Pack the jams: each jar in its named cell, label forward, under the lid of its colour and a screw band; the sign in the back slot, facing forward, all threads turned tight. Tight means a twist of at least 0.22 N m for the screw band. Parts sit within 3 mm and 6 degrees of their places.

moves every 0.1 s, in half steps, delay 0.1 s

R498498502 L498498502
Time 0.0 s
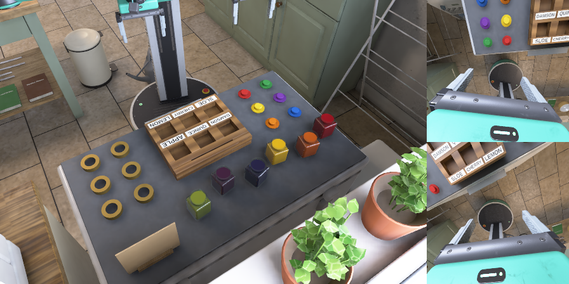C553 R442655473500600500404500472110e349612470 L528653492500600501404500472110e592609558

B503498503
B511494512
B523488524
B534483535
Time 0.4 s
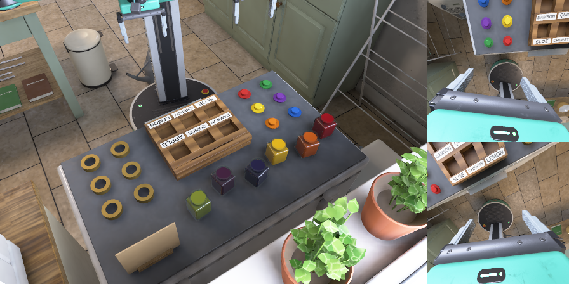C553 R444654470500600500405500470110e351612467 L529652492500600500405500470110e592609558

B543478544
B549476550
B554474555
B554474555
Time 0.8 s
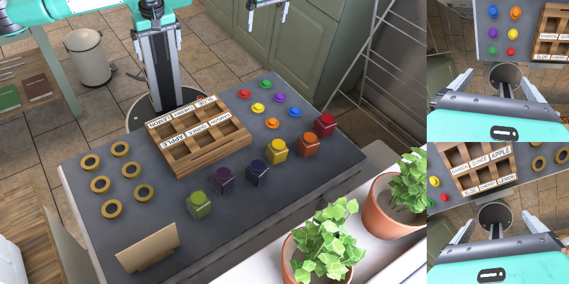C553 R458655450500600501409500458110e364612438 L540653483500600501410501457110e593609558

B551475552
B545478547
B538481540
B527486529
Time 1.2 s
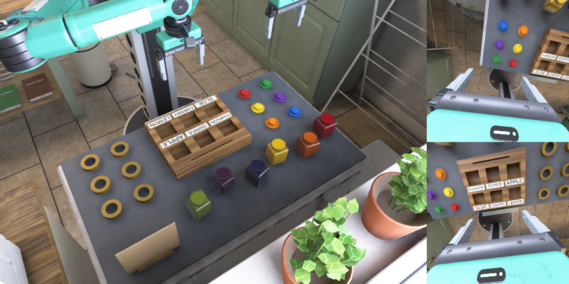C553 R476655432500600501417500445110e386612405 L552653476500600501417501444110e594609559

B516492517
hold
hold
hold
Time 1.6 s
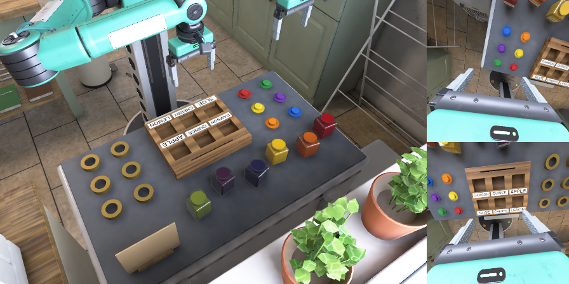C553 R482655427500600501419500441110e396611394 L556653475500600501419501441110e594609560

R500500500
hold
hold
hold
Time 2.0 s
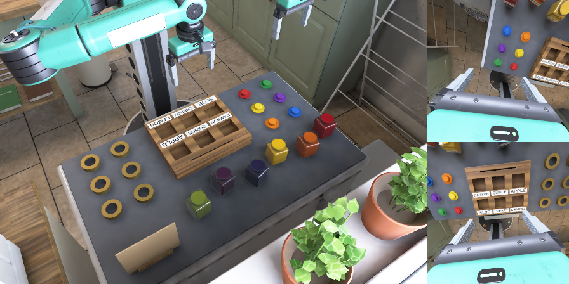C553 R482655428500600501419500441110e396612394 L556653475500600501419500441110e594609559

hold
hold
hold
R510508497500502500461
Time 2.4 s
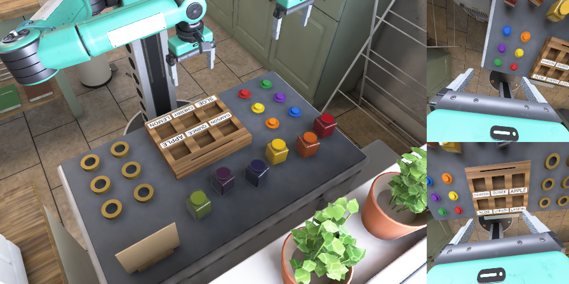C553 R482655428500600501419500441110e396612394 L556653476500600501419500441110e594609559

R527518489500504500500
R551534483500506500500
R571546476500508500500
R582554473500510500500
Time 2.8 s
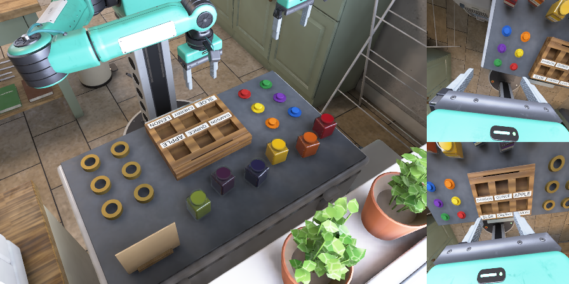C553 R490660425500600501417500444071e401614394 L556653475500600501419501441110e594609559

R584554471498510500500
R584554471498510498500
R584556471500510498500
R586556471500510498500
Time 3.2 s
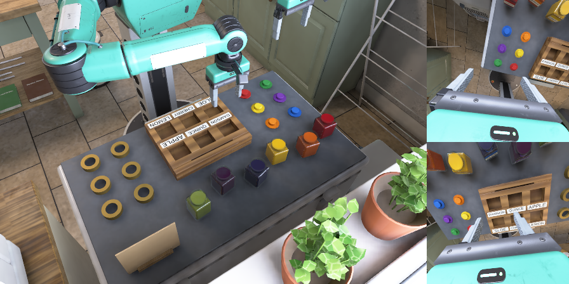C553 R508672419499600501413500450071e416619395 L556653475500600501419500441110e594609559

R586556471498510498500e579524522
R586556469498510498500
R584552469498510498500
R582552471498510498500
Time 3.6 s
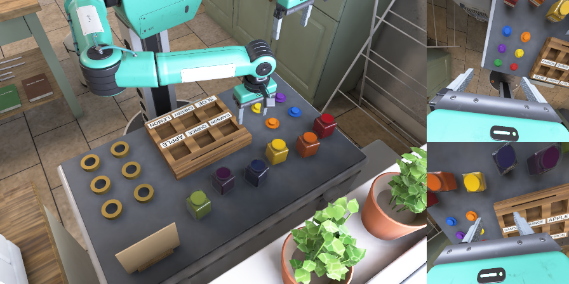C553 R527684412500600501410500457071e432625399 L556653475500600501419500441110e594609559

R576550474498510498500
R559538479498508498500
R537524486
R516510493500502498500
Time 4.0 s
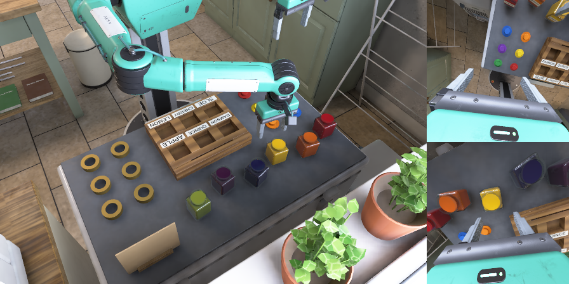C553 R542694407500600501407500463071e447631407 L556653475500600501419500441110e594609559

R502502498
hold
hold
hold
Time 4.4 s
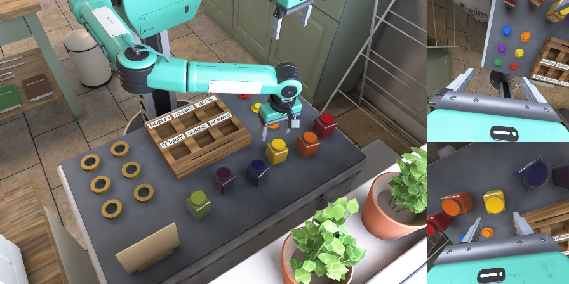C553 R543695407500600501407501463071e449632408 L556653475500600501419500441110e594609559

hold
hold
R496496502
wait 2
R496498500
hold
R498502496
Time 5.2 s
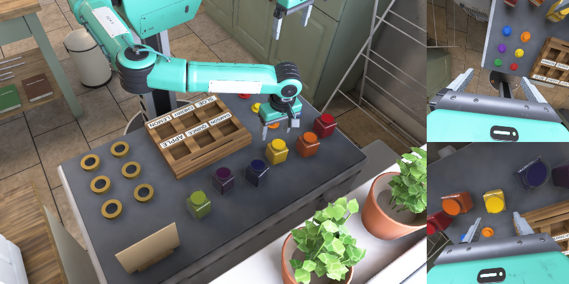C553 R543695407500600501407501463071e449632408 L556653476500600501419500441110e594609559

R503508488
R507520480498498500500
R510532472
R509542476
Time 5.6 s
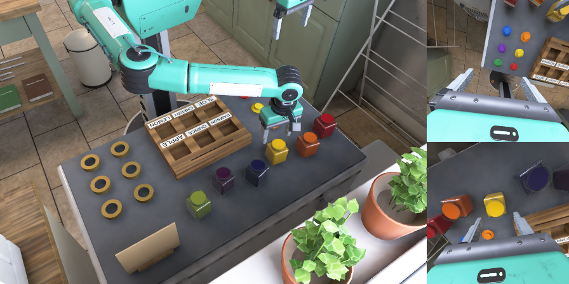C553 R544697404500600500407501463071e451633409 L556653476500600501419500441110e594609559

R505546486
R498544494
R496534498
R496522502
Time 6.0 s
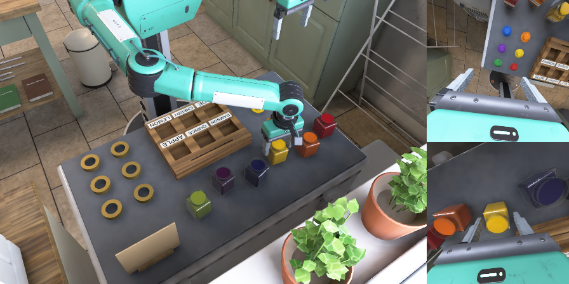C553 R546705401500600500407500462071e453639411 L556653475500600501419500441110e594609559

hold
hold
hold
hold
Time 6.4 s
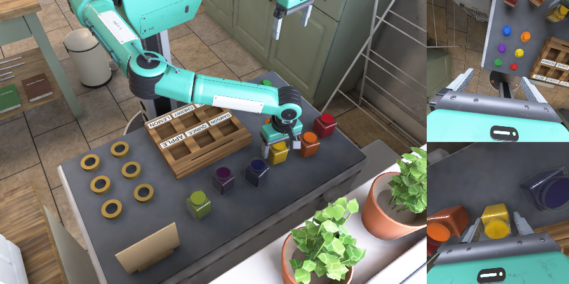C553 R546710401500600500407500462071e454640412 L556653476500600501419500441110e594609559

R498498500500500500460 L496498500500500500461
R498498500500500500460
R496498502500500500460
R496498502500500500490
R496498500500500500490
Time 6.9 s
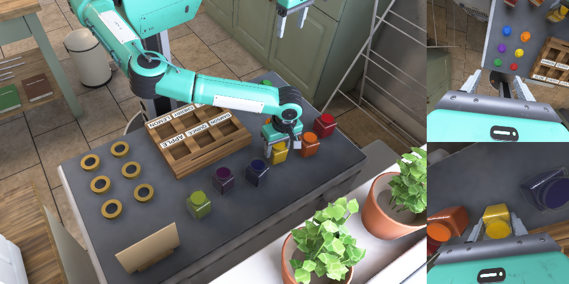C553 R546710401500600500407500462055e454640412 L556653475500600501419500441071e594609559

R496498502500500500490
R494490502 L498502494
R490476501 L501512482500502500500
R476456505500498500500 L504526460500506500500
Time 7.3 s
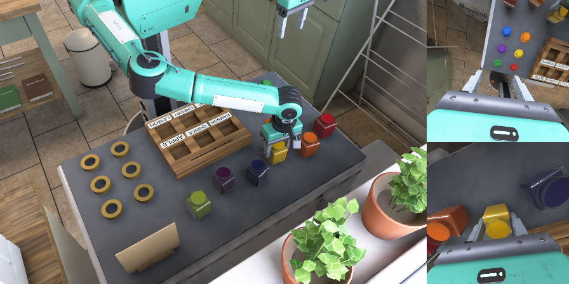C553 R546709401500600500407500462055e454640412 L556653474500600501419500441071e594609559

R449442513500496500500 L510542436500508500500
R423438518 L513556419500510498500
R407448521502496498500 L513560413500510498500
R398466524502494500500 L513560413498510500500e484524421
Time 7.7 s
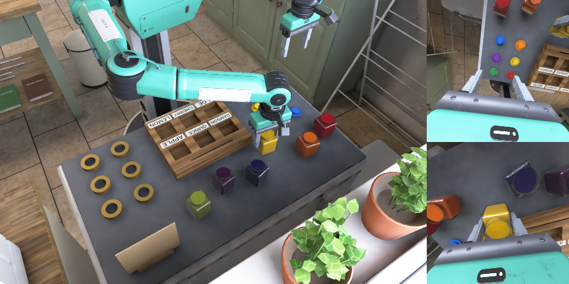C553 R534698403500600500408500460055e443634404 L559663460500600501416501446071e593612548

R394480526500494500500 L515560413498512500500e482524425
R392490528500494500500 L517560411498512500500e478528423
R392494528 L517560411498510500500
R392496528502496502500 L517560411498510498500
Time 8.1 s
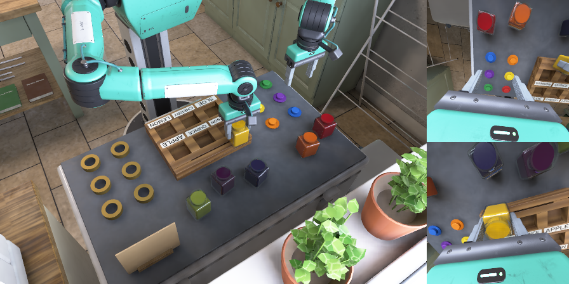C553 R513695409501600499410501456055e422631396 L563677441499600501412500453071e590618533

R394496526502494502500 L515560413498512498500
R394496526500494502500 L515560415498512500500
R394496528500494500500 L517558417498510500500e454534421
R392498528500494500500 L514550429498508498500
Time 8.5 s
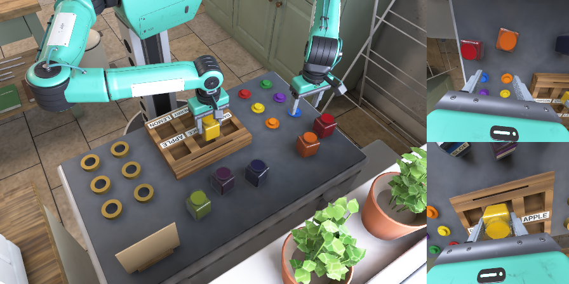C553 R490695414500600500412500453055e402631393 L567690422499600501408500461071e583625516

R394498528502494500500 L509534448498506498500
R396500528502496502500e407494507 L506518472
R398502528500496502500 L503506490
R415502523500496502500
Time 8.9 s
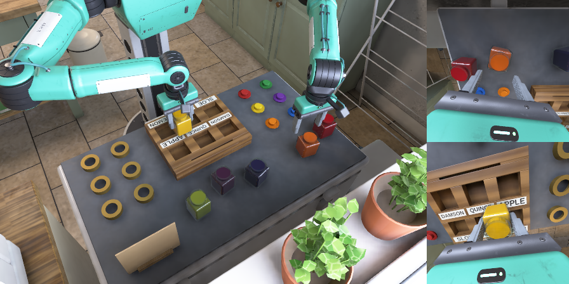C553 R468695419501600500414501450055e381630393 L568697413500600501407500464071e576630506

R439502519500496500500
R465502510
R486500505
hold
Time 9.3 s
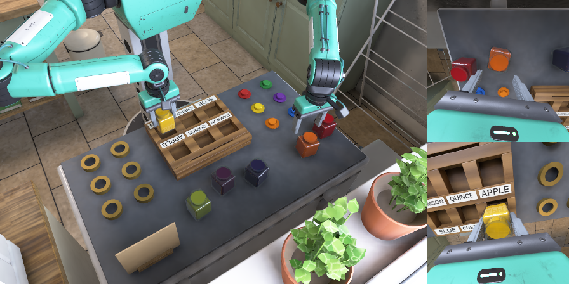C553 R457696422501600500415501448055e368630396 L568696413500600500407500464071e576630505

hold
hold
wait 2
R502496504 L502496506
L502494506
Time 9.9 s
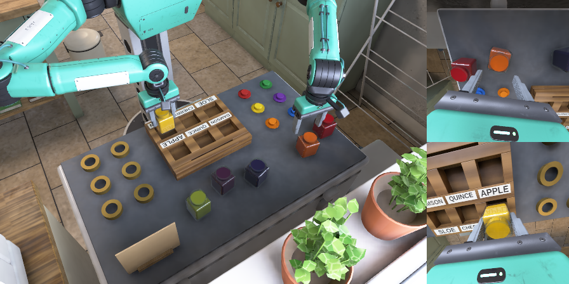C553 R457696422501600500415501448055e367630396 L568697413500600500407500464071e576630505

R502496504
hold
hold
R498506498 L502506494500502500500
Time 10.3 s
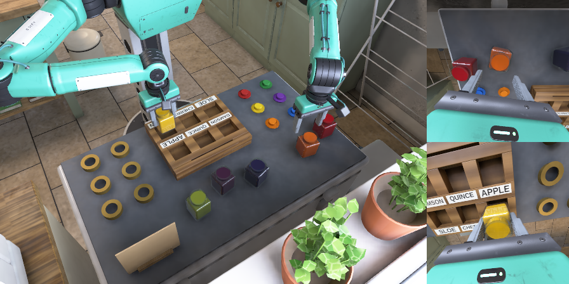C553 R457696422501600500415501448055e368630396 L568696413500600500407500464071e576630506

R498518496500500502500 L505514484500504500500
R498528498 L509526476500504500500
R500534500 L510536472500504500500
R500532502 L507546480e472526472
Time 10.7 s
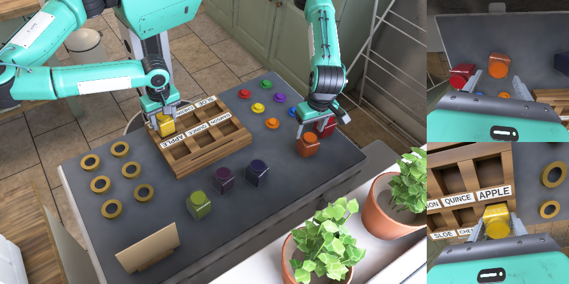C553 R457700421500600500415500448055e368632396 L570699410500600501406500466071e573632502

R500524502 L503546490e477524477
R500510504 L502538500e486520491
L502530504
L502516504
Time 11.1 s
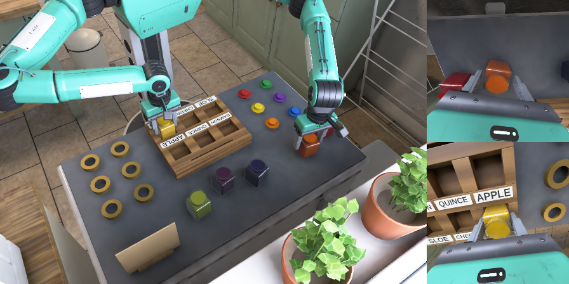C553 R457705421500600500415500448055e369634396 L571710407500600501406500467071e569637498

hold
hold
R498504504500500500515 L500498502500500500460
L500498502500500500460
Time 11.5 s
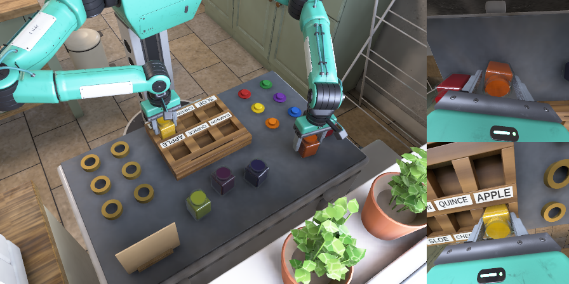C553 R457705421500600500415500448055e369634396 L571711407500600501406500467070e569638498

L498498502500500500460
L498498504498500500490
R500494502 L498496504498500500490
R500482502 L494484504500500500490
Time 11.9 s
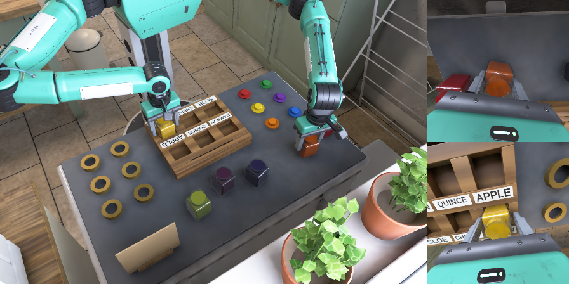C553 R457706421500600500415500448070e369634396 L571711407500600500406500467056e569638499

R500464502 L482468503
R502436498 L454454505500498500500
R504418492 L425448510500494500500
R511430479 L405452511500492500500
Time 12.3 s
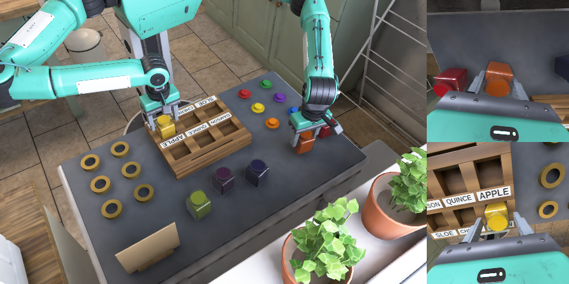C553 R457696420500600500415500448070e368631396 L564705407500600501406501466056e570636499

R516460463 L397462510500492502500e491478489
R526486437 L393470508500494502500e485480483
R535500418 L395476508500492500500e479486477
R539508408 L393484510500492500500e476492473
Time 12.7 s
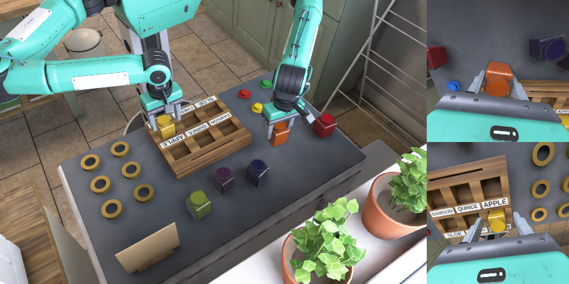C553 R462689410500600500415500448070e369627396 L542698409500600500408500460056e569630498

R541508406500500500500e541502490 L393484508500492500500
R539510406e541500492 L395492510500492502500
R539510404 L391494512500492502500
R539510404 L393498512500492500500
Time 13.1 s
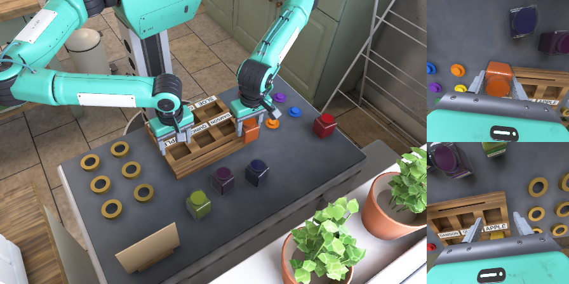C553 R470692389500600501415500448070e376628394 L520696410500600500411500455056e564628493

R541508404 L393496510500492500500
R541510406 L393500510500492502500
R539510412 L401502510500494502500e452500463
R530508434 L425502508500496500500e460498472
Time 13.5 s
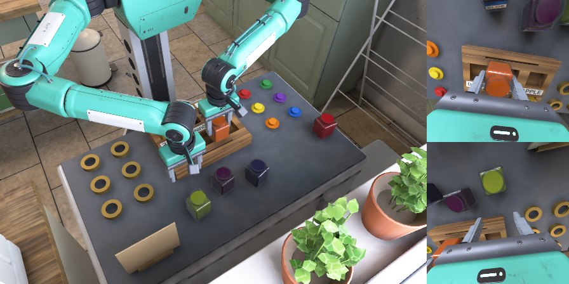C553 R479694368500600502415501448070e387630393 L497696411500600500414500449056e555629486

R518504457 L452502507498496500500
R509500480 L476500507
hold
hold
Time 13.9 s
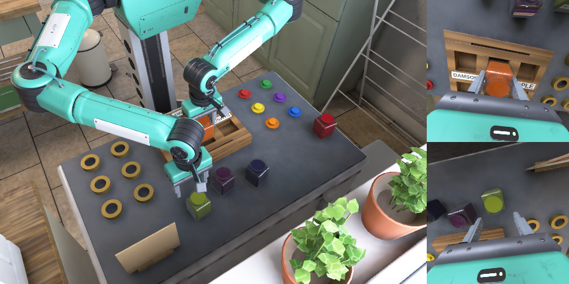C553 R482695360500600501415501448070e395631392 L488697412500600500415500448056e550629482

hold
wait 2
L502498502
hold
hold
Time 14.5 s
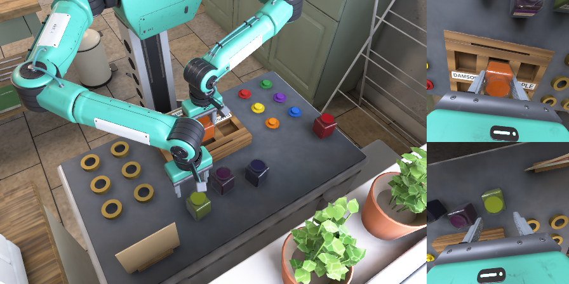C553 R482695360500600501415500448070e395631392 L488697412500600500415500448056e550629482

hold
R506502496500496500500 L500506504
R513510489500494500500 L500518504500500498500
R519524481500490500500 L500530504
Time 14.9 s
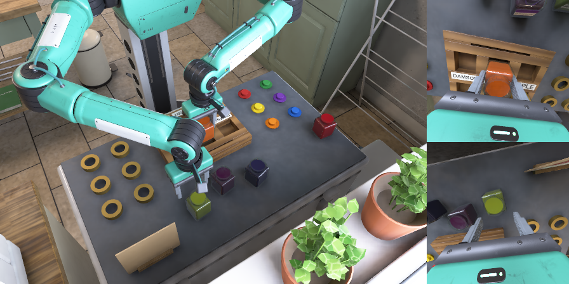C553 R483696359500600501416501446070e395631392 L488699412500600500415500448056e550630482

R521536475498490500500 L500532502
R517544483498492500500 L500530502
R508546492 L500522504
R502540500500498500500 L500510504
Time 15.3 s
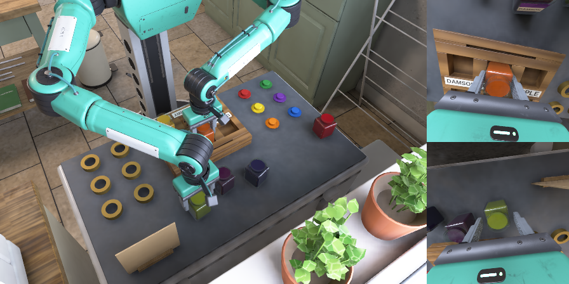C553 R487704354500600501419500441070e402634393 L488706412501600500415501448056e549634481

R500530502 L500502504
R500516502
hold
hold
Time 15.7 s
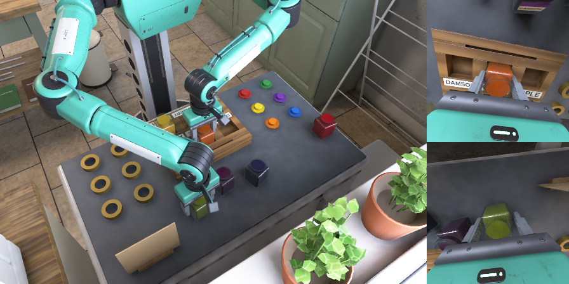C553 R487710354500600501419501441070e403638393 L488706412501600500415500448056e549635481

hold
hold
R500496502500500500460 L500504504500500500515
R500496502500500500460
R500498504498500500460
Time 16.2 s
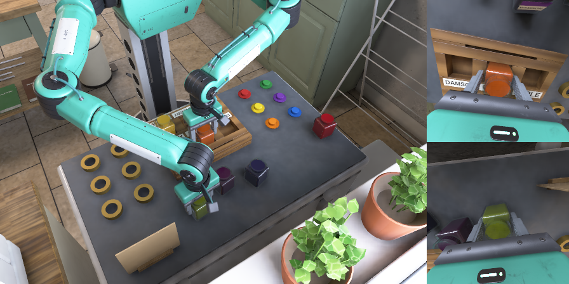C553 R487710354500600501419501441055e403638393 L488707412500600500415500448071e549635481

R500498504498500500490
R500498504500500500490 L500494504
R500498502500500500490 L500482502
R500494504 L502464502
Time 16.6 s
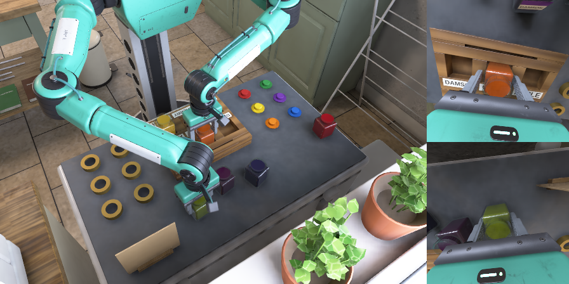C553 R487710354500600500419500441055e403638393 L488707412501600500415501448071e549635481

R498482508 L506436504e504462500
R495464518 L510416505500502500500
R485446545500502500500 L522428509
R476438573500504500500 L537456512
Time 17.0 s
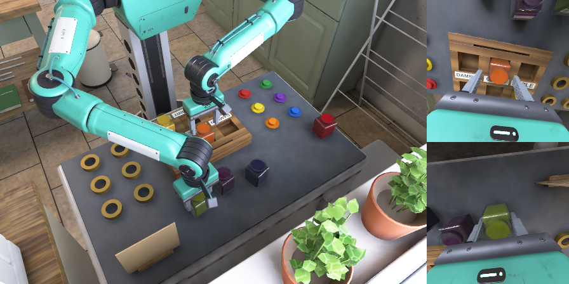C553 R486706356500600500419500441055e401636393 L490693412501600500414501448071e550628482

R471444591500504498500e444472499 L565478518500502500500
R468456600500504500500e446472501 L587492521
R466470606502506500500 L601500522500502500500
R464484610502506500500 L605502524500504500500
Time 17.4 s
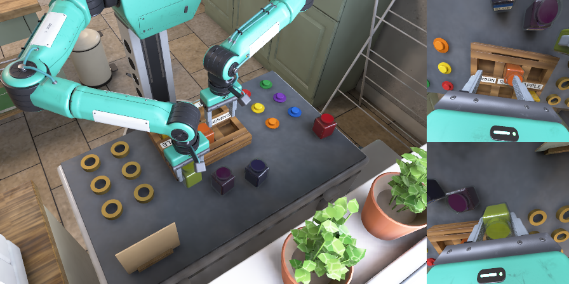C553 R480696375501600499417500444055e389630393 L504690415501600500414501449071e559625488

R464494606502506500500 L605502524e553498551
R464500602500506500500 L607504524500504500500
R474504579 L605502524
R483504553502502500500 L607504526500502498500
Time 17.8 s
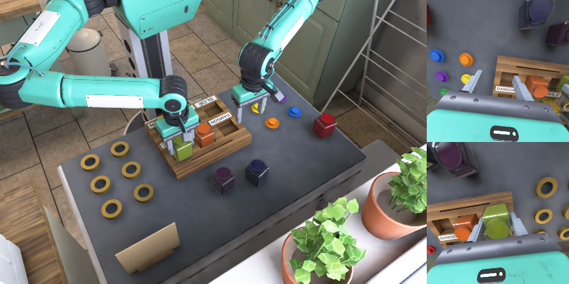C553 R473695394501600500415501447055e379629394 L524690419500600500413500451071e571625500

R494500528 L605506524500502498500
L607506524500504500500e533506546
L605504524500504500500e530502544
L603502524e526504542
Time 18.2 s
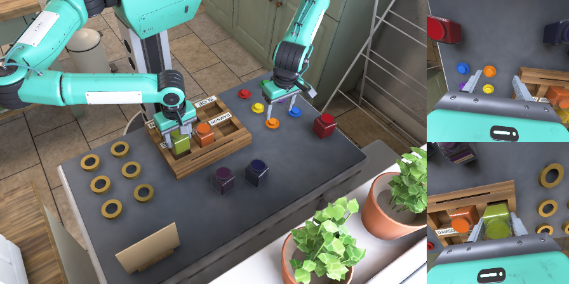C553 R471696401501600501415501448055e377630394 L549692424500600500411501454071e579626511

L603504524500502500500e522508537
L605504524500504500500e520508537
R500496502 L603506524e516508531
L597508521500502498500e511506523
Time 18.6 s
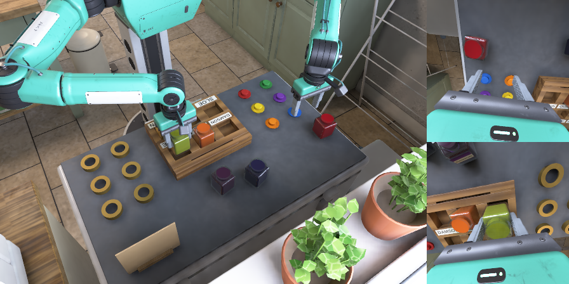C553 R471696401501600501415501448055e377630394 L571693429500600501410500456071e585627520

L573506518500502498500
L547504513
L520500507
L506500504
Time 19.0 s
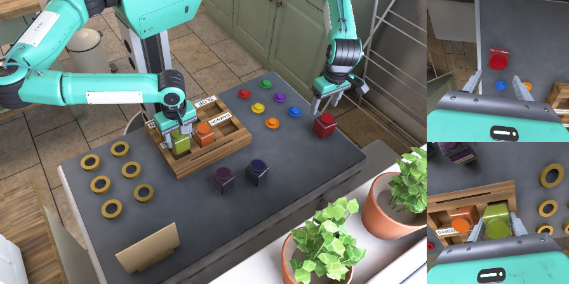C553 R471696401501600501415501448055e377630394 L585695432501600501410501457071e587628525

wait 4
L498498502
hold
L498498502
hold
hold
R496506502
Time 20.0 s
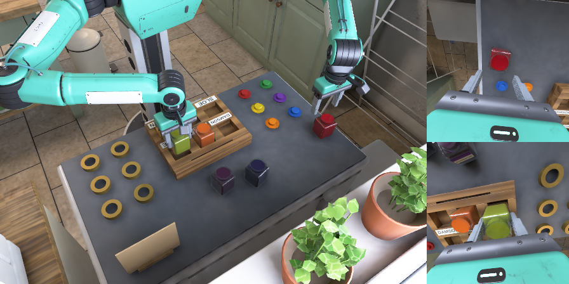C553 R471696401501600501415501448055e377630394 L585695432501600501410501457071e587628525

R494518502
R494530502
R496536502
R498532502
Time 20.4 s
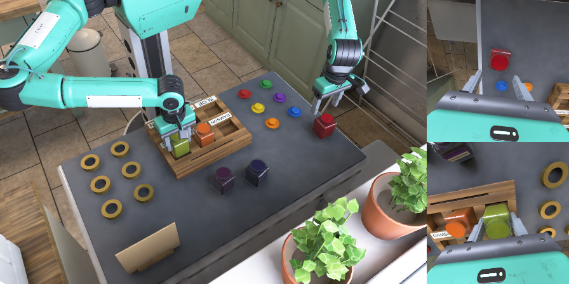C553 R470701401501600501415501448055e377632394 L585695432501600501410501457071e587628525

R500524502
R500512502
hold
R500502502500500500500
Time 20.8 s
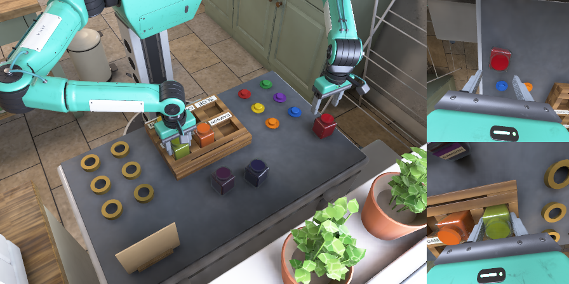C553 R470705401500600500415500448055e378634394 L585695432501600501410501457071e587628525

hold
hold
R498504502500500500515
hold
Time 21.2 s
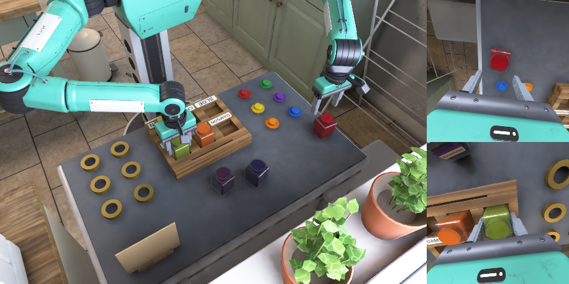C553 R470705401500600500415500448055e378634394 L585695432501600501410501457071e587628525

hold
R500498502
R500494504 L500498502
R500480504 L502504494
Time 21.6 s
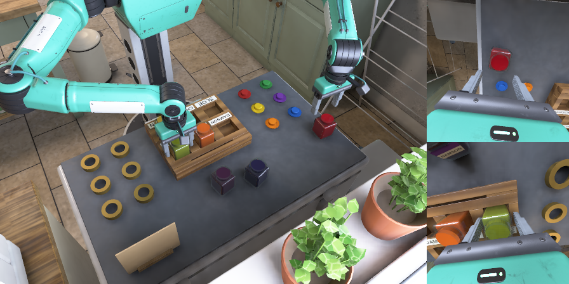C553 R470706401500600500415500448070e378635394 L585695432501600501410501457071e587628525

R500460502 L507514486498502500500
R504434498e502470498 L509530478
R510418499500498500500e510464497 L511542475
R526432493500496500500e528470496 L509546482
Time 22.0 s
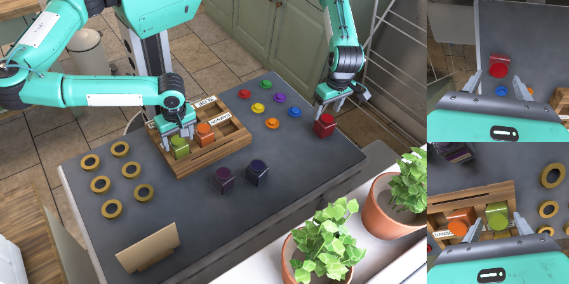C553 R470696400500600500415500448070e377631394 L587700428501600500410501457071e586630522

R543458488500494500500 L504548492
R567484484500490500500 L502540498
R589496477500486500500 L500530502
R602506474500486500500 L500516502
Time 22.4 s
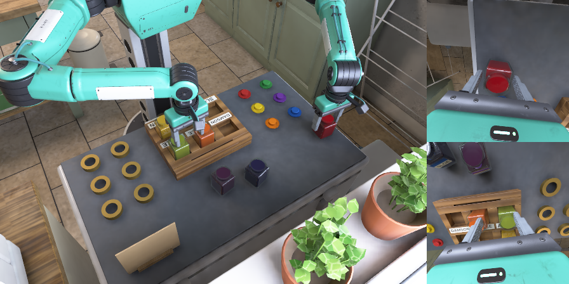C553 R482689397500600501418501443070e386627393 L588709426501600500410501457071e584636518

R606510472498484500500
R604512472498484500500
R604512470498484498500
R602514472498484498500
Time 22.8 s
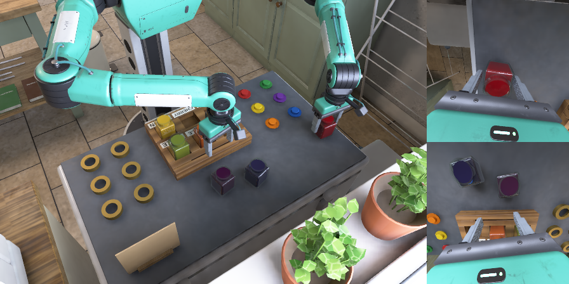C553 R504691391500600501425500434070e408628393 L588711426501600500410501457071e584637518

R596516473498486500500
R573512480498490500500
R547506487498492498500
R518502493
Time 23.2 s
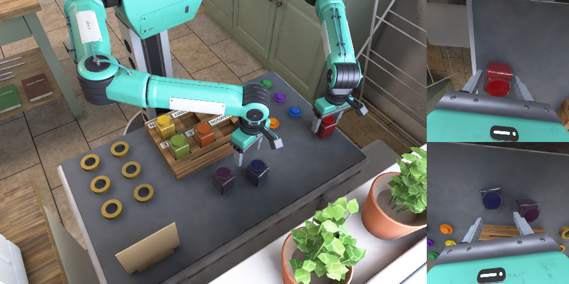C553 R523694386499600501431500427070e428631398 L588711426501600500410501457071e584637518

R504500498
hold
hold
hold
hold
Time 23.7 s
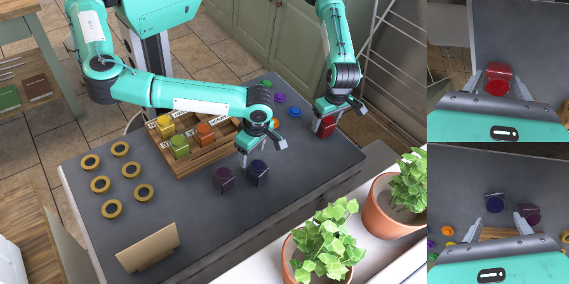C553 R524695385500600500432500426070e431632399 L588711426501600500410501457071e584637518

R496498500
hold
hold
hold
R504506496500502500500
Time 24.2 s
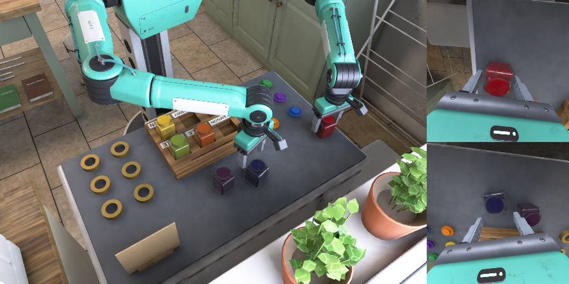C553 R524695385500600500432500426070e431632399 L588711426501600500410501457071e584637518

R511514489
R519528485502504500500
R523538483502504500500
R517546487500504500500
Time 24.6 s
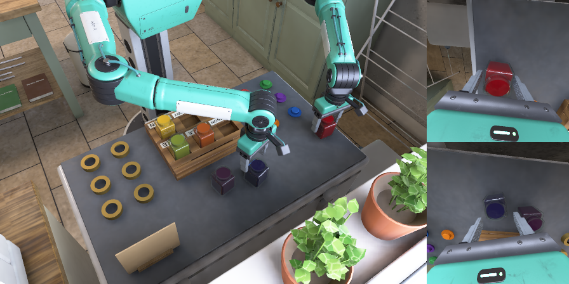C553 R526697383500600500432501427070e434634400 L588711426501600500410501457071e584637518

R506546494
R500540500
R496528502
R496514502
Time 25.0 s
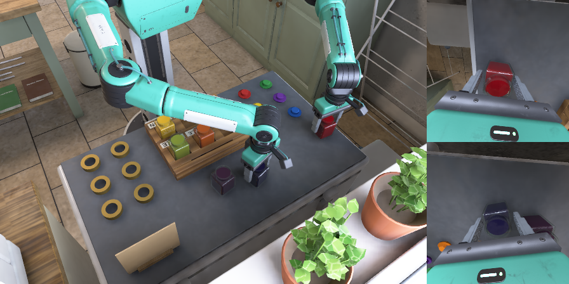C553 R529707381500600501430501429070e439639403 L588711426501600500410501457071e584637518

hold
hold
R498498502
R498498502500500500460
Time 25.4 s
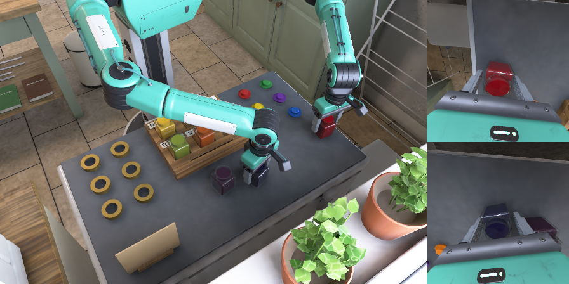C553 R529710381500600501430501429070e439640403 L588711426501600500410501457071e584637518

R498498502500500500460
R498498502500500500460
R498498500500500500490
R496494502500500500490
R496482506500500500490
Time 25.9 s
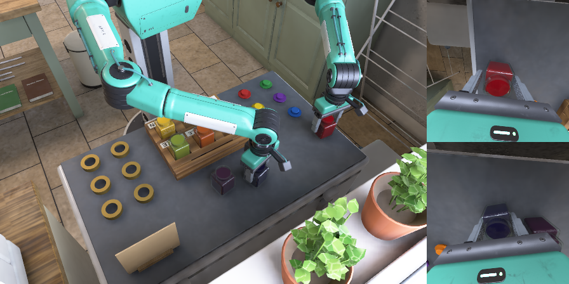C553 R529710381500600501430501429055e439640403 L588711426501600500410501457071e584637518

R491464514500502500500
R480446539500504498500
R464436566500506498500
R455440584500508500500e453466479
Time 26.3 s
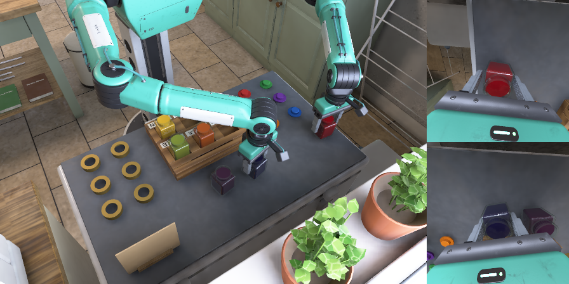C553 R526703386501600501428501430055e435637401 L588711426501600500410501457071e584637518

R451452591502510500500e457468482
R450466597502512500500e461480486 Le495500490
R448476599502512502500
R448482601500510500500
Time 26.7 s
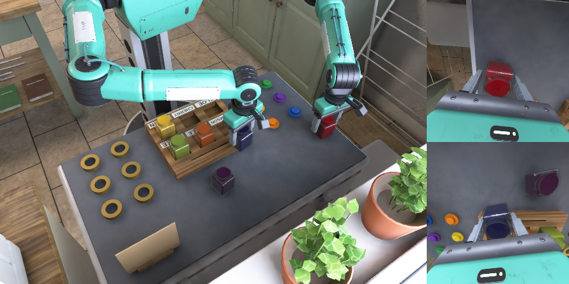C553 R516694405501600501423501436055e424630396 L588710426501600500410501457071e584637518

R446492605500510500500
R448498601502510500500
R448506601502512500500
R448510599502512500500
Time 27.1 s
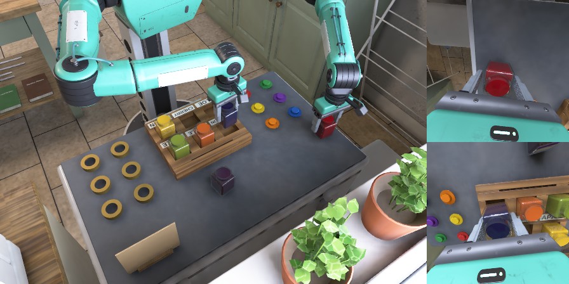C553 R505693426501600501419501442055e418629395 L588711426501600500410501457071e584636518

R453512595502510502500e504502500
R462510574500506502500e508504502 Le496506496
R475506549500504500500e508504502
R489502525e506506502
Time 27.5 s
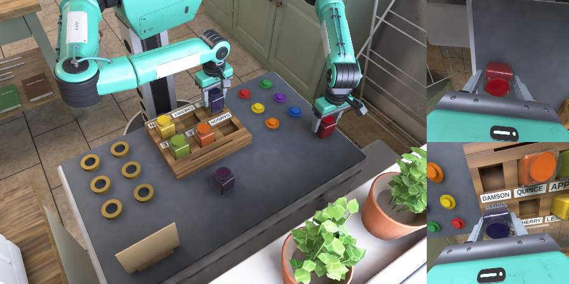C553 R496695443500600500415500447055e417630395 L588710426501600500410501457071e584637518

hold
hold
hold
R496504500
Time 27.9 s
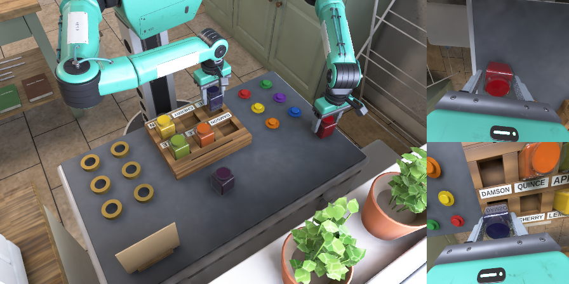C553 R496696445500600501415501448055e417630395 L588711426501600500410501457071e584637518

R494510500
R494518500
R496524500
R496530500
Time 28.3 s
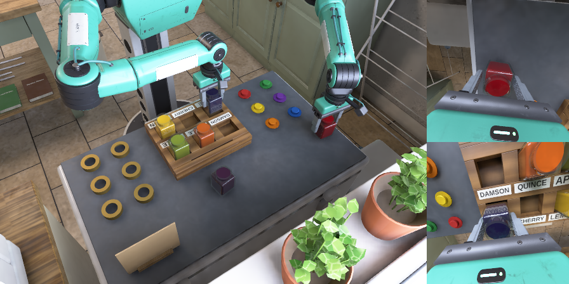C553 R495699445501600501415501448055e417632395 L588711426501600500410501457071e584637518

R496528502
R498522502
R498516502
hold
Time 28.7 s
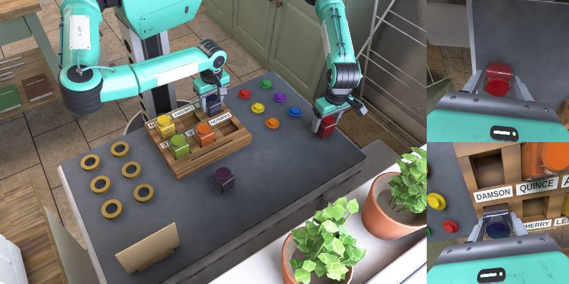C553 R495705445500600501415501448055e417636395 L588711426501600500410501457071e584637518

hold
hold
R498504502500500500515 L498498502500500502460
L498498502500500502460
L500498502500500500460
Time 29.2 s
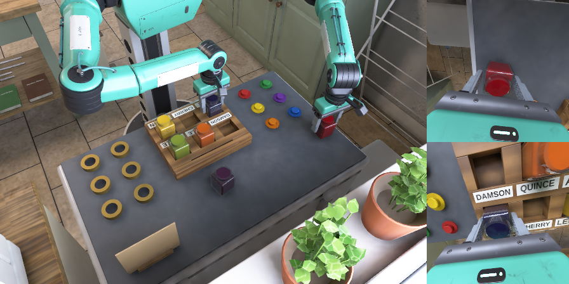C553 R495706445500600501415501448070e417636395 L588711426500600500410500457071e584637518

L498498502500500498490
R498488500 L498498502500500500490
R500474500 L498498502500500500490
R500450498 L496490502
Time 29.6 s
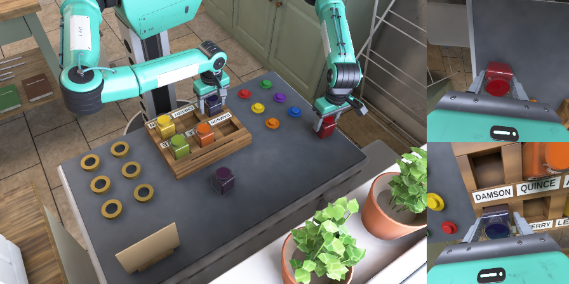C553 R495706445500600501415501448070e417636395 L588711426500600500410500457056e584637518

R498424496 L488474501
R499420484 L464458502
R500442470 L432450506498498500500e502468498
R499470448 L405450509e500468496
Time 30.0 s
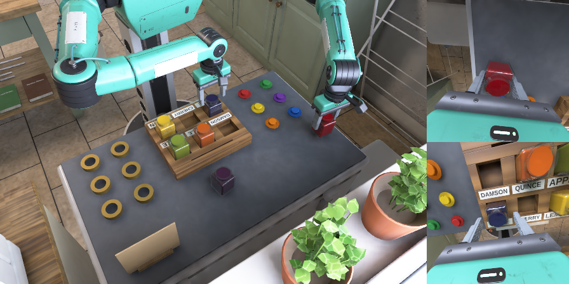C553 R495692443500600501415501448070e415629394 L585707426500600500410500457056e584635519

R502488422500498500500 L395456506500498500500
R503498404 L391464506502496500500
R504500394500498500500 L389466506
R504502394498496500500 L391466508500498500500
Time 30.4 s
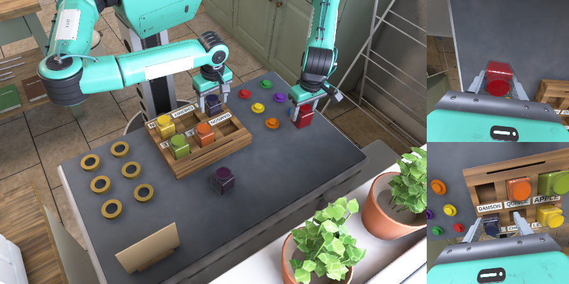C553 R496689431500600501415501447070e409627393 L567699427501600499410500456056e584629518

R504504394498496500500 L389466510500498502500e482486469
R504508396e492502500 L389464508500496502500e478480465
R504512396498498500500e498504500 L391464508e474482460
R504516396498496500500e506506498 L389466508500498500500e472484460
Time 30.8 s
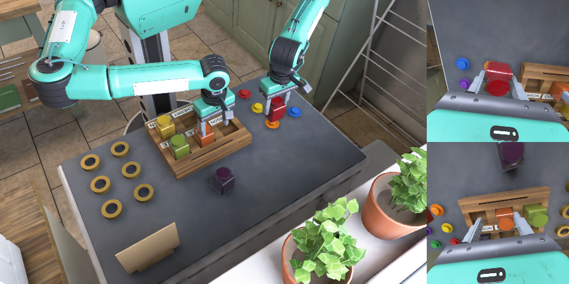C553 R497690405500600501416501445070e405628393 L542692429500600500412500453056e581626513

R504520400 L391468508500498500500e467486454
R505518416 L391466508500496500500e465486454
R503514440498498500500 L389468510e459484452
R502508468 L389474510500498502500e455488449
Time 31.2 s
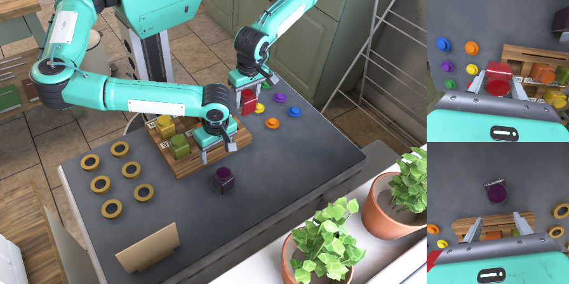C553 R498693386500600501417501444070e406629393 L521686430501600500412501452056e574622504

L389478510500496502500e451488449
L391490510
L393512510500498500500
L405536509500498500500
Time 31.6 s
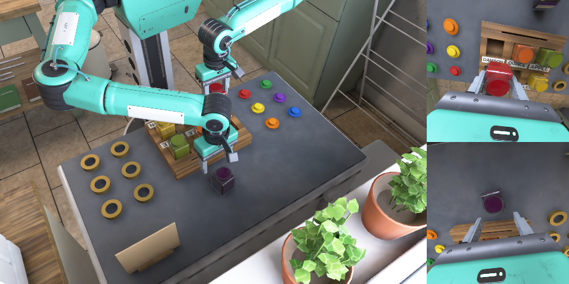C553 R499695379500600501418501443070e406630393 L495682432500600500414500449056e564619494

L422562506500498500500
L442566505500498502500
R502498502 L464552506
L484528505
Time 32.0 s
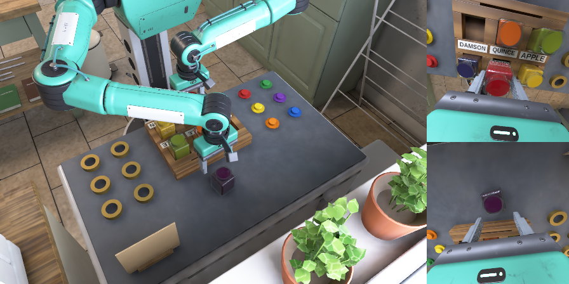C553 R499695379500600501418501443070e406630393 L478693432501600500415501448056e554626484

hold
L500498504
L500496502
hold
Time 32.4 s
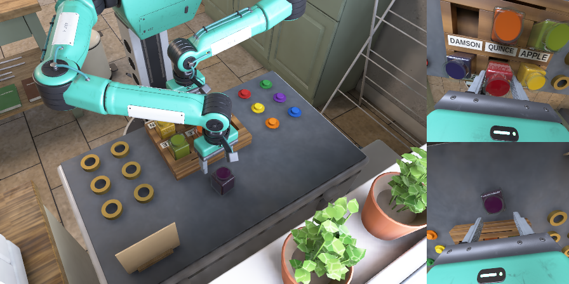C553 R499695379500600501418500443070e407630393 L475697433500600500415500448056e552628484

hold
hold
R502496504 L502496504
hold
hold
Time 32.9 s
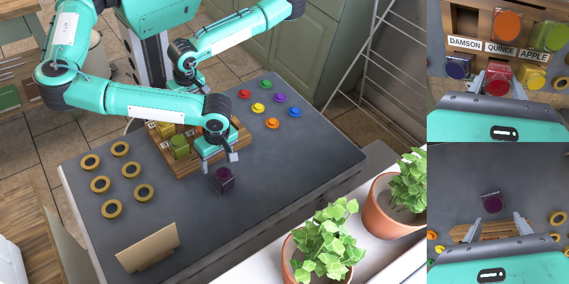C553 R499695379500600501418500443070e407630393 L475697433500600500415500448056e552628483

R500498504
hold
R502498502 L502498502
R506504496500498500500 L502508502500500498500
R513512491500494500500 L502518502500498498500e494504496
R519524483500490500500 L500528502
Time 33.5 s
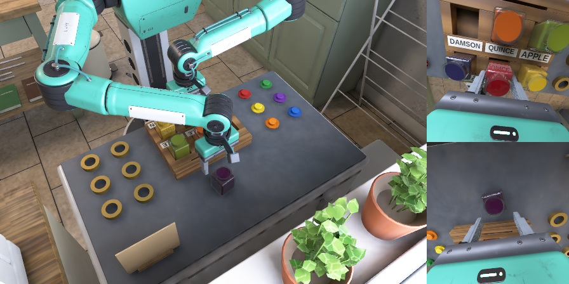C553 R500696378500600501419501442070e407630393 L476699433501600500415501448056e552629483

R523534477500490500500 L502532502
R519546483500492500500 L502532502
R510548493 L500524502
R504540500 L500512504
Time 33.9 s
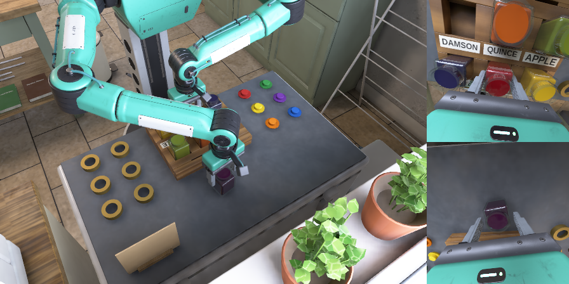C553 R504704374500600501422501437070e413634394 L476706433501600500415501447056e551632483

R500530502
R500516502
hold
hold
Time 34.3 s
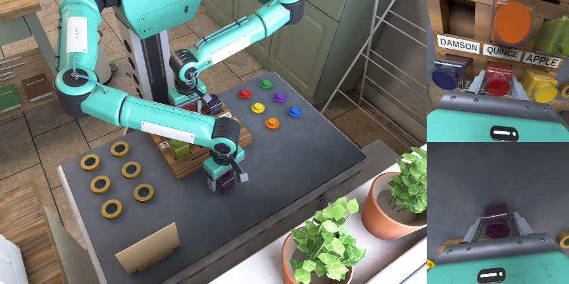C553 R504710374500600501422501437070e414638395 L476706433500600500415500447056e552633483

hold
R500498502500498500460 L500504502500500498515
R500498502500498500460
R500498504500500500460
R500498504500500500490
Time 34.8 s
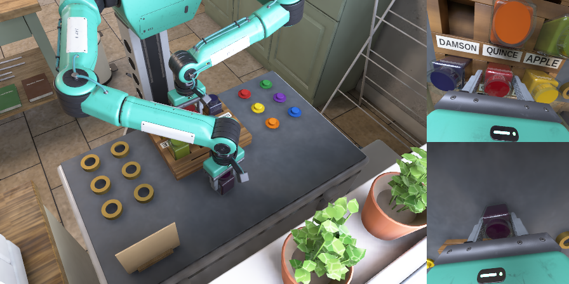C553 R504710374500600501423501436055e414638395 L476707432501600500415501447071e551633483

R500498504500500500490 L500488504
R500498504500500500490 L500472504
R500490506 L504446506
R499476510 L508420508
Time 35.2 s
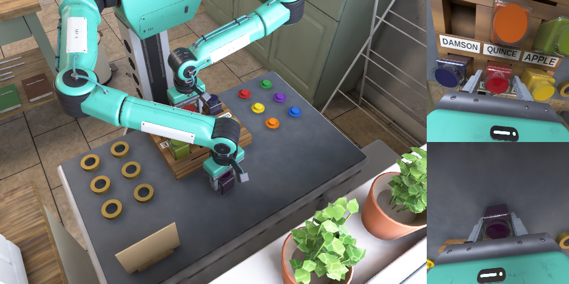C553 R504710374500600501423501436055e414638394 L476703433501600500415501447071e551632483

R503452524498502500500 L515420517e517454513
R505432548498504500500 L528446528
R506422568500506500500 L548476543
R508426579500506500500 L569492558
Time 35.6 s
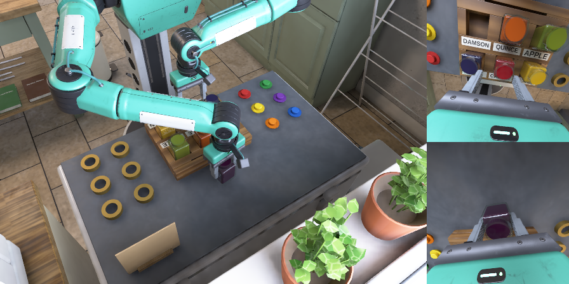C553 R505700381500600500422501438055e413634394 L480690436501600500415501447071e556623486

R509430585500506500500 L584498569
R509432589500506500500 L590498573e578492581
R507436589500506500500 L588504573
R505444586500508500500 L586512571
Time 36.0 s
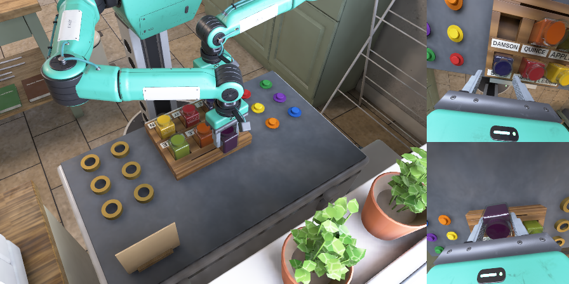C553 R506686398500600500419500441055e412627394 L498690450501600500415501447071e571622500

R505470584 L584530569
R508506577502506500500 L577548562
R506540570502506500500e526514503 L571566558e542532580
R505564560500504500500 L563572550e534532568
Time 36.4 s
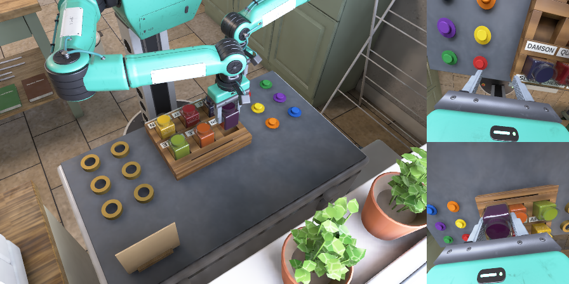C553 R508683415500600500416501446055e415624394 L515698464501600500415500447071e585626520

R503564550500502500500 L550566543
R500550536500502500500 L534548530
R499524520 L519526517
L506510508
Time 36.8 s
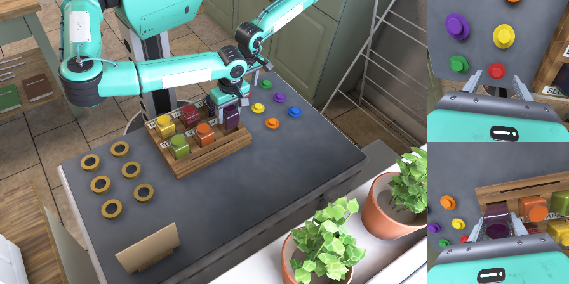C553 R508696424500600500415500447055e420630395 L525710472501600500415501447071e590632532

hold
hold
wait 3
L496498500
R496496500
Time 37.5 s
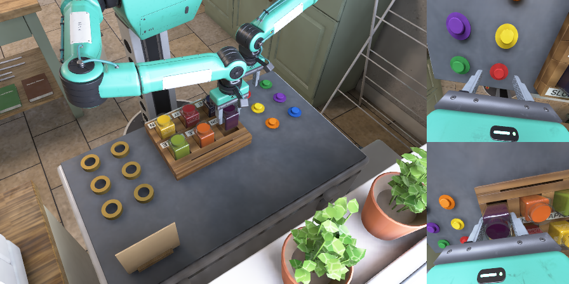C553 R508696425500600500415500447055e420631395 L525711472501600500415501447071e591633534

hold
hold
hold
R498508504500502500500 L498510500500500500472
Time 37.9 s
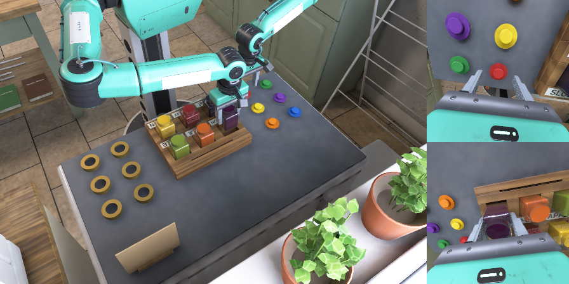C553 R508696424500600500415500447055e420631395 L525711472501600500415501447071e591633533

R496518504 L496522500
R496530504 L496528502
R498532502500500498500 L498524502
R498530502 L498514502
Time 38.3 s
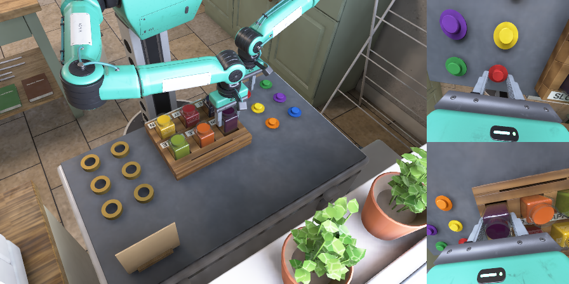C553 R508700425500600500415500448055e420633395 L525715472501600500415501447043e590635533

R498522502
R498512502
hold
hold
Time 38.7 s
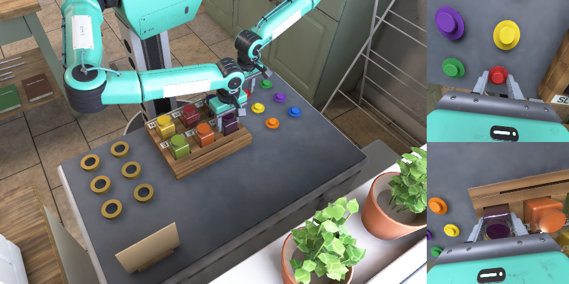C553 R508706425501600500415501448055e420636395 L525717472501600500415501447043e590636532

R498500502500500500516 L498498500498500500479
hold
hold
R498498502
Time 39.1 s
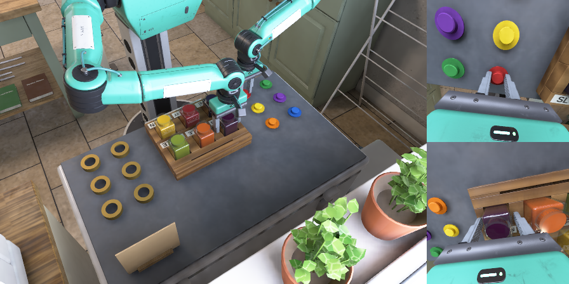C553 R508706425500600500415501448071e420636396 L525717472501600500415500447027e590636533

R498490502
R498474502 L498498502500500500493
R496450500 L498498502500500500504
R492424500
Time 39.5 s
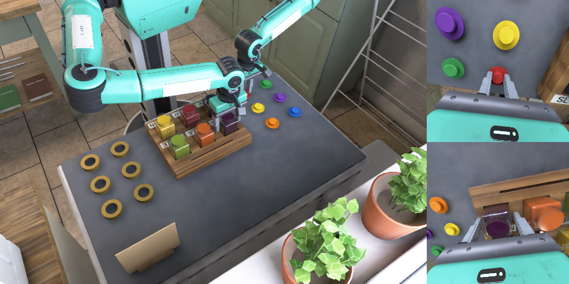C553 R508704425501600501415501448071e420635395 L525717472501600500415500447026e590636533

R482422497 L498490500
R470442496500496500500e470468494 L494476498e500498500
R448470491502494500500e450482491 L481454487e493476480
R425488488500490500500e428492490 L463436474e484460457
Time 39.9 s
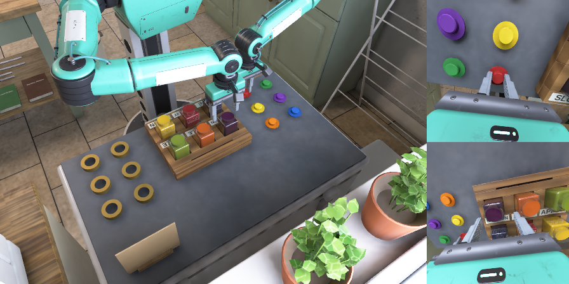C553 R504690424501600500415501447071e415628394 L524714472500600499415500447027e590636533

R403498482500488500500e410500491 L448422463e477458439
R395498482500488500500e400500494 L438420456e468462432
R395500484500488500500e394502500 L435426452e460466426
R395500484500488500500e391502506 L433434450e458468428
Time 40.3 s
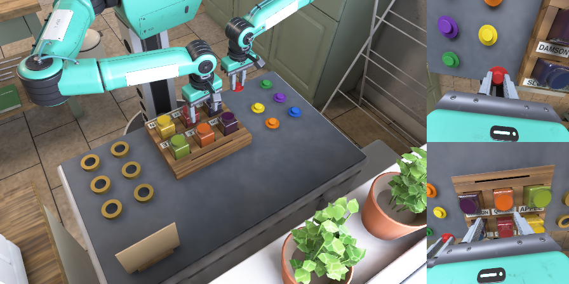C553 R486689420501600500420501441071e397626392 L515700464501600500415501447027e586627522

R393500482500488502500 L427444446e450474423
R395500482500488502500 L421460441e440484419
R395500484500486502500 L417474437e435494418
R397500484500486500500 L418488435e430500422
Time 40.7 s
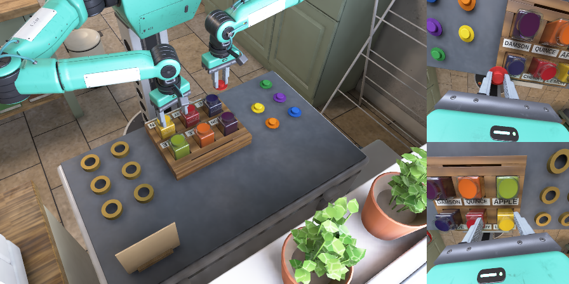C553 R464689416501600500425501433071e372626395 L499688452501600500415501447027e575621505

R399506484500488500500 L419498437e428504428
R399520484500488502500 L419504439e424506432
R407536487500488502500 L433506448498502502500
R415554487500490502500 L454506463
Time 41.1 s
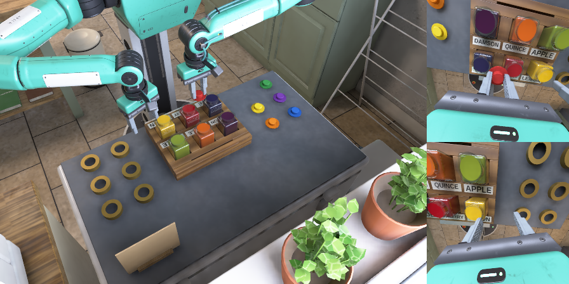C553 R442691412501600501432501426071e349628404 L482687438501600500415501447027e559621489

R426566490500492502500 L477506483
R432572492500492502500 L490502495
R444562495500492500500
R460546496
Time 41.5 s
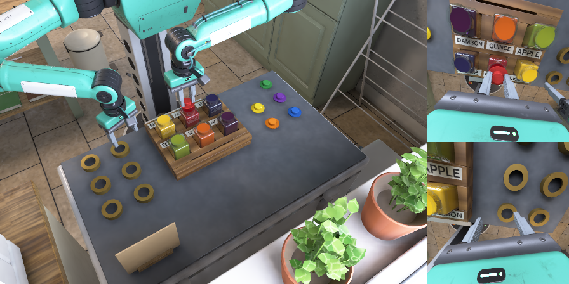C553 R425705409501600501438501422071e334632414 L475689433500600499415500448027e552623484

R478524497
hold
hold
R502498504
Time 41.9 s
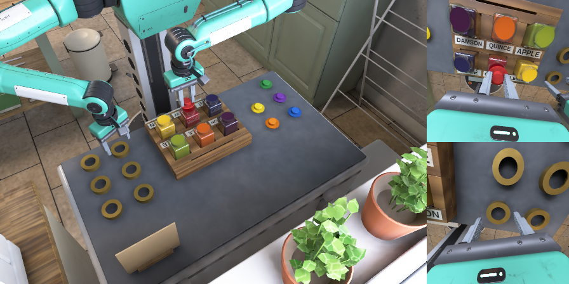C553 R419712408501600501439501421071e329633418 L475689433500600499415500448027e552623484

R502498504500498500500
hold
hold
hold
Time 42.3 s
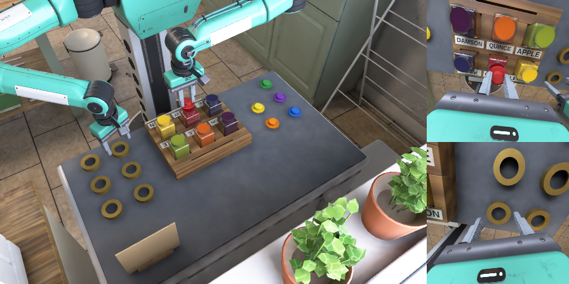C553 R420712408501600501440502420071e329633417 L475689433500600499415500448027e552623484

L502498502
R502498504 L504498504
hold
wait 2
R500490498 L502504500
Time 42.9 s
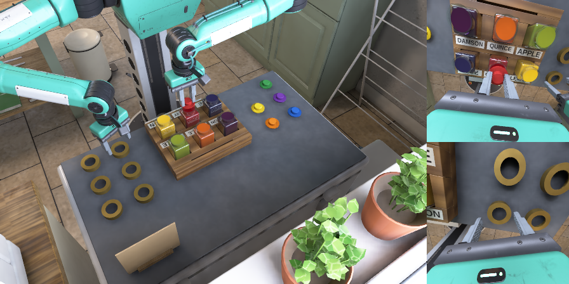C553 R420712408501600501440501420071e330633417 L475689433500600499415500448027e553623484

R502488496498500502500 L502510500502500498500
R502504494 L502514500
R502524496 L502514502
R500532498 L502512502
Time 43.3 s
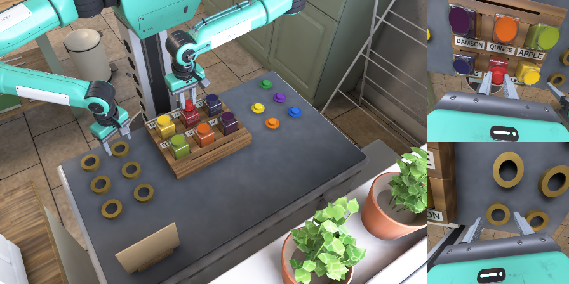C553 R420712407500600500440500420071e330633417 L476691432501600500415501448027e552624484

R500530502 L502510502
R502516504
L500502504
hold
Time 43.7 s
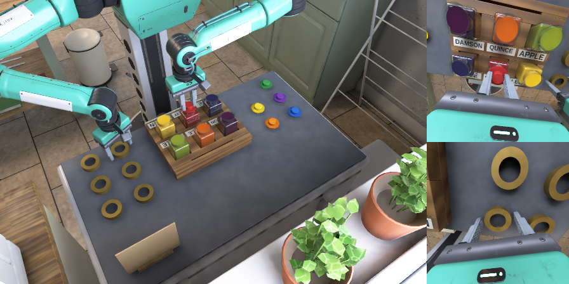C553 R420717407500600500440500420071e332634416 L476693432501600500415501448027e552625484

hold
R500498502498500500482 L500502504500500500517
hold
R500498502500500500500
L500502502
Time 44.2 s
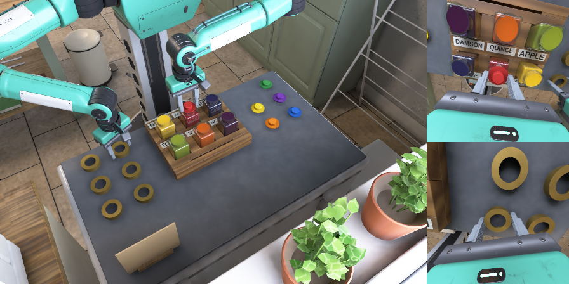C553 R420717407500600500440500420057e332634416 L476693432501600500415501448043e552625483

R502490502500498500500 L502494502
R506474504500494500495 L504480502
R518452509500486500500 L520468503
R537432518500478500500e523482479 L546464507
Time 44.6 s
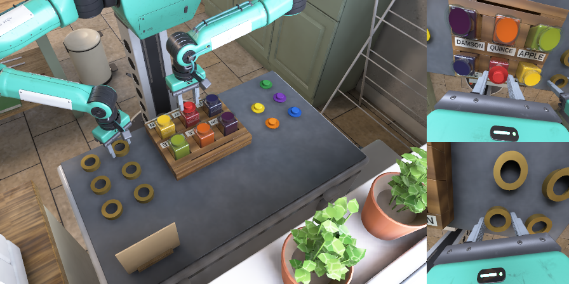C553 R421715407500600500441500419057e331634416 L476692432501600500415501448044e552625484

R555420527500472500500 L572474508
R566416530500468502500 L594490507e557492547
R570422532500468502500 L604502508e561500554
R576430534500468500500 L606506506e559506555
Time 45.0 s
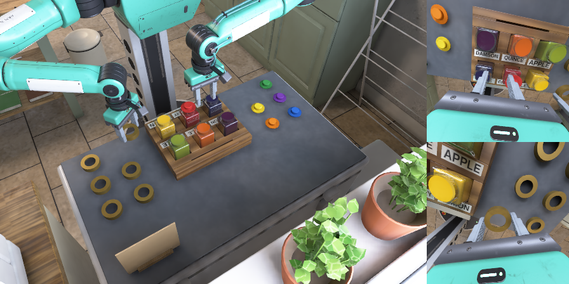C553 R432698412500600500461500408057e339630410 L493687433501600500415501448044e562622491

R584440539500468498500 L604510508e553506555
R590456543500468500500 L604516508e549510555
R596468543500468500500 L600522508e541516548
R600478546500468500500 L600534508e539520550
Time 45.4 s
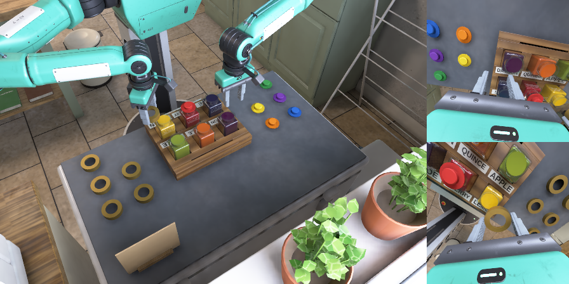C553 R448687419500600500481500402057e357626400 L512689434501600501415501448044e573623503

R600490546500470498500 L594548507e533526546
R596500543500470498500 L588554505e528530540
R580502537500476498500 L582554505498498500500e520530531
R556506529500482500500 L578562506e518534531
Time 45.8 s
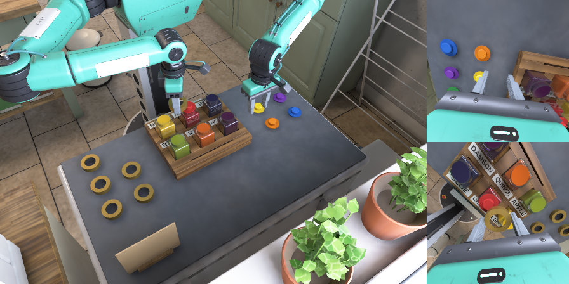C553 R471685429500600500506500400057e382624393 L534700435501600501415501448044e581628512

R529504516500490500500 L566552506e513528523
R510502507 L546534505
L524520503
L508504500
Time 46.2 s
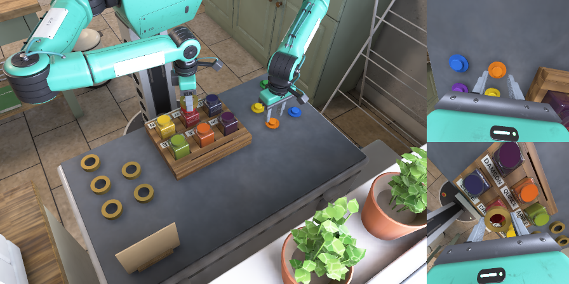C553 R477686432500600500512500401057e393624393 L547710436501600500415501447044e584633518

hold
R500498502
hold
hold
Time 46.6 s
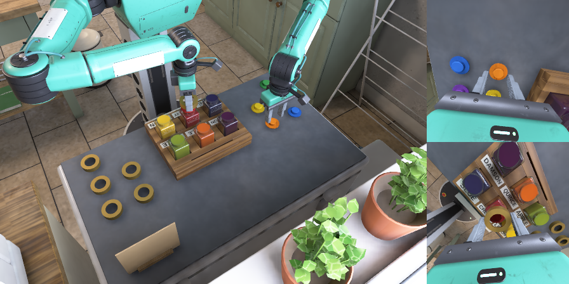C553 R477686432500600500512500401057e393624392 L548711436501600500415501447044e584634519

hold
R498498500 L496498500
hold
R498500502
hold
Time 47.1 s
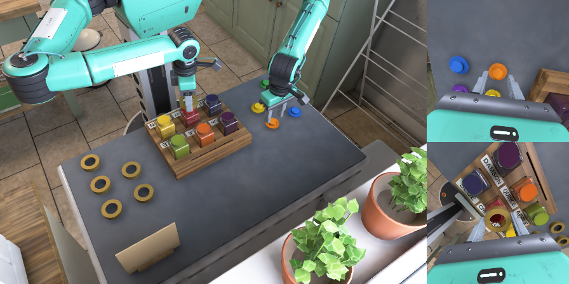C553 R477686431500600500512500401057e392624392 L547711435501600500415501447044e584634518

hold
R496510506
R496522508
R496526508
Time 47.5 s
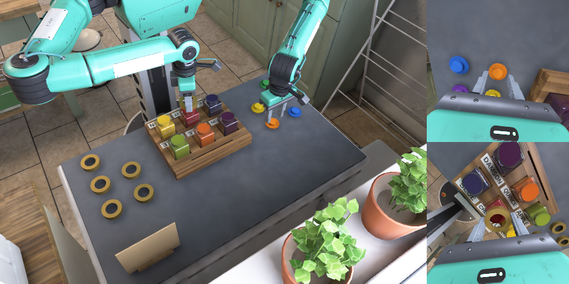C553 R476688432500600500512500401057e392625392 L547711435501600500415501447044e584634518

R498524506500500498500
R498520504
R498516504
hold
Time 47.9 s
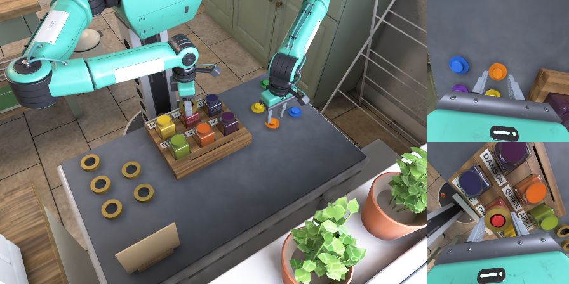C553 R476693433501600500512500401057e392628392 L547711435501600500415501447044e584634518

R500504502
hold
hold
R498504502500536500500
R498506502502574500500
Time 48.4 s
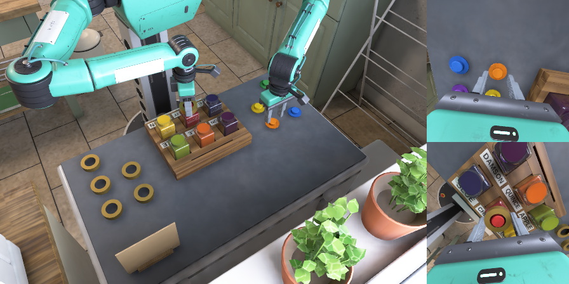C553 R476693433501600500509500400057e392628392 L547711435501600500415501447044e584634518

R500506502502596500500e504504500
R500506502500608500500
R498506502500614500500
R498504502502614500500 L500498502
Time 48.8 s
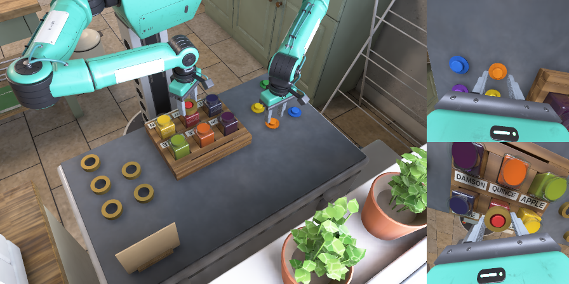C553 R476693433501600500442500419057e392629392 L547711436501600500415501447044e584634518

R498504500502616500500e498506500
R498504500500614500500
R498504500500614500500
R498504500500616500500
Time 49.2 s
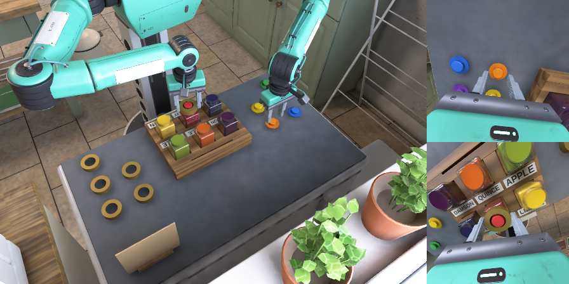C553 R476693433501600500401501488057e392630392 L547710436501600500415501447044e584633518

R498504500500614500500e502504500
R498504502500614500500
R496504502500616500500
R496504502500616500500
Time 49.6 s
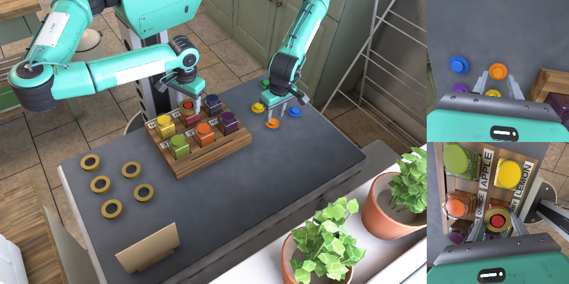C553 R476693433501600500424500565057e392631392 L547711436501600500415501447044e584634518

R496504502500616500500e500506500
R496504502500616500500
R496504502500614500500
R496504502502616500500
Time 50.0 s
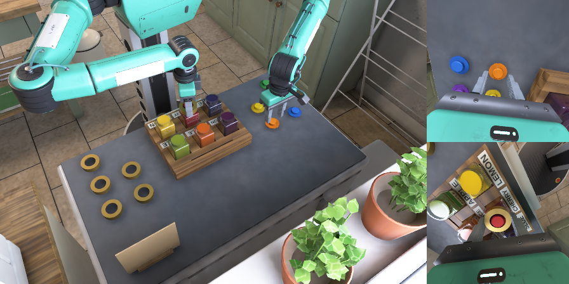C553 R476694433501600500498500600057e392632392 L547711436501600500415501447044e584634518

R496504502502614500500e504508502
R496504504500616502500
R498504504500616502500
R496504504502616500500
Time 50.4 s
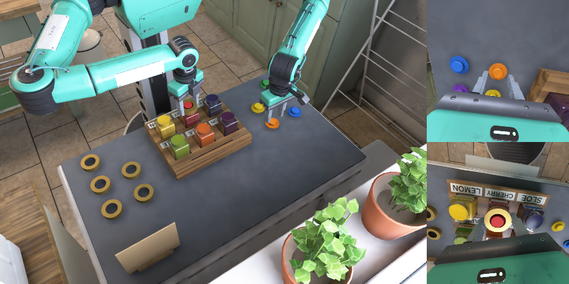C553 R476694433501600500572500569057e392634392 L547710436501600500415501447044e584634518

R496504504502614500500e498506500
R498504504502614500500
R498504504502616502500
R498504504500612500500
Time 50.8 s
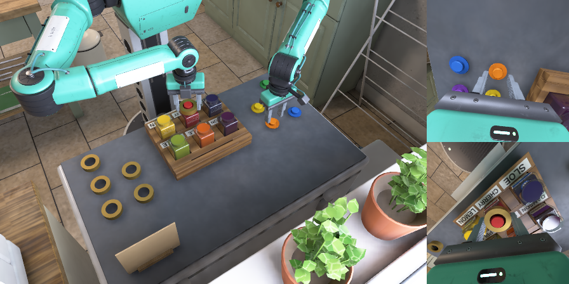C553 R476694433501600500600499493057e391635393 L547711436501600500415501447044e584634518

R498504504500602500500
R498504504500590500500e500506500
R500504504502556500500
hold
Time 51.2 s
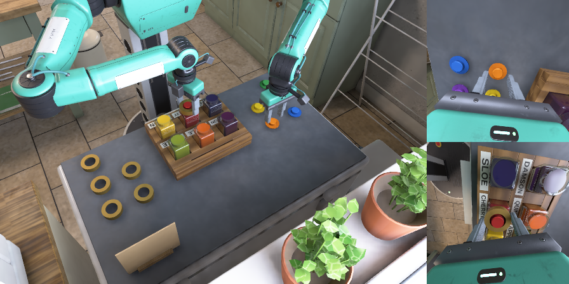C553 R476694433501600500572500431057e391637393 L547710435501600500415501447044e584634518

R500504504500504500500
hold
hold
R500504504500500500515
hold
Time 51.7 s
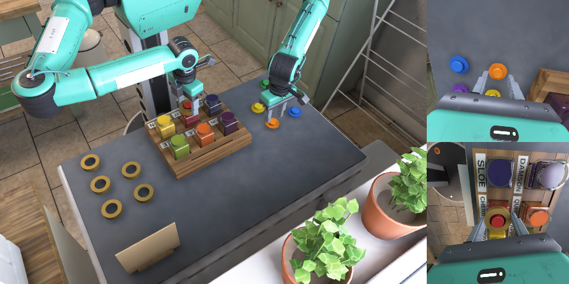C553 R476694433501600500570500428057e391637393 L547710436501600500415501447044e584634518

hold
hold
R498496502500494500500
R498496502500464500500
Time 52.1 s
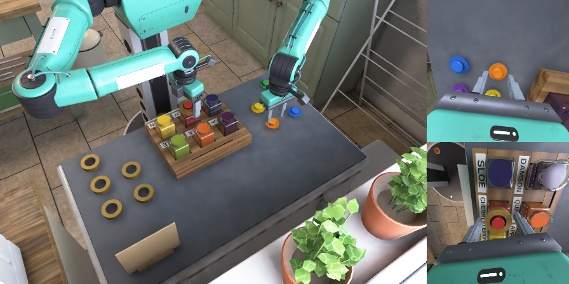C553 R476695433500600500570500428072e391637393 L547711436501600500415501447044e584634518

R500498502500428500500
R500498502500402500500
R500498502500392500500e500490498
R500498502498388500500
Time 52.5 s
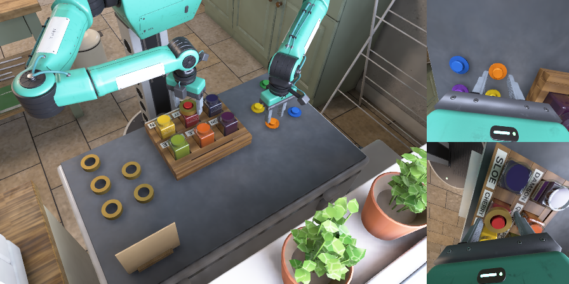C553 R476695433500600501594500466072e391637393 L547710436501600500415501447044e584634519

R500498502498386500500
R498498502500388500500
R498498502500388500500e502492500
R498498502500386500500
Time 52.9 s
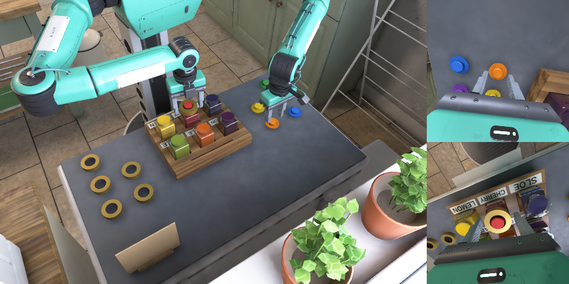C553 R476694433500600500589500546072e392635393 L547710436501600500415501447044e584634519

R500498502500388500500
R500498502500386500500
R500498502500386500500e504494500
R500498502500388500500
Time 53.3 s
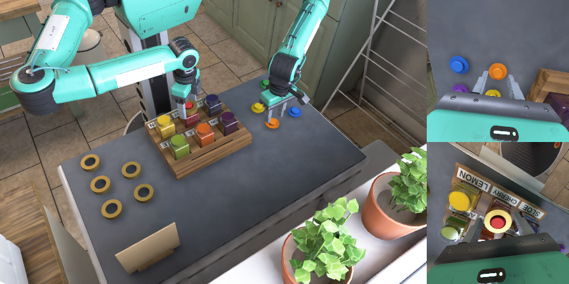C553 R476694433500600500526500597072e392634393 L547710436501600500415501447044e584634519

R500498502500386500500
R498500502500386500500e502494500
R498498502500386500500
R498498502500388500500
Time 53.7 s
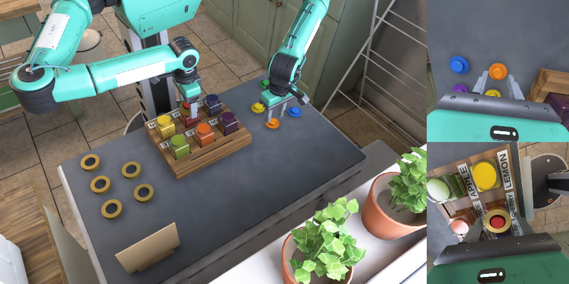C553 R476694433500600500446500584072e392632392 L547711436501600500415501447044e584633518

R500498502500388500500
R500496502500388500500e504494500
R500496502500390500500
R500498502500396500500
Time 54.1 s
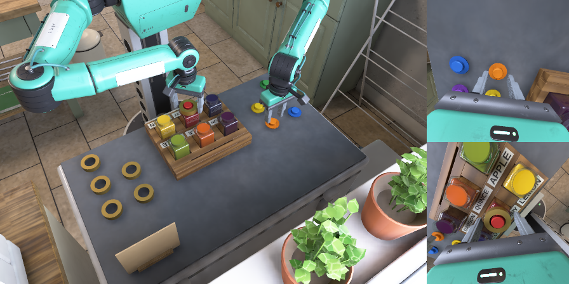C553 R476694433500600500401500517072e392631392 L547710435501600500415501447044e584633518

R498500502500410500500
R498498502500444500500e502492498
R500498502
R500498502
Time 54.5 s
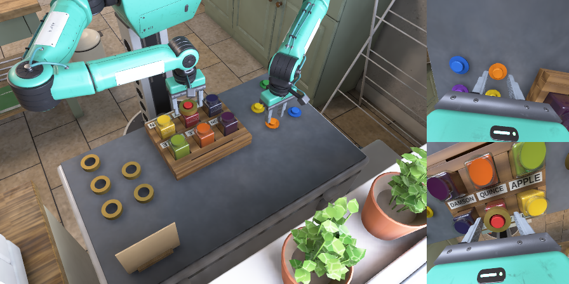C553 R476694433500600501410500456072e392630392 L547711435501600500415501447044e584634518

hold
R498500502500500500481
hold
hold
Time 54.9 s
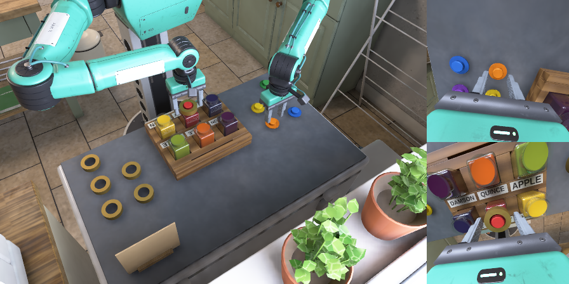C553 R476694433500600500411500455072e392630392 L547710436501600500415501447044e584634519

hold
R500498502500506500500 L498500502
R500498502500538500495 L498510502
R498498502500574500500 L498520502
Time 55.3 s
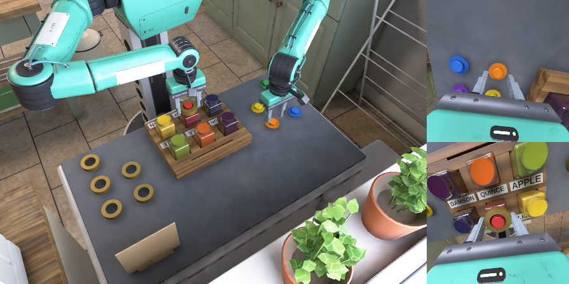C553 R476694433500600501409500459057e392630392 L547711436501600500415501447044e584634519

R498498502500596498500 L500526502
R498498502500606500500 L498524504
R500498502500614500500e504500500 L498514504
R500500502500614500500
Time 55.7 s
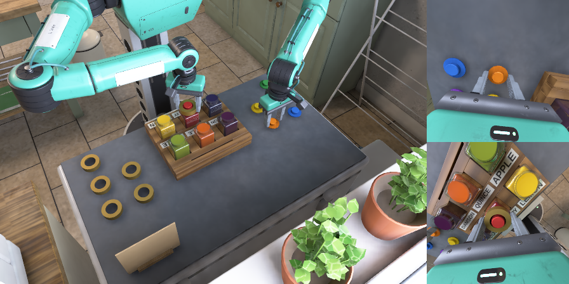C553 R476694433500600501404500529057e392632392 L547716436501600500415501447044e584637518

R498498502500612500500
R498498502500614500500
R498500502500614500500
R498500502500614502500e504506500
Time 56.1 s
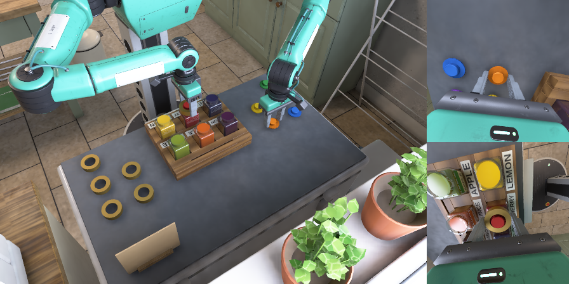C553 R476694433501600501448500585057e392633392 L547716436501600500415501447044e584637518

R498500502500614502500
R498500502500612500500
R498500502498614500500e504502500
R498500502500614500500
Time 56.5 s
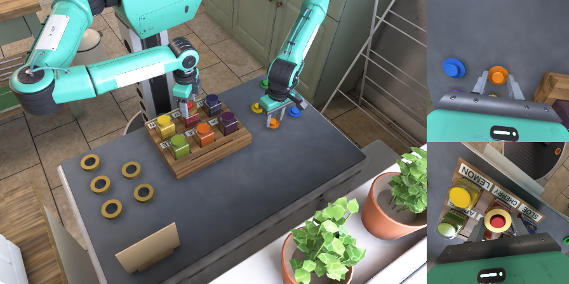C553 R476694433501600501538499593057e391634393 L547716436501600500415501447044e584637518

R498500502500614500500
R498500502500614500500
R498500502500614502500e504508500
R498500502500614502500
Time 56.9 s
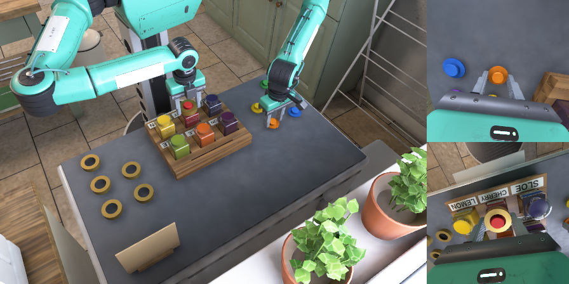C553 R476695433501600501594499535057e391636393 L547716436501600500415501447044e584637518

R498500502500614502500
R498500502500612500500e500506500
R498500502500606500500
R498498502500592502500
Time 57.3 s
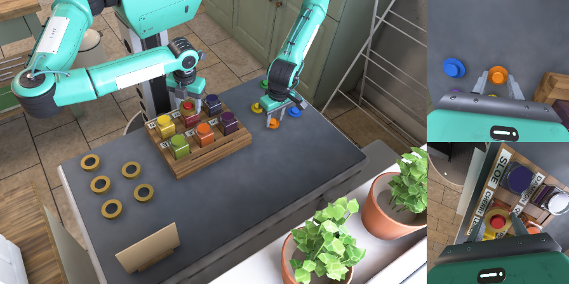C553 R476695433501600500590499456058e391637393 L547716436501600500415501447044e584637518

R498498502500558500500
R498498502
hold
R500498504500504500500
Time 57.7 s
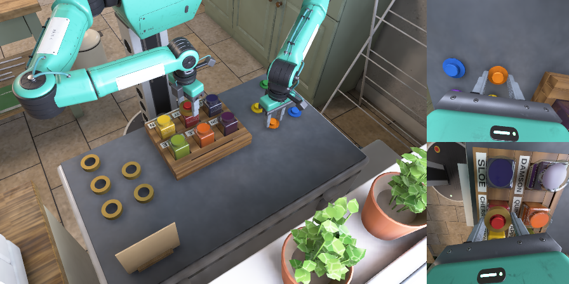C553 R476695433500600500571500429057e391638393 L547716436501600500415501447044e584637518

hold
hold
R498498502500502500515 L500498502500500500478
hold
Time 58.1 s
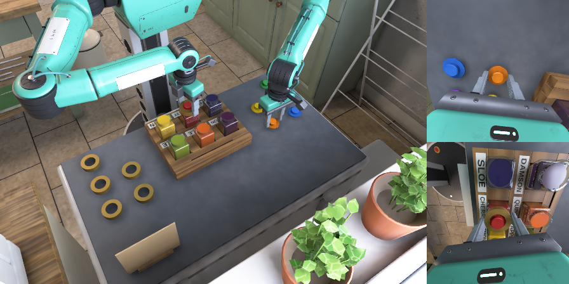C553 R476695433500600500570500429057e392638393 L547716436501600500415501447044e584637518

hold
hold
R500498502500500500500 L498496502
R500490502500490500500 L494484500500500500494
R498478500500476500500 L486466497
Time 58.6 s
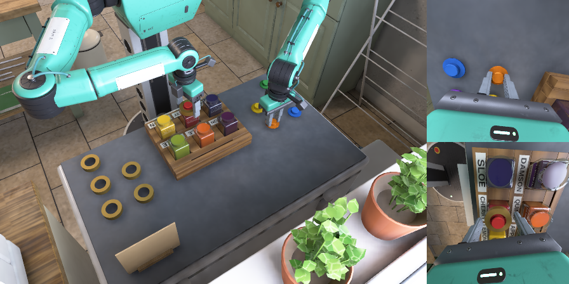C553 R476695433500600500570500428072e391638393 L547716436501600500415501447027e584637518

R488466491500450500500 L469444488
R477460479500426500500 L447430481
R462468464500410500500e448476503 L431424476e475464450
R449482453500404500500e432484506 L423428472e469462446
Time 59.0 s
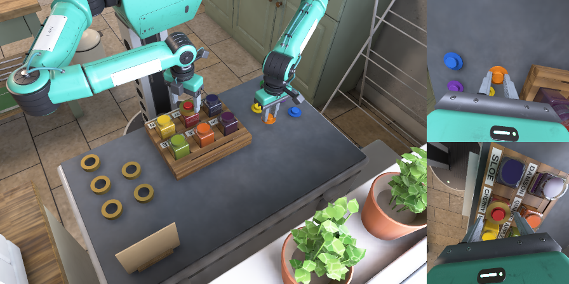C553 R474689430500600500590500456072e388635393 L541706433501600500415501447026e582632515

R439494442500398500500e421492514 L418432469502502500500
R435502436500396500500e413496517 L416440469
R434506434500398500500e415500521 L412452467
R433510436498398500500e423500524 L406470467
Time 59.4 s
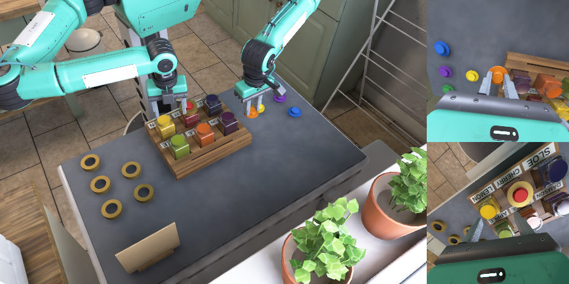C553 R464687420500600501598500518072e371632395 L526693427501600501415502448026e574624503

R437514438498400500500 L404480463
R439522440500398500500 L400494464e430504434
R445532445500398500500 L404500465e427498438
R447546449498396500500 L410508467
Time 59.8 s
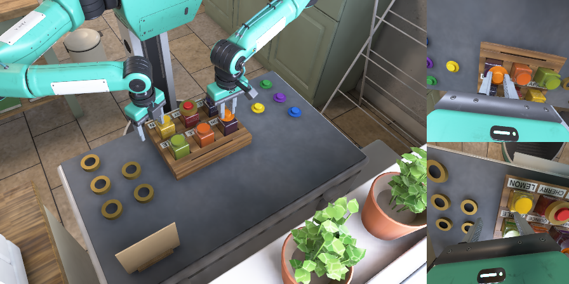C553 R449691404501600501553499585072e355632401 L504688418501600501415502448026e561624490

R451558453500398500500 L431510476
R455560453500400500500 L457502484
R460558460498408500500 L480500495
R464550466498418500500 L494500502500500500500
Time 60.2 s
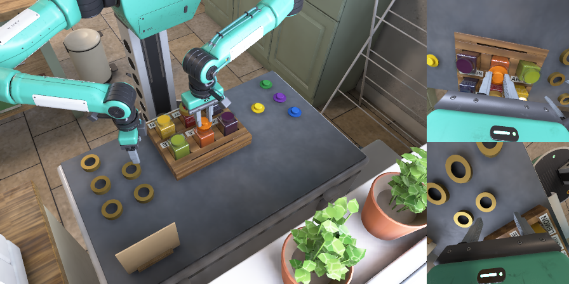C553 R438702393501600501482499598072e346634406 L488689412501600501415502448026e549625482

R473534478498442500500
R485522487500464500500
R494508494500482500500
hold
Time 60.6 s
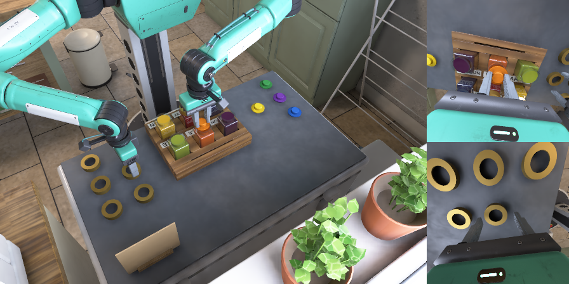C553 R432711387501600501441500581072e343636408 L487690412501600501415502448026e548625481

hold
R500498504
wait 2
R502496504 L502498504
L504498504
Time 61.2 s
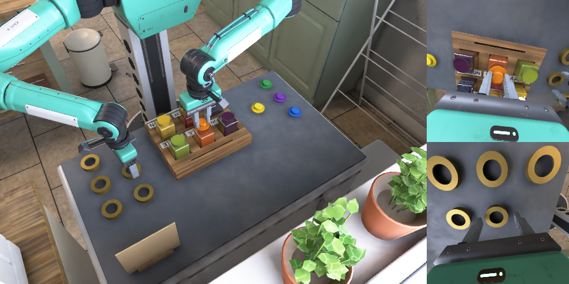C553 R432711387501600501439500579072e342636408 L487690412501600501415502448026e548625481

hold
hold
hold
R504492502 L502502502498500500500
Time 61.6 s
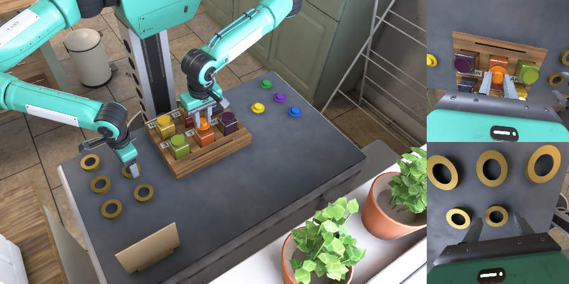C553 R432711387501600501439500579072e343636408 L488690412501600501415502448026e549625481

R506490502498500502500 L504508502
R506506500 L504512502498500502500
R504526500 L502514502
R502534502 L500508502
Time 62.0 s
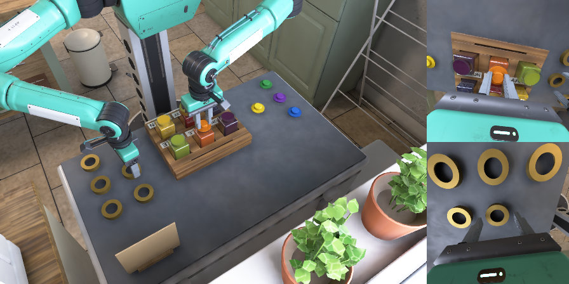C553 R433711387500600500439500579072e344636407 L488691412501600500415501448026e549626482

R502528502
R500516502
hold
hold
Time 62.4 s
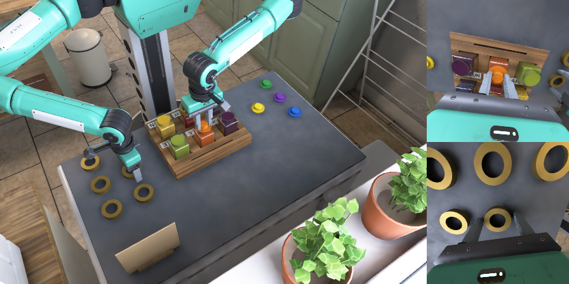C553 R433717387500600500439500579072e345638407 L488692412501600500415501448026e549627482

hold
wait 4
R500496502500500500481 L500500504500500500517
hold
L500500502
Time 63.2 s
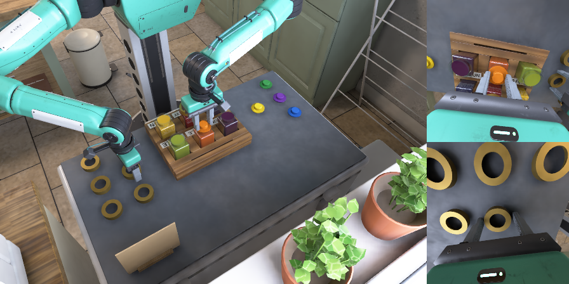C553 R433717387500600500439500579068e345638407 L488692412501600500415501448035e549627482

hold
R502492502500496500500 L502490504
R504482502500486500495 L504474508
R512466507500470500500 L519466519
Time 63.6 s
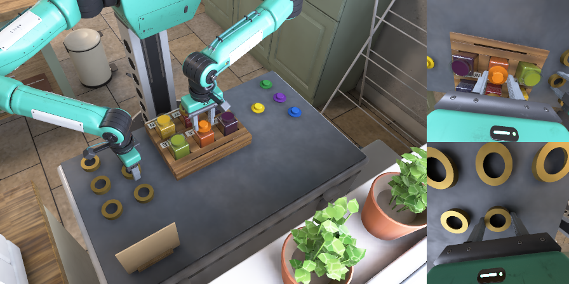C553 R433716387500600500437500578057e345638407 L488692412501600500415501448043e549627482

R521446513500448500500 L540468538e540480528
R537430518500430500500 L563480558e562484546
R553422525500418500500 L576494568e571488558
R563422528500412502500e548476473 L580508573500500500500
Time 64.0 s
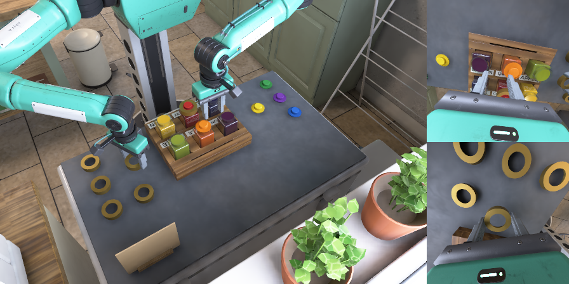C553 R437707389500600500415500552057e347635405 L496686419501600500415501448043e558623488

R566424530500408502500 L582514573
R572432532502408500500 L580520573
R580448537502406500500 L578534573
R586460539500406500500 L574546566
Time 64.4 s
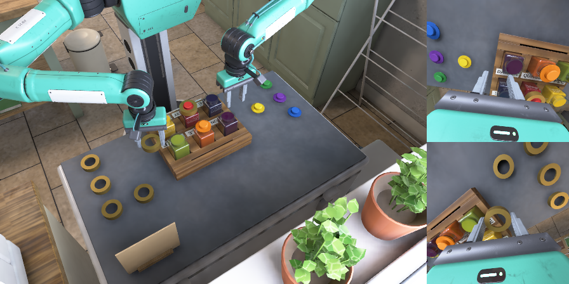C553 R453690395500600501402500481057e358631400 L515690435501600500415500448043e574623503

R592472541500406500500e596488471 L571556562
R594482543500408500500e600490476 L565564558
R594488543500410500500e603494482 L561566556
R590494541500414498500e595502487 L551558547
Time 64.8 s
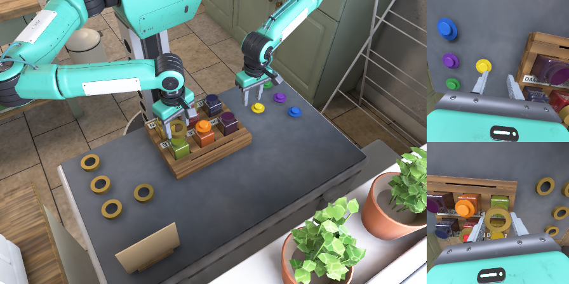C553 R473685404500600500437500423057e377629394 L530703448500600500415500448043e584629519

R578500536500424498500e587504493 L534540534
R560504529500440500500e570504496 L519522519
R539506518500460500500 L506508508
R519504511500478498500
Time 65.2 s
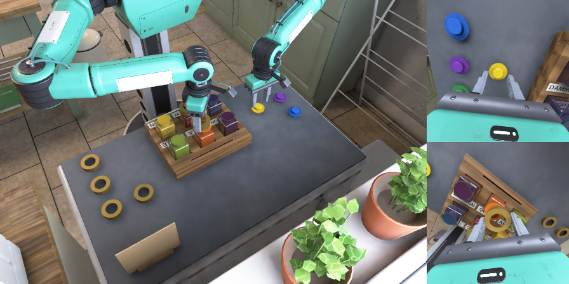C553 R488685411499600500482500402057e395629392 L536711454500600500415500448043e588633528

R506502504500490498500
hold
hold
hold
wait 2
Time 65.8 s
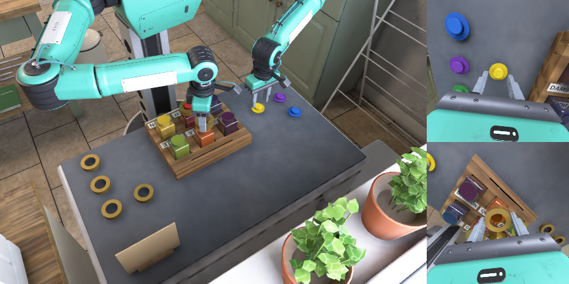C553 R490686411500600500489501401057e398629392 L536711454500600500415500448043e588633528

R498498502 L498498500
hold
R498498502
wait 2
R496510506
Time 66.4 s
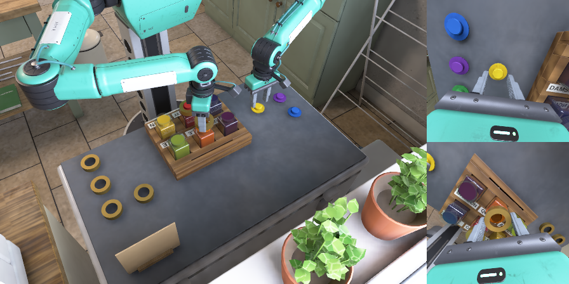C553 R490686411500600500489501401057e398629392 L536711454500600500415500448043e588633527

R494522508
R494526508
R496524506
R498520504
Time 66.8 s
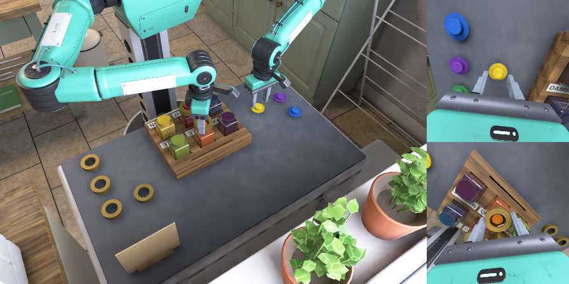C553 R489691412500600500489500401057e397631392 L536711454500600500415500448043e588633527

R498516502
R500508502
hold
hold
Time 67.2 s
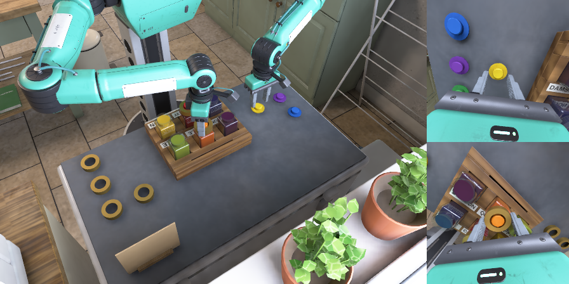C553 R489693412500600500489500401057e397633392 L536711454501600500415500448043e588633527

R498506502500536500500
R498506502500574500500
R498506502500600500500e502504500
R498506502500610500500
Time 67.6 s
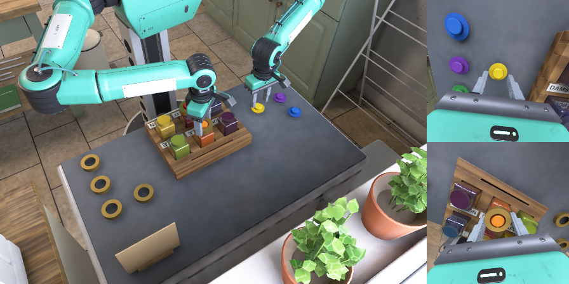C553 R489693413500600500456500410057e397633392 L536711454500600500415500448043e588633527

R498506502500614500500
R498506502500614500500
R498506502500616500500
R498506500500614500500e504502500
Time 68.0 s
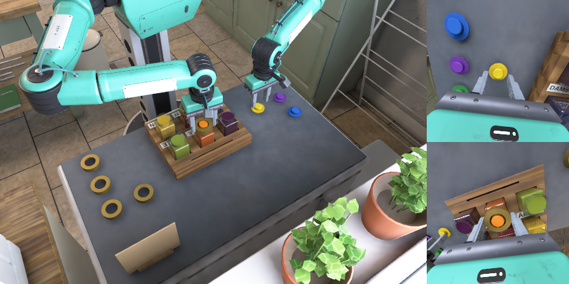C553 R489693413500600500404500471057e397634392 L536711454500600500415500448043e588634527

R498506500500614500500
R498504500500616500500
R496504500500614500500
R496504502500614500500
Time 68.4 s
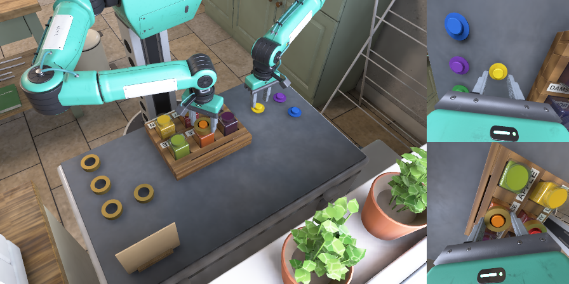C553 R489693413500600500414500551057e398634392 L536711454500600500415500448043e588634527

R496504502500616500500
R496504502500614500500e500502500
R496504502500616500500
R496504502500616502500
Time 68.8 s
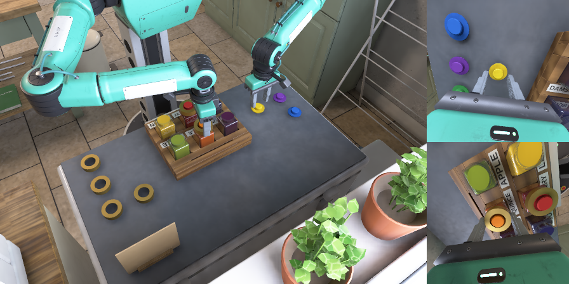C553 R489693412501600500480500598057e397635393 L536711454500600500415500448043e588634528

R496504502500614502500
R496504502500616500500
R496504504500616500500
R496504504500614500500e502504500
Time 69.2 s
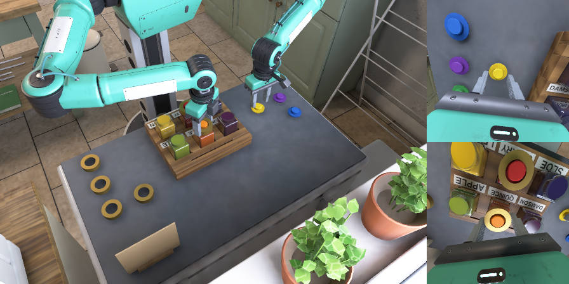C553 R489693412501600500559499581057e397637393 L536711454500600500415500448043e588633527

R496504504500614502500
R498504504502616502500
R498504504500614500500
R498504504500614500500
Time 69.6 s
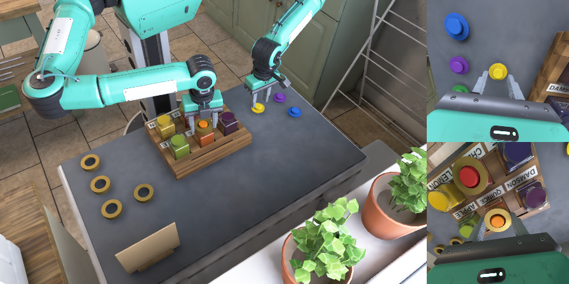C553 R489694412500600500599500511057e397638393 L536711454500600500415500448043e588634528

R498504504500614500500
R498504504502614502500e502504500
R498504504500606500500
R498504504500588500500
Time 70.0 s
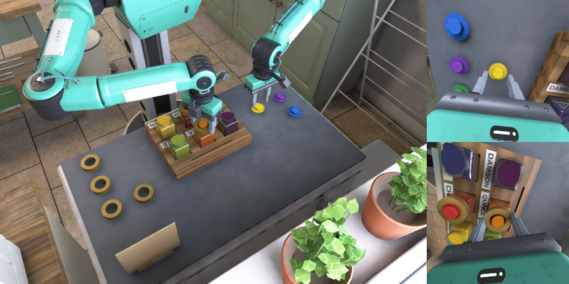C553 R489694412500600500576500435056e397639393 L536711454500600500415500448043e588634528

R500504504500554500500
hold
hold
hold
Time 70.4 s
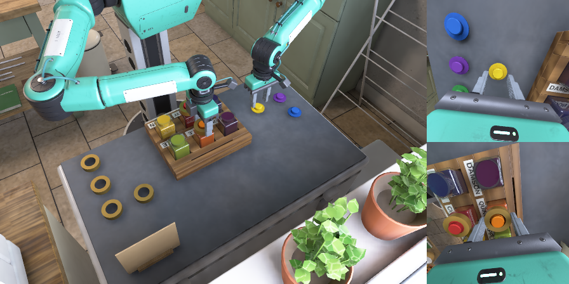C553 R489694412500600500551500414056e397640393 L536711454501600500415501448043e588634527

R500504504500502500515
hold
R500500502500500500500
hold
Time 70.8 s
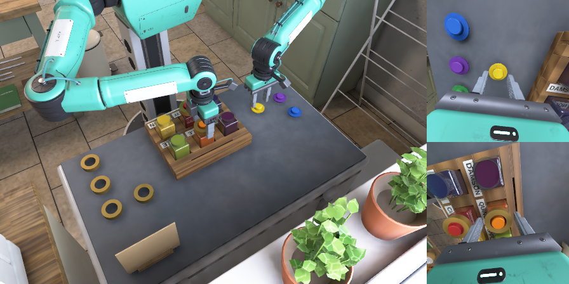C553 R489695413500600500550500414071e397640393 L536711454500600500415500448043e588634528

R498496502500480500500
R498498502500444500500
R498498502500414500500
R500498502500396500500
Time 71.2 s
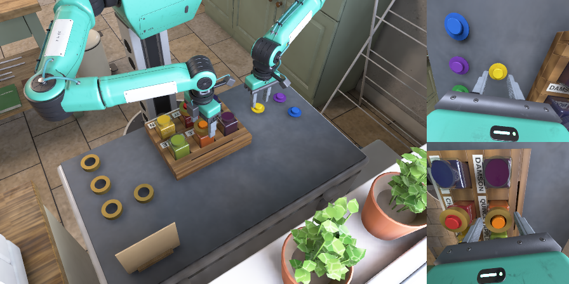C553 R489694413500600501572501430071e397640393 L536711454500600500415500448043e588634528

R500498502500390500500
R500498502500386500500
R498498502500388500500e500486498
R498498502500388500500
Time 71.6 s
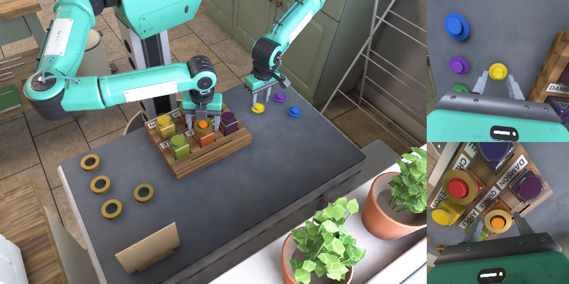C553 R489694413500600500600500493071e397639393 L536711454500600500415500448043e588634528

R498498502500386500500
R500498502502386500500
R500498502502388500500
R500498502500388500500
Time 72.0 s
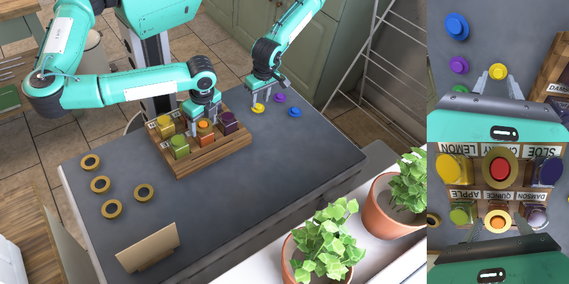C553 R489694413500600501565500576071e397637393 L536711454500600500415500448043e588634528

R498498502500388500500
R498498502500386500500e504494500
R498498502500388498500
R500498502500388498500
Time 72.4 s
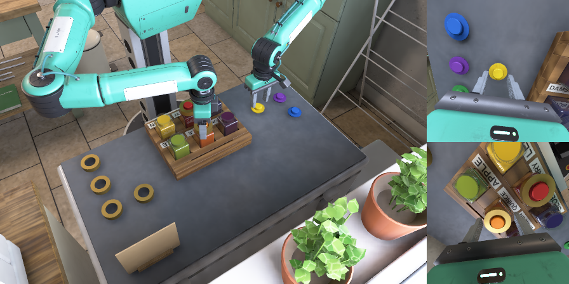C553 R489694413500600500488500599071e398636393 L536711454500600500415500448043e588634528

R500498502500386500500
R500498500500388500500
R498498502500386500500e506494500
R498498502500386500500
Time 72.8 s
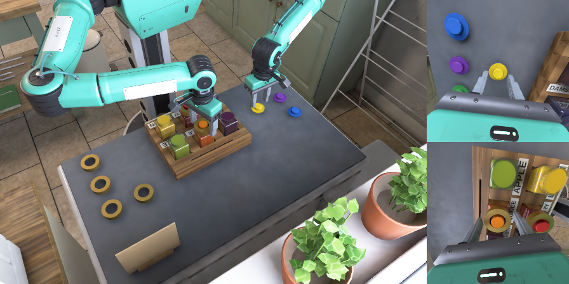C553 R489694412500600500418500558071e397636393 L536711454500600500415500448043e588633527

R498496502500392500500
R500496502500400500500
R500498502500428502500
R500498502500466502500
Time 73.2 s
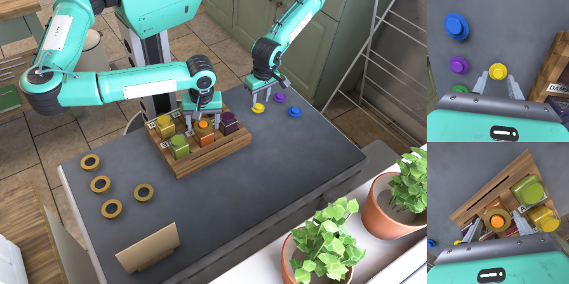C553 R489694413500600500401500486071e397635392 L536711454500600500415500448043e588634528

hold
R498498502
hold
R498500502500500500482
hold
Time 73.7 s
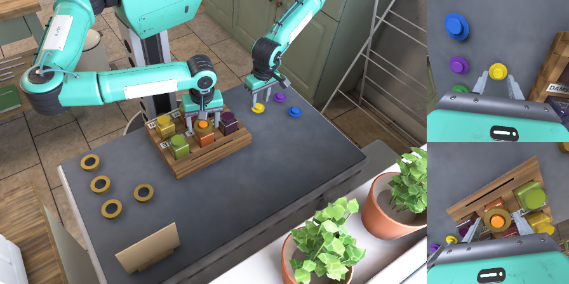C553 R489694413500600500402500478071e398634392 L536711454500600500415500448043e588634528

hold
hold
R498498500500520498500 L498504502
R498498500500556498496e500496500 L496514502500500498500
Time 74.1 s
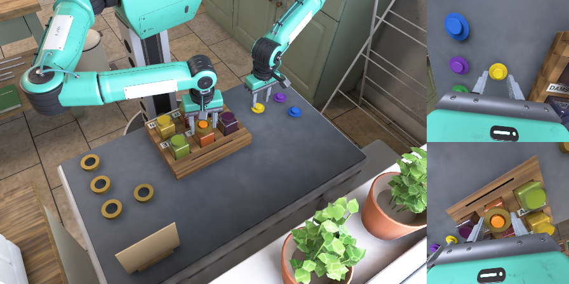C553 R489694413499600500403500478056e398634392 L536711454500600500415500448043e588634528

R500498502500586500500 L496524502
R500500502498602500500 L498526502
R498500502498612500500 L500520502
R498500502498614500500 L498508502
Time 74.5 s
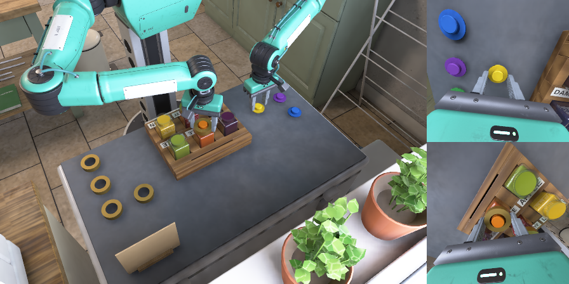C553 R489694413500600501405500532056e398634392 L536715454501600500415501448043e588636527

R498500500500614500500 L498500502
R498500500500614500500e502502500
R498500502498614500500
R496500502498614502500
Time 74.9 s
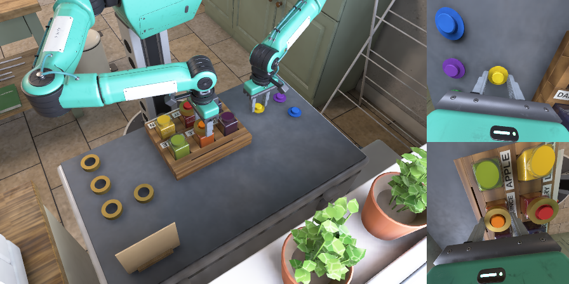C553 R489694413500600501460499592056e397636393 L536717454501600500415501448043e588637527

R496500502500612500500
R498500502500612500500
R498500502500614502500
R498500502500612502500e508502500
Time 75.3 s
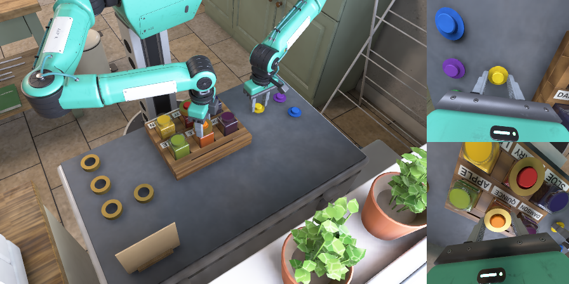C553 R489694412501600501541499591056e397637393 L536717454501600500415501448043e588637527

R498500502498614502500
R498500502498614502500
R496500502498616502500
R496500502500614500500
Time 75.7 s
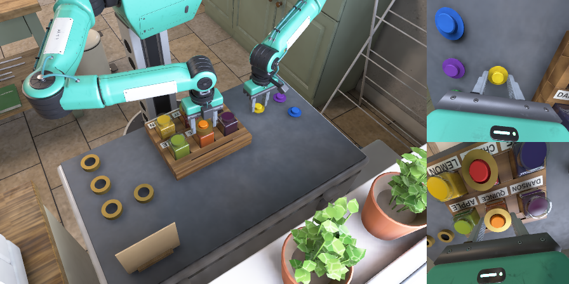C553 R489694412500600501595500532056e397638393 L536717454501600500415501448043e588637527

R496500502500612502500e502504500
R498500502500612502500
R498500504500608502500
R498500504500602502500
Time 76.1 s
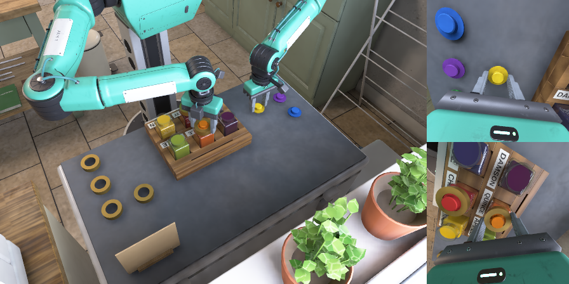C553 R489694412501600501588500452056e397640393 L536717454501600500415501448043e588637527

R498500502500578502500
R498500502500540500500
R498498502500512500500
hold
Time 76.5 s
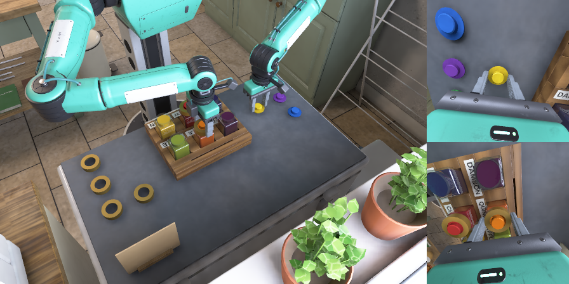C553 R489695412500600500552500415057e397641393 L536717454501600500415501448043e588637527

hold
R498498502500504500515 L498498502500500500478
hold
hold
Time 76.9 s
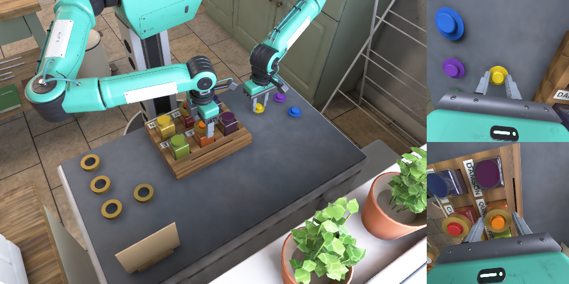C553 R489695412500600500551500414071e397641393 L536717454501600500415501448027e588637527

hold
R498494502500494500500 L498490500
R498484502500482500500 L494476500500500500494e498486494
R492472496500460500500 L476456493e495474484
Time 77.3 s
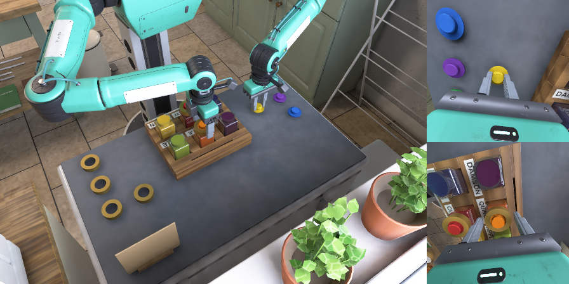C553 R489694412500600500552500415071e397641393 L536716454501600500415501448027e588636527

R483462485500434500500 L455436483e484468463
R470462470500412500500 L435426476
R456474457502402500500 L425428472
R445488447500396500500e442486503 L420432467
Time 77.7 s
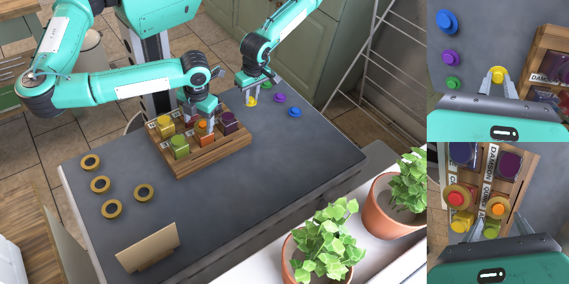C553 R484687408500600500588500453071e393637393 L526702450501600500415501448027e585630520

R437498440500396500500e436486504 L418436467
R433504436500396500500 L414440467e450472431
R433506436500396500500 L412450467e448476433
R435508438500396500500 L408460463e438480428
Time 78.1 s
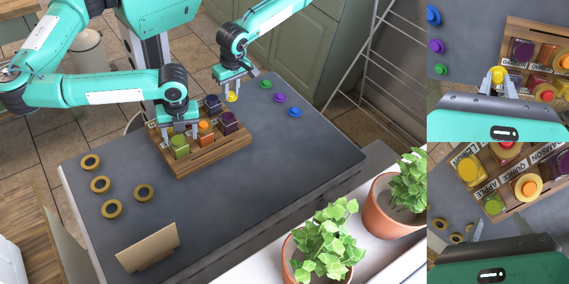C553 R471687394500600501596500527071e379635394 L508689442502600500415502448027e576624507

R439520442500396500500 L404476463e432492428
R443530445500396500500 L404484461e430500432
R445538447500394500500 L402488460e424502434
R449550453500396500500 L402496462e421502439
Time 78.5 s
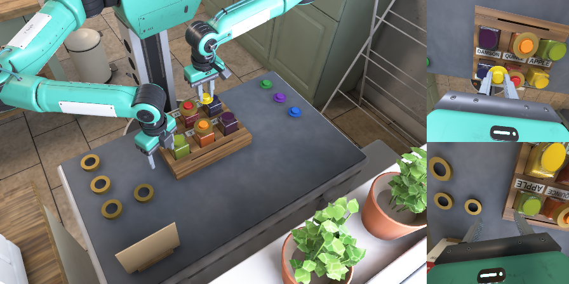C553 R458692381500600501551499586071e367634397 L487685433502600501415502448027e562621491

R452556455500396500500 L400500462498498502500e415508441
R454560457500398500500 L402508460e411510445
R460556462500408500500 L408518463
R468546470500426500500 L424522470500500500500
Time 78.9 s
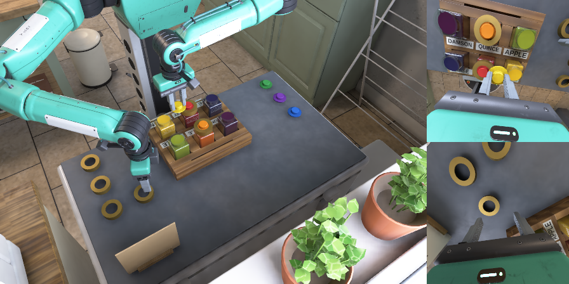C553 R448705371500600501479499598071e360637399 L466686424501600500415501447027e544621479

R479528481498450500500 L447518481
R490512493498472500500 L470512490
R498502500500488500500
hold
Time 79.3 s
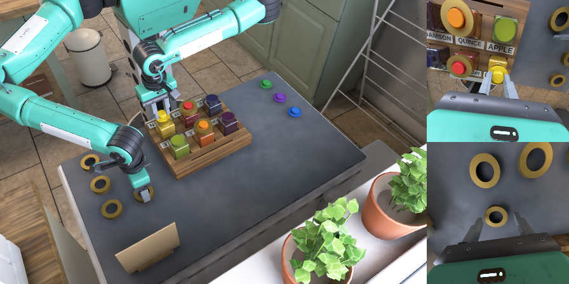C553 R444711367500600501449499586071e358639400 L456690420501600501415502447027e532625473

hold
hold
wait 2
R502496504 L502498504
hold
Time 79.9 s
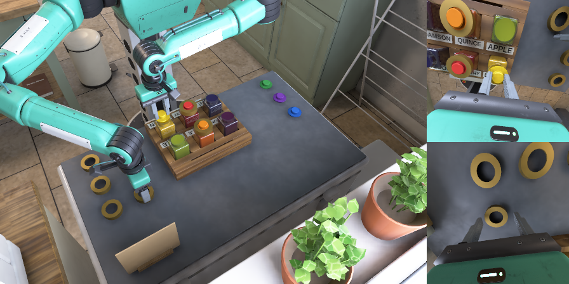C553 R444711367500600501448499586071e358639400 L456690420501600500415501447027e532625473

hold
hold
R502494502 L502504504
R506492500498500500500 L504510506498500502500
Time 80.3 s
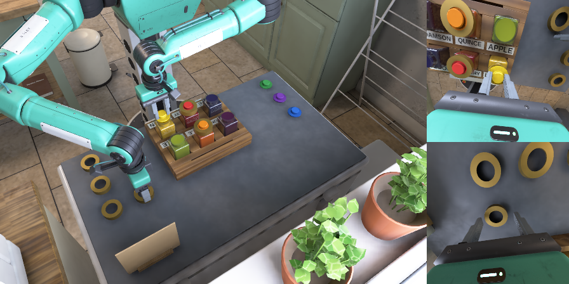C553 R444711367500600501448499586071e358639400 L456690420501600500415501447027e532625473

R506508500 L504514504
R506526500 L502514504
R502534502
R500528502
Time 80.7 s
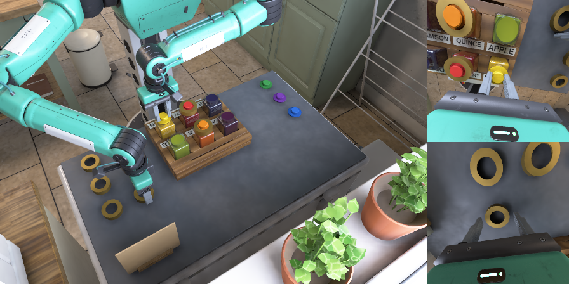C553 R446714367500600500449500586071e360640400 L457693420501600500415500447027e533627473

hold
R502502502
hold
hold
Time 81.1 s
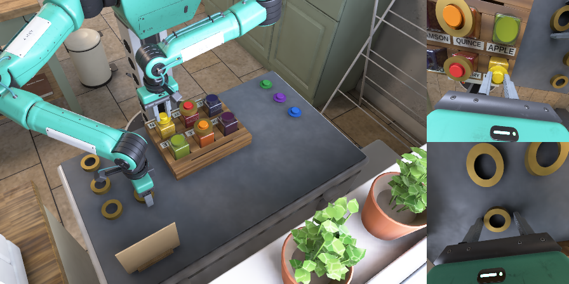C553 R446717367500600500449500586071e360642400 L457693420501600500415500447026e533627473

R500496502500500500482 L500500502500500500517
hold
hold
hold
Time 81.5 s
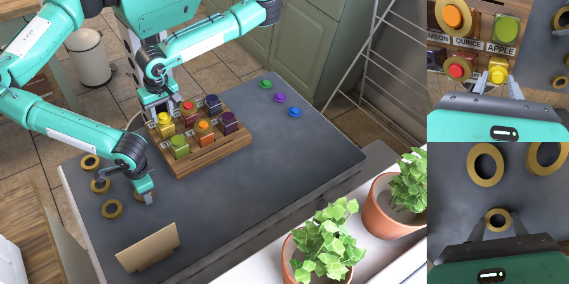C553 R446717367500600500449500586057e360642400 L456693420501600500415501447043e532627473

L502496504
R502488504500490500495 L502482504
R502478508500476500500 L508468506
R503460520500454500500 L525466515
R506448534500434500500 L545472525e541482518
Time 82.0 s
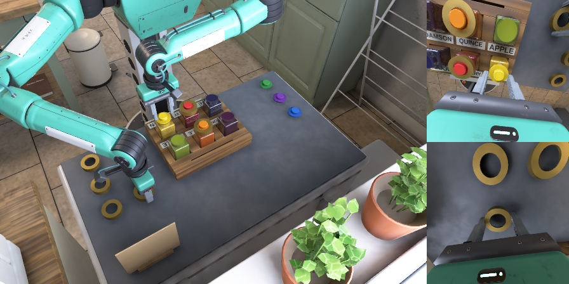C553 R446714368500600500439500579057e360641400 L458689421501600500415501447043e533625474

R513438551500416500500 L570482534e564484532
R515436561500408500500 L590492543e582490545
R516436569500404500500 L601498548
R516438571502402500500 L599498548
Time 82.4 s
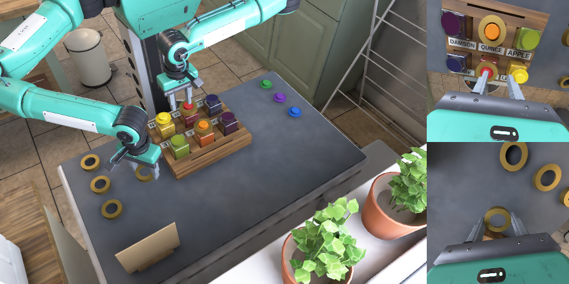C553 R448702378501600500404501528057e358637400 L474686428500600499415500447043e547622480

R516440573502402502500 L599502548
R516444577500402500500e512476495 L599506550
R520450579500402500500 L599510550e576502572
R519458581502402500500e521488491 L599512548e570504574
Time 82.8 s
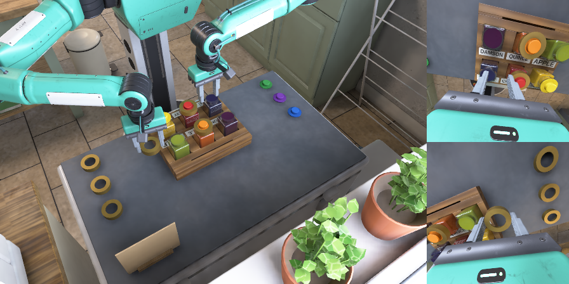C553 R451690394501600500409501458057e358633400 L495687438500600500415500447043e565623494

R519470585500402500500e527498489 L599518548e564506576
R519486589500404500500 L597526548e560514579
R517494581500412500500 L596528543e552516577
R516502571500424502500 L594536543e548520579
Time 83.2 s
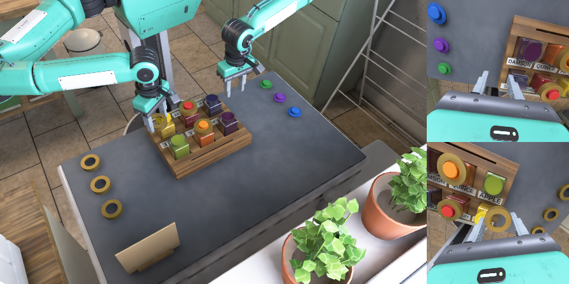C553 R455685411501600500459500409057e362631398 L516692448500600500415500447043e579624511

R511506551500446502500 L594540545e542520578
R508504533502468500500 L592540545e538522578
R503500516502486500500 L590540543e534518578
R500500506500496500500 L590542543e528516578
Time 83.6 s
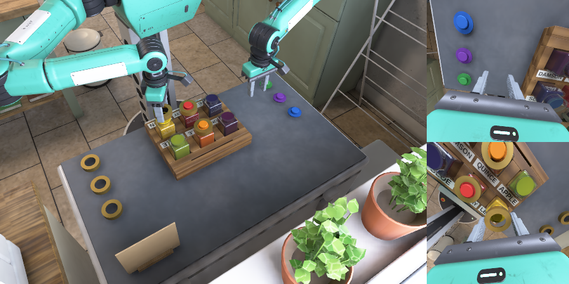C553 R458686421500600501494501400057e367631397 L535700457500600500415500447043e589628528

L590542543
L584536539
L566528532
L543518520498502498500
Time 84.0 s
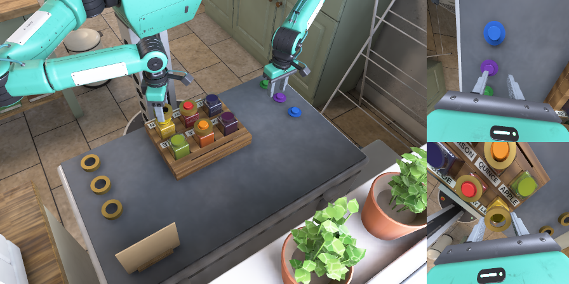C553 R458686421500600500494500400057e367631396 L554709465500600500415500447043e594631545

R498498502 L519508511
L504500504500500500500
hold
hold
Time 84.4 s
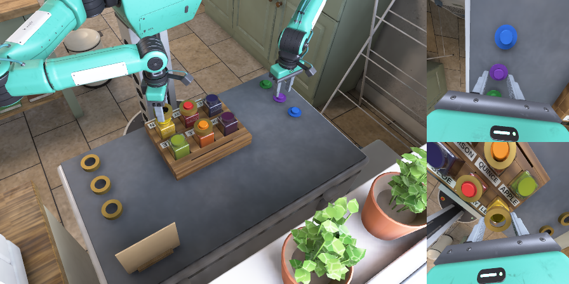C553 R458686421500600500494500400057e367631396 L558711467500600500415500448043e595633550

hold
hold
hold
R498500500 L498498500
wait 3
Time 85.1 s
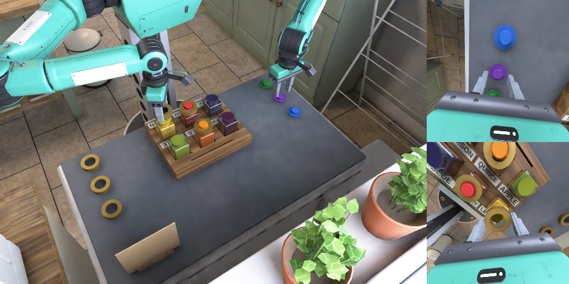C553 R457686420500600500494500400057e367631396 L558711466500600500415500448043e595633549

R498510504
R496522504
R494526504
R496524504
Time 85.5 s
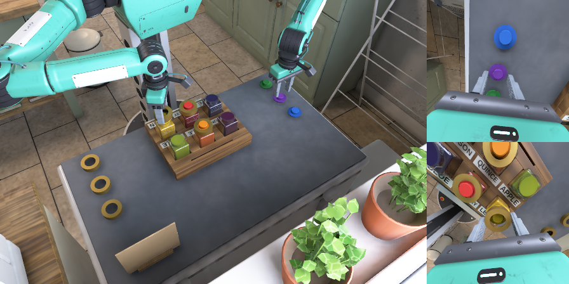C553 R457689421500600500494500400057e367632397 L558711467500600500415500448043e595633549

R498520504
R500516502
R500510502
hold
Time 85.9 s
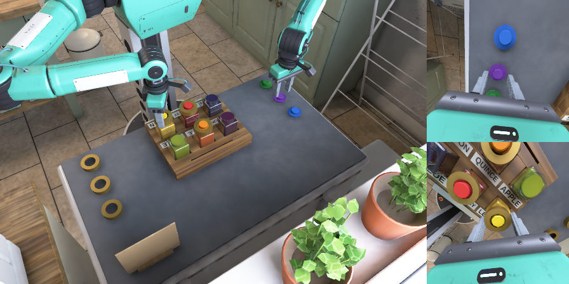C553 R457693421500600500494500400057e366634397 L558711467500600500415500448043e595633549

hold
R500504502500536500500
R500504502500574500500
R500506502500598500500
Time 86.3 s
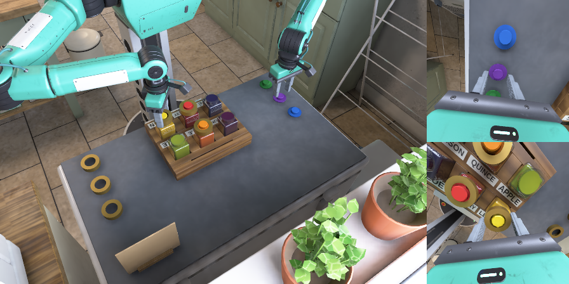C553 R457693421500600500477500403057e366635397 L558711467500600500415500448043e595633549

R500506500500608500500e502500498
R498504500500614500500 Le498498494
R498504500500616500500
R498504500500614498500
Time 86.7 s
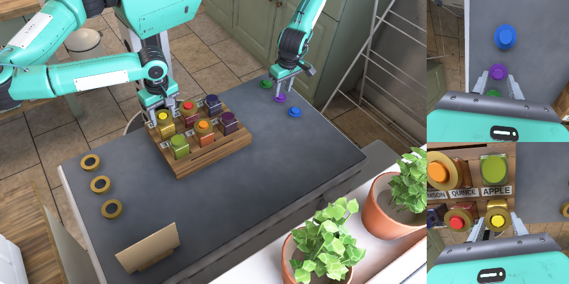C553 R457693421500600500415500447057e367635397 L558710467500600500415500448043e595633549

R498504500500616498500
R498504500500614500500
R498504500500614500500
R498504500500616500500
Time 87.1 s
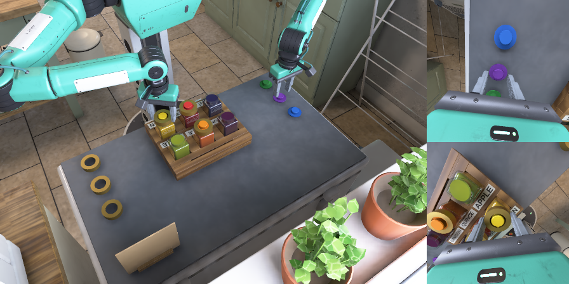C553 R457693421500600500403500526057e366636397 L558711467500600500415500448043e595632549

R498504500500616500500
R496504500500614500500e498504500
R496504500500614500500
R496504502498614500500
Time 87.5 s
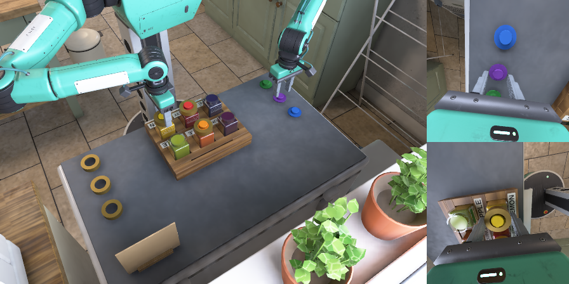C553 R457693421501600501454500589057e366638397 L558711467500600500415500448043e595632549

R496504502498616500500
R496504502500614500500e500504500
R496504502500614500500
R496504502500616500500
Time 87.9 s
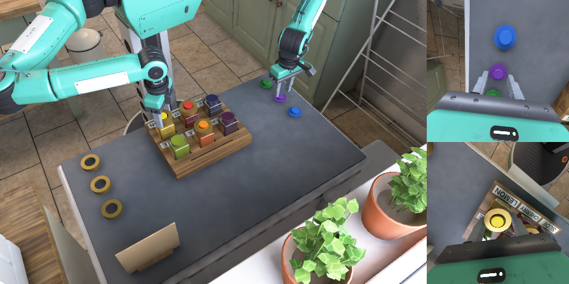C553 R457694421501600500536500593057e366639397 L558711467500600500415500448043e595632549

R496504502500614500500
R496504502500612500500
R498504502500614500500e506506500
R498504504500614500500
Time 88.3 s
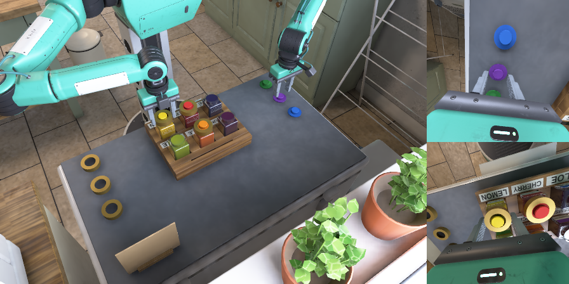C553 R457694421501600500588499547057e366641397 L558711467500600500415500448043e595632549

R498504504500614500500
R498504504502614500500e502508500
R498504504502612500500
R498504504502604500500
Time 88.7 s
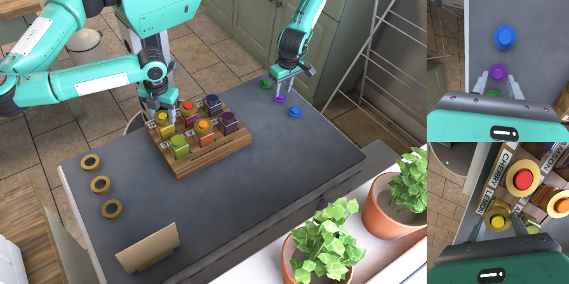C553 R457694421501600500590499456057e366642398 L558711466500600500415500448043e595632549

R498504504500588500500
R498504504500554500500
hold
R500504504500504500500
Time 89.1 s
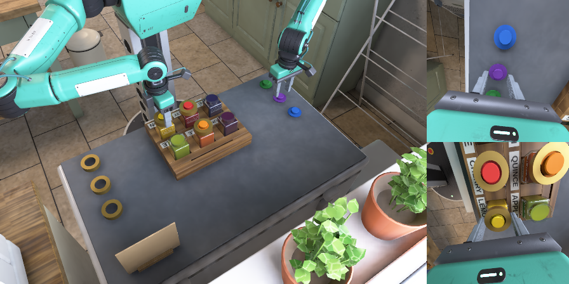C553 R457694421501600500557499418057e366643398 L558711467500600500415500448043e595632549

hold
hold
R500504504500500500515
hold
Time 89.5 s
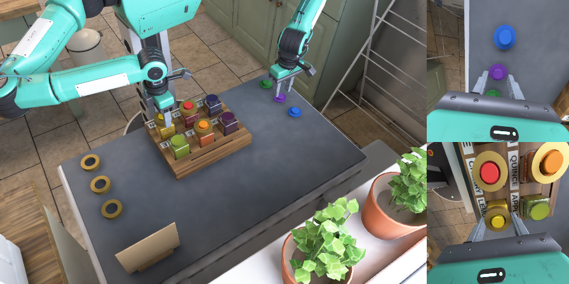C553 R457694421501600500555500417057e366643398 L558711467500600500415500448043e595632549

R500502502
hold
R498496502500494500500 L498498502
R498498502500462500500e500490498
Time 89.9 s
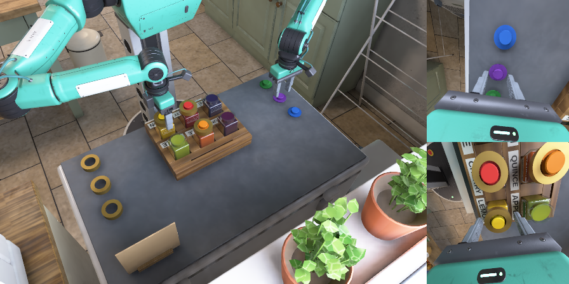C553 R457695421500600500556500417072e366643398 L558711467500600500415500448043e595632549

R498498502500428500500
R500498502500404500500
R500498502500392500500
R500498502500386500500
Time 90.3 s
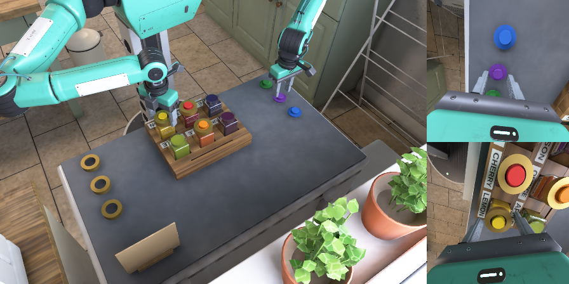C553 R457694421500600500591500459072e366642398 L558711467500600500415500448043e595632549

R498498502500386500500e502490498
R498498502500386500500
R498498502500386500500
R500498502500388500500
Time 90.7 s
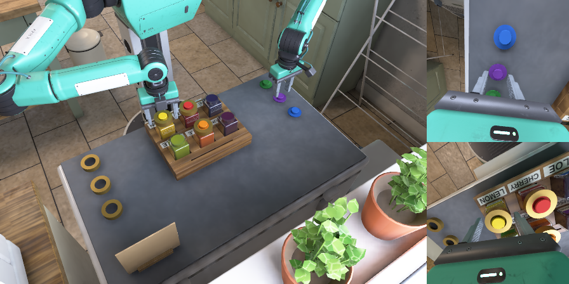C553 R457694421500600501592500540072e366640397 L558711466500600500415500448043e595632549

R500498502498388500500
R500498502500388500500e504492498
R500498502500386500500
R500498502500388500500
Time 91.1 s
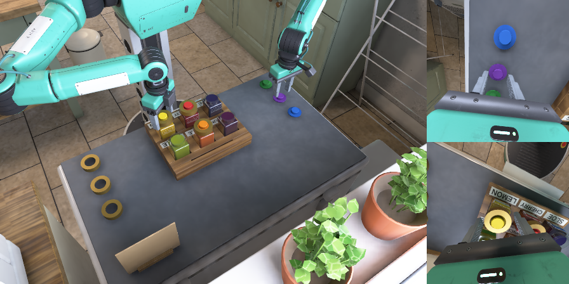C553 R457694421500600500533500595072e366640397 L558711466500600500415500448043e595632549

R498498502500388500500
R498498502500386500500e500488498
R498498502500388500500
R500498502500388500500
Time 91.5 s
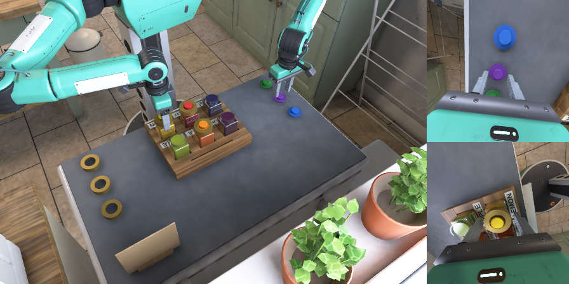C553 R457694421500600500453500588072e366638397 L557711466500600500415500448043e595632549

R500498502500386500500
R500498500500386500500
R498498500500386500500
R498498502500394500500e500490498
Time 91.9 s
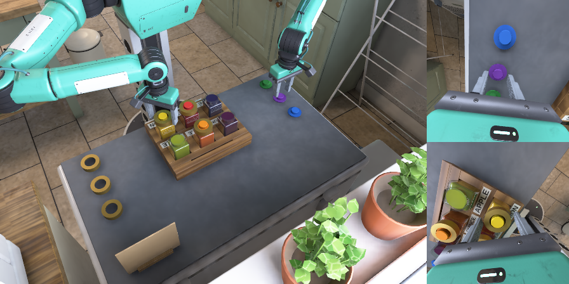C553 R457694421500600500406500535072e366637397 L558711466500600500415500448043e595632549

R500498502500410500500
R500496502500446500500
R500498502500480500500
R498498502
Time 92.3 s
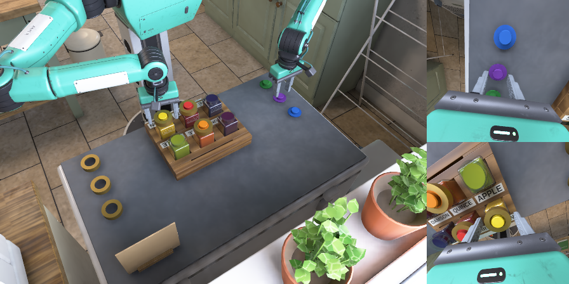C553 R457694421500600501404501473072e366636397 L558711466500600500415500448043e595633549

hold
R498498502500502500481
hold
hold
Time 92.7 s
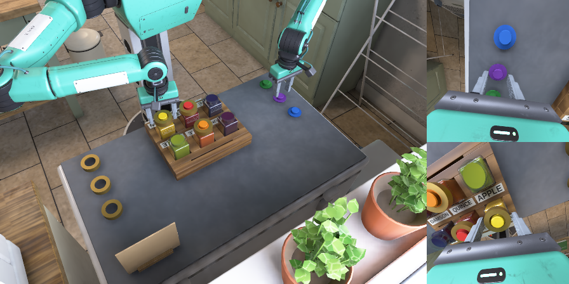C553 R457694421500600501404501472063e366636397 L558711466500600500415500448043e595633549

hold
R500500502500506500500 L498500502
R500500502500536500495 L498510504
R500500502500572500500 L496520504500500498500
R500500502500598500500 L496526504e498506492
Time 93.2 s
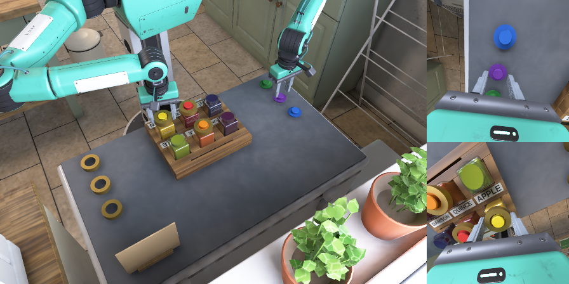C553 R457694421500600500402500482057e366636397 L557712467500600500415500448043e595633549

R498500502500608500500 L496524504
R498500502498610498500 L500514504
R498500502498612498500
R498500500500612500500e500506500
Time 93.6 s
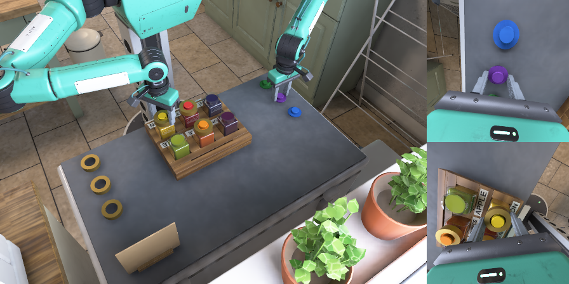C553 R457694421500600500416500555057e366638397 L557717467501600500415501448043e595634548

R498500500500614500500 L498498500
R498500500498614500500
R498500502498614500500e504504500
R498500502498614500500
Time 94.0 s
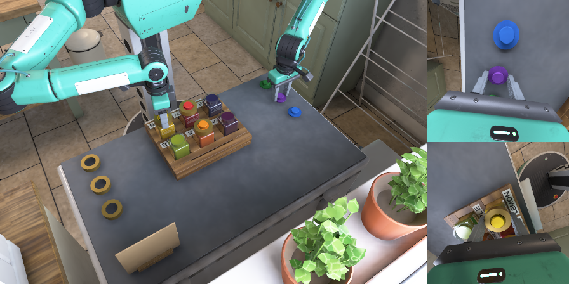C553 R457694421500600501484499599057e366639397 L557717467501600500415501448043e595635548

R498500502500612500500
R498500502500614500500e504506500
R498500502500614500500
R498500502500612500500
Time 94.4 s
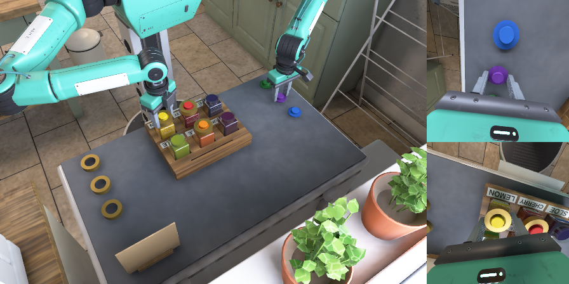C553 R457694421501600501562499578057e366640397 L557717467501600500415501448043e594634548

R498500502500612502500e508506498
R498500502500614502500
R498500502500612502500
R498500502500614502500e504504498
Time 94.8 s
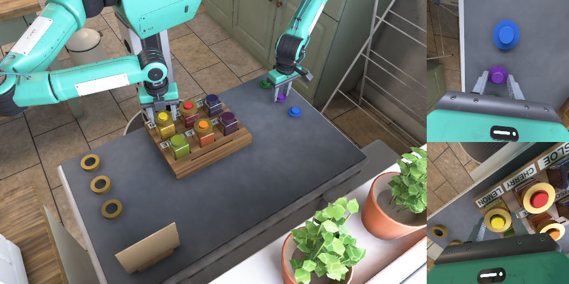C553 R457694421501600500600499507057e366641398 L557717467501600500415501448043e595635548

R498500502500612500500
R498500502500604500500
R498500502500592500500
R498500502500558500500
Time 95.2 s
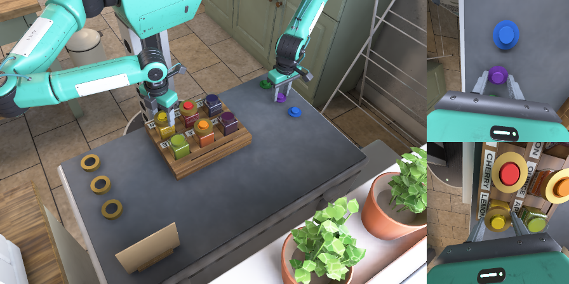C553 R457695421500600500575500434057e366642398 L557717467501600500415501448043e595635548

R498498502500524500500
hold
hold
R498498502500504500515 L498498502500500500478
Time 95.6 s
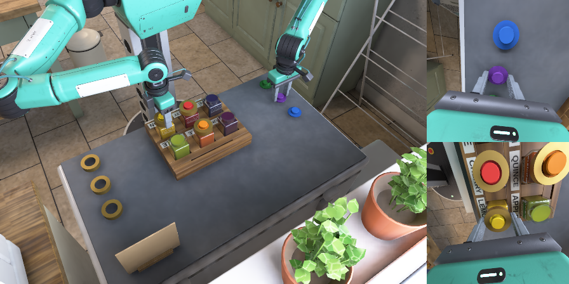C553 R457695421500600500557500418057e366643398 L557717467501600500415501448043e595635548

hold
hold
L500498502
R500498502500498500500 L500496502
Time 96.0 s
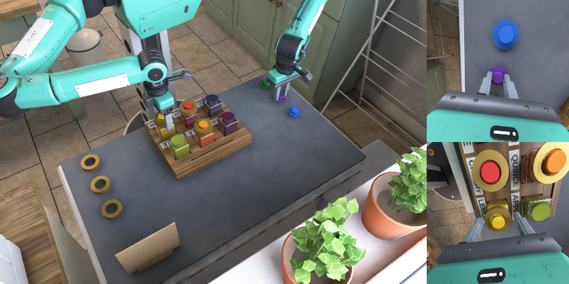C553 R457695421500600500556500417072e366643398 L557717467501600500415501448027e594635548

R500488502500488500500 L496484498500500500493
R498476502500472500500 L486470491500500500504
R492460498500448500500 L467454474
R482450493500426500500e484470501 L448444457
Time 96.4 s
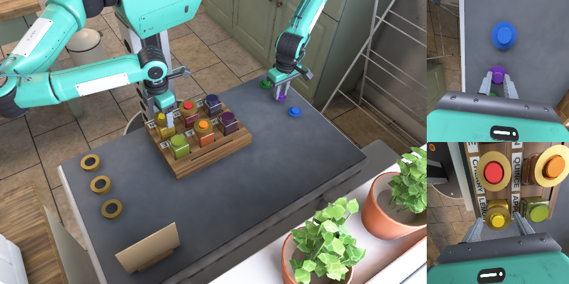C553 R457693421500600500564500423072e366642398 L556714466501600500415501448026e594633547

R465462486500420500500 L433442444
R445482479500420500500 L427450440e475480416
R429500472500412500500 L425452440e469480414
R420510465500400500500 L423452440e465482416
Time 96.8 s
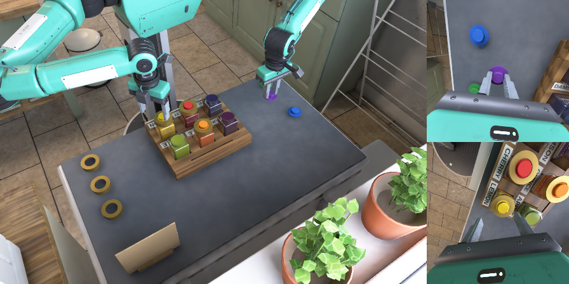C553 R450685418500600500595500468072e358637400 L543703455501600500415501448027e591629533

R418522465500392500500 L425454440e461482418
R422532468500392500500 L427454438500500502500e455484417
R424540468500392500500 L425456438e449482417
R424544468498392500500 L425464438e444488419
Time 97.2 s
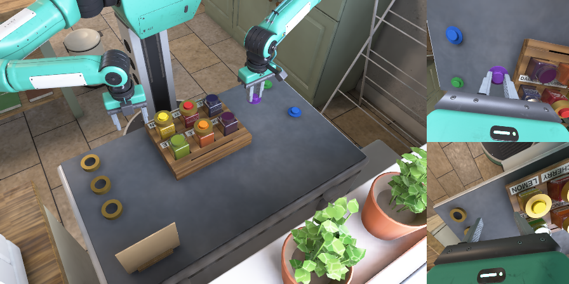C553 R435689411501600501595499533072e340635410 L530694443501600500415501448027e582625516

R424544468498392500500 L425478438e440492423
R424544470500392500500e447490547 L427492442
R424544470500390500500 L444502455
R426540468498392500500 L466502470
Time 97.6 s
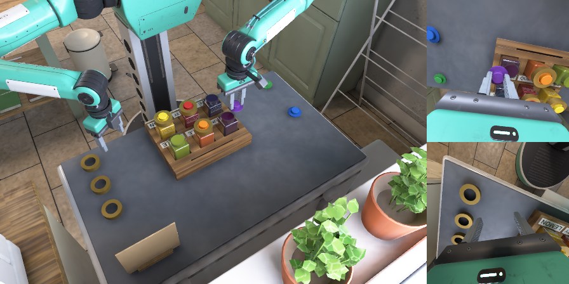C553 R419699404501600500544499590072e326634421 L514688429501600501415501448027e570623499

R431540472498400502500 L485504489
R439534477500410502500
R455524483500434500500
R472516490500458500500
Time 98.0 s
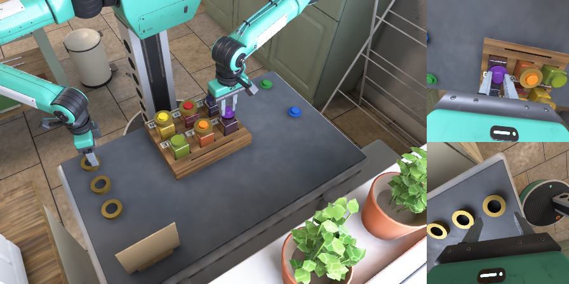C553 R402709396500600500463500593072e318631429 L507689423501600500415501448027e566623495

R486506495500480500500
hold
hold
hold
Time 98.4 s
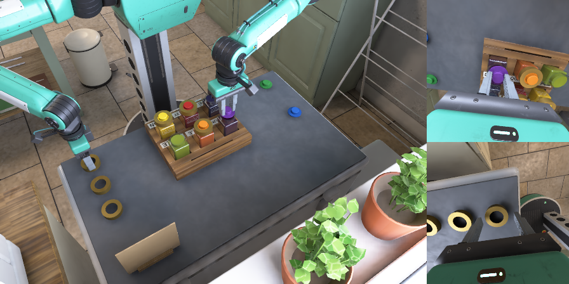C553 R398711394501600501446500584072e316630431 L507689423501600500415501448027e566623495

hold
hold
R504498504 L502498504
hold
hold
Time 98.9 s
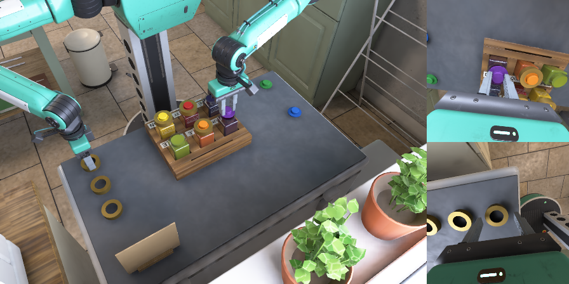C553 R399711394501600501446500584072e316630431 L507689424501600500415501448027e566623495

hold
R502508500 L502504504
R504520500498500502500 L504510504
R504526500 L504514504
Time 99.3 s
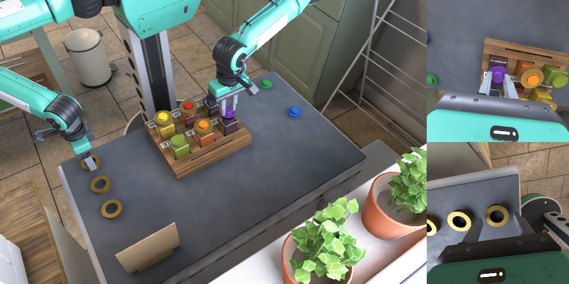C553 R399713394501600500446500584072e317630431 L507690424501600500415501448027e566623495

R502524502 L504514502
R500514502 L502512502
R500504502 L500510502
L500506504
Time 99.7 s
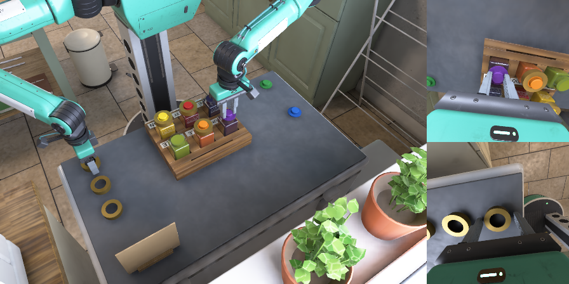C553 R399717394500600500446500584072e318631429 L508693424501600500415501448027e567625495

L500506502500500500500
hold
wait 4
R500498500
hold
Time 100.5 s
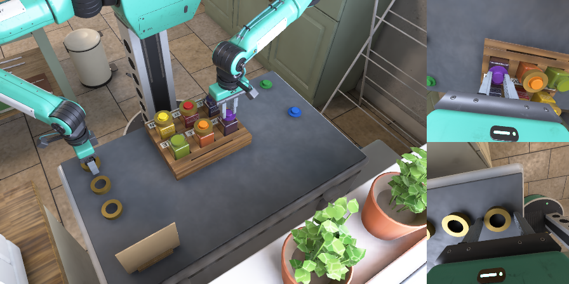C553 R399717394500600500446500584072e318631429 L508693424501600501415501448027e566625495

hold
hold
R502496502500500500481 L500506502500500502517
hold
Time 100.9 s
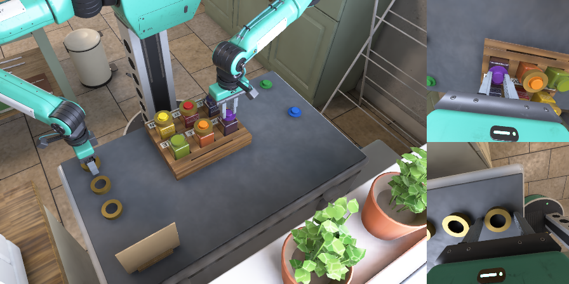C553 R399717394500600500446500584071e318631429 L508693424501600501415501448027e566625495

hold
R500498502 L500504504
R502492502500494500500 L502494504
R506478504500486500495 L504478504
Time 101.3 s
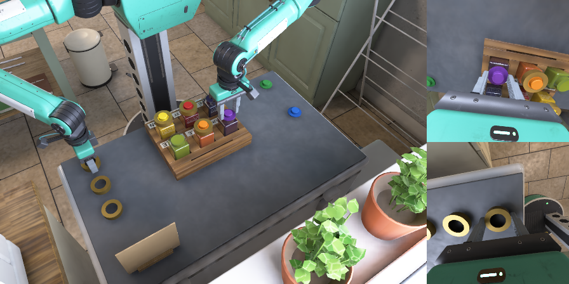C553 R399717393500600500446500584057e318631429 L508693424501600501415501448043e566626495

R524460509500472500500 L517462511
R549446517500454500500 L541456522
R575440522500440500500 L568472532
R591442525500436500500 L588500539
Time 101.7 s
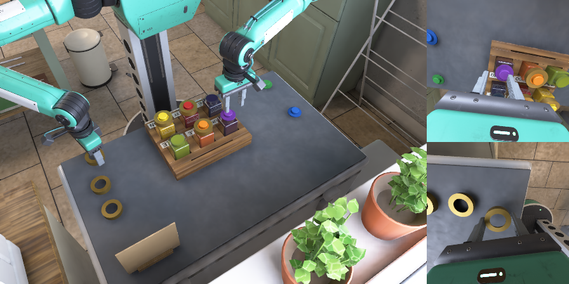C553 R406708395500600500426500567057e320632427 L513686426501600500415501448044e569623499

R597444525500434500500e566514438 L600526542e551512563
R597446527502434500500 L598540542e546512565
R597446527502434500500 L594546541
R595448527500436500500 L592548541
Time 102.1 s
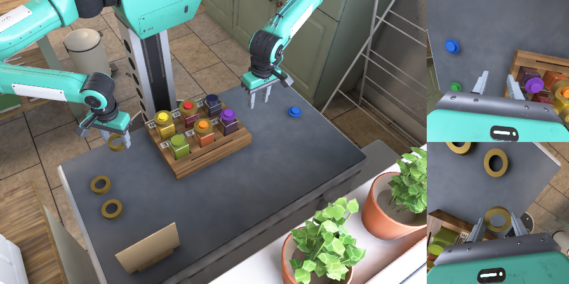C553 R424698400500600500405500530057e332635415 L531691433500600501415500448044e580624512

R599448528500436500500 L594548541
R600454530500436500500e599500444 L594548541
R602464530500434500500e609494448 L592548539
R604472530500434500500 L590546539498500498500
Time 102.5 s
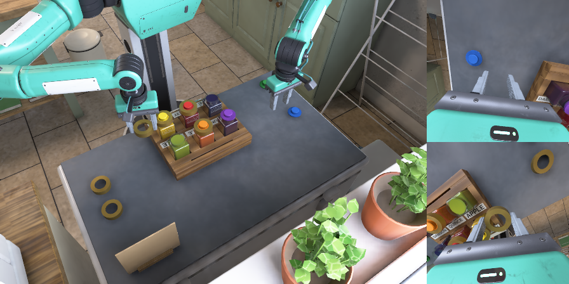C553 R447687406500600500403500477057e351636403 L554703443500600501415500448044e588630526

R606484530500434500500 L576538534
R606492530500436498500 L555528525e509506525
R606496530500436498500 L531516514e503500510
R606498530500436498500 L512504507e500502500
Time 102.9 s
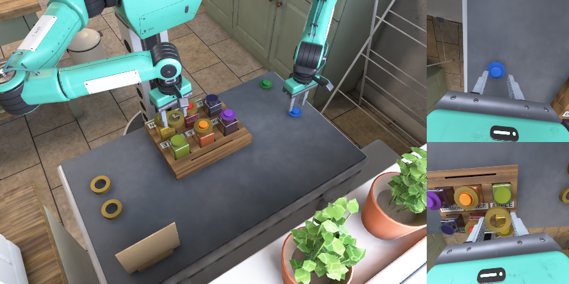C553 R470684412500600500425500434057e376636395 L568711449501600500415501448044e591633536

R606498532500434498500 Le498506496
R606500532500436500500
R602500530500438500500
R601504528500438498500
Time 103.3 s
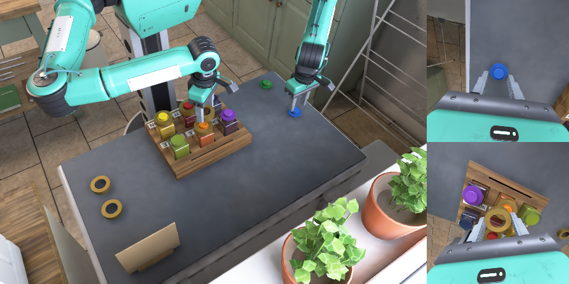C553 R493684419499600501464501407057e401636393 L569711449501600500415501448044e592633537

R581506523500448498500
R555506517500464498500
R530504510498482498500
hold
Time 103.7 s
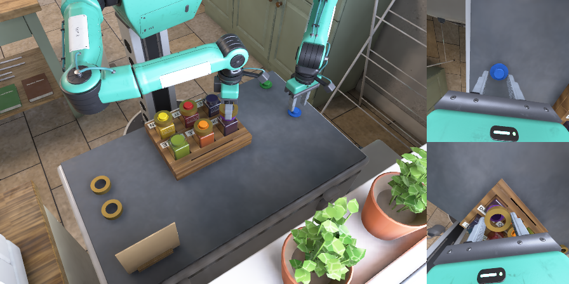C553 R509685423500600501496501400057e419637395 L569711449501600500415501448044e592633537

R500498502500498498500
R496498500
hold
hold
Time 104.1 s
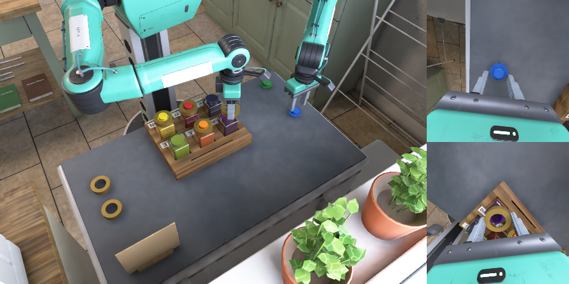C553 R510686423501600501498501400057e420637396 L569711449501600500415501448044e592633537

L498498500
R496498502 L496498498
hold
hold
hold
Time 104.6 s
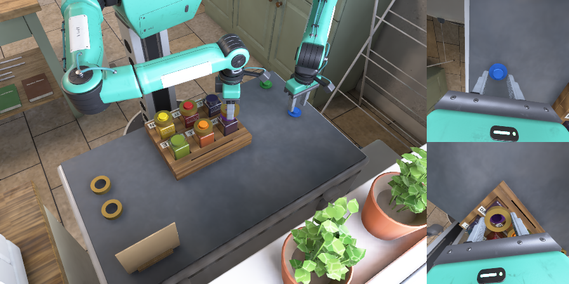C553 R509686423501600501498501400057e420637396 L569711449501600500415501448044e592633536

R494512504
R492524508500500502500
R492528508
R494524506
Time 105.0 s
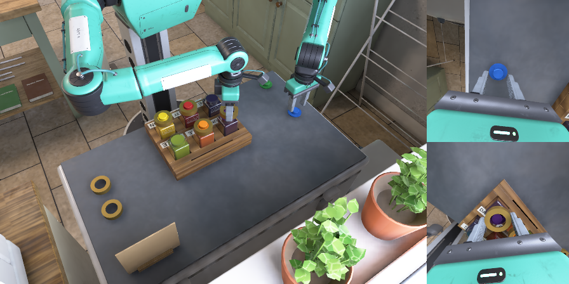C553 R509689424500600501498501400057e419638396 L569711449501600500415501448044e592633536

R496520504
R498516502
R498510500
hold
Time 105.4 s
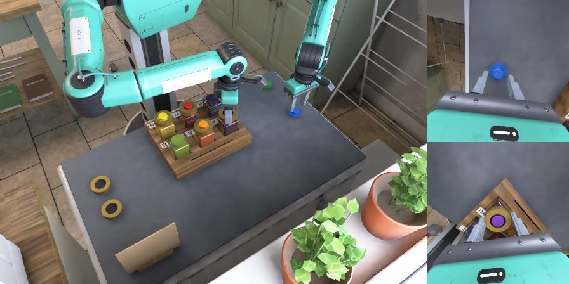C553 R508693424500600501498501400057e419640396 L569711449501600500415501448044e592633536

hold
R498506500500536500500
R498508500500574500500
R498508500498598500500
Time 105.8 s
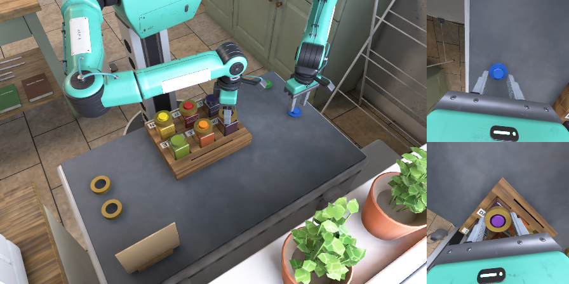C553 R508693424500600501489501401057e419641396 L569711449501600500415501448044e592633536

R498508500498608500500
R498508500500616500500
R496506500500616500500
R496506500498614500500
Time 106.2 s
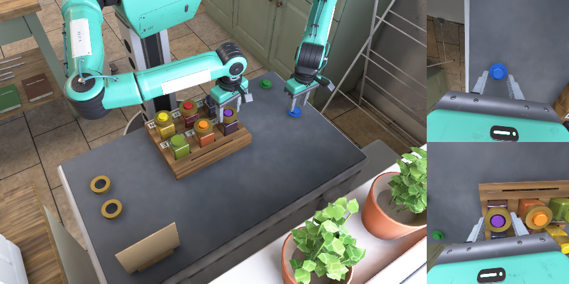C553 R508693424500600501423500436057e419643396 L569711449501600500415501448044e592633536

R496506500500616500500
R496506500500614500500
R496506500500614500500
R496506500500614500500
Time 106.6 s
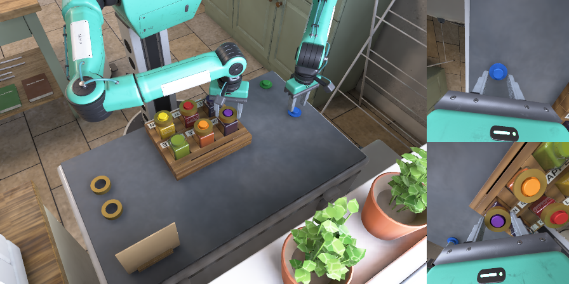C553 R508693424500600501403500524057e419645397 L569711449501600500415501448044e592633536

R496506500498616500500
R496506500498616500500
R496506502500614500500
R496506502500614500500
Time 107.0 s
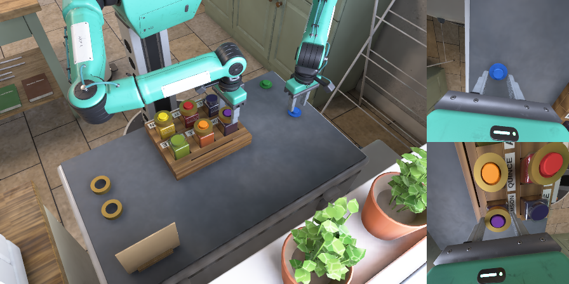C553 R508693424500600501452499588057e419648397 L569711449501600500415501448044e592633536

R496506502500614500500
R496506502498614500500
R496506502498614500500
R496506502500616500500
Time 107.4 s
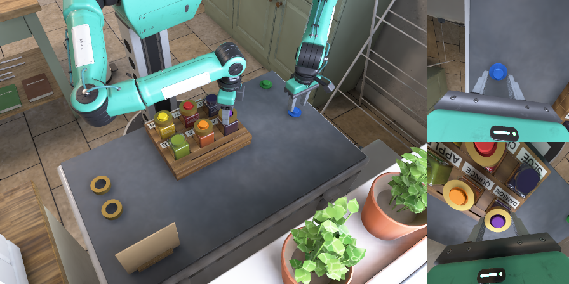C553 R508693425500600500532500595057e419652398 L569711449501600500415501448044e592633536

R496506502500616500500e504516504
R498506502500616502500e506492498
R498506502500614502500e502488496
R498506502500614500500
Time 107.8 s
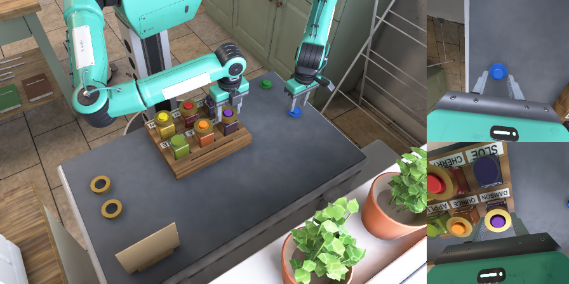C553 R508693425500600500592500540057e419653398 L569711449501600500415501448044e592634536

R498506502500614500500
R498506502500614500500
R498506502500614500500
R498506502500604500500
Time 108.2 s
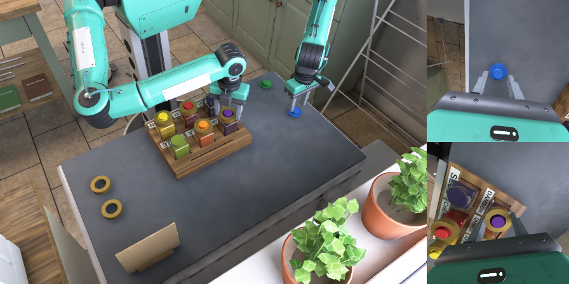C553 R508693425500600500592500460057e419655399 L569711449501600500415501448044e592634536

R498506502500590500500
R498506502500556500500
hold
hold
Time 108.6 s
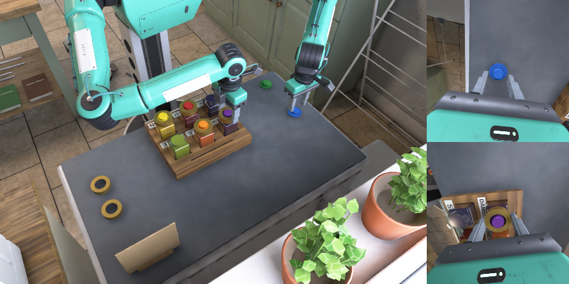C553 R508694424500600500559500419057e420659400 L569711449501600500415501448044e592634537

hold
R498504502500500500515
hold
R498504502
hold
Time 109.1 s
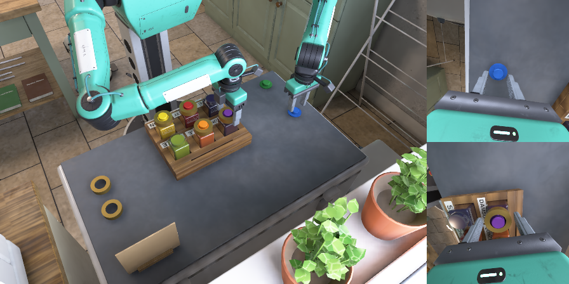C553 R508694425500600501559500419072e420659400 L569711449501600500415501448044e592634537

R498498502500480500500
R498498502500446500500
R498498500500414500500
R498498500500396500500
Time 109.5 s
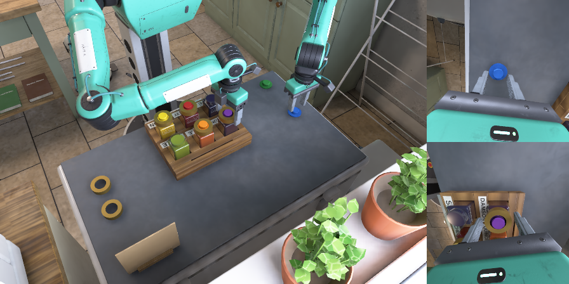C553 R508694425500600501572500431072e420658400 L569711449501600500415501448044e592634537

R498496500500390500500
R498498502500388500500
R498498500500388500500
R496498500500386500500
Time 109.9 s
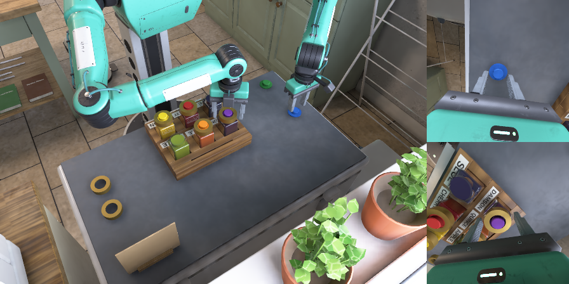C553 R508694425500600500600500502072e420654398 L569711449501600500415501448044e592634537

R496496500500388500500
R498496502502388500500
R498498502502386500500
R498498500500386500500
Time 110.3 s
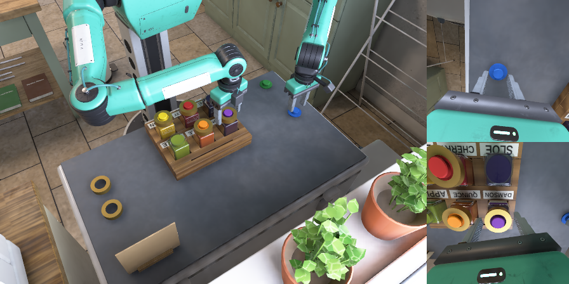C553 R508694424500600500566500575072e419650397 L569711449501600500415501448044e592634537

R498498500500386500500
R498498502500386500500
R498498502500386500500
R498498502500386500500
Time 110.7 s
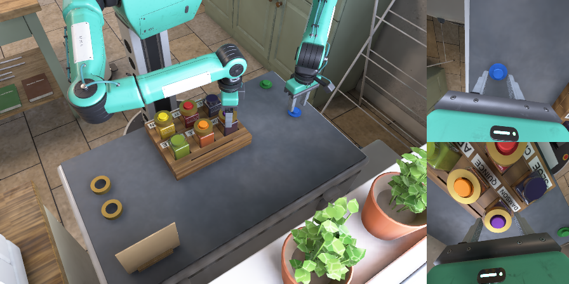C553 R508694424500600500489500599072e419647397 L569711449501600500415501448044e592634537

R498498502502386500500
R498498502502388500500
R498498500502388500500
R498498500500388500500
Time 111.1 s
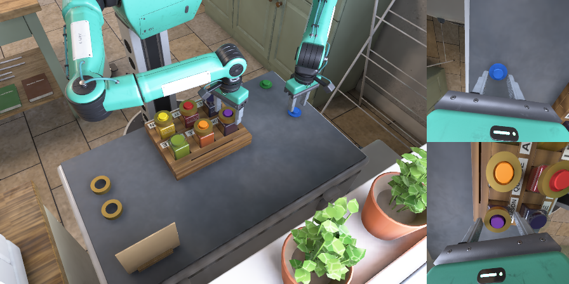C553 R508694425500600500419499559072e419644396 L569711449501600500415501448044e592634537

R498496500500390500500
R498498502500400500500
R498498502500426500500
R498498502500464500500
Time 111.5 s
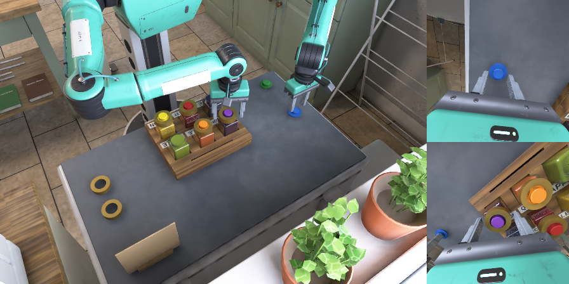C553 R508694424500600500401500484072e419642396 L569711449501600500415501448044e592634537

hold
hold
R498498500500502500481
hold
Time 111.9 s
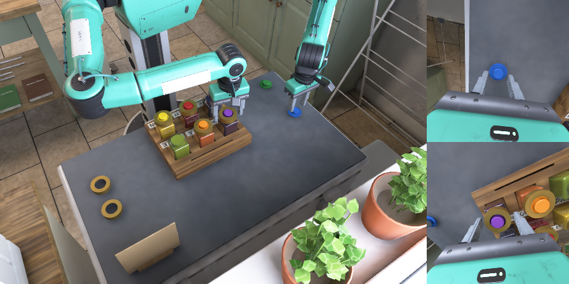C553 R508694424500600500405500468072e419642396 L569711449501600500415501448044e592634537

hold
hold
R498498502500506500500
R498498502500536500495 L496508502
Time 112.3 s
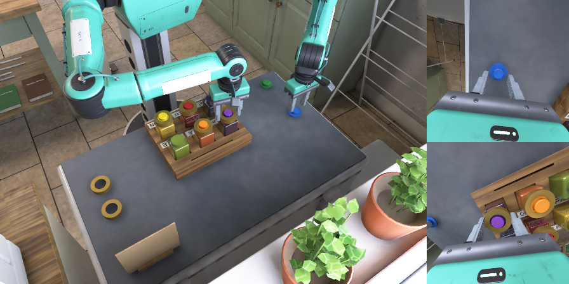C553 R508694424500600500405500469057e419642396 L569711449501600500415501448044e592634537

R498498502500572498500 L494518504
R498500502500596498500 L496524504
R498500502500608498500 L498522502
R498500502500612500500 L498514502
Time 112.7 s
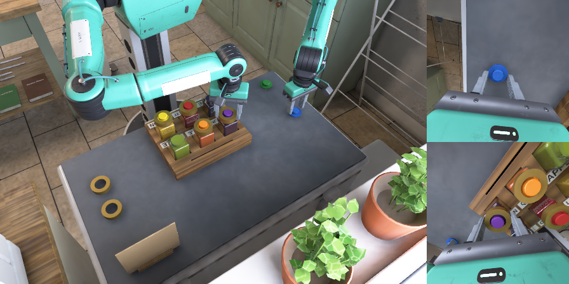C553 R508694424500600501401500514056e419643396 L568714449501600500415501448044e592635536

R498500502498614500500
R498500502498614500500
R498500502498612498500
R498500500498612498500
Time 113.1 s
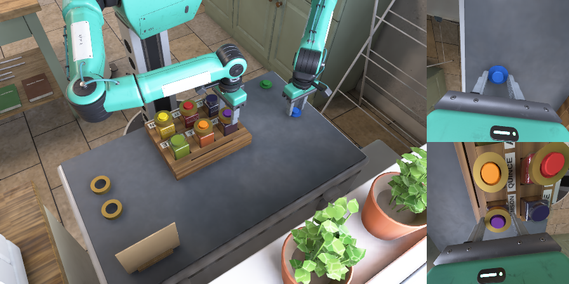C553 R508694424499600501452499588056e419646396 L568716449501600500415501448044e591636536

R498500500498614500500
R498500500498614500500
R498500500498614500500 L498498500
R498500500498614500500
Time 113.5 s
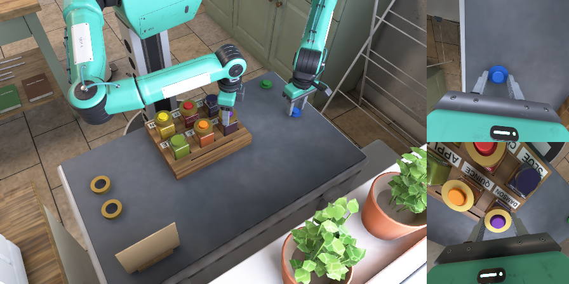C553 R508694425500600501532499595056e419649397 L568716449501600500415501448044e591636536

R498500500498614500500
R498500500498612500500
R498500500498614502500e506510504
R498500502500614502500
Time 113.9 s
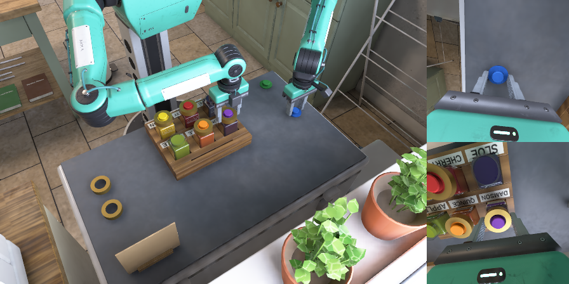C553 R508694424501600501587499550056e419652398 L568716449501600500415501448044e591636536

R496500502500612502500
R496500502500614500500
R496500502500614500500
R496500502500604502500
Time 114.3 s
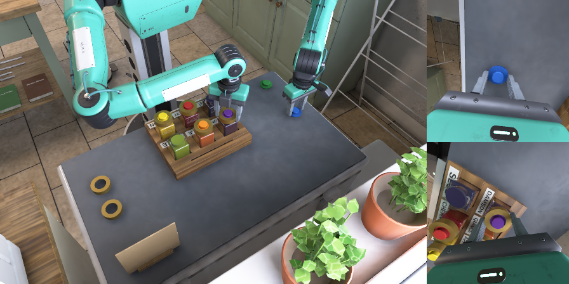C553 R508694424501600500591499459056e419655399 L568716449501600500415501448044e591636536

R498500502500590502500
R498500502500558500500
hold
R496498500500508500500
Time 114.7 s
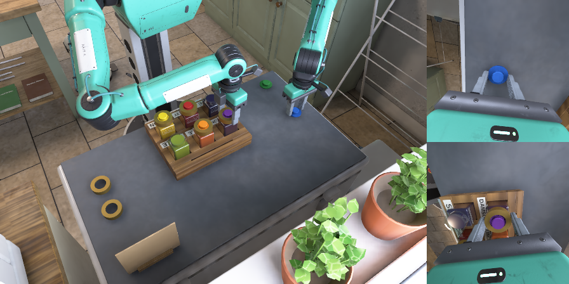C553 R508695424500600500560500420057e420659400 L568716449501600500415501448044e591636536

hold
R496498502500504500515 L498498502500500500478
hold
hold
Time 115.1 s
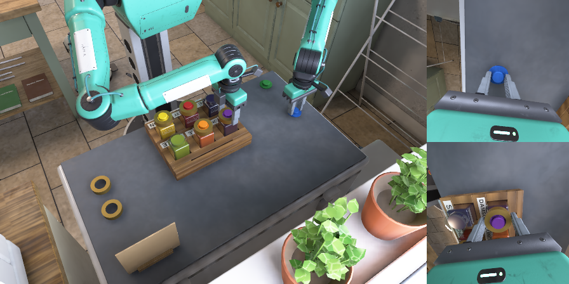C553 R508695424500600500559500419069e420659400 L568716449501600500415501448027e591636536

hold
R500496500500500500500 L498496500
R498486500500490500500 L494484500500500500494
R492472498500476500500e498476492 L484470499
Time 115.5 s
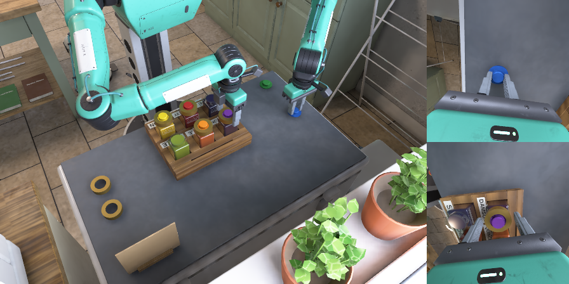C553 R508694424500600500559500419072e420659400 L568716449501600500415501448027e591636536

R473458488500452500500e475444479 L460456498e497478484
R451452477500430500500e451438473 L434448496e491474475
R424464464500422500500 L414450495502500500500e488476463
R406484455502418500500 L404456495
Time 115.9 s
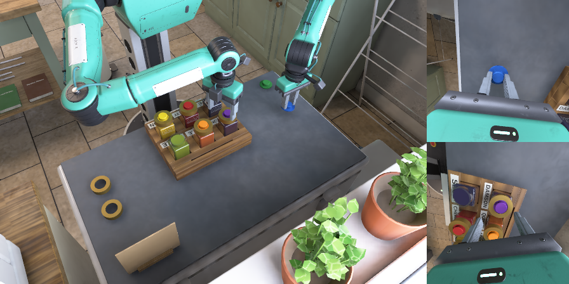C553 R501686421500600500586500449072e414649396 L558707448501600500415501448026e591632534

R401494450502418500500 L404460495
R401498450500420500500 L402460494
R401502452500420500500 L402462496
R401502452500420502500 L404460495
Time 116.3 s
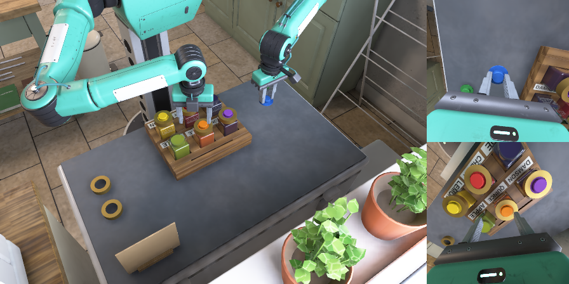C553 R480685410500600500600500505072e392646394 L538699447501600501415501448026e588628526

R401506452500420502500 L404460495e469480444
R403510452500420500500e399486520 L404462497e469478442
R401518452500420500500 L404466497e463484442
R402524454500420500500 L402472496e459490440
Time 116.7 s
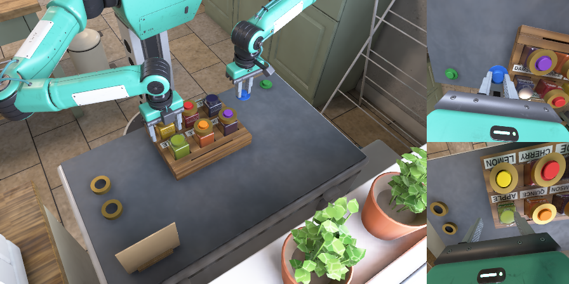C553 R460687399500600500580499560072e369644397 L518691445501600501415501448026e582624514

R406532457500418502500 L404486497e455496439
R410536457500420502500 L410494495e455498443
R412542457500420500500 L434500498
R410544457500418500500 L456502500
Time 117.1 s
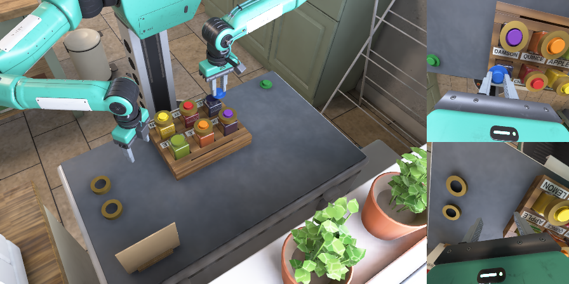C553 R440695389500600500534500594072e350641404 L498688444501600501415501448026e572622502

R410546459500420500500 L480502503
R414544461500422500500
R420542461500424502500
R426538464500432502500
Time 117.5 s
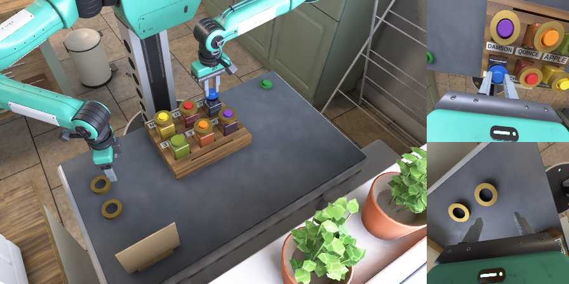C553 R421705380500600501477499597072e335639413 L494689444501600501415501448026e569623498

R443528475500448500500
R465516486500468500500
R484506495500486500500
hold
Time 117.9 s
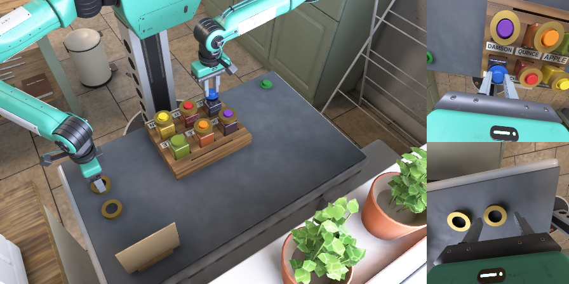C553 R410711375500600501446499584072e329638418 L494689444501600501415501448026e569623498

hold
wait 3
R504498504
R504496504 L502498504
hold
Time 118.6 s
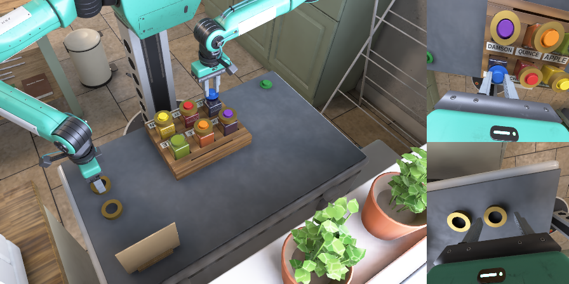C553 R410711374500600501446499584072e329638418 L494689444501600501415501448026e569623498

hold
hold
R504494500 L502504504
R508494498498498500500 L502510504
R508510498 L502512504
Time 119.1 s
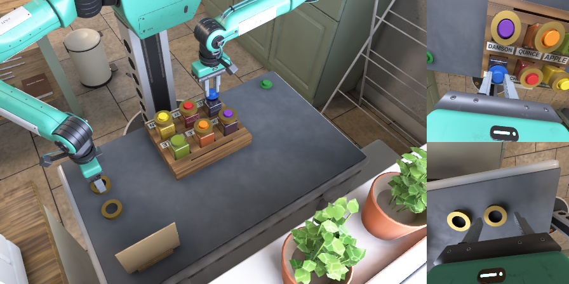C553 R411711374500600501446499584072e330638418 L494689444501600501415501448026e569623498

R506526498 L502512504
R502532500 L502512504
R500528502 L500512502
R500516504 L500506502
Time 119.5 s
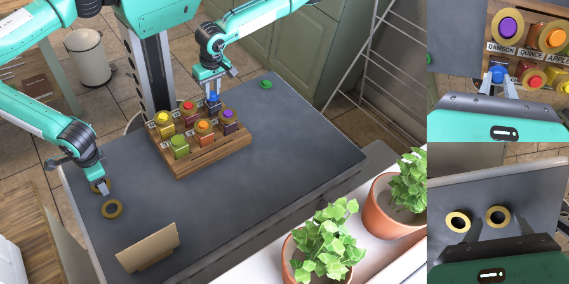C553 R412715374500600500445500584072e331639417 L495692444501600501415501448026e569625498

hold
hold
hold
R500496502500500500481 L500504504498500500517
hold
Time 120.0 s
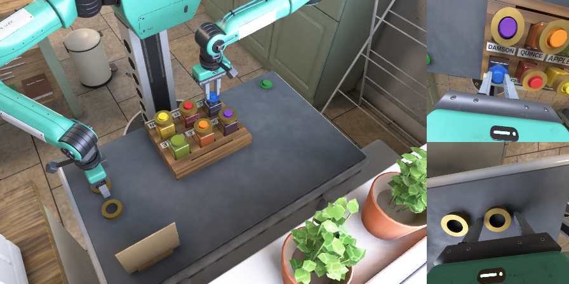C553 R412717374500600500445500584072e331640416 L495692444501600501415501448026e569625498

hold
hold
R502492504500496500500 L502492504
R506480506500486500495 L506476506
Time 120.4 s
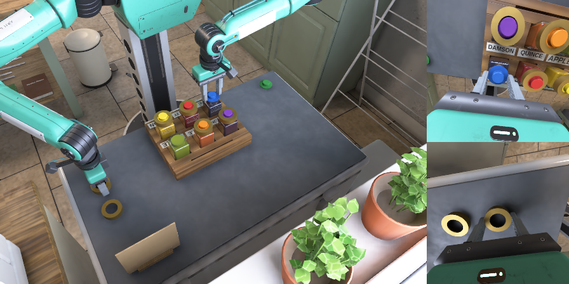C553 R412717374500600500445500584057e331640416 L495693444501600500415501448043e569625498

R517462515500470500500 L519466517
R536446530500450500500 L540468536
R555442547500436500500 L563484552e545488559
R569442558500430500500 L577508562e554498575
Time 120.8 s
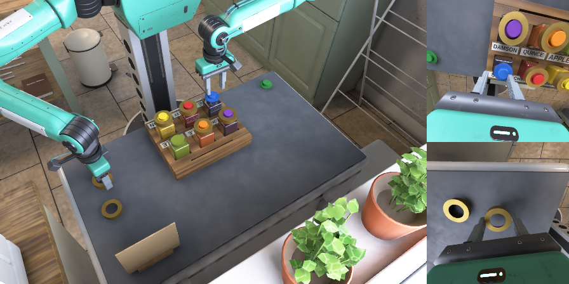C553 R416711377500600500428500570057e332639416 L499688448501600500415501448043e573622503

R575446562500428502500 L582528567
R577448562500428502500 L580538565
R576448564502428500500 L579544563
R574448564502428500500 L577546562
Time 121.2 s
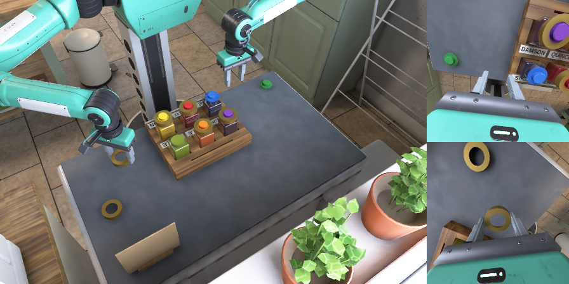C553 R431699389500600499403500524057e340641410 L515692461500600500415500448043e585624521

R575450562502428500500e566502462 L576546564e535518592
R578452565500428500500e576500460 L578544565
R578458567500428500500e588498461 L577544562
R582468571500426500500 L577544562
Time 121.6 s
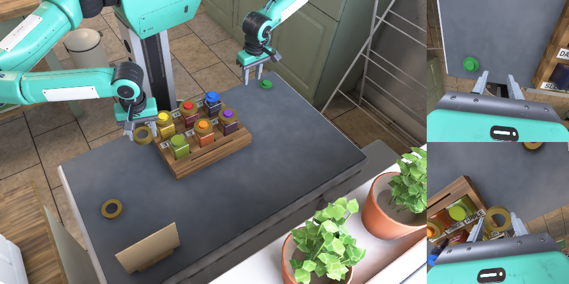C553 R445690400500600500402500478057e354641402 L530701472500600500415500448043e593629541

R582480569502428500500 L563536552
R584488571502428500500 L544526539
R582496571500428500500 L525514521
R582498571500428498500 L510504509
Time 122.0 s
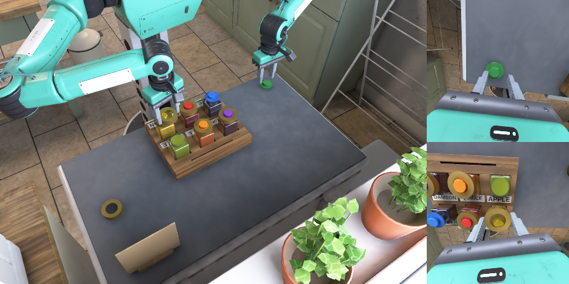C553 R462684415500600500428500431057e375642395 L544710484500600500415500448043e596632559

R584500571502428498500
R584500571500428498500
R580502569500430498500
R576504564500434500500
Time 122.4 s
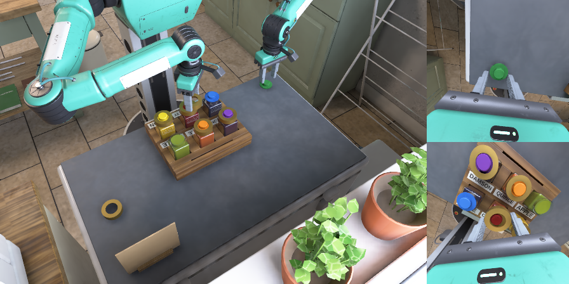C553 R482684432500600500480500402057e399644393 L547711485500600500415500448043e596633561

R561506554500444500500 L498498502
R540506536500464498500
R521504519500480498500
R506502506500492500500
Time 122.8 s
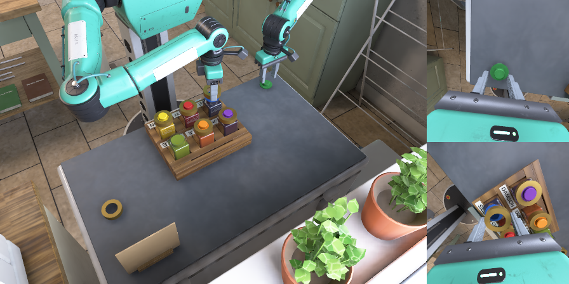C553 R496685443500600500520500402057e416645396 L547711486500600500415500448043e596633561

hold
hold
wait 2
R494498500 L496498500
L496498498
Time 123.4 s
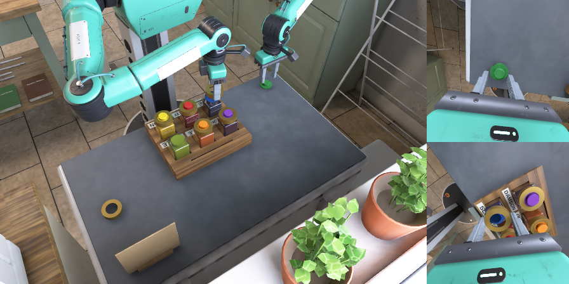C553 R497686444500600500523500403057e418645396 L547711485500600500415500448043e596633561

R494500500
R496500500
hold
hold
R494510506500500498500
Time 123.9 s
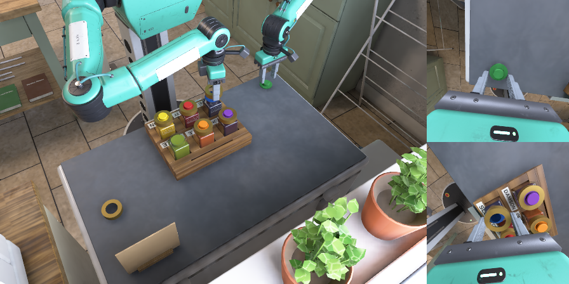C553 R496686443500600500523500403057e417645396 L546711485500600500415500448043e596633560

R490522507
R490526507
R494524506
R496522504
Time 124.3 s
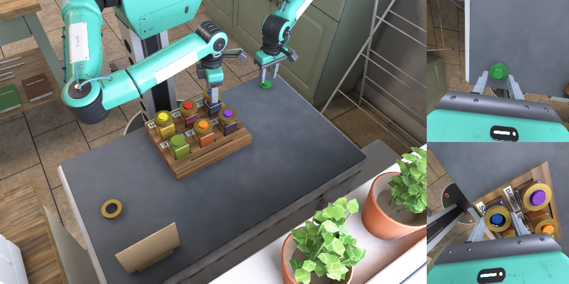C553 R495690444500600500523500403057e416647396 L546711485500600500415500448043e596633560

R498516502
R498508502
hold
hold
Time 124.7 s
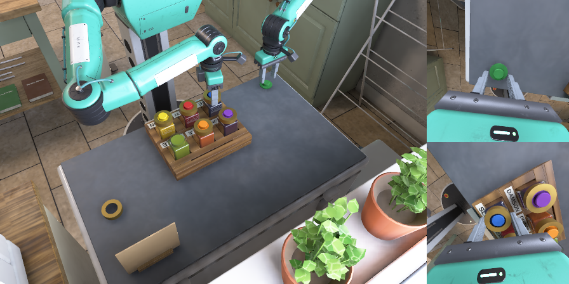C553 R495693445501600500523500403057e416649396 L546711485500600500415500448043e596633560

R496506502500536500500
R496506502500574500500
R496506502502598500500
R496506500502608500500
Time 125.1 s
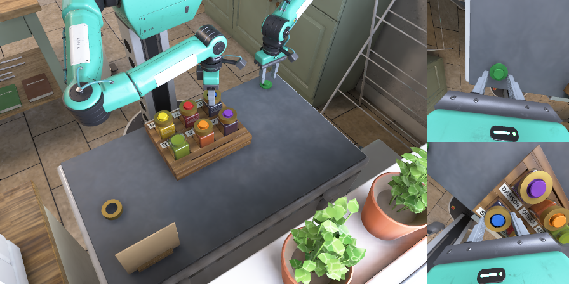C553 R495693445501600500489500401057e415650396 L547711485500600500415500448043e596633560

R496506500502614500500
R496506500500614500500
R496506500500616500500
R496506500502616500500e496490498
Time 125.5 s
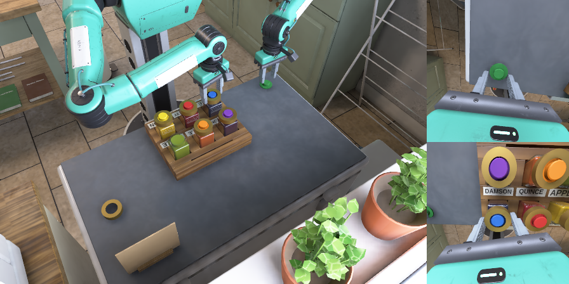C553 R495693445501600500420501440057e415653397 L547711485500600500415500448043e596633560

R496506500502614500500
R496506500502614500500
R496506500500614500500
R496506500500614502500e502508502
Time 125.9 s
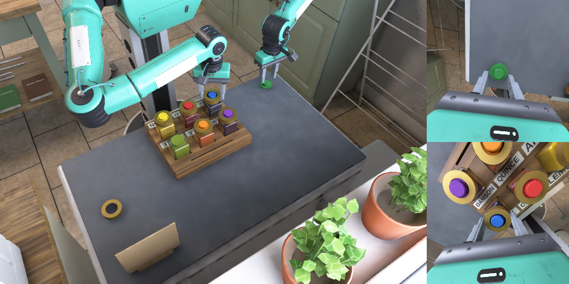C553 R495693445501600501400501509057e415653397 L546711485500600500415500448043e596632560

R494506500500614500500e498484496
R494504500500614500500
R494504500502614500500
R494506500502614500500
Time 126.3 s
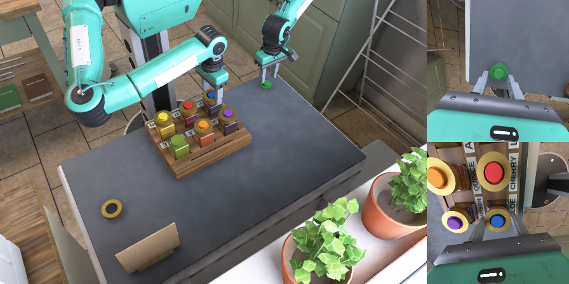C553 R495693445501600500447500585057e415652397 L547711485500600500415500448043e596632560

R494506502502616502500e500508502
R496506502500614502500e502484496
R496506502500614502500
R494504502502616500500
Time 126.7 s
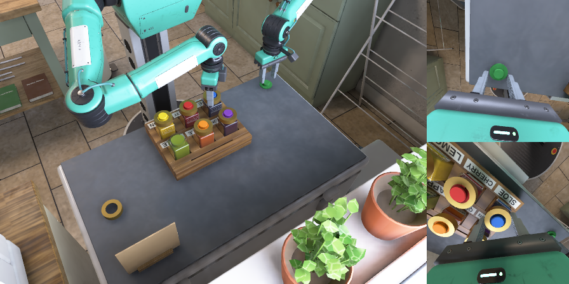C553 R495693445501600500527500596057e415653397 L547711485500600500415500448043e596632560

R494504502502614500500
R494504502502614500500e498508502
R496504502502616500500e500484496
R496504502502616500500
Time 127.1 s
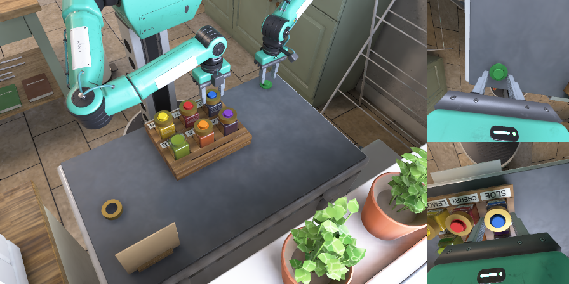C553 R495694444501600500584499554057e415654398 L546711485500600500415500448043e596632560

R496504502502614500500
R496504502500612500500
R496504502500606500500e502518506
R496504502502590500500
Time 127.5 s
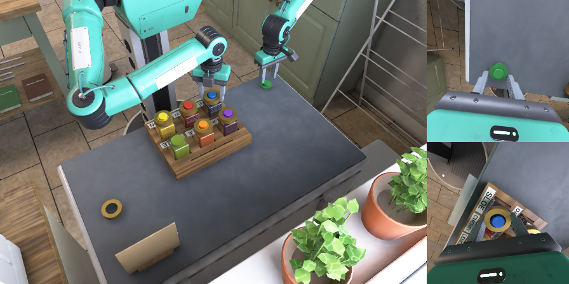C553 R495694444501600500594499465057e415655398 L546711485500600500415500448043e596632560

R496504502502554500500
hold
R496504502500504500500
hold
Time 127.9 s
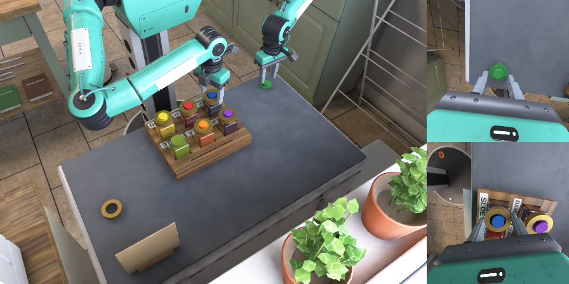C553 R495694444501600501578500437057e415657398 L546711485500600500415500448043e596632560

R496504502500502500515
hold
hold
hold
hold
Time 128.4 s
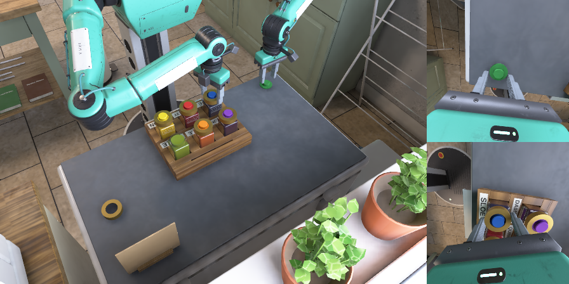C553 R495694444501600501577500436057e415657398 L546711485500600500415500448043e596632560

hold
R498496502500494500500
R498496500500462500500
R498498500500426500500
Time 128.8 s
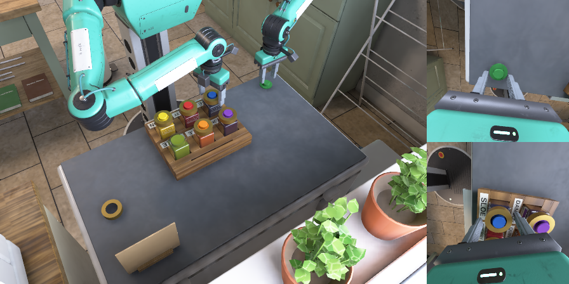C553 R495694445501600501578500437072e415657398 L546711485500600500415500448043e596632560

R498498500500404500500
R498498502500392500500
R498498502498388500500
R498498500498386498500
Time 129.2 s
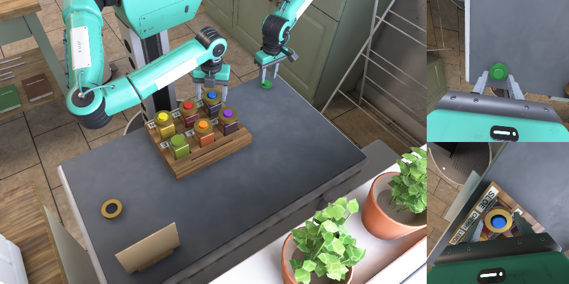C553 R495694445500600501600500497072e415654398 L546711485500600500415500448043e596632560

R498498502500388500500
R498498500500386500500
R498498502500386500500
R498500502500388500500
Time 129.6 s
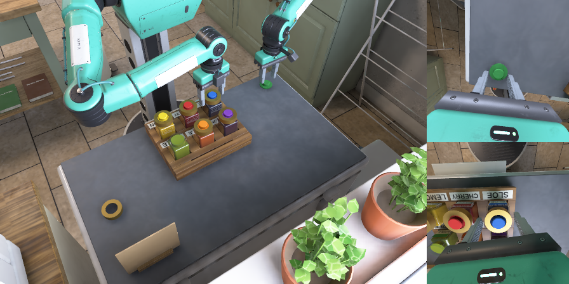C553 R495694445500600500570499572072e415650397 L546711485500600500415500448043e596632560

R498498500500386500500
R498498500500386498500e498478496
R498498502500386498500
R498496502500386500500
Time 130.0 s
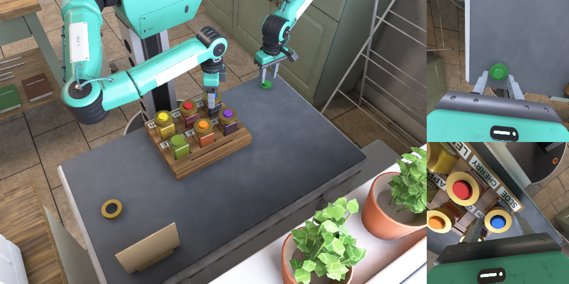C553 R495694445500600501494499600072e415647396 L546711485500600500415500448043e596632560

R498498502500386500500
R498498500500388500500
R496498500500388500500
R498498500500386500500
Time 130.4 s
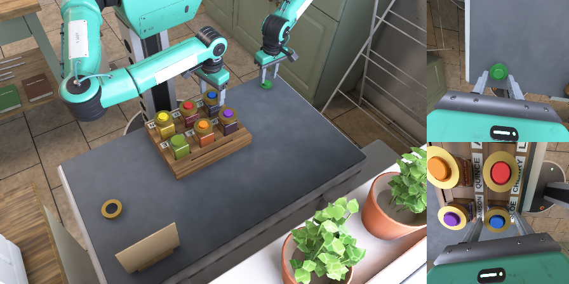C553 R495694445500600501422500563072e415643395 L546711485500600500415500448043e596632560

R498498500500386498500
R498498502500390498500
R496498502498396500500
R498498500498410500500
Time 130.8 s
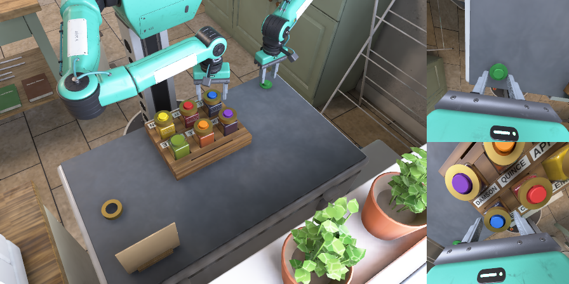C553 R495694445501600501401501486072e415641395 L546711485500600500415500448043e596632560

R498498500500444500500
hold
hold
hold
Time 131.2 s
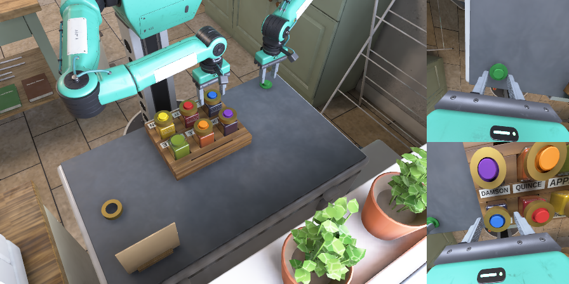C553 R495694445501600501416501445072e415640395 L546711485500600500415500448043e596632560

R498498502500500500481
hold
hold
hold
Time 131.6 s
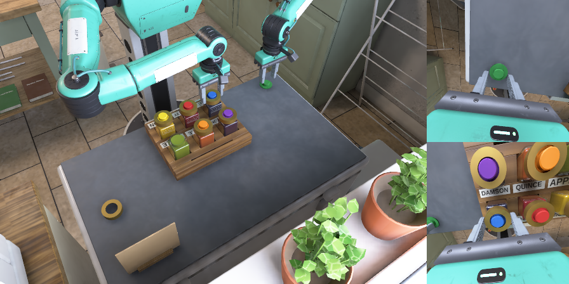C553 R495694445500600501416501445057e415640395 L546711485500600500415500448043e596632560

R498500500500520500500 L496504502
R498500500500556500496 L494514502500500498500
R498500500500588500500 L494524500
R498500500500604500500 L496526500
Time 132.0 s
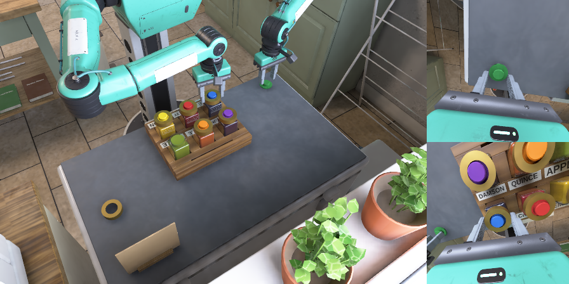C553 R495694445500600501405500469056e415641395 L546713485501600500415501448043e596633560

R498500500500612500500e498508500 L496520500
R496500500500612500500 L496508502
R496500500500614500500
R496500500500612500500
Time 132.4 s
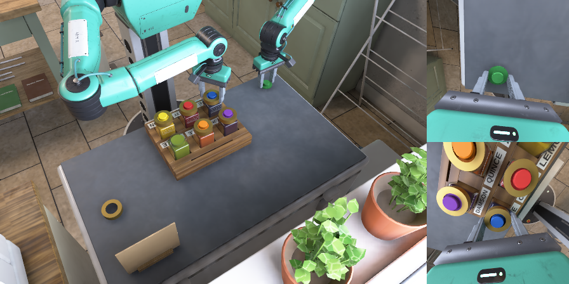C553 R495694445500600501408500538056e415643395 L546717485501600500415501448043e596635559

R496500502500614500500 L498498500
R496500502500612500500
R496500502500614500500
R496502500500614500500
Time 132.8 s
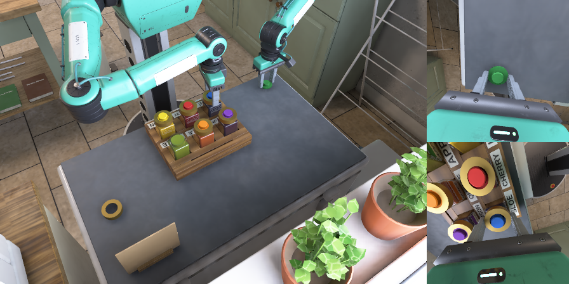C553 R495694445501600501475499597056e415646396 L546717485501600500415501448043e596635559

R496502500500614502500e502510502
R496502502500612502500
R496502502500612500500
R496502502500612500500
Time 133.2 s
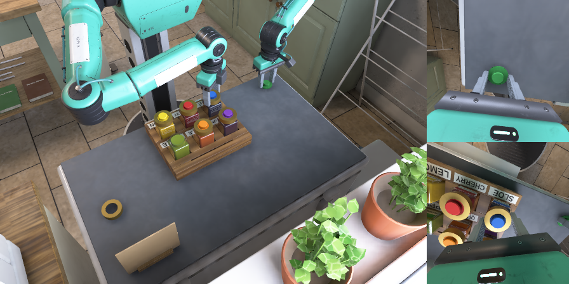C553 R495694445501600501555499583056e415648396 L546717485501600500415501448043e596635559

R496502500500614500500
R496502502500614502500
R496502502502614502500
R496500502502614500500
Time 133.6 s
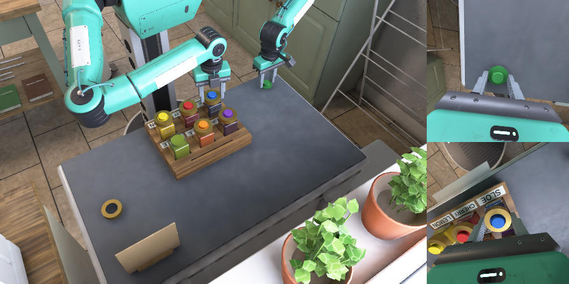C553 R495694445501600500599499515056e415652397 L546717485501600500415501448043e596635559

R496500502500608500500e502514504
R496500502500600502500
R496500502500578500500
R496500502500540500500
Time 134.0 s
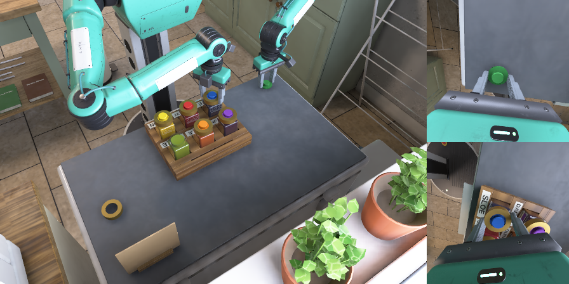C553 R495695445500600500583500444057e415656398 L546717485501600500415501448044e596635559

R496500502500512500495
hold
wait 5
R496500502502502500515 L498498500500500500478
hold
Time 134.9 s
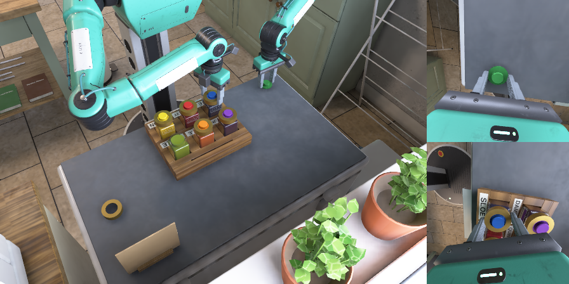C553 R495695445500600500578500437057e416657398 L546717485501600500415501448043e596635559

R498498500
hold
R498490500500496498500 L496490500e500490494
R498478500498486498500 L492476496500500500494
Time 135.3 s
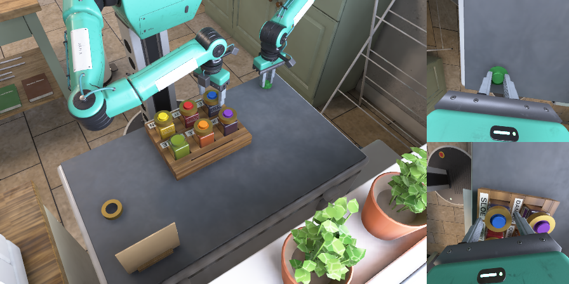C553 R495695445500600501577501436072e415657398 L546717485501600500415501448027e596635559

R492464494498472500500e498468492 L477458479
R483452485500456500500e485436483 L458446458
R470456466500444500500e461438480 L441442439
R453478445500440500500e431466482 L432446430
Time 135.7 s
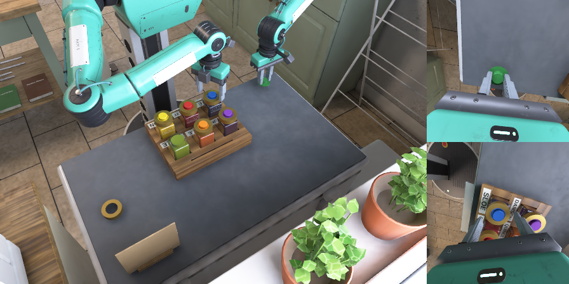C553 R494688443501600500588500453072e414650396 L542709480501600500415501448026e595631552

R440494429500438500500 L430450428
R433498418500432500500 L428450428
R429498418500430500500 L430450428
R429502418500428500500 L430450428
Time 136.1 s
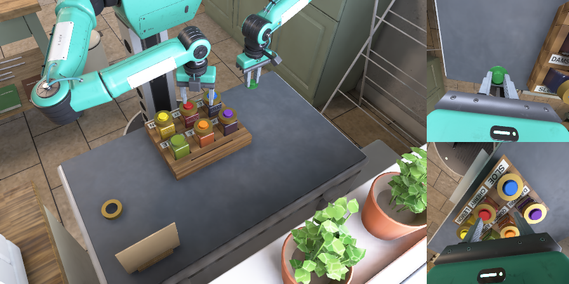C553 R483685429501600501600499497072e397644393 L528698465501600500415501448026e590627532

R431504418500428500500 L432454428e451474409
R431504416498428500500 L432456428
R431506416498428500500 L430460426
R431510418498428500500 L428468426
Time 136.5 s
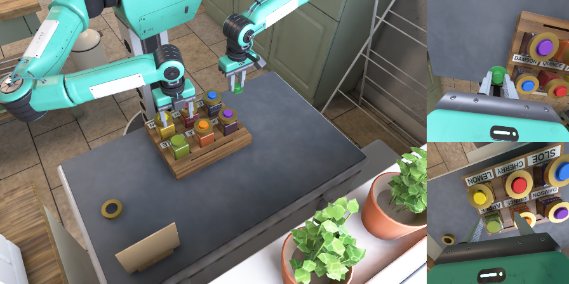C553 R468686411501600501588499548072e376642395 L513689449501600500415501448026e580622512

R433516418500426500500 L428478424
R433520418500426500500e439490521 L428488422e426498422
R434526422498428502500e447490519 L428494422500500502500e420500423
R436532424498428500500e455500519 L426496422e418504429
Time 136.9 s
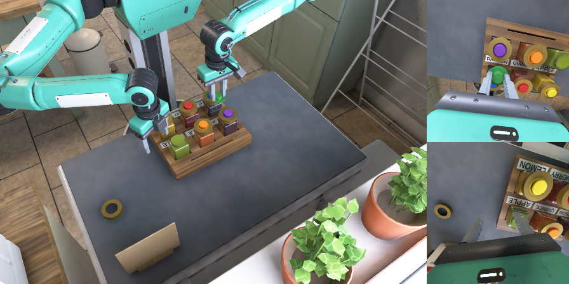C553 R453690392501600502551498586072e360641400 L497684432501600501415502448026e565621495

R438542424500426500500e461512520 L426502422e410508433
R438544424500426500500 L426506422
R438544426498428500500 L430512424
R440544429498428500500 L432518428
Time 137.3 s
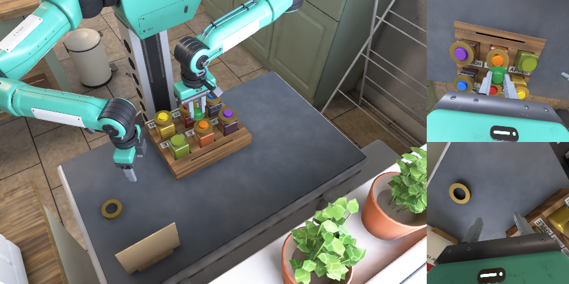C553 R440699375501600502500498600072e350641404 L481685415501600501415501447026e547622480

R440544429498430500500 L443522439
R444542433500434500500 L460520456
R455532445498446500500 L481512477
R470522464498460500500 L492504494
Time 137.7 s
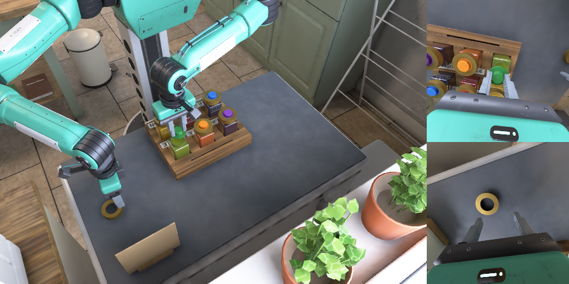C553 R427708359501600501452499588072e346642406 L469689401501600501415501448026e530626472

R485508481498478500500 L500498502
R494500496
R498498502500498500500
hold
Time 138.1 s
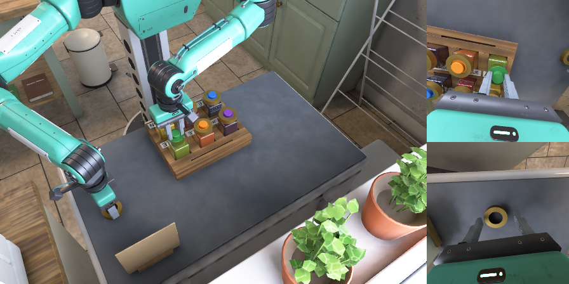C553 R423712354501600501436500577072e346643407 L468690400501600500415501448026e528627472

hold
hold
hold
R506496504 L504498504
L504498506
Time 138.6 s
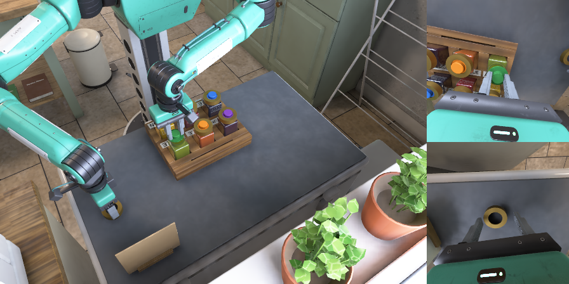C553 R423712354501600501436500577072e346643407 L468690400501600500415501448026e528627472

R504496504
hold
L500496502
hold
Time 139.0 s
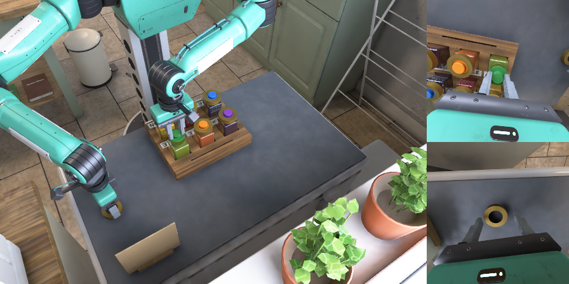C553 R423712354501600501436500577072e346643406 L469690400501600500415501448026e529627472

R502492502 L502500502
R504486500498500502500 L504508502
R506494500 L504514502
R506514498 L502516502e494508498
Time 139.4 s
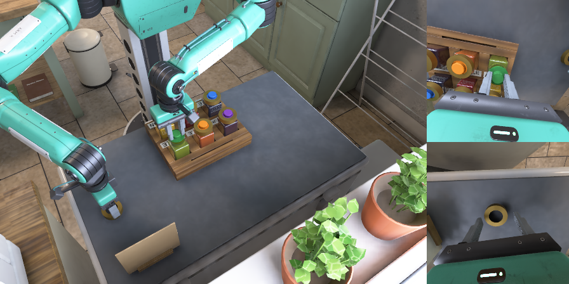C553 R424711354501600501436500577072e346643406 L469690400501600500415501448026e529627472

R502530498 L502512502e494506498
R500532502 Le494504498
R500524504 L500500504
hold
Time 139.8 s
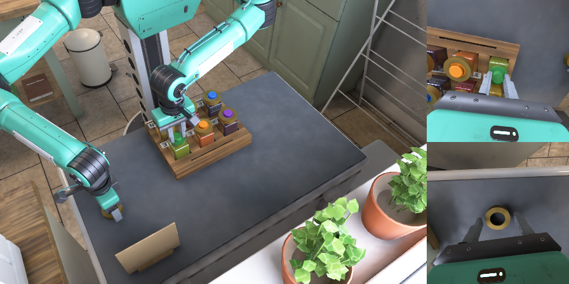C553 R424716353500600500436500577072e348644406 L469693400501600500415501448027e528628472

R502500502
hold
hold
R500496502500500500481 L500500504500500500517
hold
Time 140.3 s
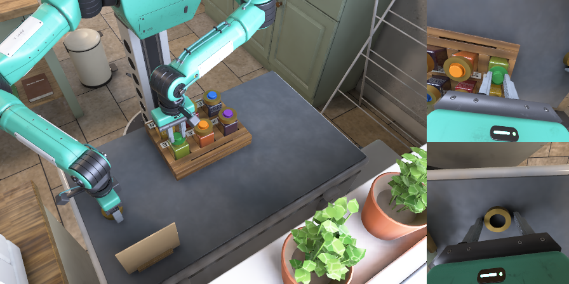C553 R424717353500600500436500577072e348645406 L469693400501600500415501448026e528628472

hold
hold
R502492504500494500500 L502492504
R504482506500486500496 L502478504
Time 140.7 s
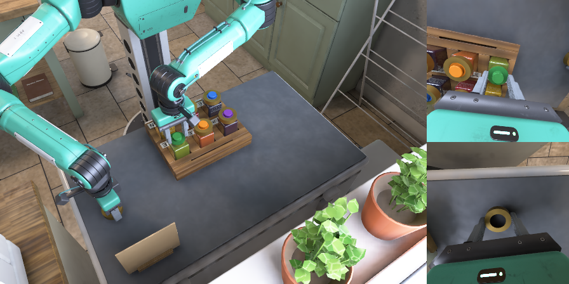C553 R424717353500600500436500577056e348645406 L469693400501600500415501448043e528628472

R511468515500470500500 L511466511
R524454527500450502500 L527466524
R542446542500434502500 L548474537e551480521
R555444555500422500500e521488487 L569486552
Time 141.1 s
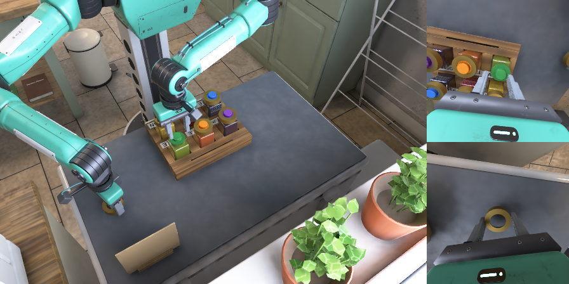C553 R427712356500600500421500561056e348643405 L471688402501600500415501448043e532625473

R563446564502418500500e525486485 L583494561
R564446566502418500500 L587496563
R562450566500420500500 L585498563500500500500
R562450566500418500500 L585498563
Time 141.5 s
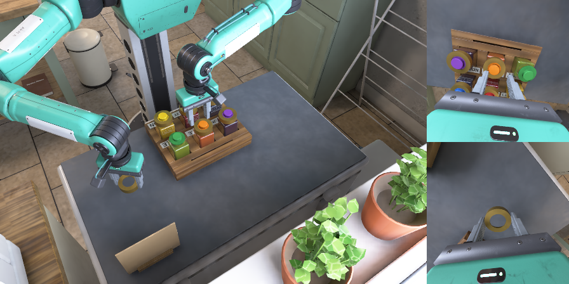C553 R439700368500600500400500507056e352641403 L488686413501600500415501448043e550622482

R564450566502418500500 L584498565
R564452566502420500500 L584498565e572498566
R566456568502418500500 L586498565e566494568
R568464570500414500500 L587500563e564496574
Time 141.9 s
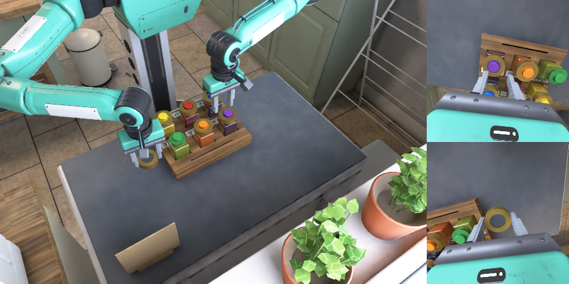C553 R452690382500600500414500450056e361639399 L506686426500600500415500448043e567622496

R566478568500418500500 L585502563e558502573
R561490562502428500500 L585500563e556500579
R547498551502444500500 L584502565
R530504536500462500500 L585506563
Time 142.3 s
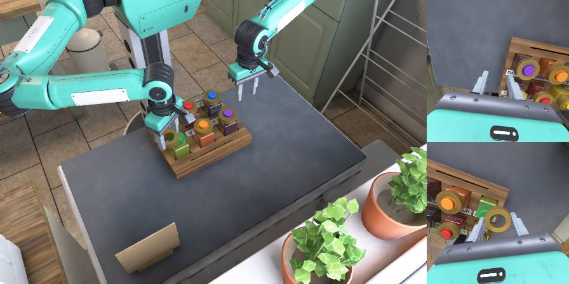C553 R466685395500600500457500410056e373638395 L524686439500600500415500448043e581621513

R517502519500478500500 L585504563
L584504565
L583504563e531500586
L579504559
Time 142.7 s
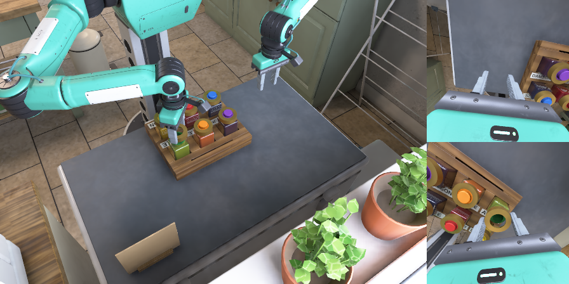C553 R471686400499600501475500403056e378639394 L542688453500600500415500448043e590623532

L565502550
L548502537500500498500
L527500522
R498498502 L510500509
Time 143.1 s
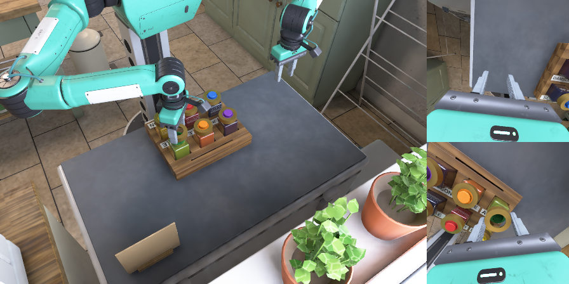C553 R471686400499600501475500403056e378639394 L556689463500600500415500448043e594624547

hold
hold
hold
hold
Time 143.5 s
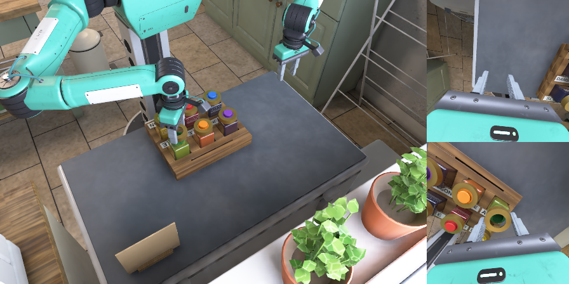C553 R471686400499600501474500403056e378639394 L558689464501600500415501448043e595624549

hold
R496500500
L498498500
hold
L498498502
hold
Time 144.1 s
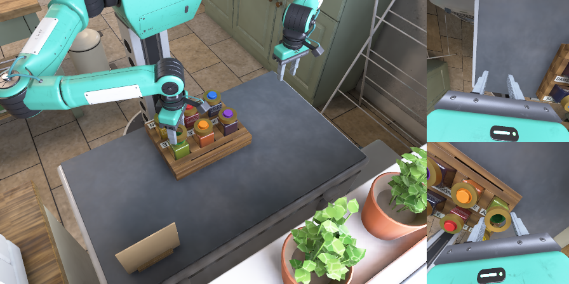C553 R470686400499600501474500403056e377639395 L558689464501600500415501448043e595624549

hold
R498510504500500498500
R498520506
R496526506
R498522504
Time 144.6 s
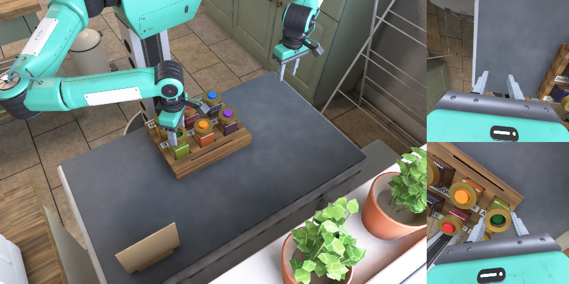C553 R470689400500600501474501403056e377640395 L558689464501600500415501448043e595624549

R498520502
R500514502
R498508502
hold
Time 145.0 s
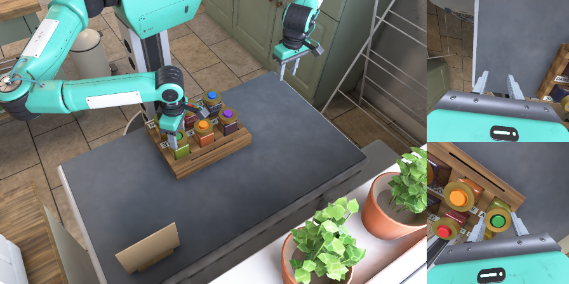C553 R470693401500600501474501403056e376642395 L558689464501600500415501448043e595624549

R500504502500500500500
hold
R500504502500506500500
R500504502500536500500
R500506502500570500500e500504500
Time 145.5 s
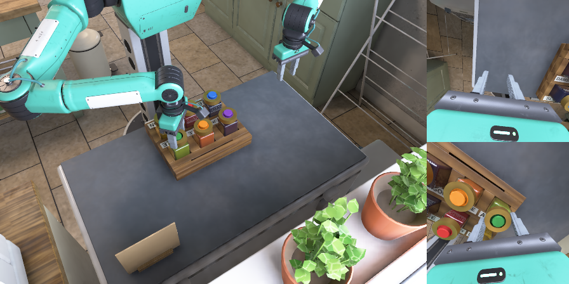C553 R470693401500600500473500404056e376642395 L558689464501600500415501448043e595624549

R500506502500596498500
R500506502500608500500
R500506502500612500500
R500506502500616500500
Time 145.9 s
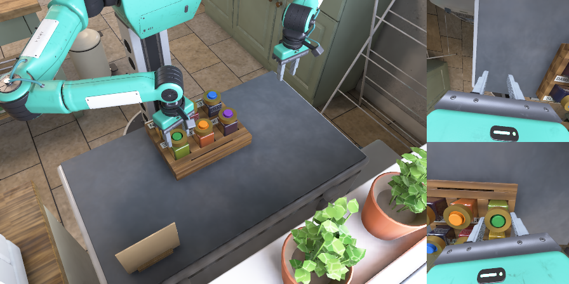C553 R470693401501600500422500438056e376643395 L558689464501600500415501448043e595624549

R500504502500616498500e504504500
R500504502500616498500
R500504502500614498500
R500504502500616500500
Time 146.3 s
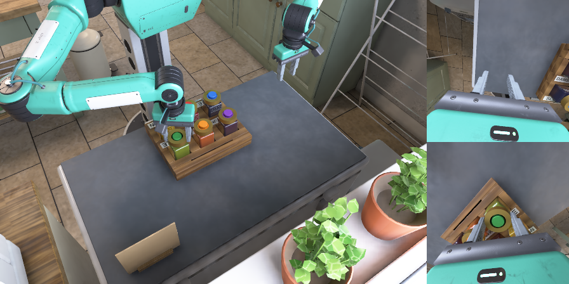C553 R470693401500600500400500506056e376644395 L558689464501600500415501448043e595624549

R500504502500616500500
R500504502500614498500
R500504502500614498500
R500504502500616500500
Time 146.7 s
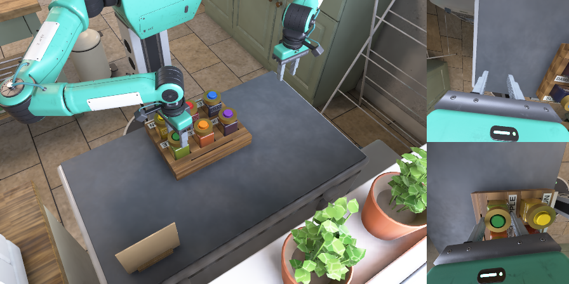C553 R470693401500600500445500583056e377646396 L558689464501600500415501448043e595624549

R500504502500616500500e504506500
R500504502500614500500
R500504502500614500500
R500504502500614500500
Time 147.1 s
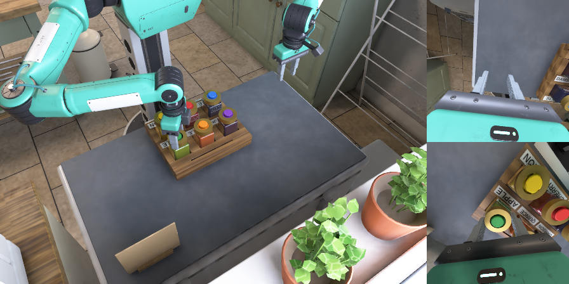C553 R470693401500600501515499599056e377648396 L558689464501600500415501448043e595624549

R500504502500614500500
R500504500500614500500
R500504500500614500500
R500504502500616500500
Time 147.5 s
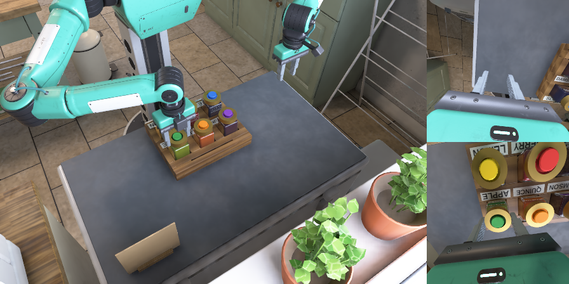C553 R470694401500600501588499547056e377650396 L558689464501600500415501448043e595624549

R500504502498614500500e504510502
R500504502498616500500
R500504500500614500500
R500504500500612498500
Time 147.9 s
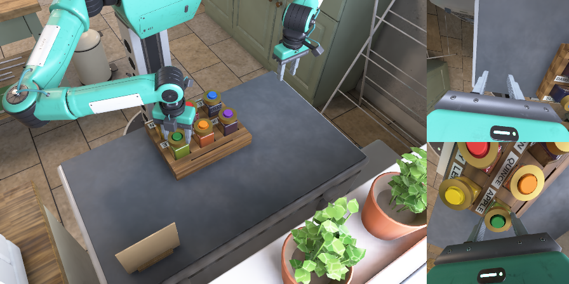C553 R470694401500600500594500466056e377652397 L558689464501600500415501448043e595624549

R500504502500604498500
R500504502500590500500e504508500
R500502502500556500500
hold
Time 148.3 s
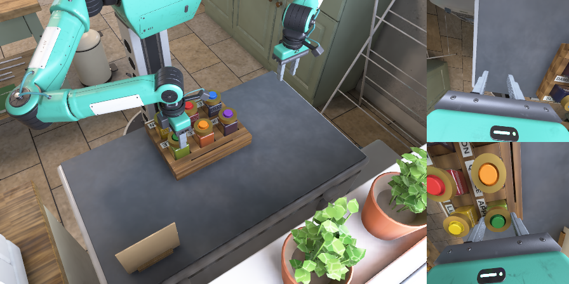C553 R470694401501600500547500412056e378655397 L558689464501600500415501448043e595624549

hold
hold
R498502502500500500515
hold
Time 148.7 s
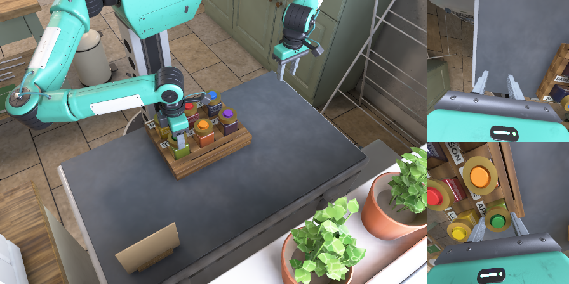C553 R470694401501600500538500408056e378655397 L558689464501600500415501448043e595624549

hold
hold
R500498502500480500500
R500498502500446500500
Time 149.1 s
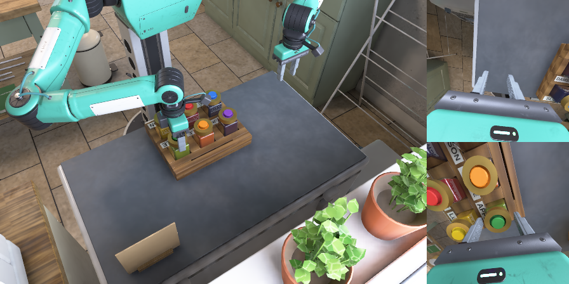C553 R470694401500600500539500408071e377655397 L558689464501600500415501448043e595624549

R500498502500414500500
R498498500500396500500
R498498500500390500500
R498498502500388500500
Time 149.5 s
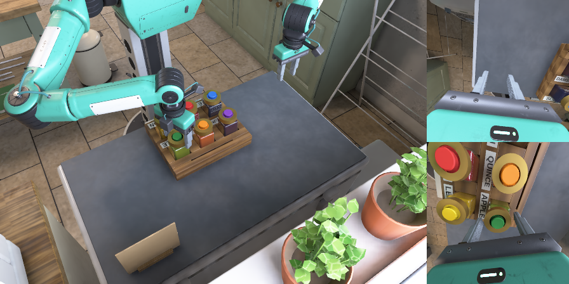C553 R470694400500600501587500450071e377653397 L558689464501600500415501448043e595624549

R500498502500388500500
R500496502500386498500
R500498502500388498500
R498498502500386500500e500482496
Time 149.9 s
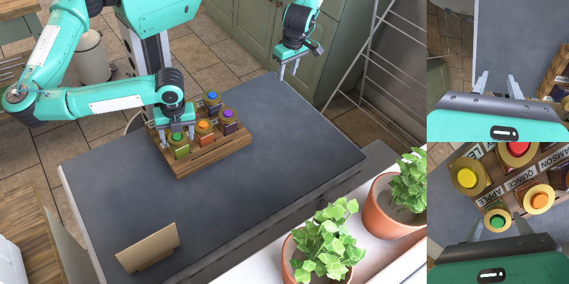C553 R470694400500600501598499520071e377651397 L558689464501600500415501448043e595624549

R498498502500388500500
R500496502498386500500
R500498502498388500500
R500498502500386500500
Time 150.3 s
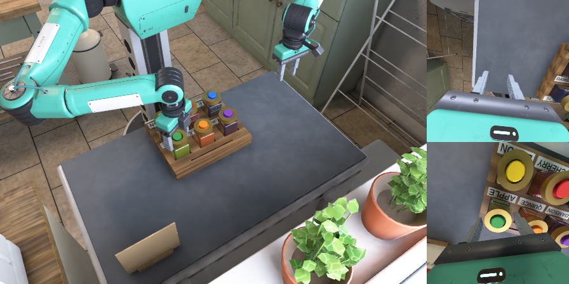C553 R470694401500600500542500591071e377648396 L558689464501600500415501448043e595624549

R498498502500388500500
R498498502500386500500
R498498502500386500500
R498498502500388500500
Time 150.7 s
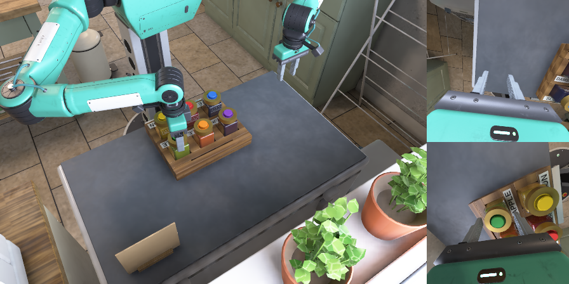C553 R470694401501600500461500592071e376647396 L558689464501600500415501448043e595624549

R498498502500386500500
R500498502500386500500
R500498502500392500500
R500498502500402500500
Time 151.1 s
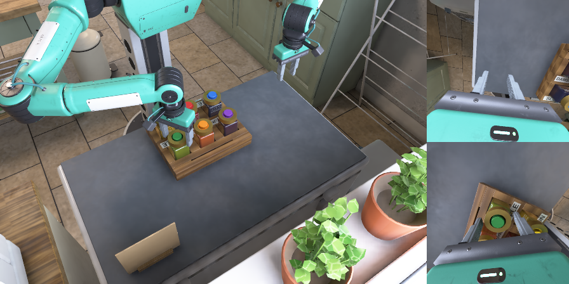C553 R470694401501600500406501534071e376646396 L558689464501600500415501448043e595624549

R498498502500426500500e502490498
R498498500500462500500
hold
R500498502
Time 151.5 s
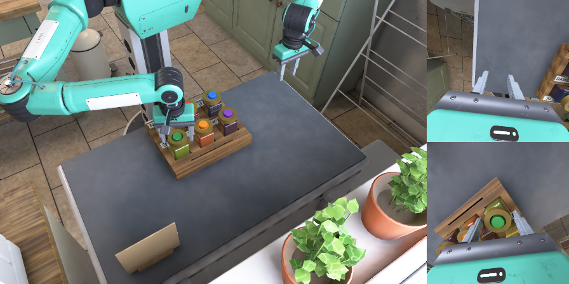C553 R470694401501600501400501491071e376644395 L558689464501600500415501448043e595624549

hold
hold
R498498502500500500482
hold
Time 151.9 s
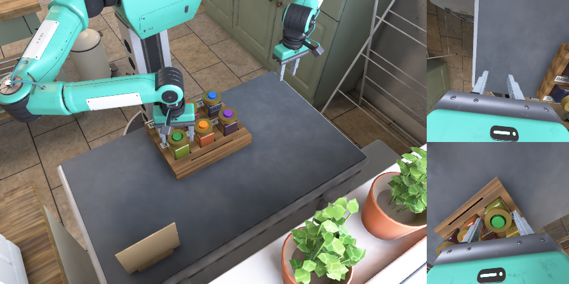C553 R470694401501600501400501491071e376644395 L558689464501600500415501448043e595624549

hold
hold
R500498502500508500500
R500498502500538500496
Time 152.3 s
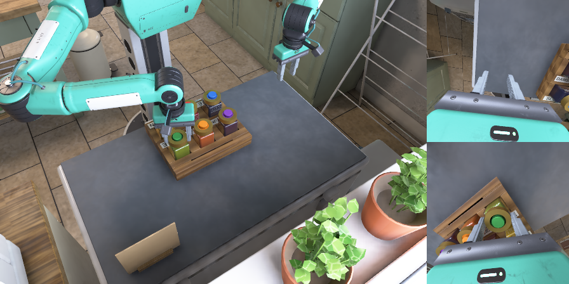C553 R470694401501600501400501492057e376644395 L558689464501600500415501448043e595624549

R500498502500572500500
R500498502500596500500
R500498502500608500500
R500498502500612500500
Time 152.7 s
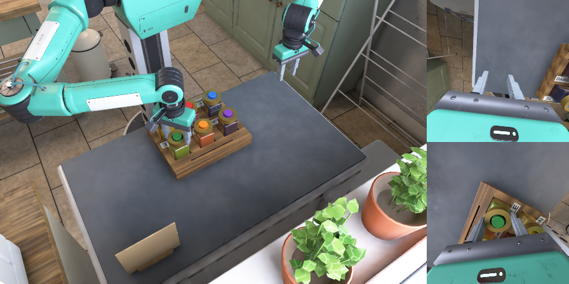C553 R470694401501600501411500545056e376645396 L558689464501600500415501448043e595624549

R498498502500614500500
R498500502500614500500e502504500
R500500502500612500500
R500500502500614500500
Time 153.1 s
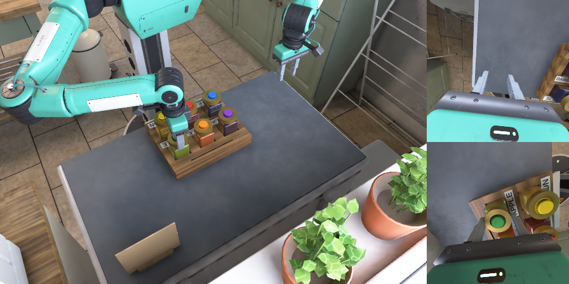C553 R470694401501600501473500596056e376647396 L558689464501600500415501448043e595624549

R500500502500614500500
R500500502500614500500
R500500502500614500500
R500500502500614500500
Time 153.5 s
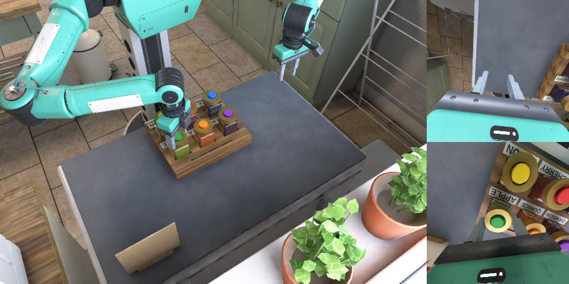C553 R470694401500600501553499585056e377649396 L558689464501600500415501448043e595624549

R500500502500612500500e502506500
R500500502500614500500
R500500502498614498500
R500500502498614498500
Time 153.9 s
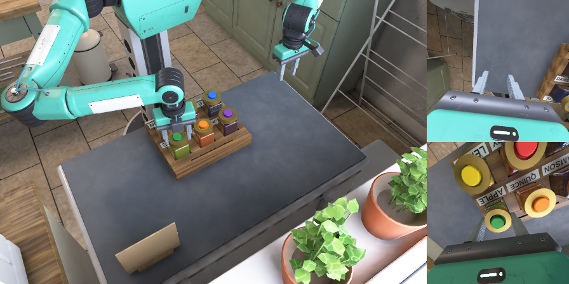C553 R470694401500600501598500518056e377650396 L558689464501600500415501448043e595624549

R500500502500614498500
R500500502500612498500
R500500502500610498500
R500500502500604498500
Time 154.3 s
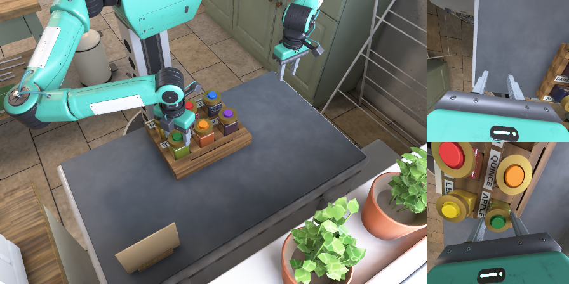C553 R470695401500600500580500440057e377653397 L558689464501600500415501448043e595624549

R500500502500592500500e504504500
R498498500500560500500
hold
R498498502500506498495
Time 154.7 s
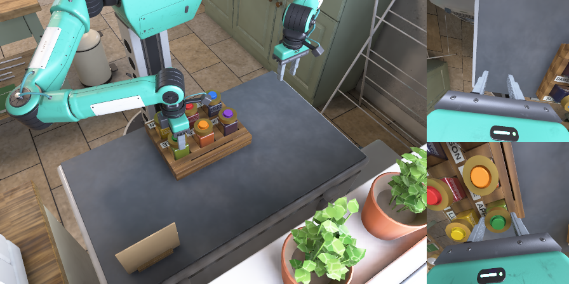C553 R470695401500600500539500408057e378655397 L558689464501600500415501448043e595624549

hold
hold
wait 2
R498498502500502500516
hold
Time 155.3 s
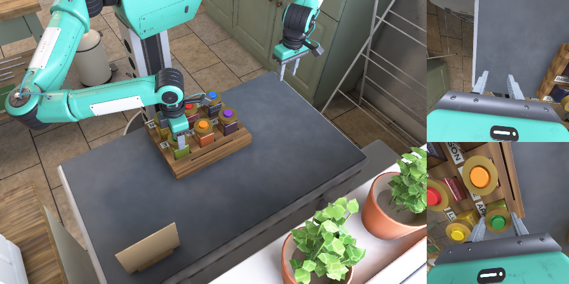C553 R470695401501600501539500408056e377655397 L558689464501600500415501448043e595624549

hold
hold
R500492500500494500500
R500482500500482500500
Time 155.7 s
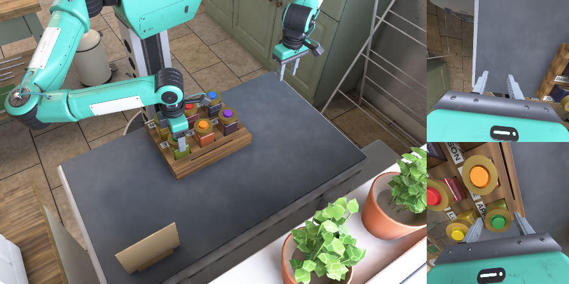C553 R470695401501600501538500408072e377655397 L558689464501600500415501448043e595624549

R498466492500460500500
R495450478498432500500
R490446457498410500500
R490456435500398500500
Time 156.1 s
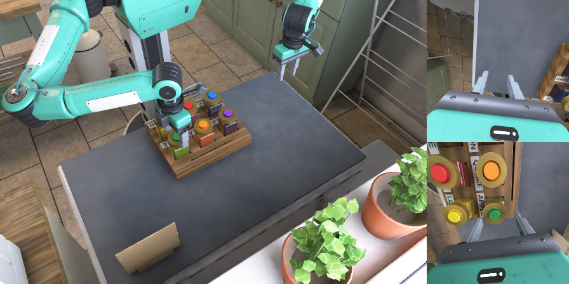C553 R470687397501600500570500428072e377651396 L558689464501600500415501448043e595624549

R487470417500392500500e494458494
R483480403500390500500e494454494
R482484397500390500500e504466494
R484486397498390500500
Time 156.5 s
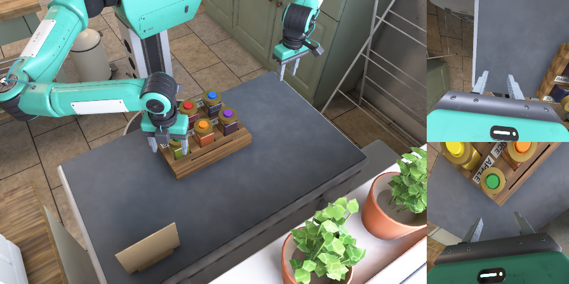C553 R467681378501600501600500499072e376643395 L558689464501600500415501448043e595624549

R486488399498392500500
R484486401498394500500
R483488403500394500500
R485488403498394500500
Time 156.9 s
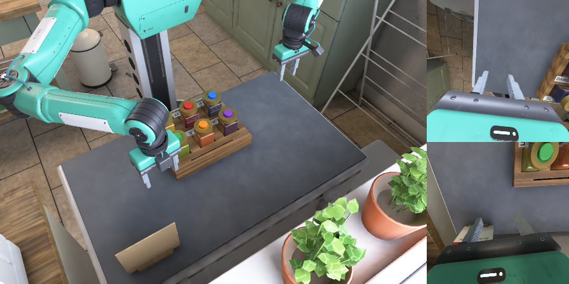C553 R464679359500600501578499562072e378639394 L558689464501600500415501448043e595624549

R487490403498396500500
R485490405498400500500
R485494407500400500500
R487502413500404500500
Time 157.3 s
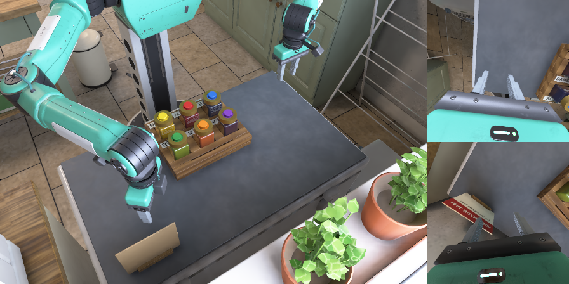C553 R461677338500600501514499599072e386635393 L558689464501600500415501448043e595624549

R490512425498416500500
R493512446498438500500
R496510468498460500500
R499504488498480500500
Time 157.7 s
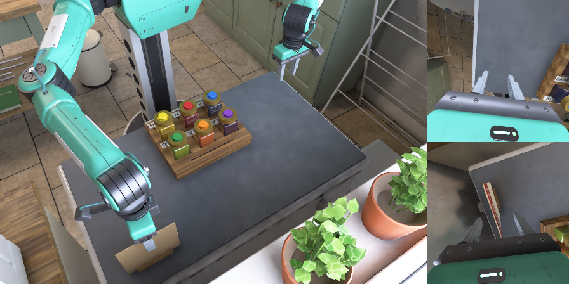C553 R459679320500600501453499588072e398632392 L558689464501600500415501448043e595624549

R498500500
hold
hold
R502510502500500500474
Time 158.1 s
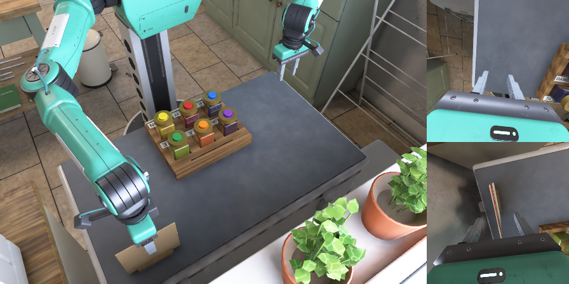C553 R458679319501600500448500586072e399632392 L558689464501600500415501448043e595624549

R504524500
R502538500
R500544502
R500538504
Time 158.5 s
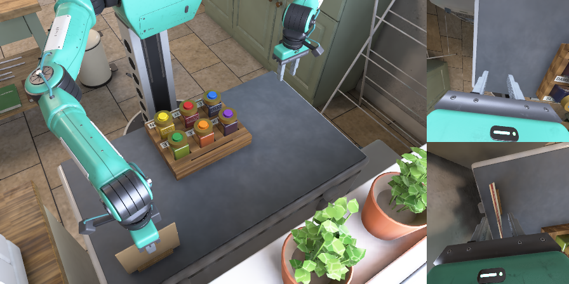C553 R459686319500600501448500586046e401634393 L558689464501600500415501448043e595624549

R500528504
R500514504
hold
hold
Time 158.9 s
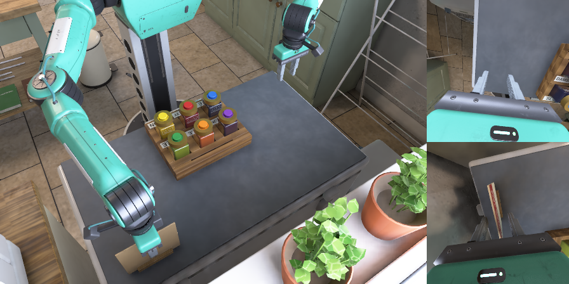C553 R459691319500600501448500586046e401638393 L558689464501600500415501448043e595624549

hold
R500498504500500500460
R500498504500500500460
R500498504500500500460
hold
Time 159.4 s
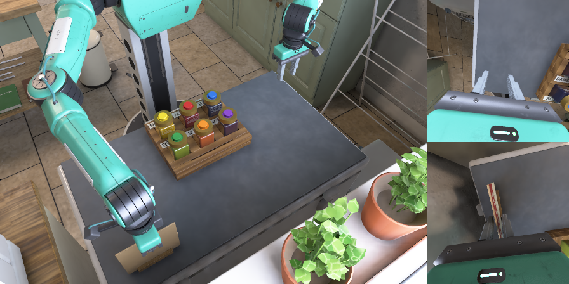C553 R459691319500600501448500586007e401638393 L558689464501600500415501448043e595624549

hold
hold
R498488504
R500474506
R507456520
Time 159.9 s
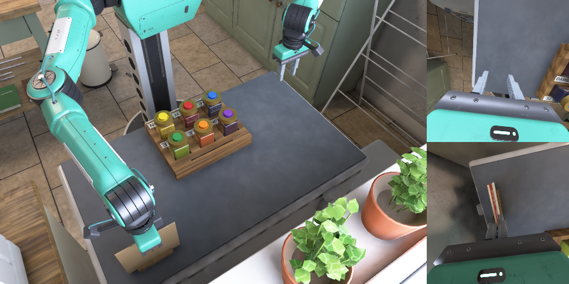C553 R459690319501600501448500586002e401637393 L558689464501600500415501448043e595624549

R517444545
R528448570500500502500
R539466588500500502500
R545482597500502502500
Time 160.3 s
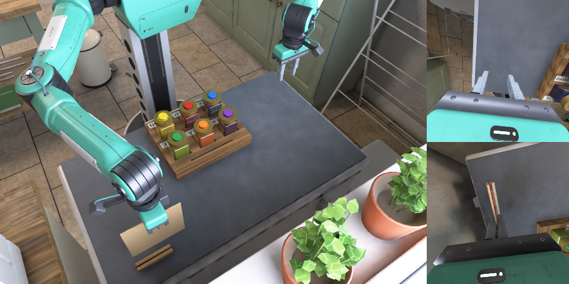C553 R464680329500600500448500585002e395634392 L557689464501600500415501448043e595624549

R547490599
R545492599500502502500
R544492601
R546492601500504500500
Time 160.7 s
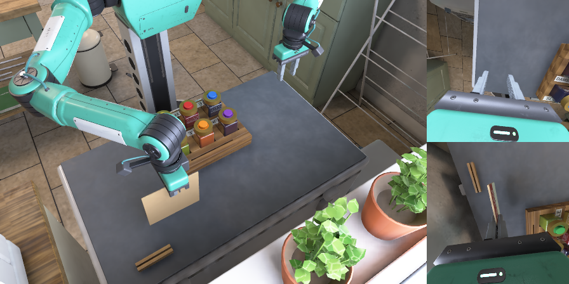C553 R473678350498600499449500586002e391635393 L558689464501600500415501448043e595624549

R547492599500506500500
R546492601500506502500
R546490601500506502500
R545492599
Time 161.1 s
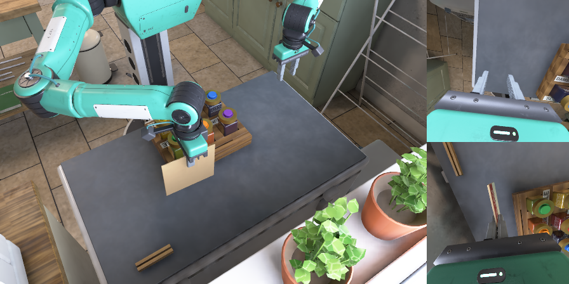C553 R483677371497600498453500588002e393636393 L558689464501600500415501448043e595624549

R545492599500502500500
R543496599500500502500
R543500595500498502500e546488503
R536504580500494502500e542476502
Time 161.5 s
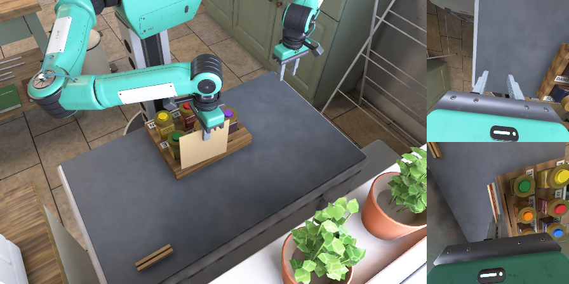C553 R492676391496600498454500589002e401637393 L558689464501600500415501448043e595624549

R525502557500492500500e532482502
R512504533e518498501
R503500512
hold
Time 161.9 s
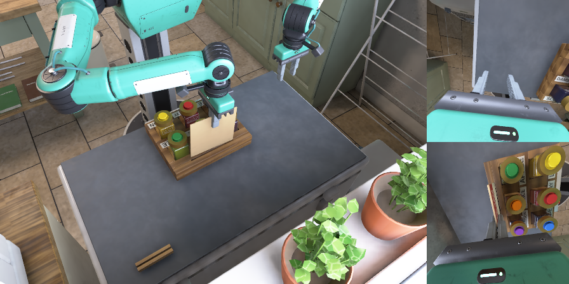C553 R497677401495600498450500587002e407634393 L558689464501600500415501448043e595624549

R498498502
hold
R496500504500498500500
R494504504
R492506504
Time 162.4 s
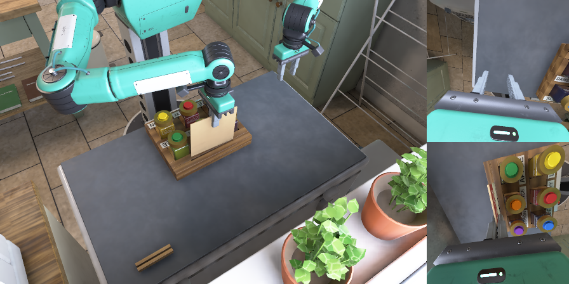C553 R497677402496600498450500587002e407634393 L558689464501600500415501448043e595624549

R496504502500498500500
R498504500
R500506500500498500500
R498508500500498500500
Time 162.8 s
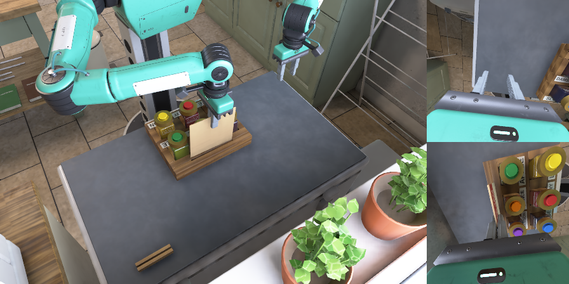C553 R497679402495600498449499586002e407635393 L558689464501600500415501448043e595624549

R498510500
R498510502
hold
hold
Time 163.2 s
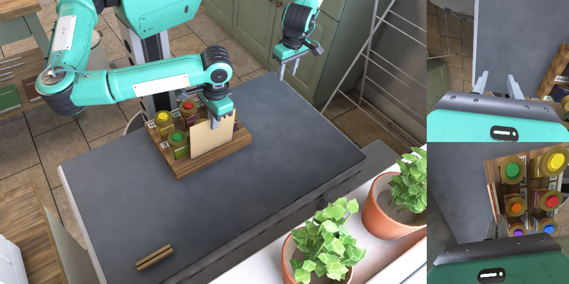C553 R497680402496600498448499585002e406635393 L558689464501600500415501448043e595624549

hold
R500504502
R500502502
R500500500
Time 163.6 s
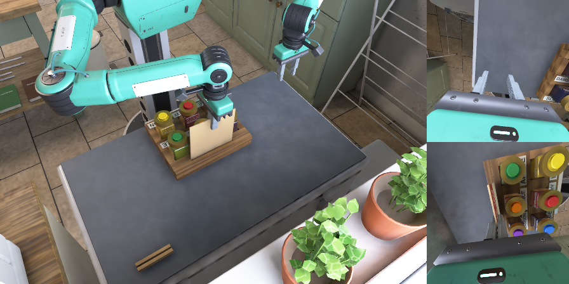C553 R497680402496600498448499585002e406635393 L558689464501600500415501448043e595624549

R500502498
R500502496
R502502496498500500500
hold
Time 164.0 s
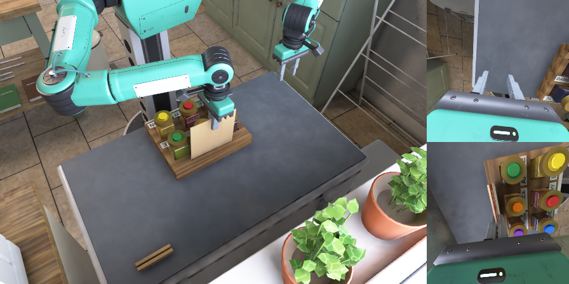C553 R497680401495600498448499585002e407636393 L558689464501600500415501448043e595624549

R500500500
R498502504
R496504506
R494502506
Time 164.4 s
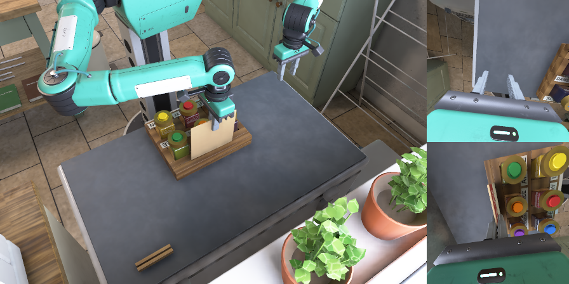C553 R497681401495600498448499585002e407636393 L558689464501600500415501448043e595624549

hold
hold
hold
R502498504502500500509
R504500504
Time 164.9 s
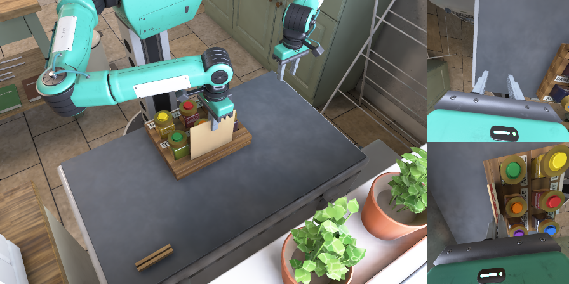C553 R497681402496600498448500585002e406636393 L558689464501600500415501448043e595624549

R500502502502500496509
R492504500504500492509
R490512497504500492509
R494518498504500496500
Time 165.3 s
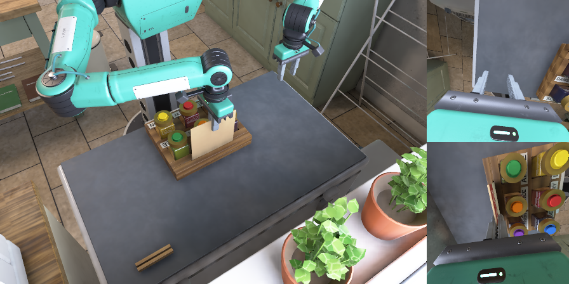C553 R497682402497600499448499585002e405637393 L558689464501600500415501448043e595624549

R498518498504500500509
R500516498
R500514498
R500510500
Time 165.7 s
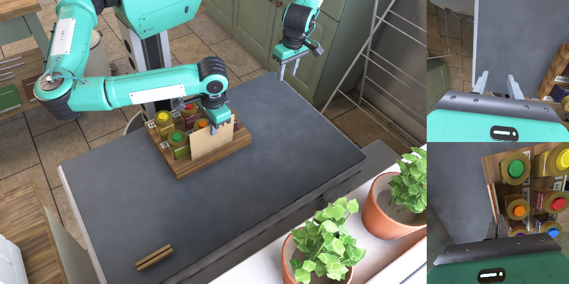C553 R496686401499600502448498585002e403639393 L558689464501600500415501448043e595624549

R498504502500500500509
R498504502
hold
hold
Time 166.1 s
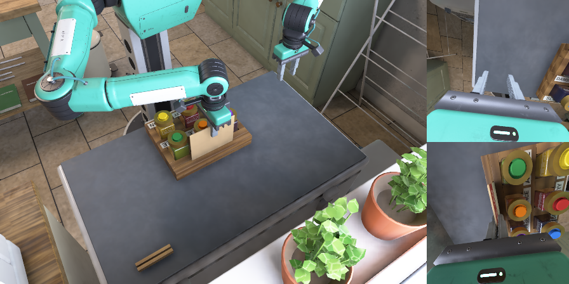C553 R497687401500600502448498585003e404640393 L558689464501600500415501448043e595624549

R498502502500500500533
hold
hold
hold
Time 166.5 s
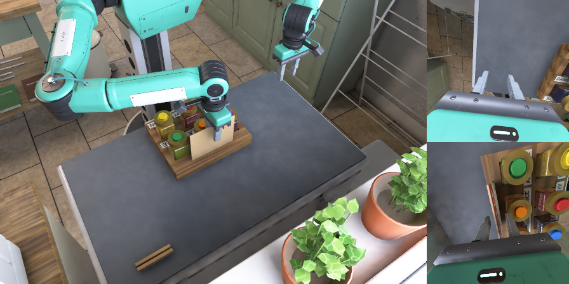C553 R497688401499600503448498585036e404640393 L558689464501600500415501448043e595624549

R498494502
R498484500
R496468500
R484444497
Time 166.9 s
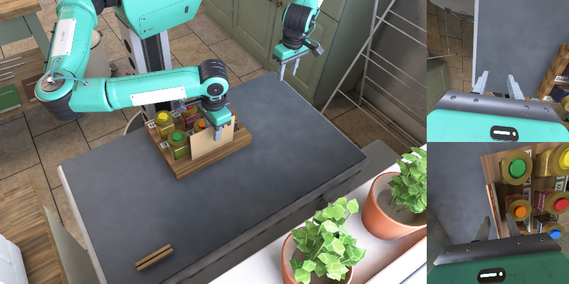C553 R496687401499600502448498585036e404640393 L558689464501600500415501448043e595624549

R470426492
R449428487
R427440482
R413452475498500500500
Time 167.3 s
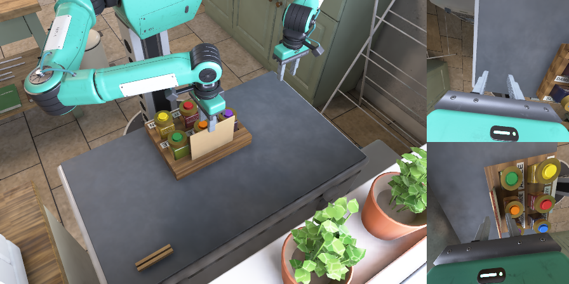C553 R491674399499600502448498585036e399634392 L558689464501600500415501448043e595624549

R409464475
R409470475
R415472477500500500500
R437478484
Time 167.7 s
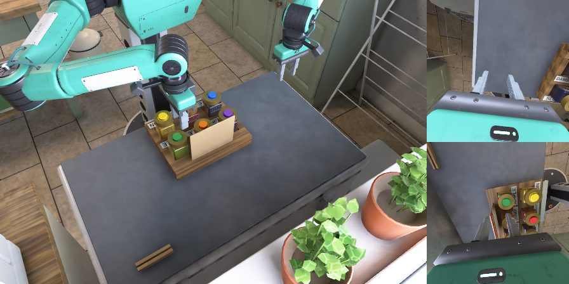C553 R472665394500600501448499585036e381631393 L558689464501600500415501448043e595624549

R460486492
R482494497
hold
R500498502
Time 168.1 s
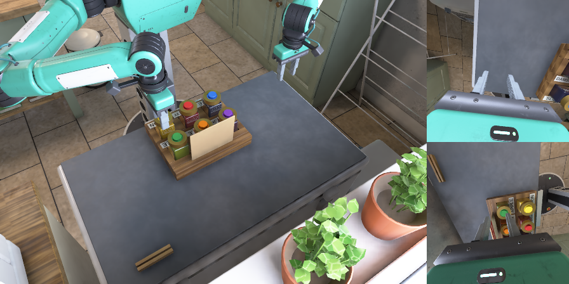C553 R463662391500600501448499585036e372630395 L558689464501600500415501448043e595624549

R498498502498500500500
hold
hold
R500498502
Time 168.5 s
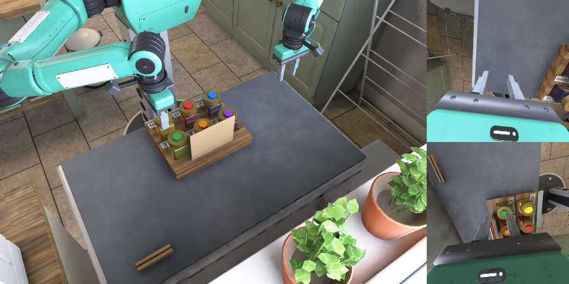C553 R463662391500600500448500585036e372630395 L558689464501600500415501448043e595624549

hold
hold
hold
hold
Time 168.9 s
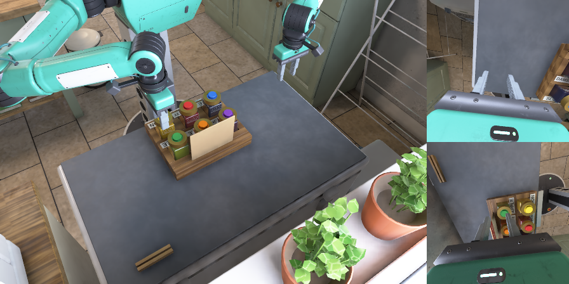C553 R463662391500600500448500585036e372630395 L558689464501600500415501448043e595624549

hold
hold
hold
hold
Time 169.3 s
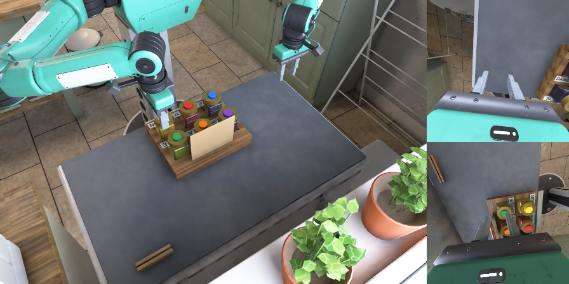C553 R463662391500600500448500585036e372630395 L558689464501600500415501448043e595624549

done
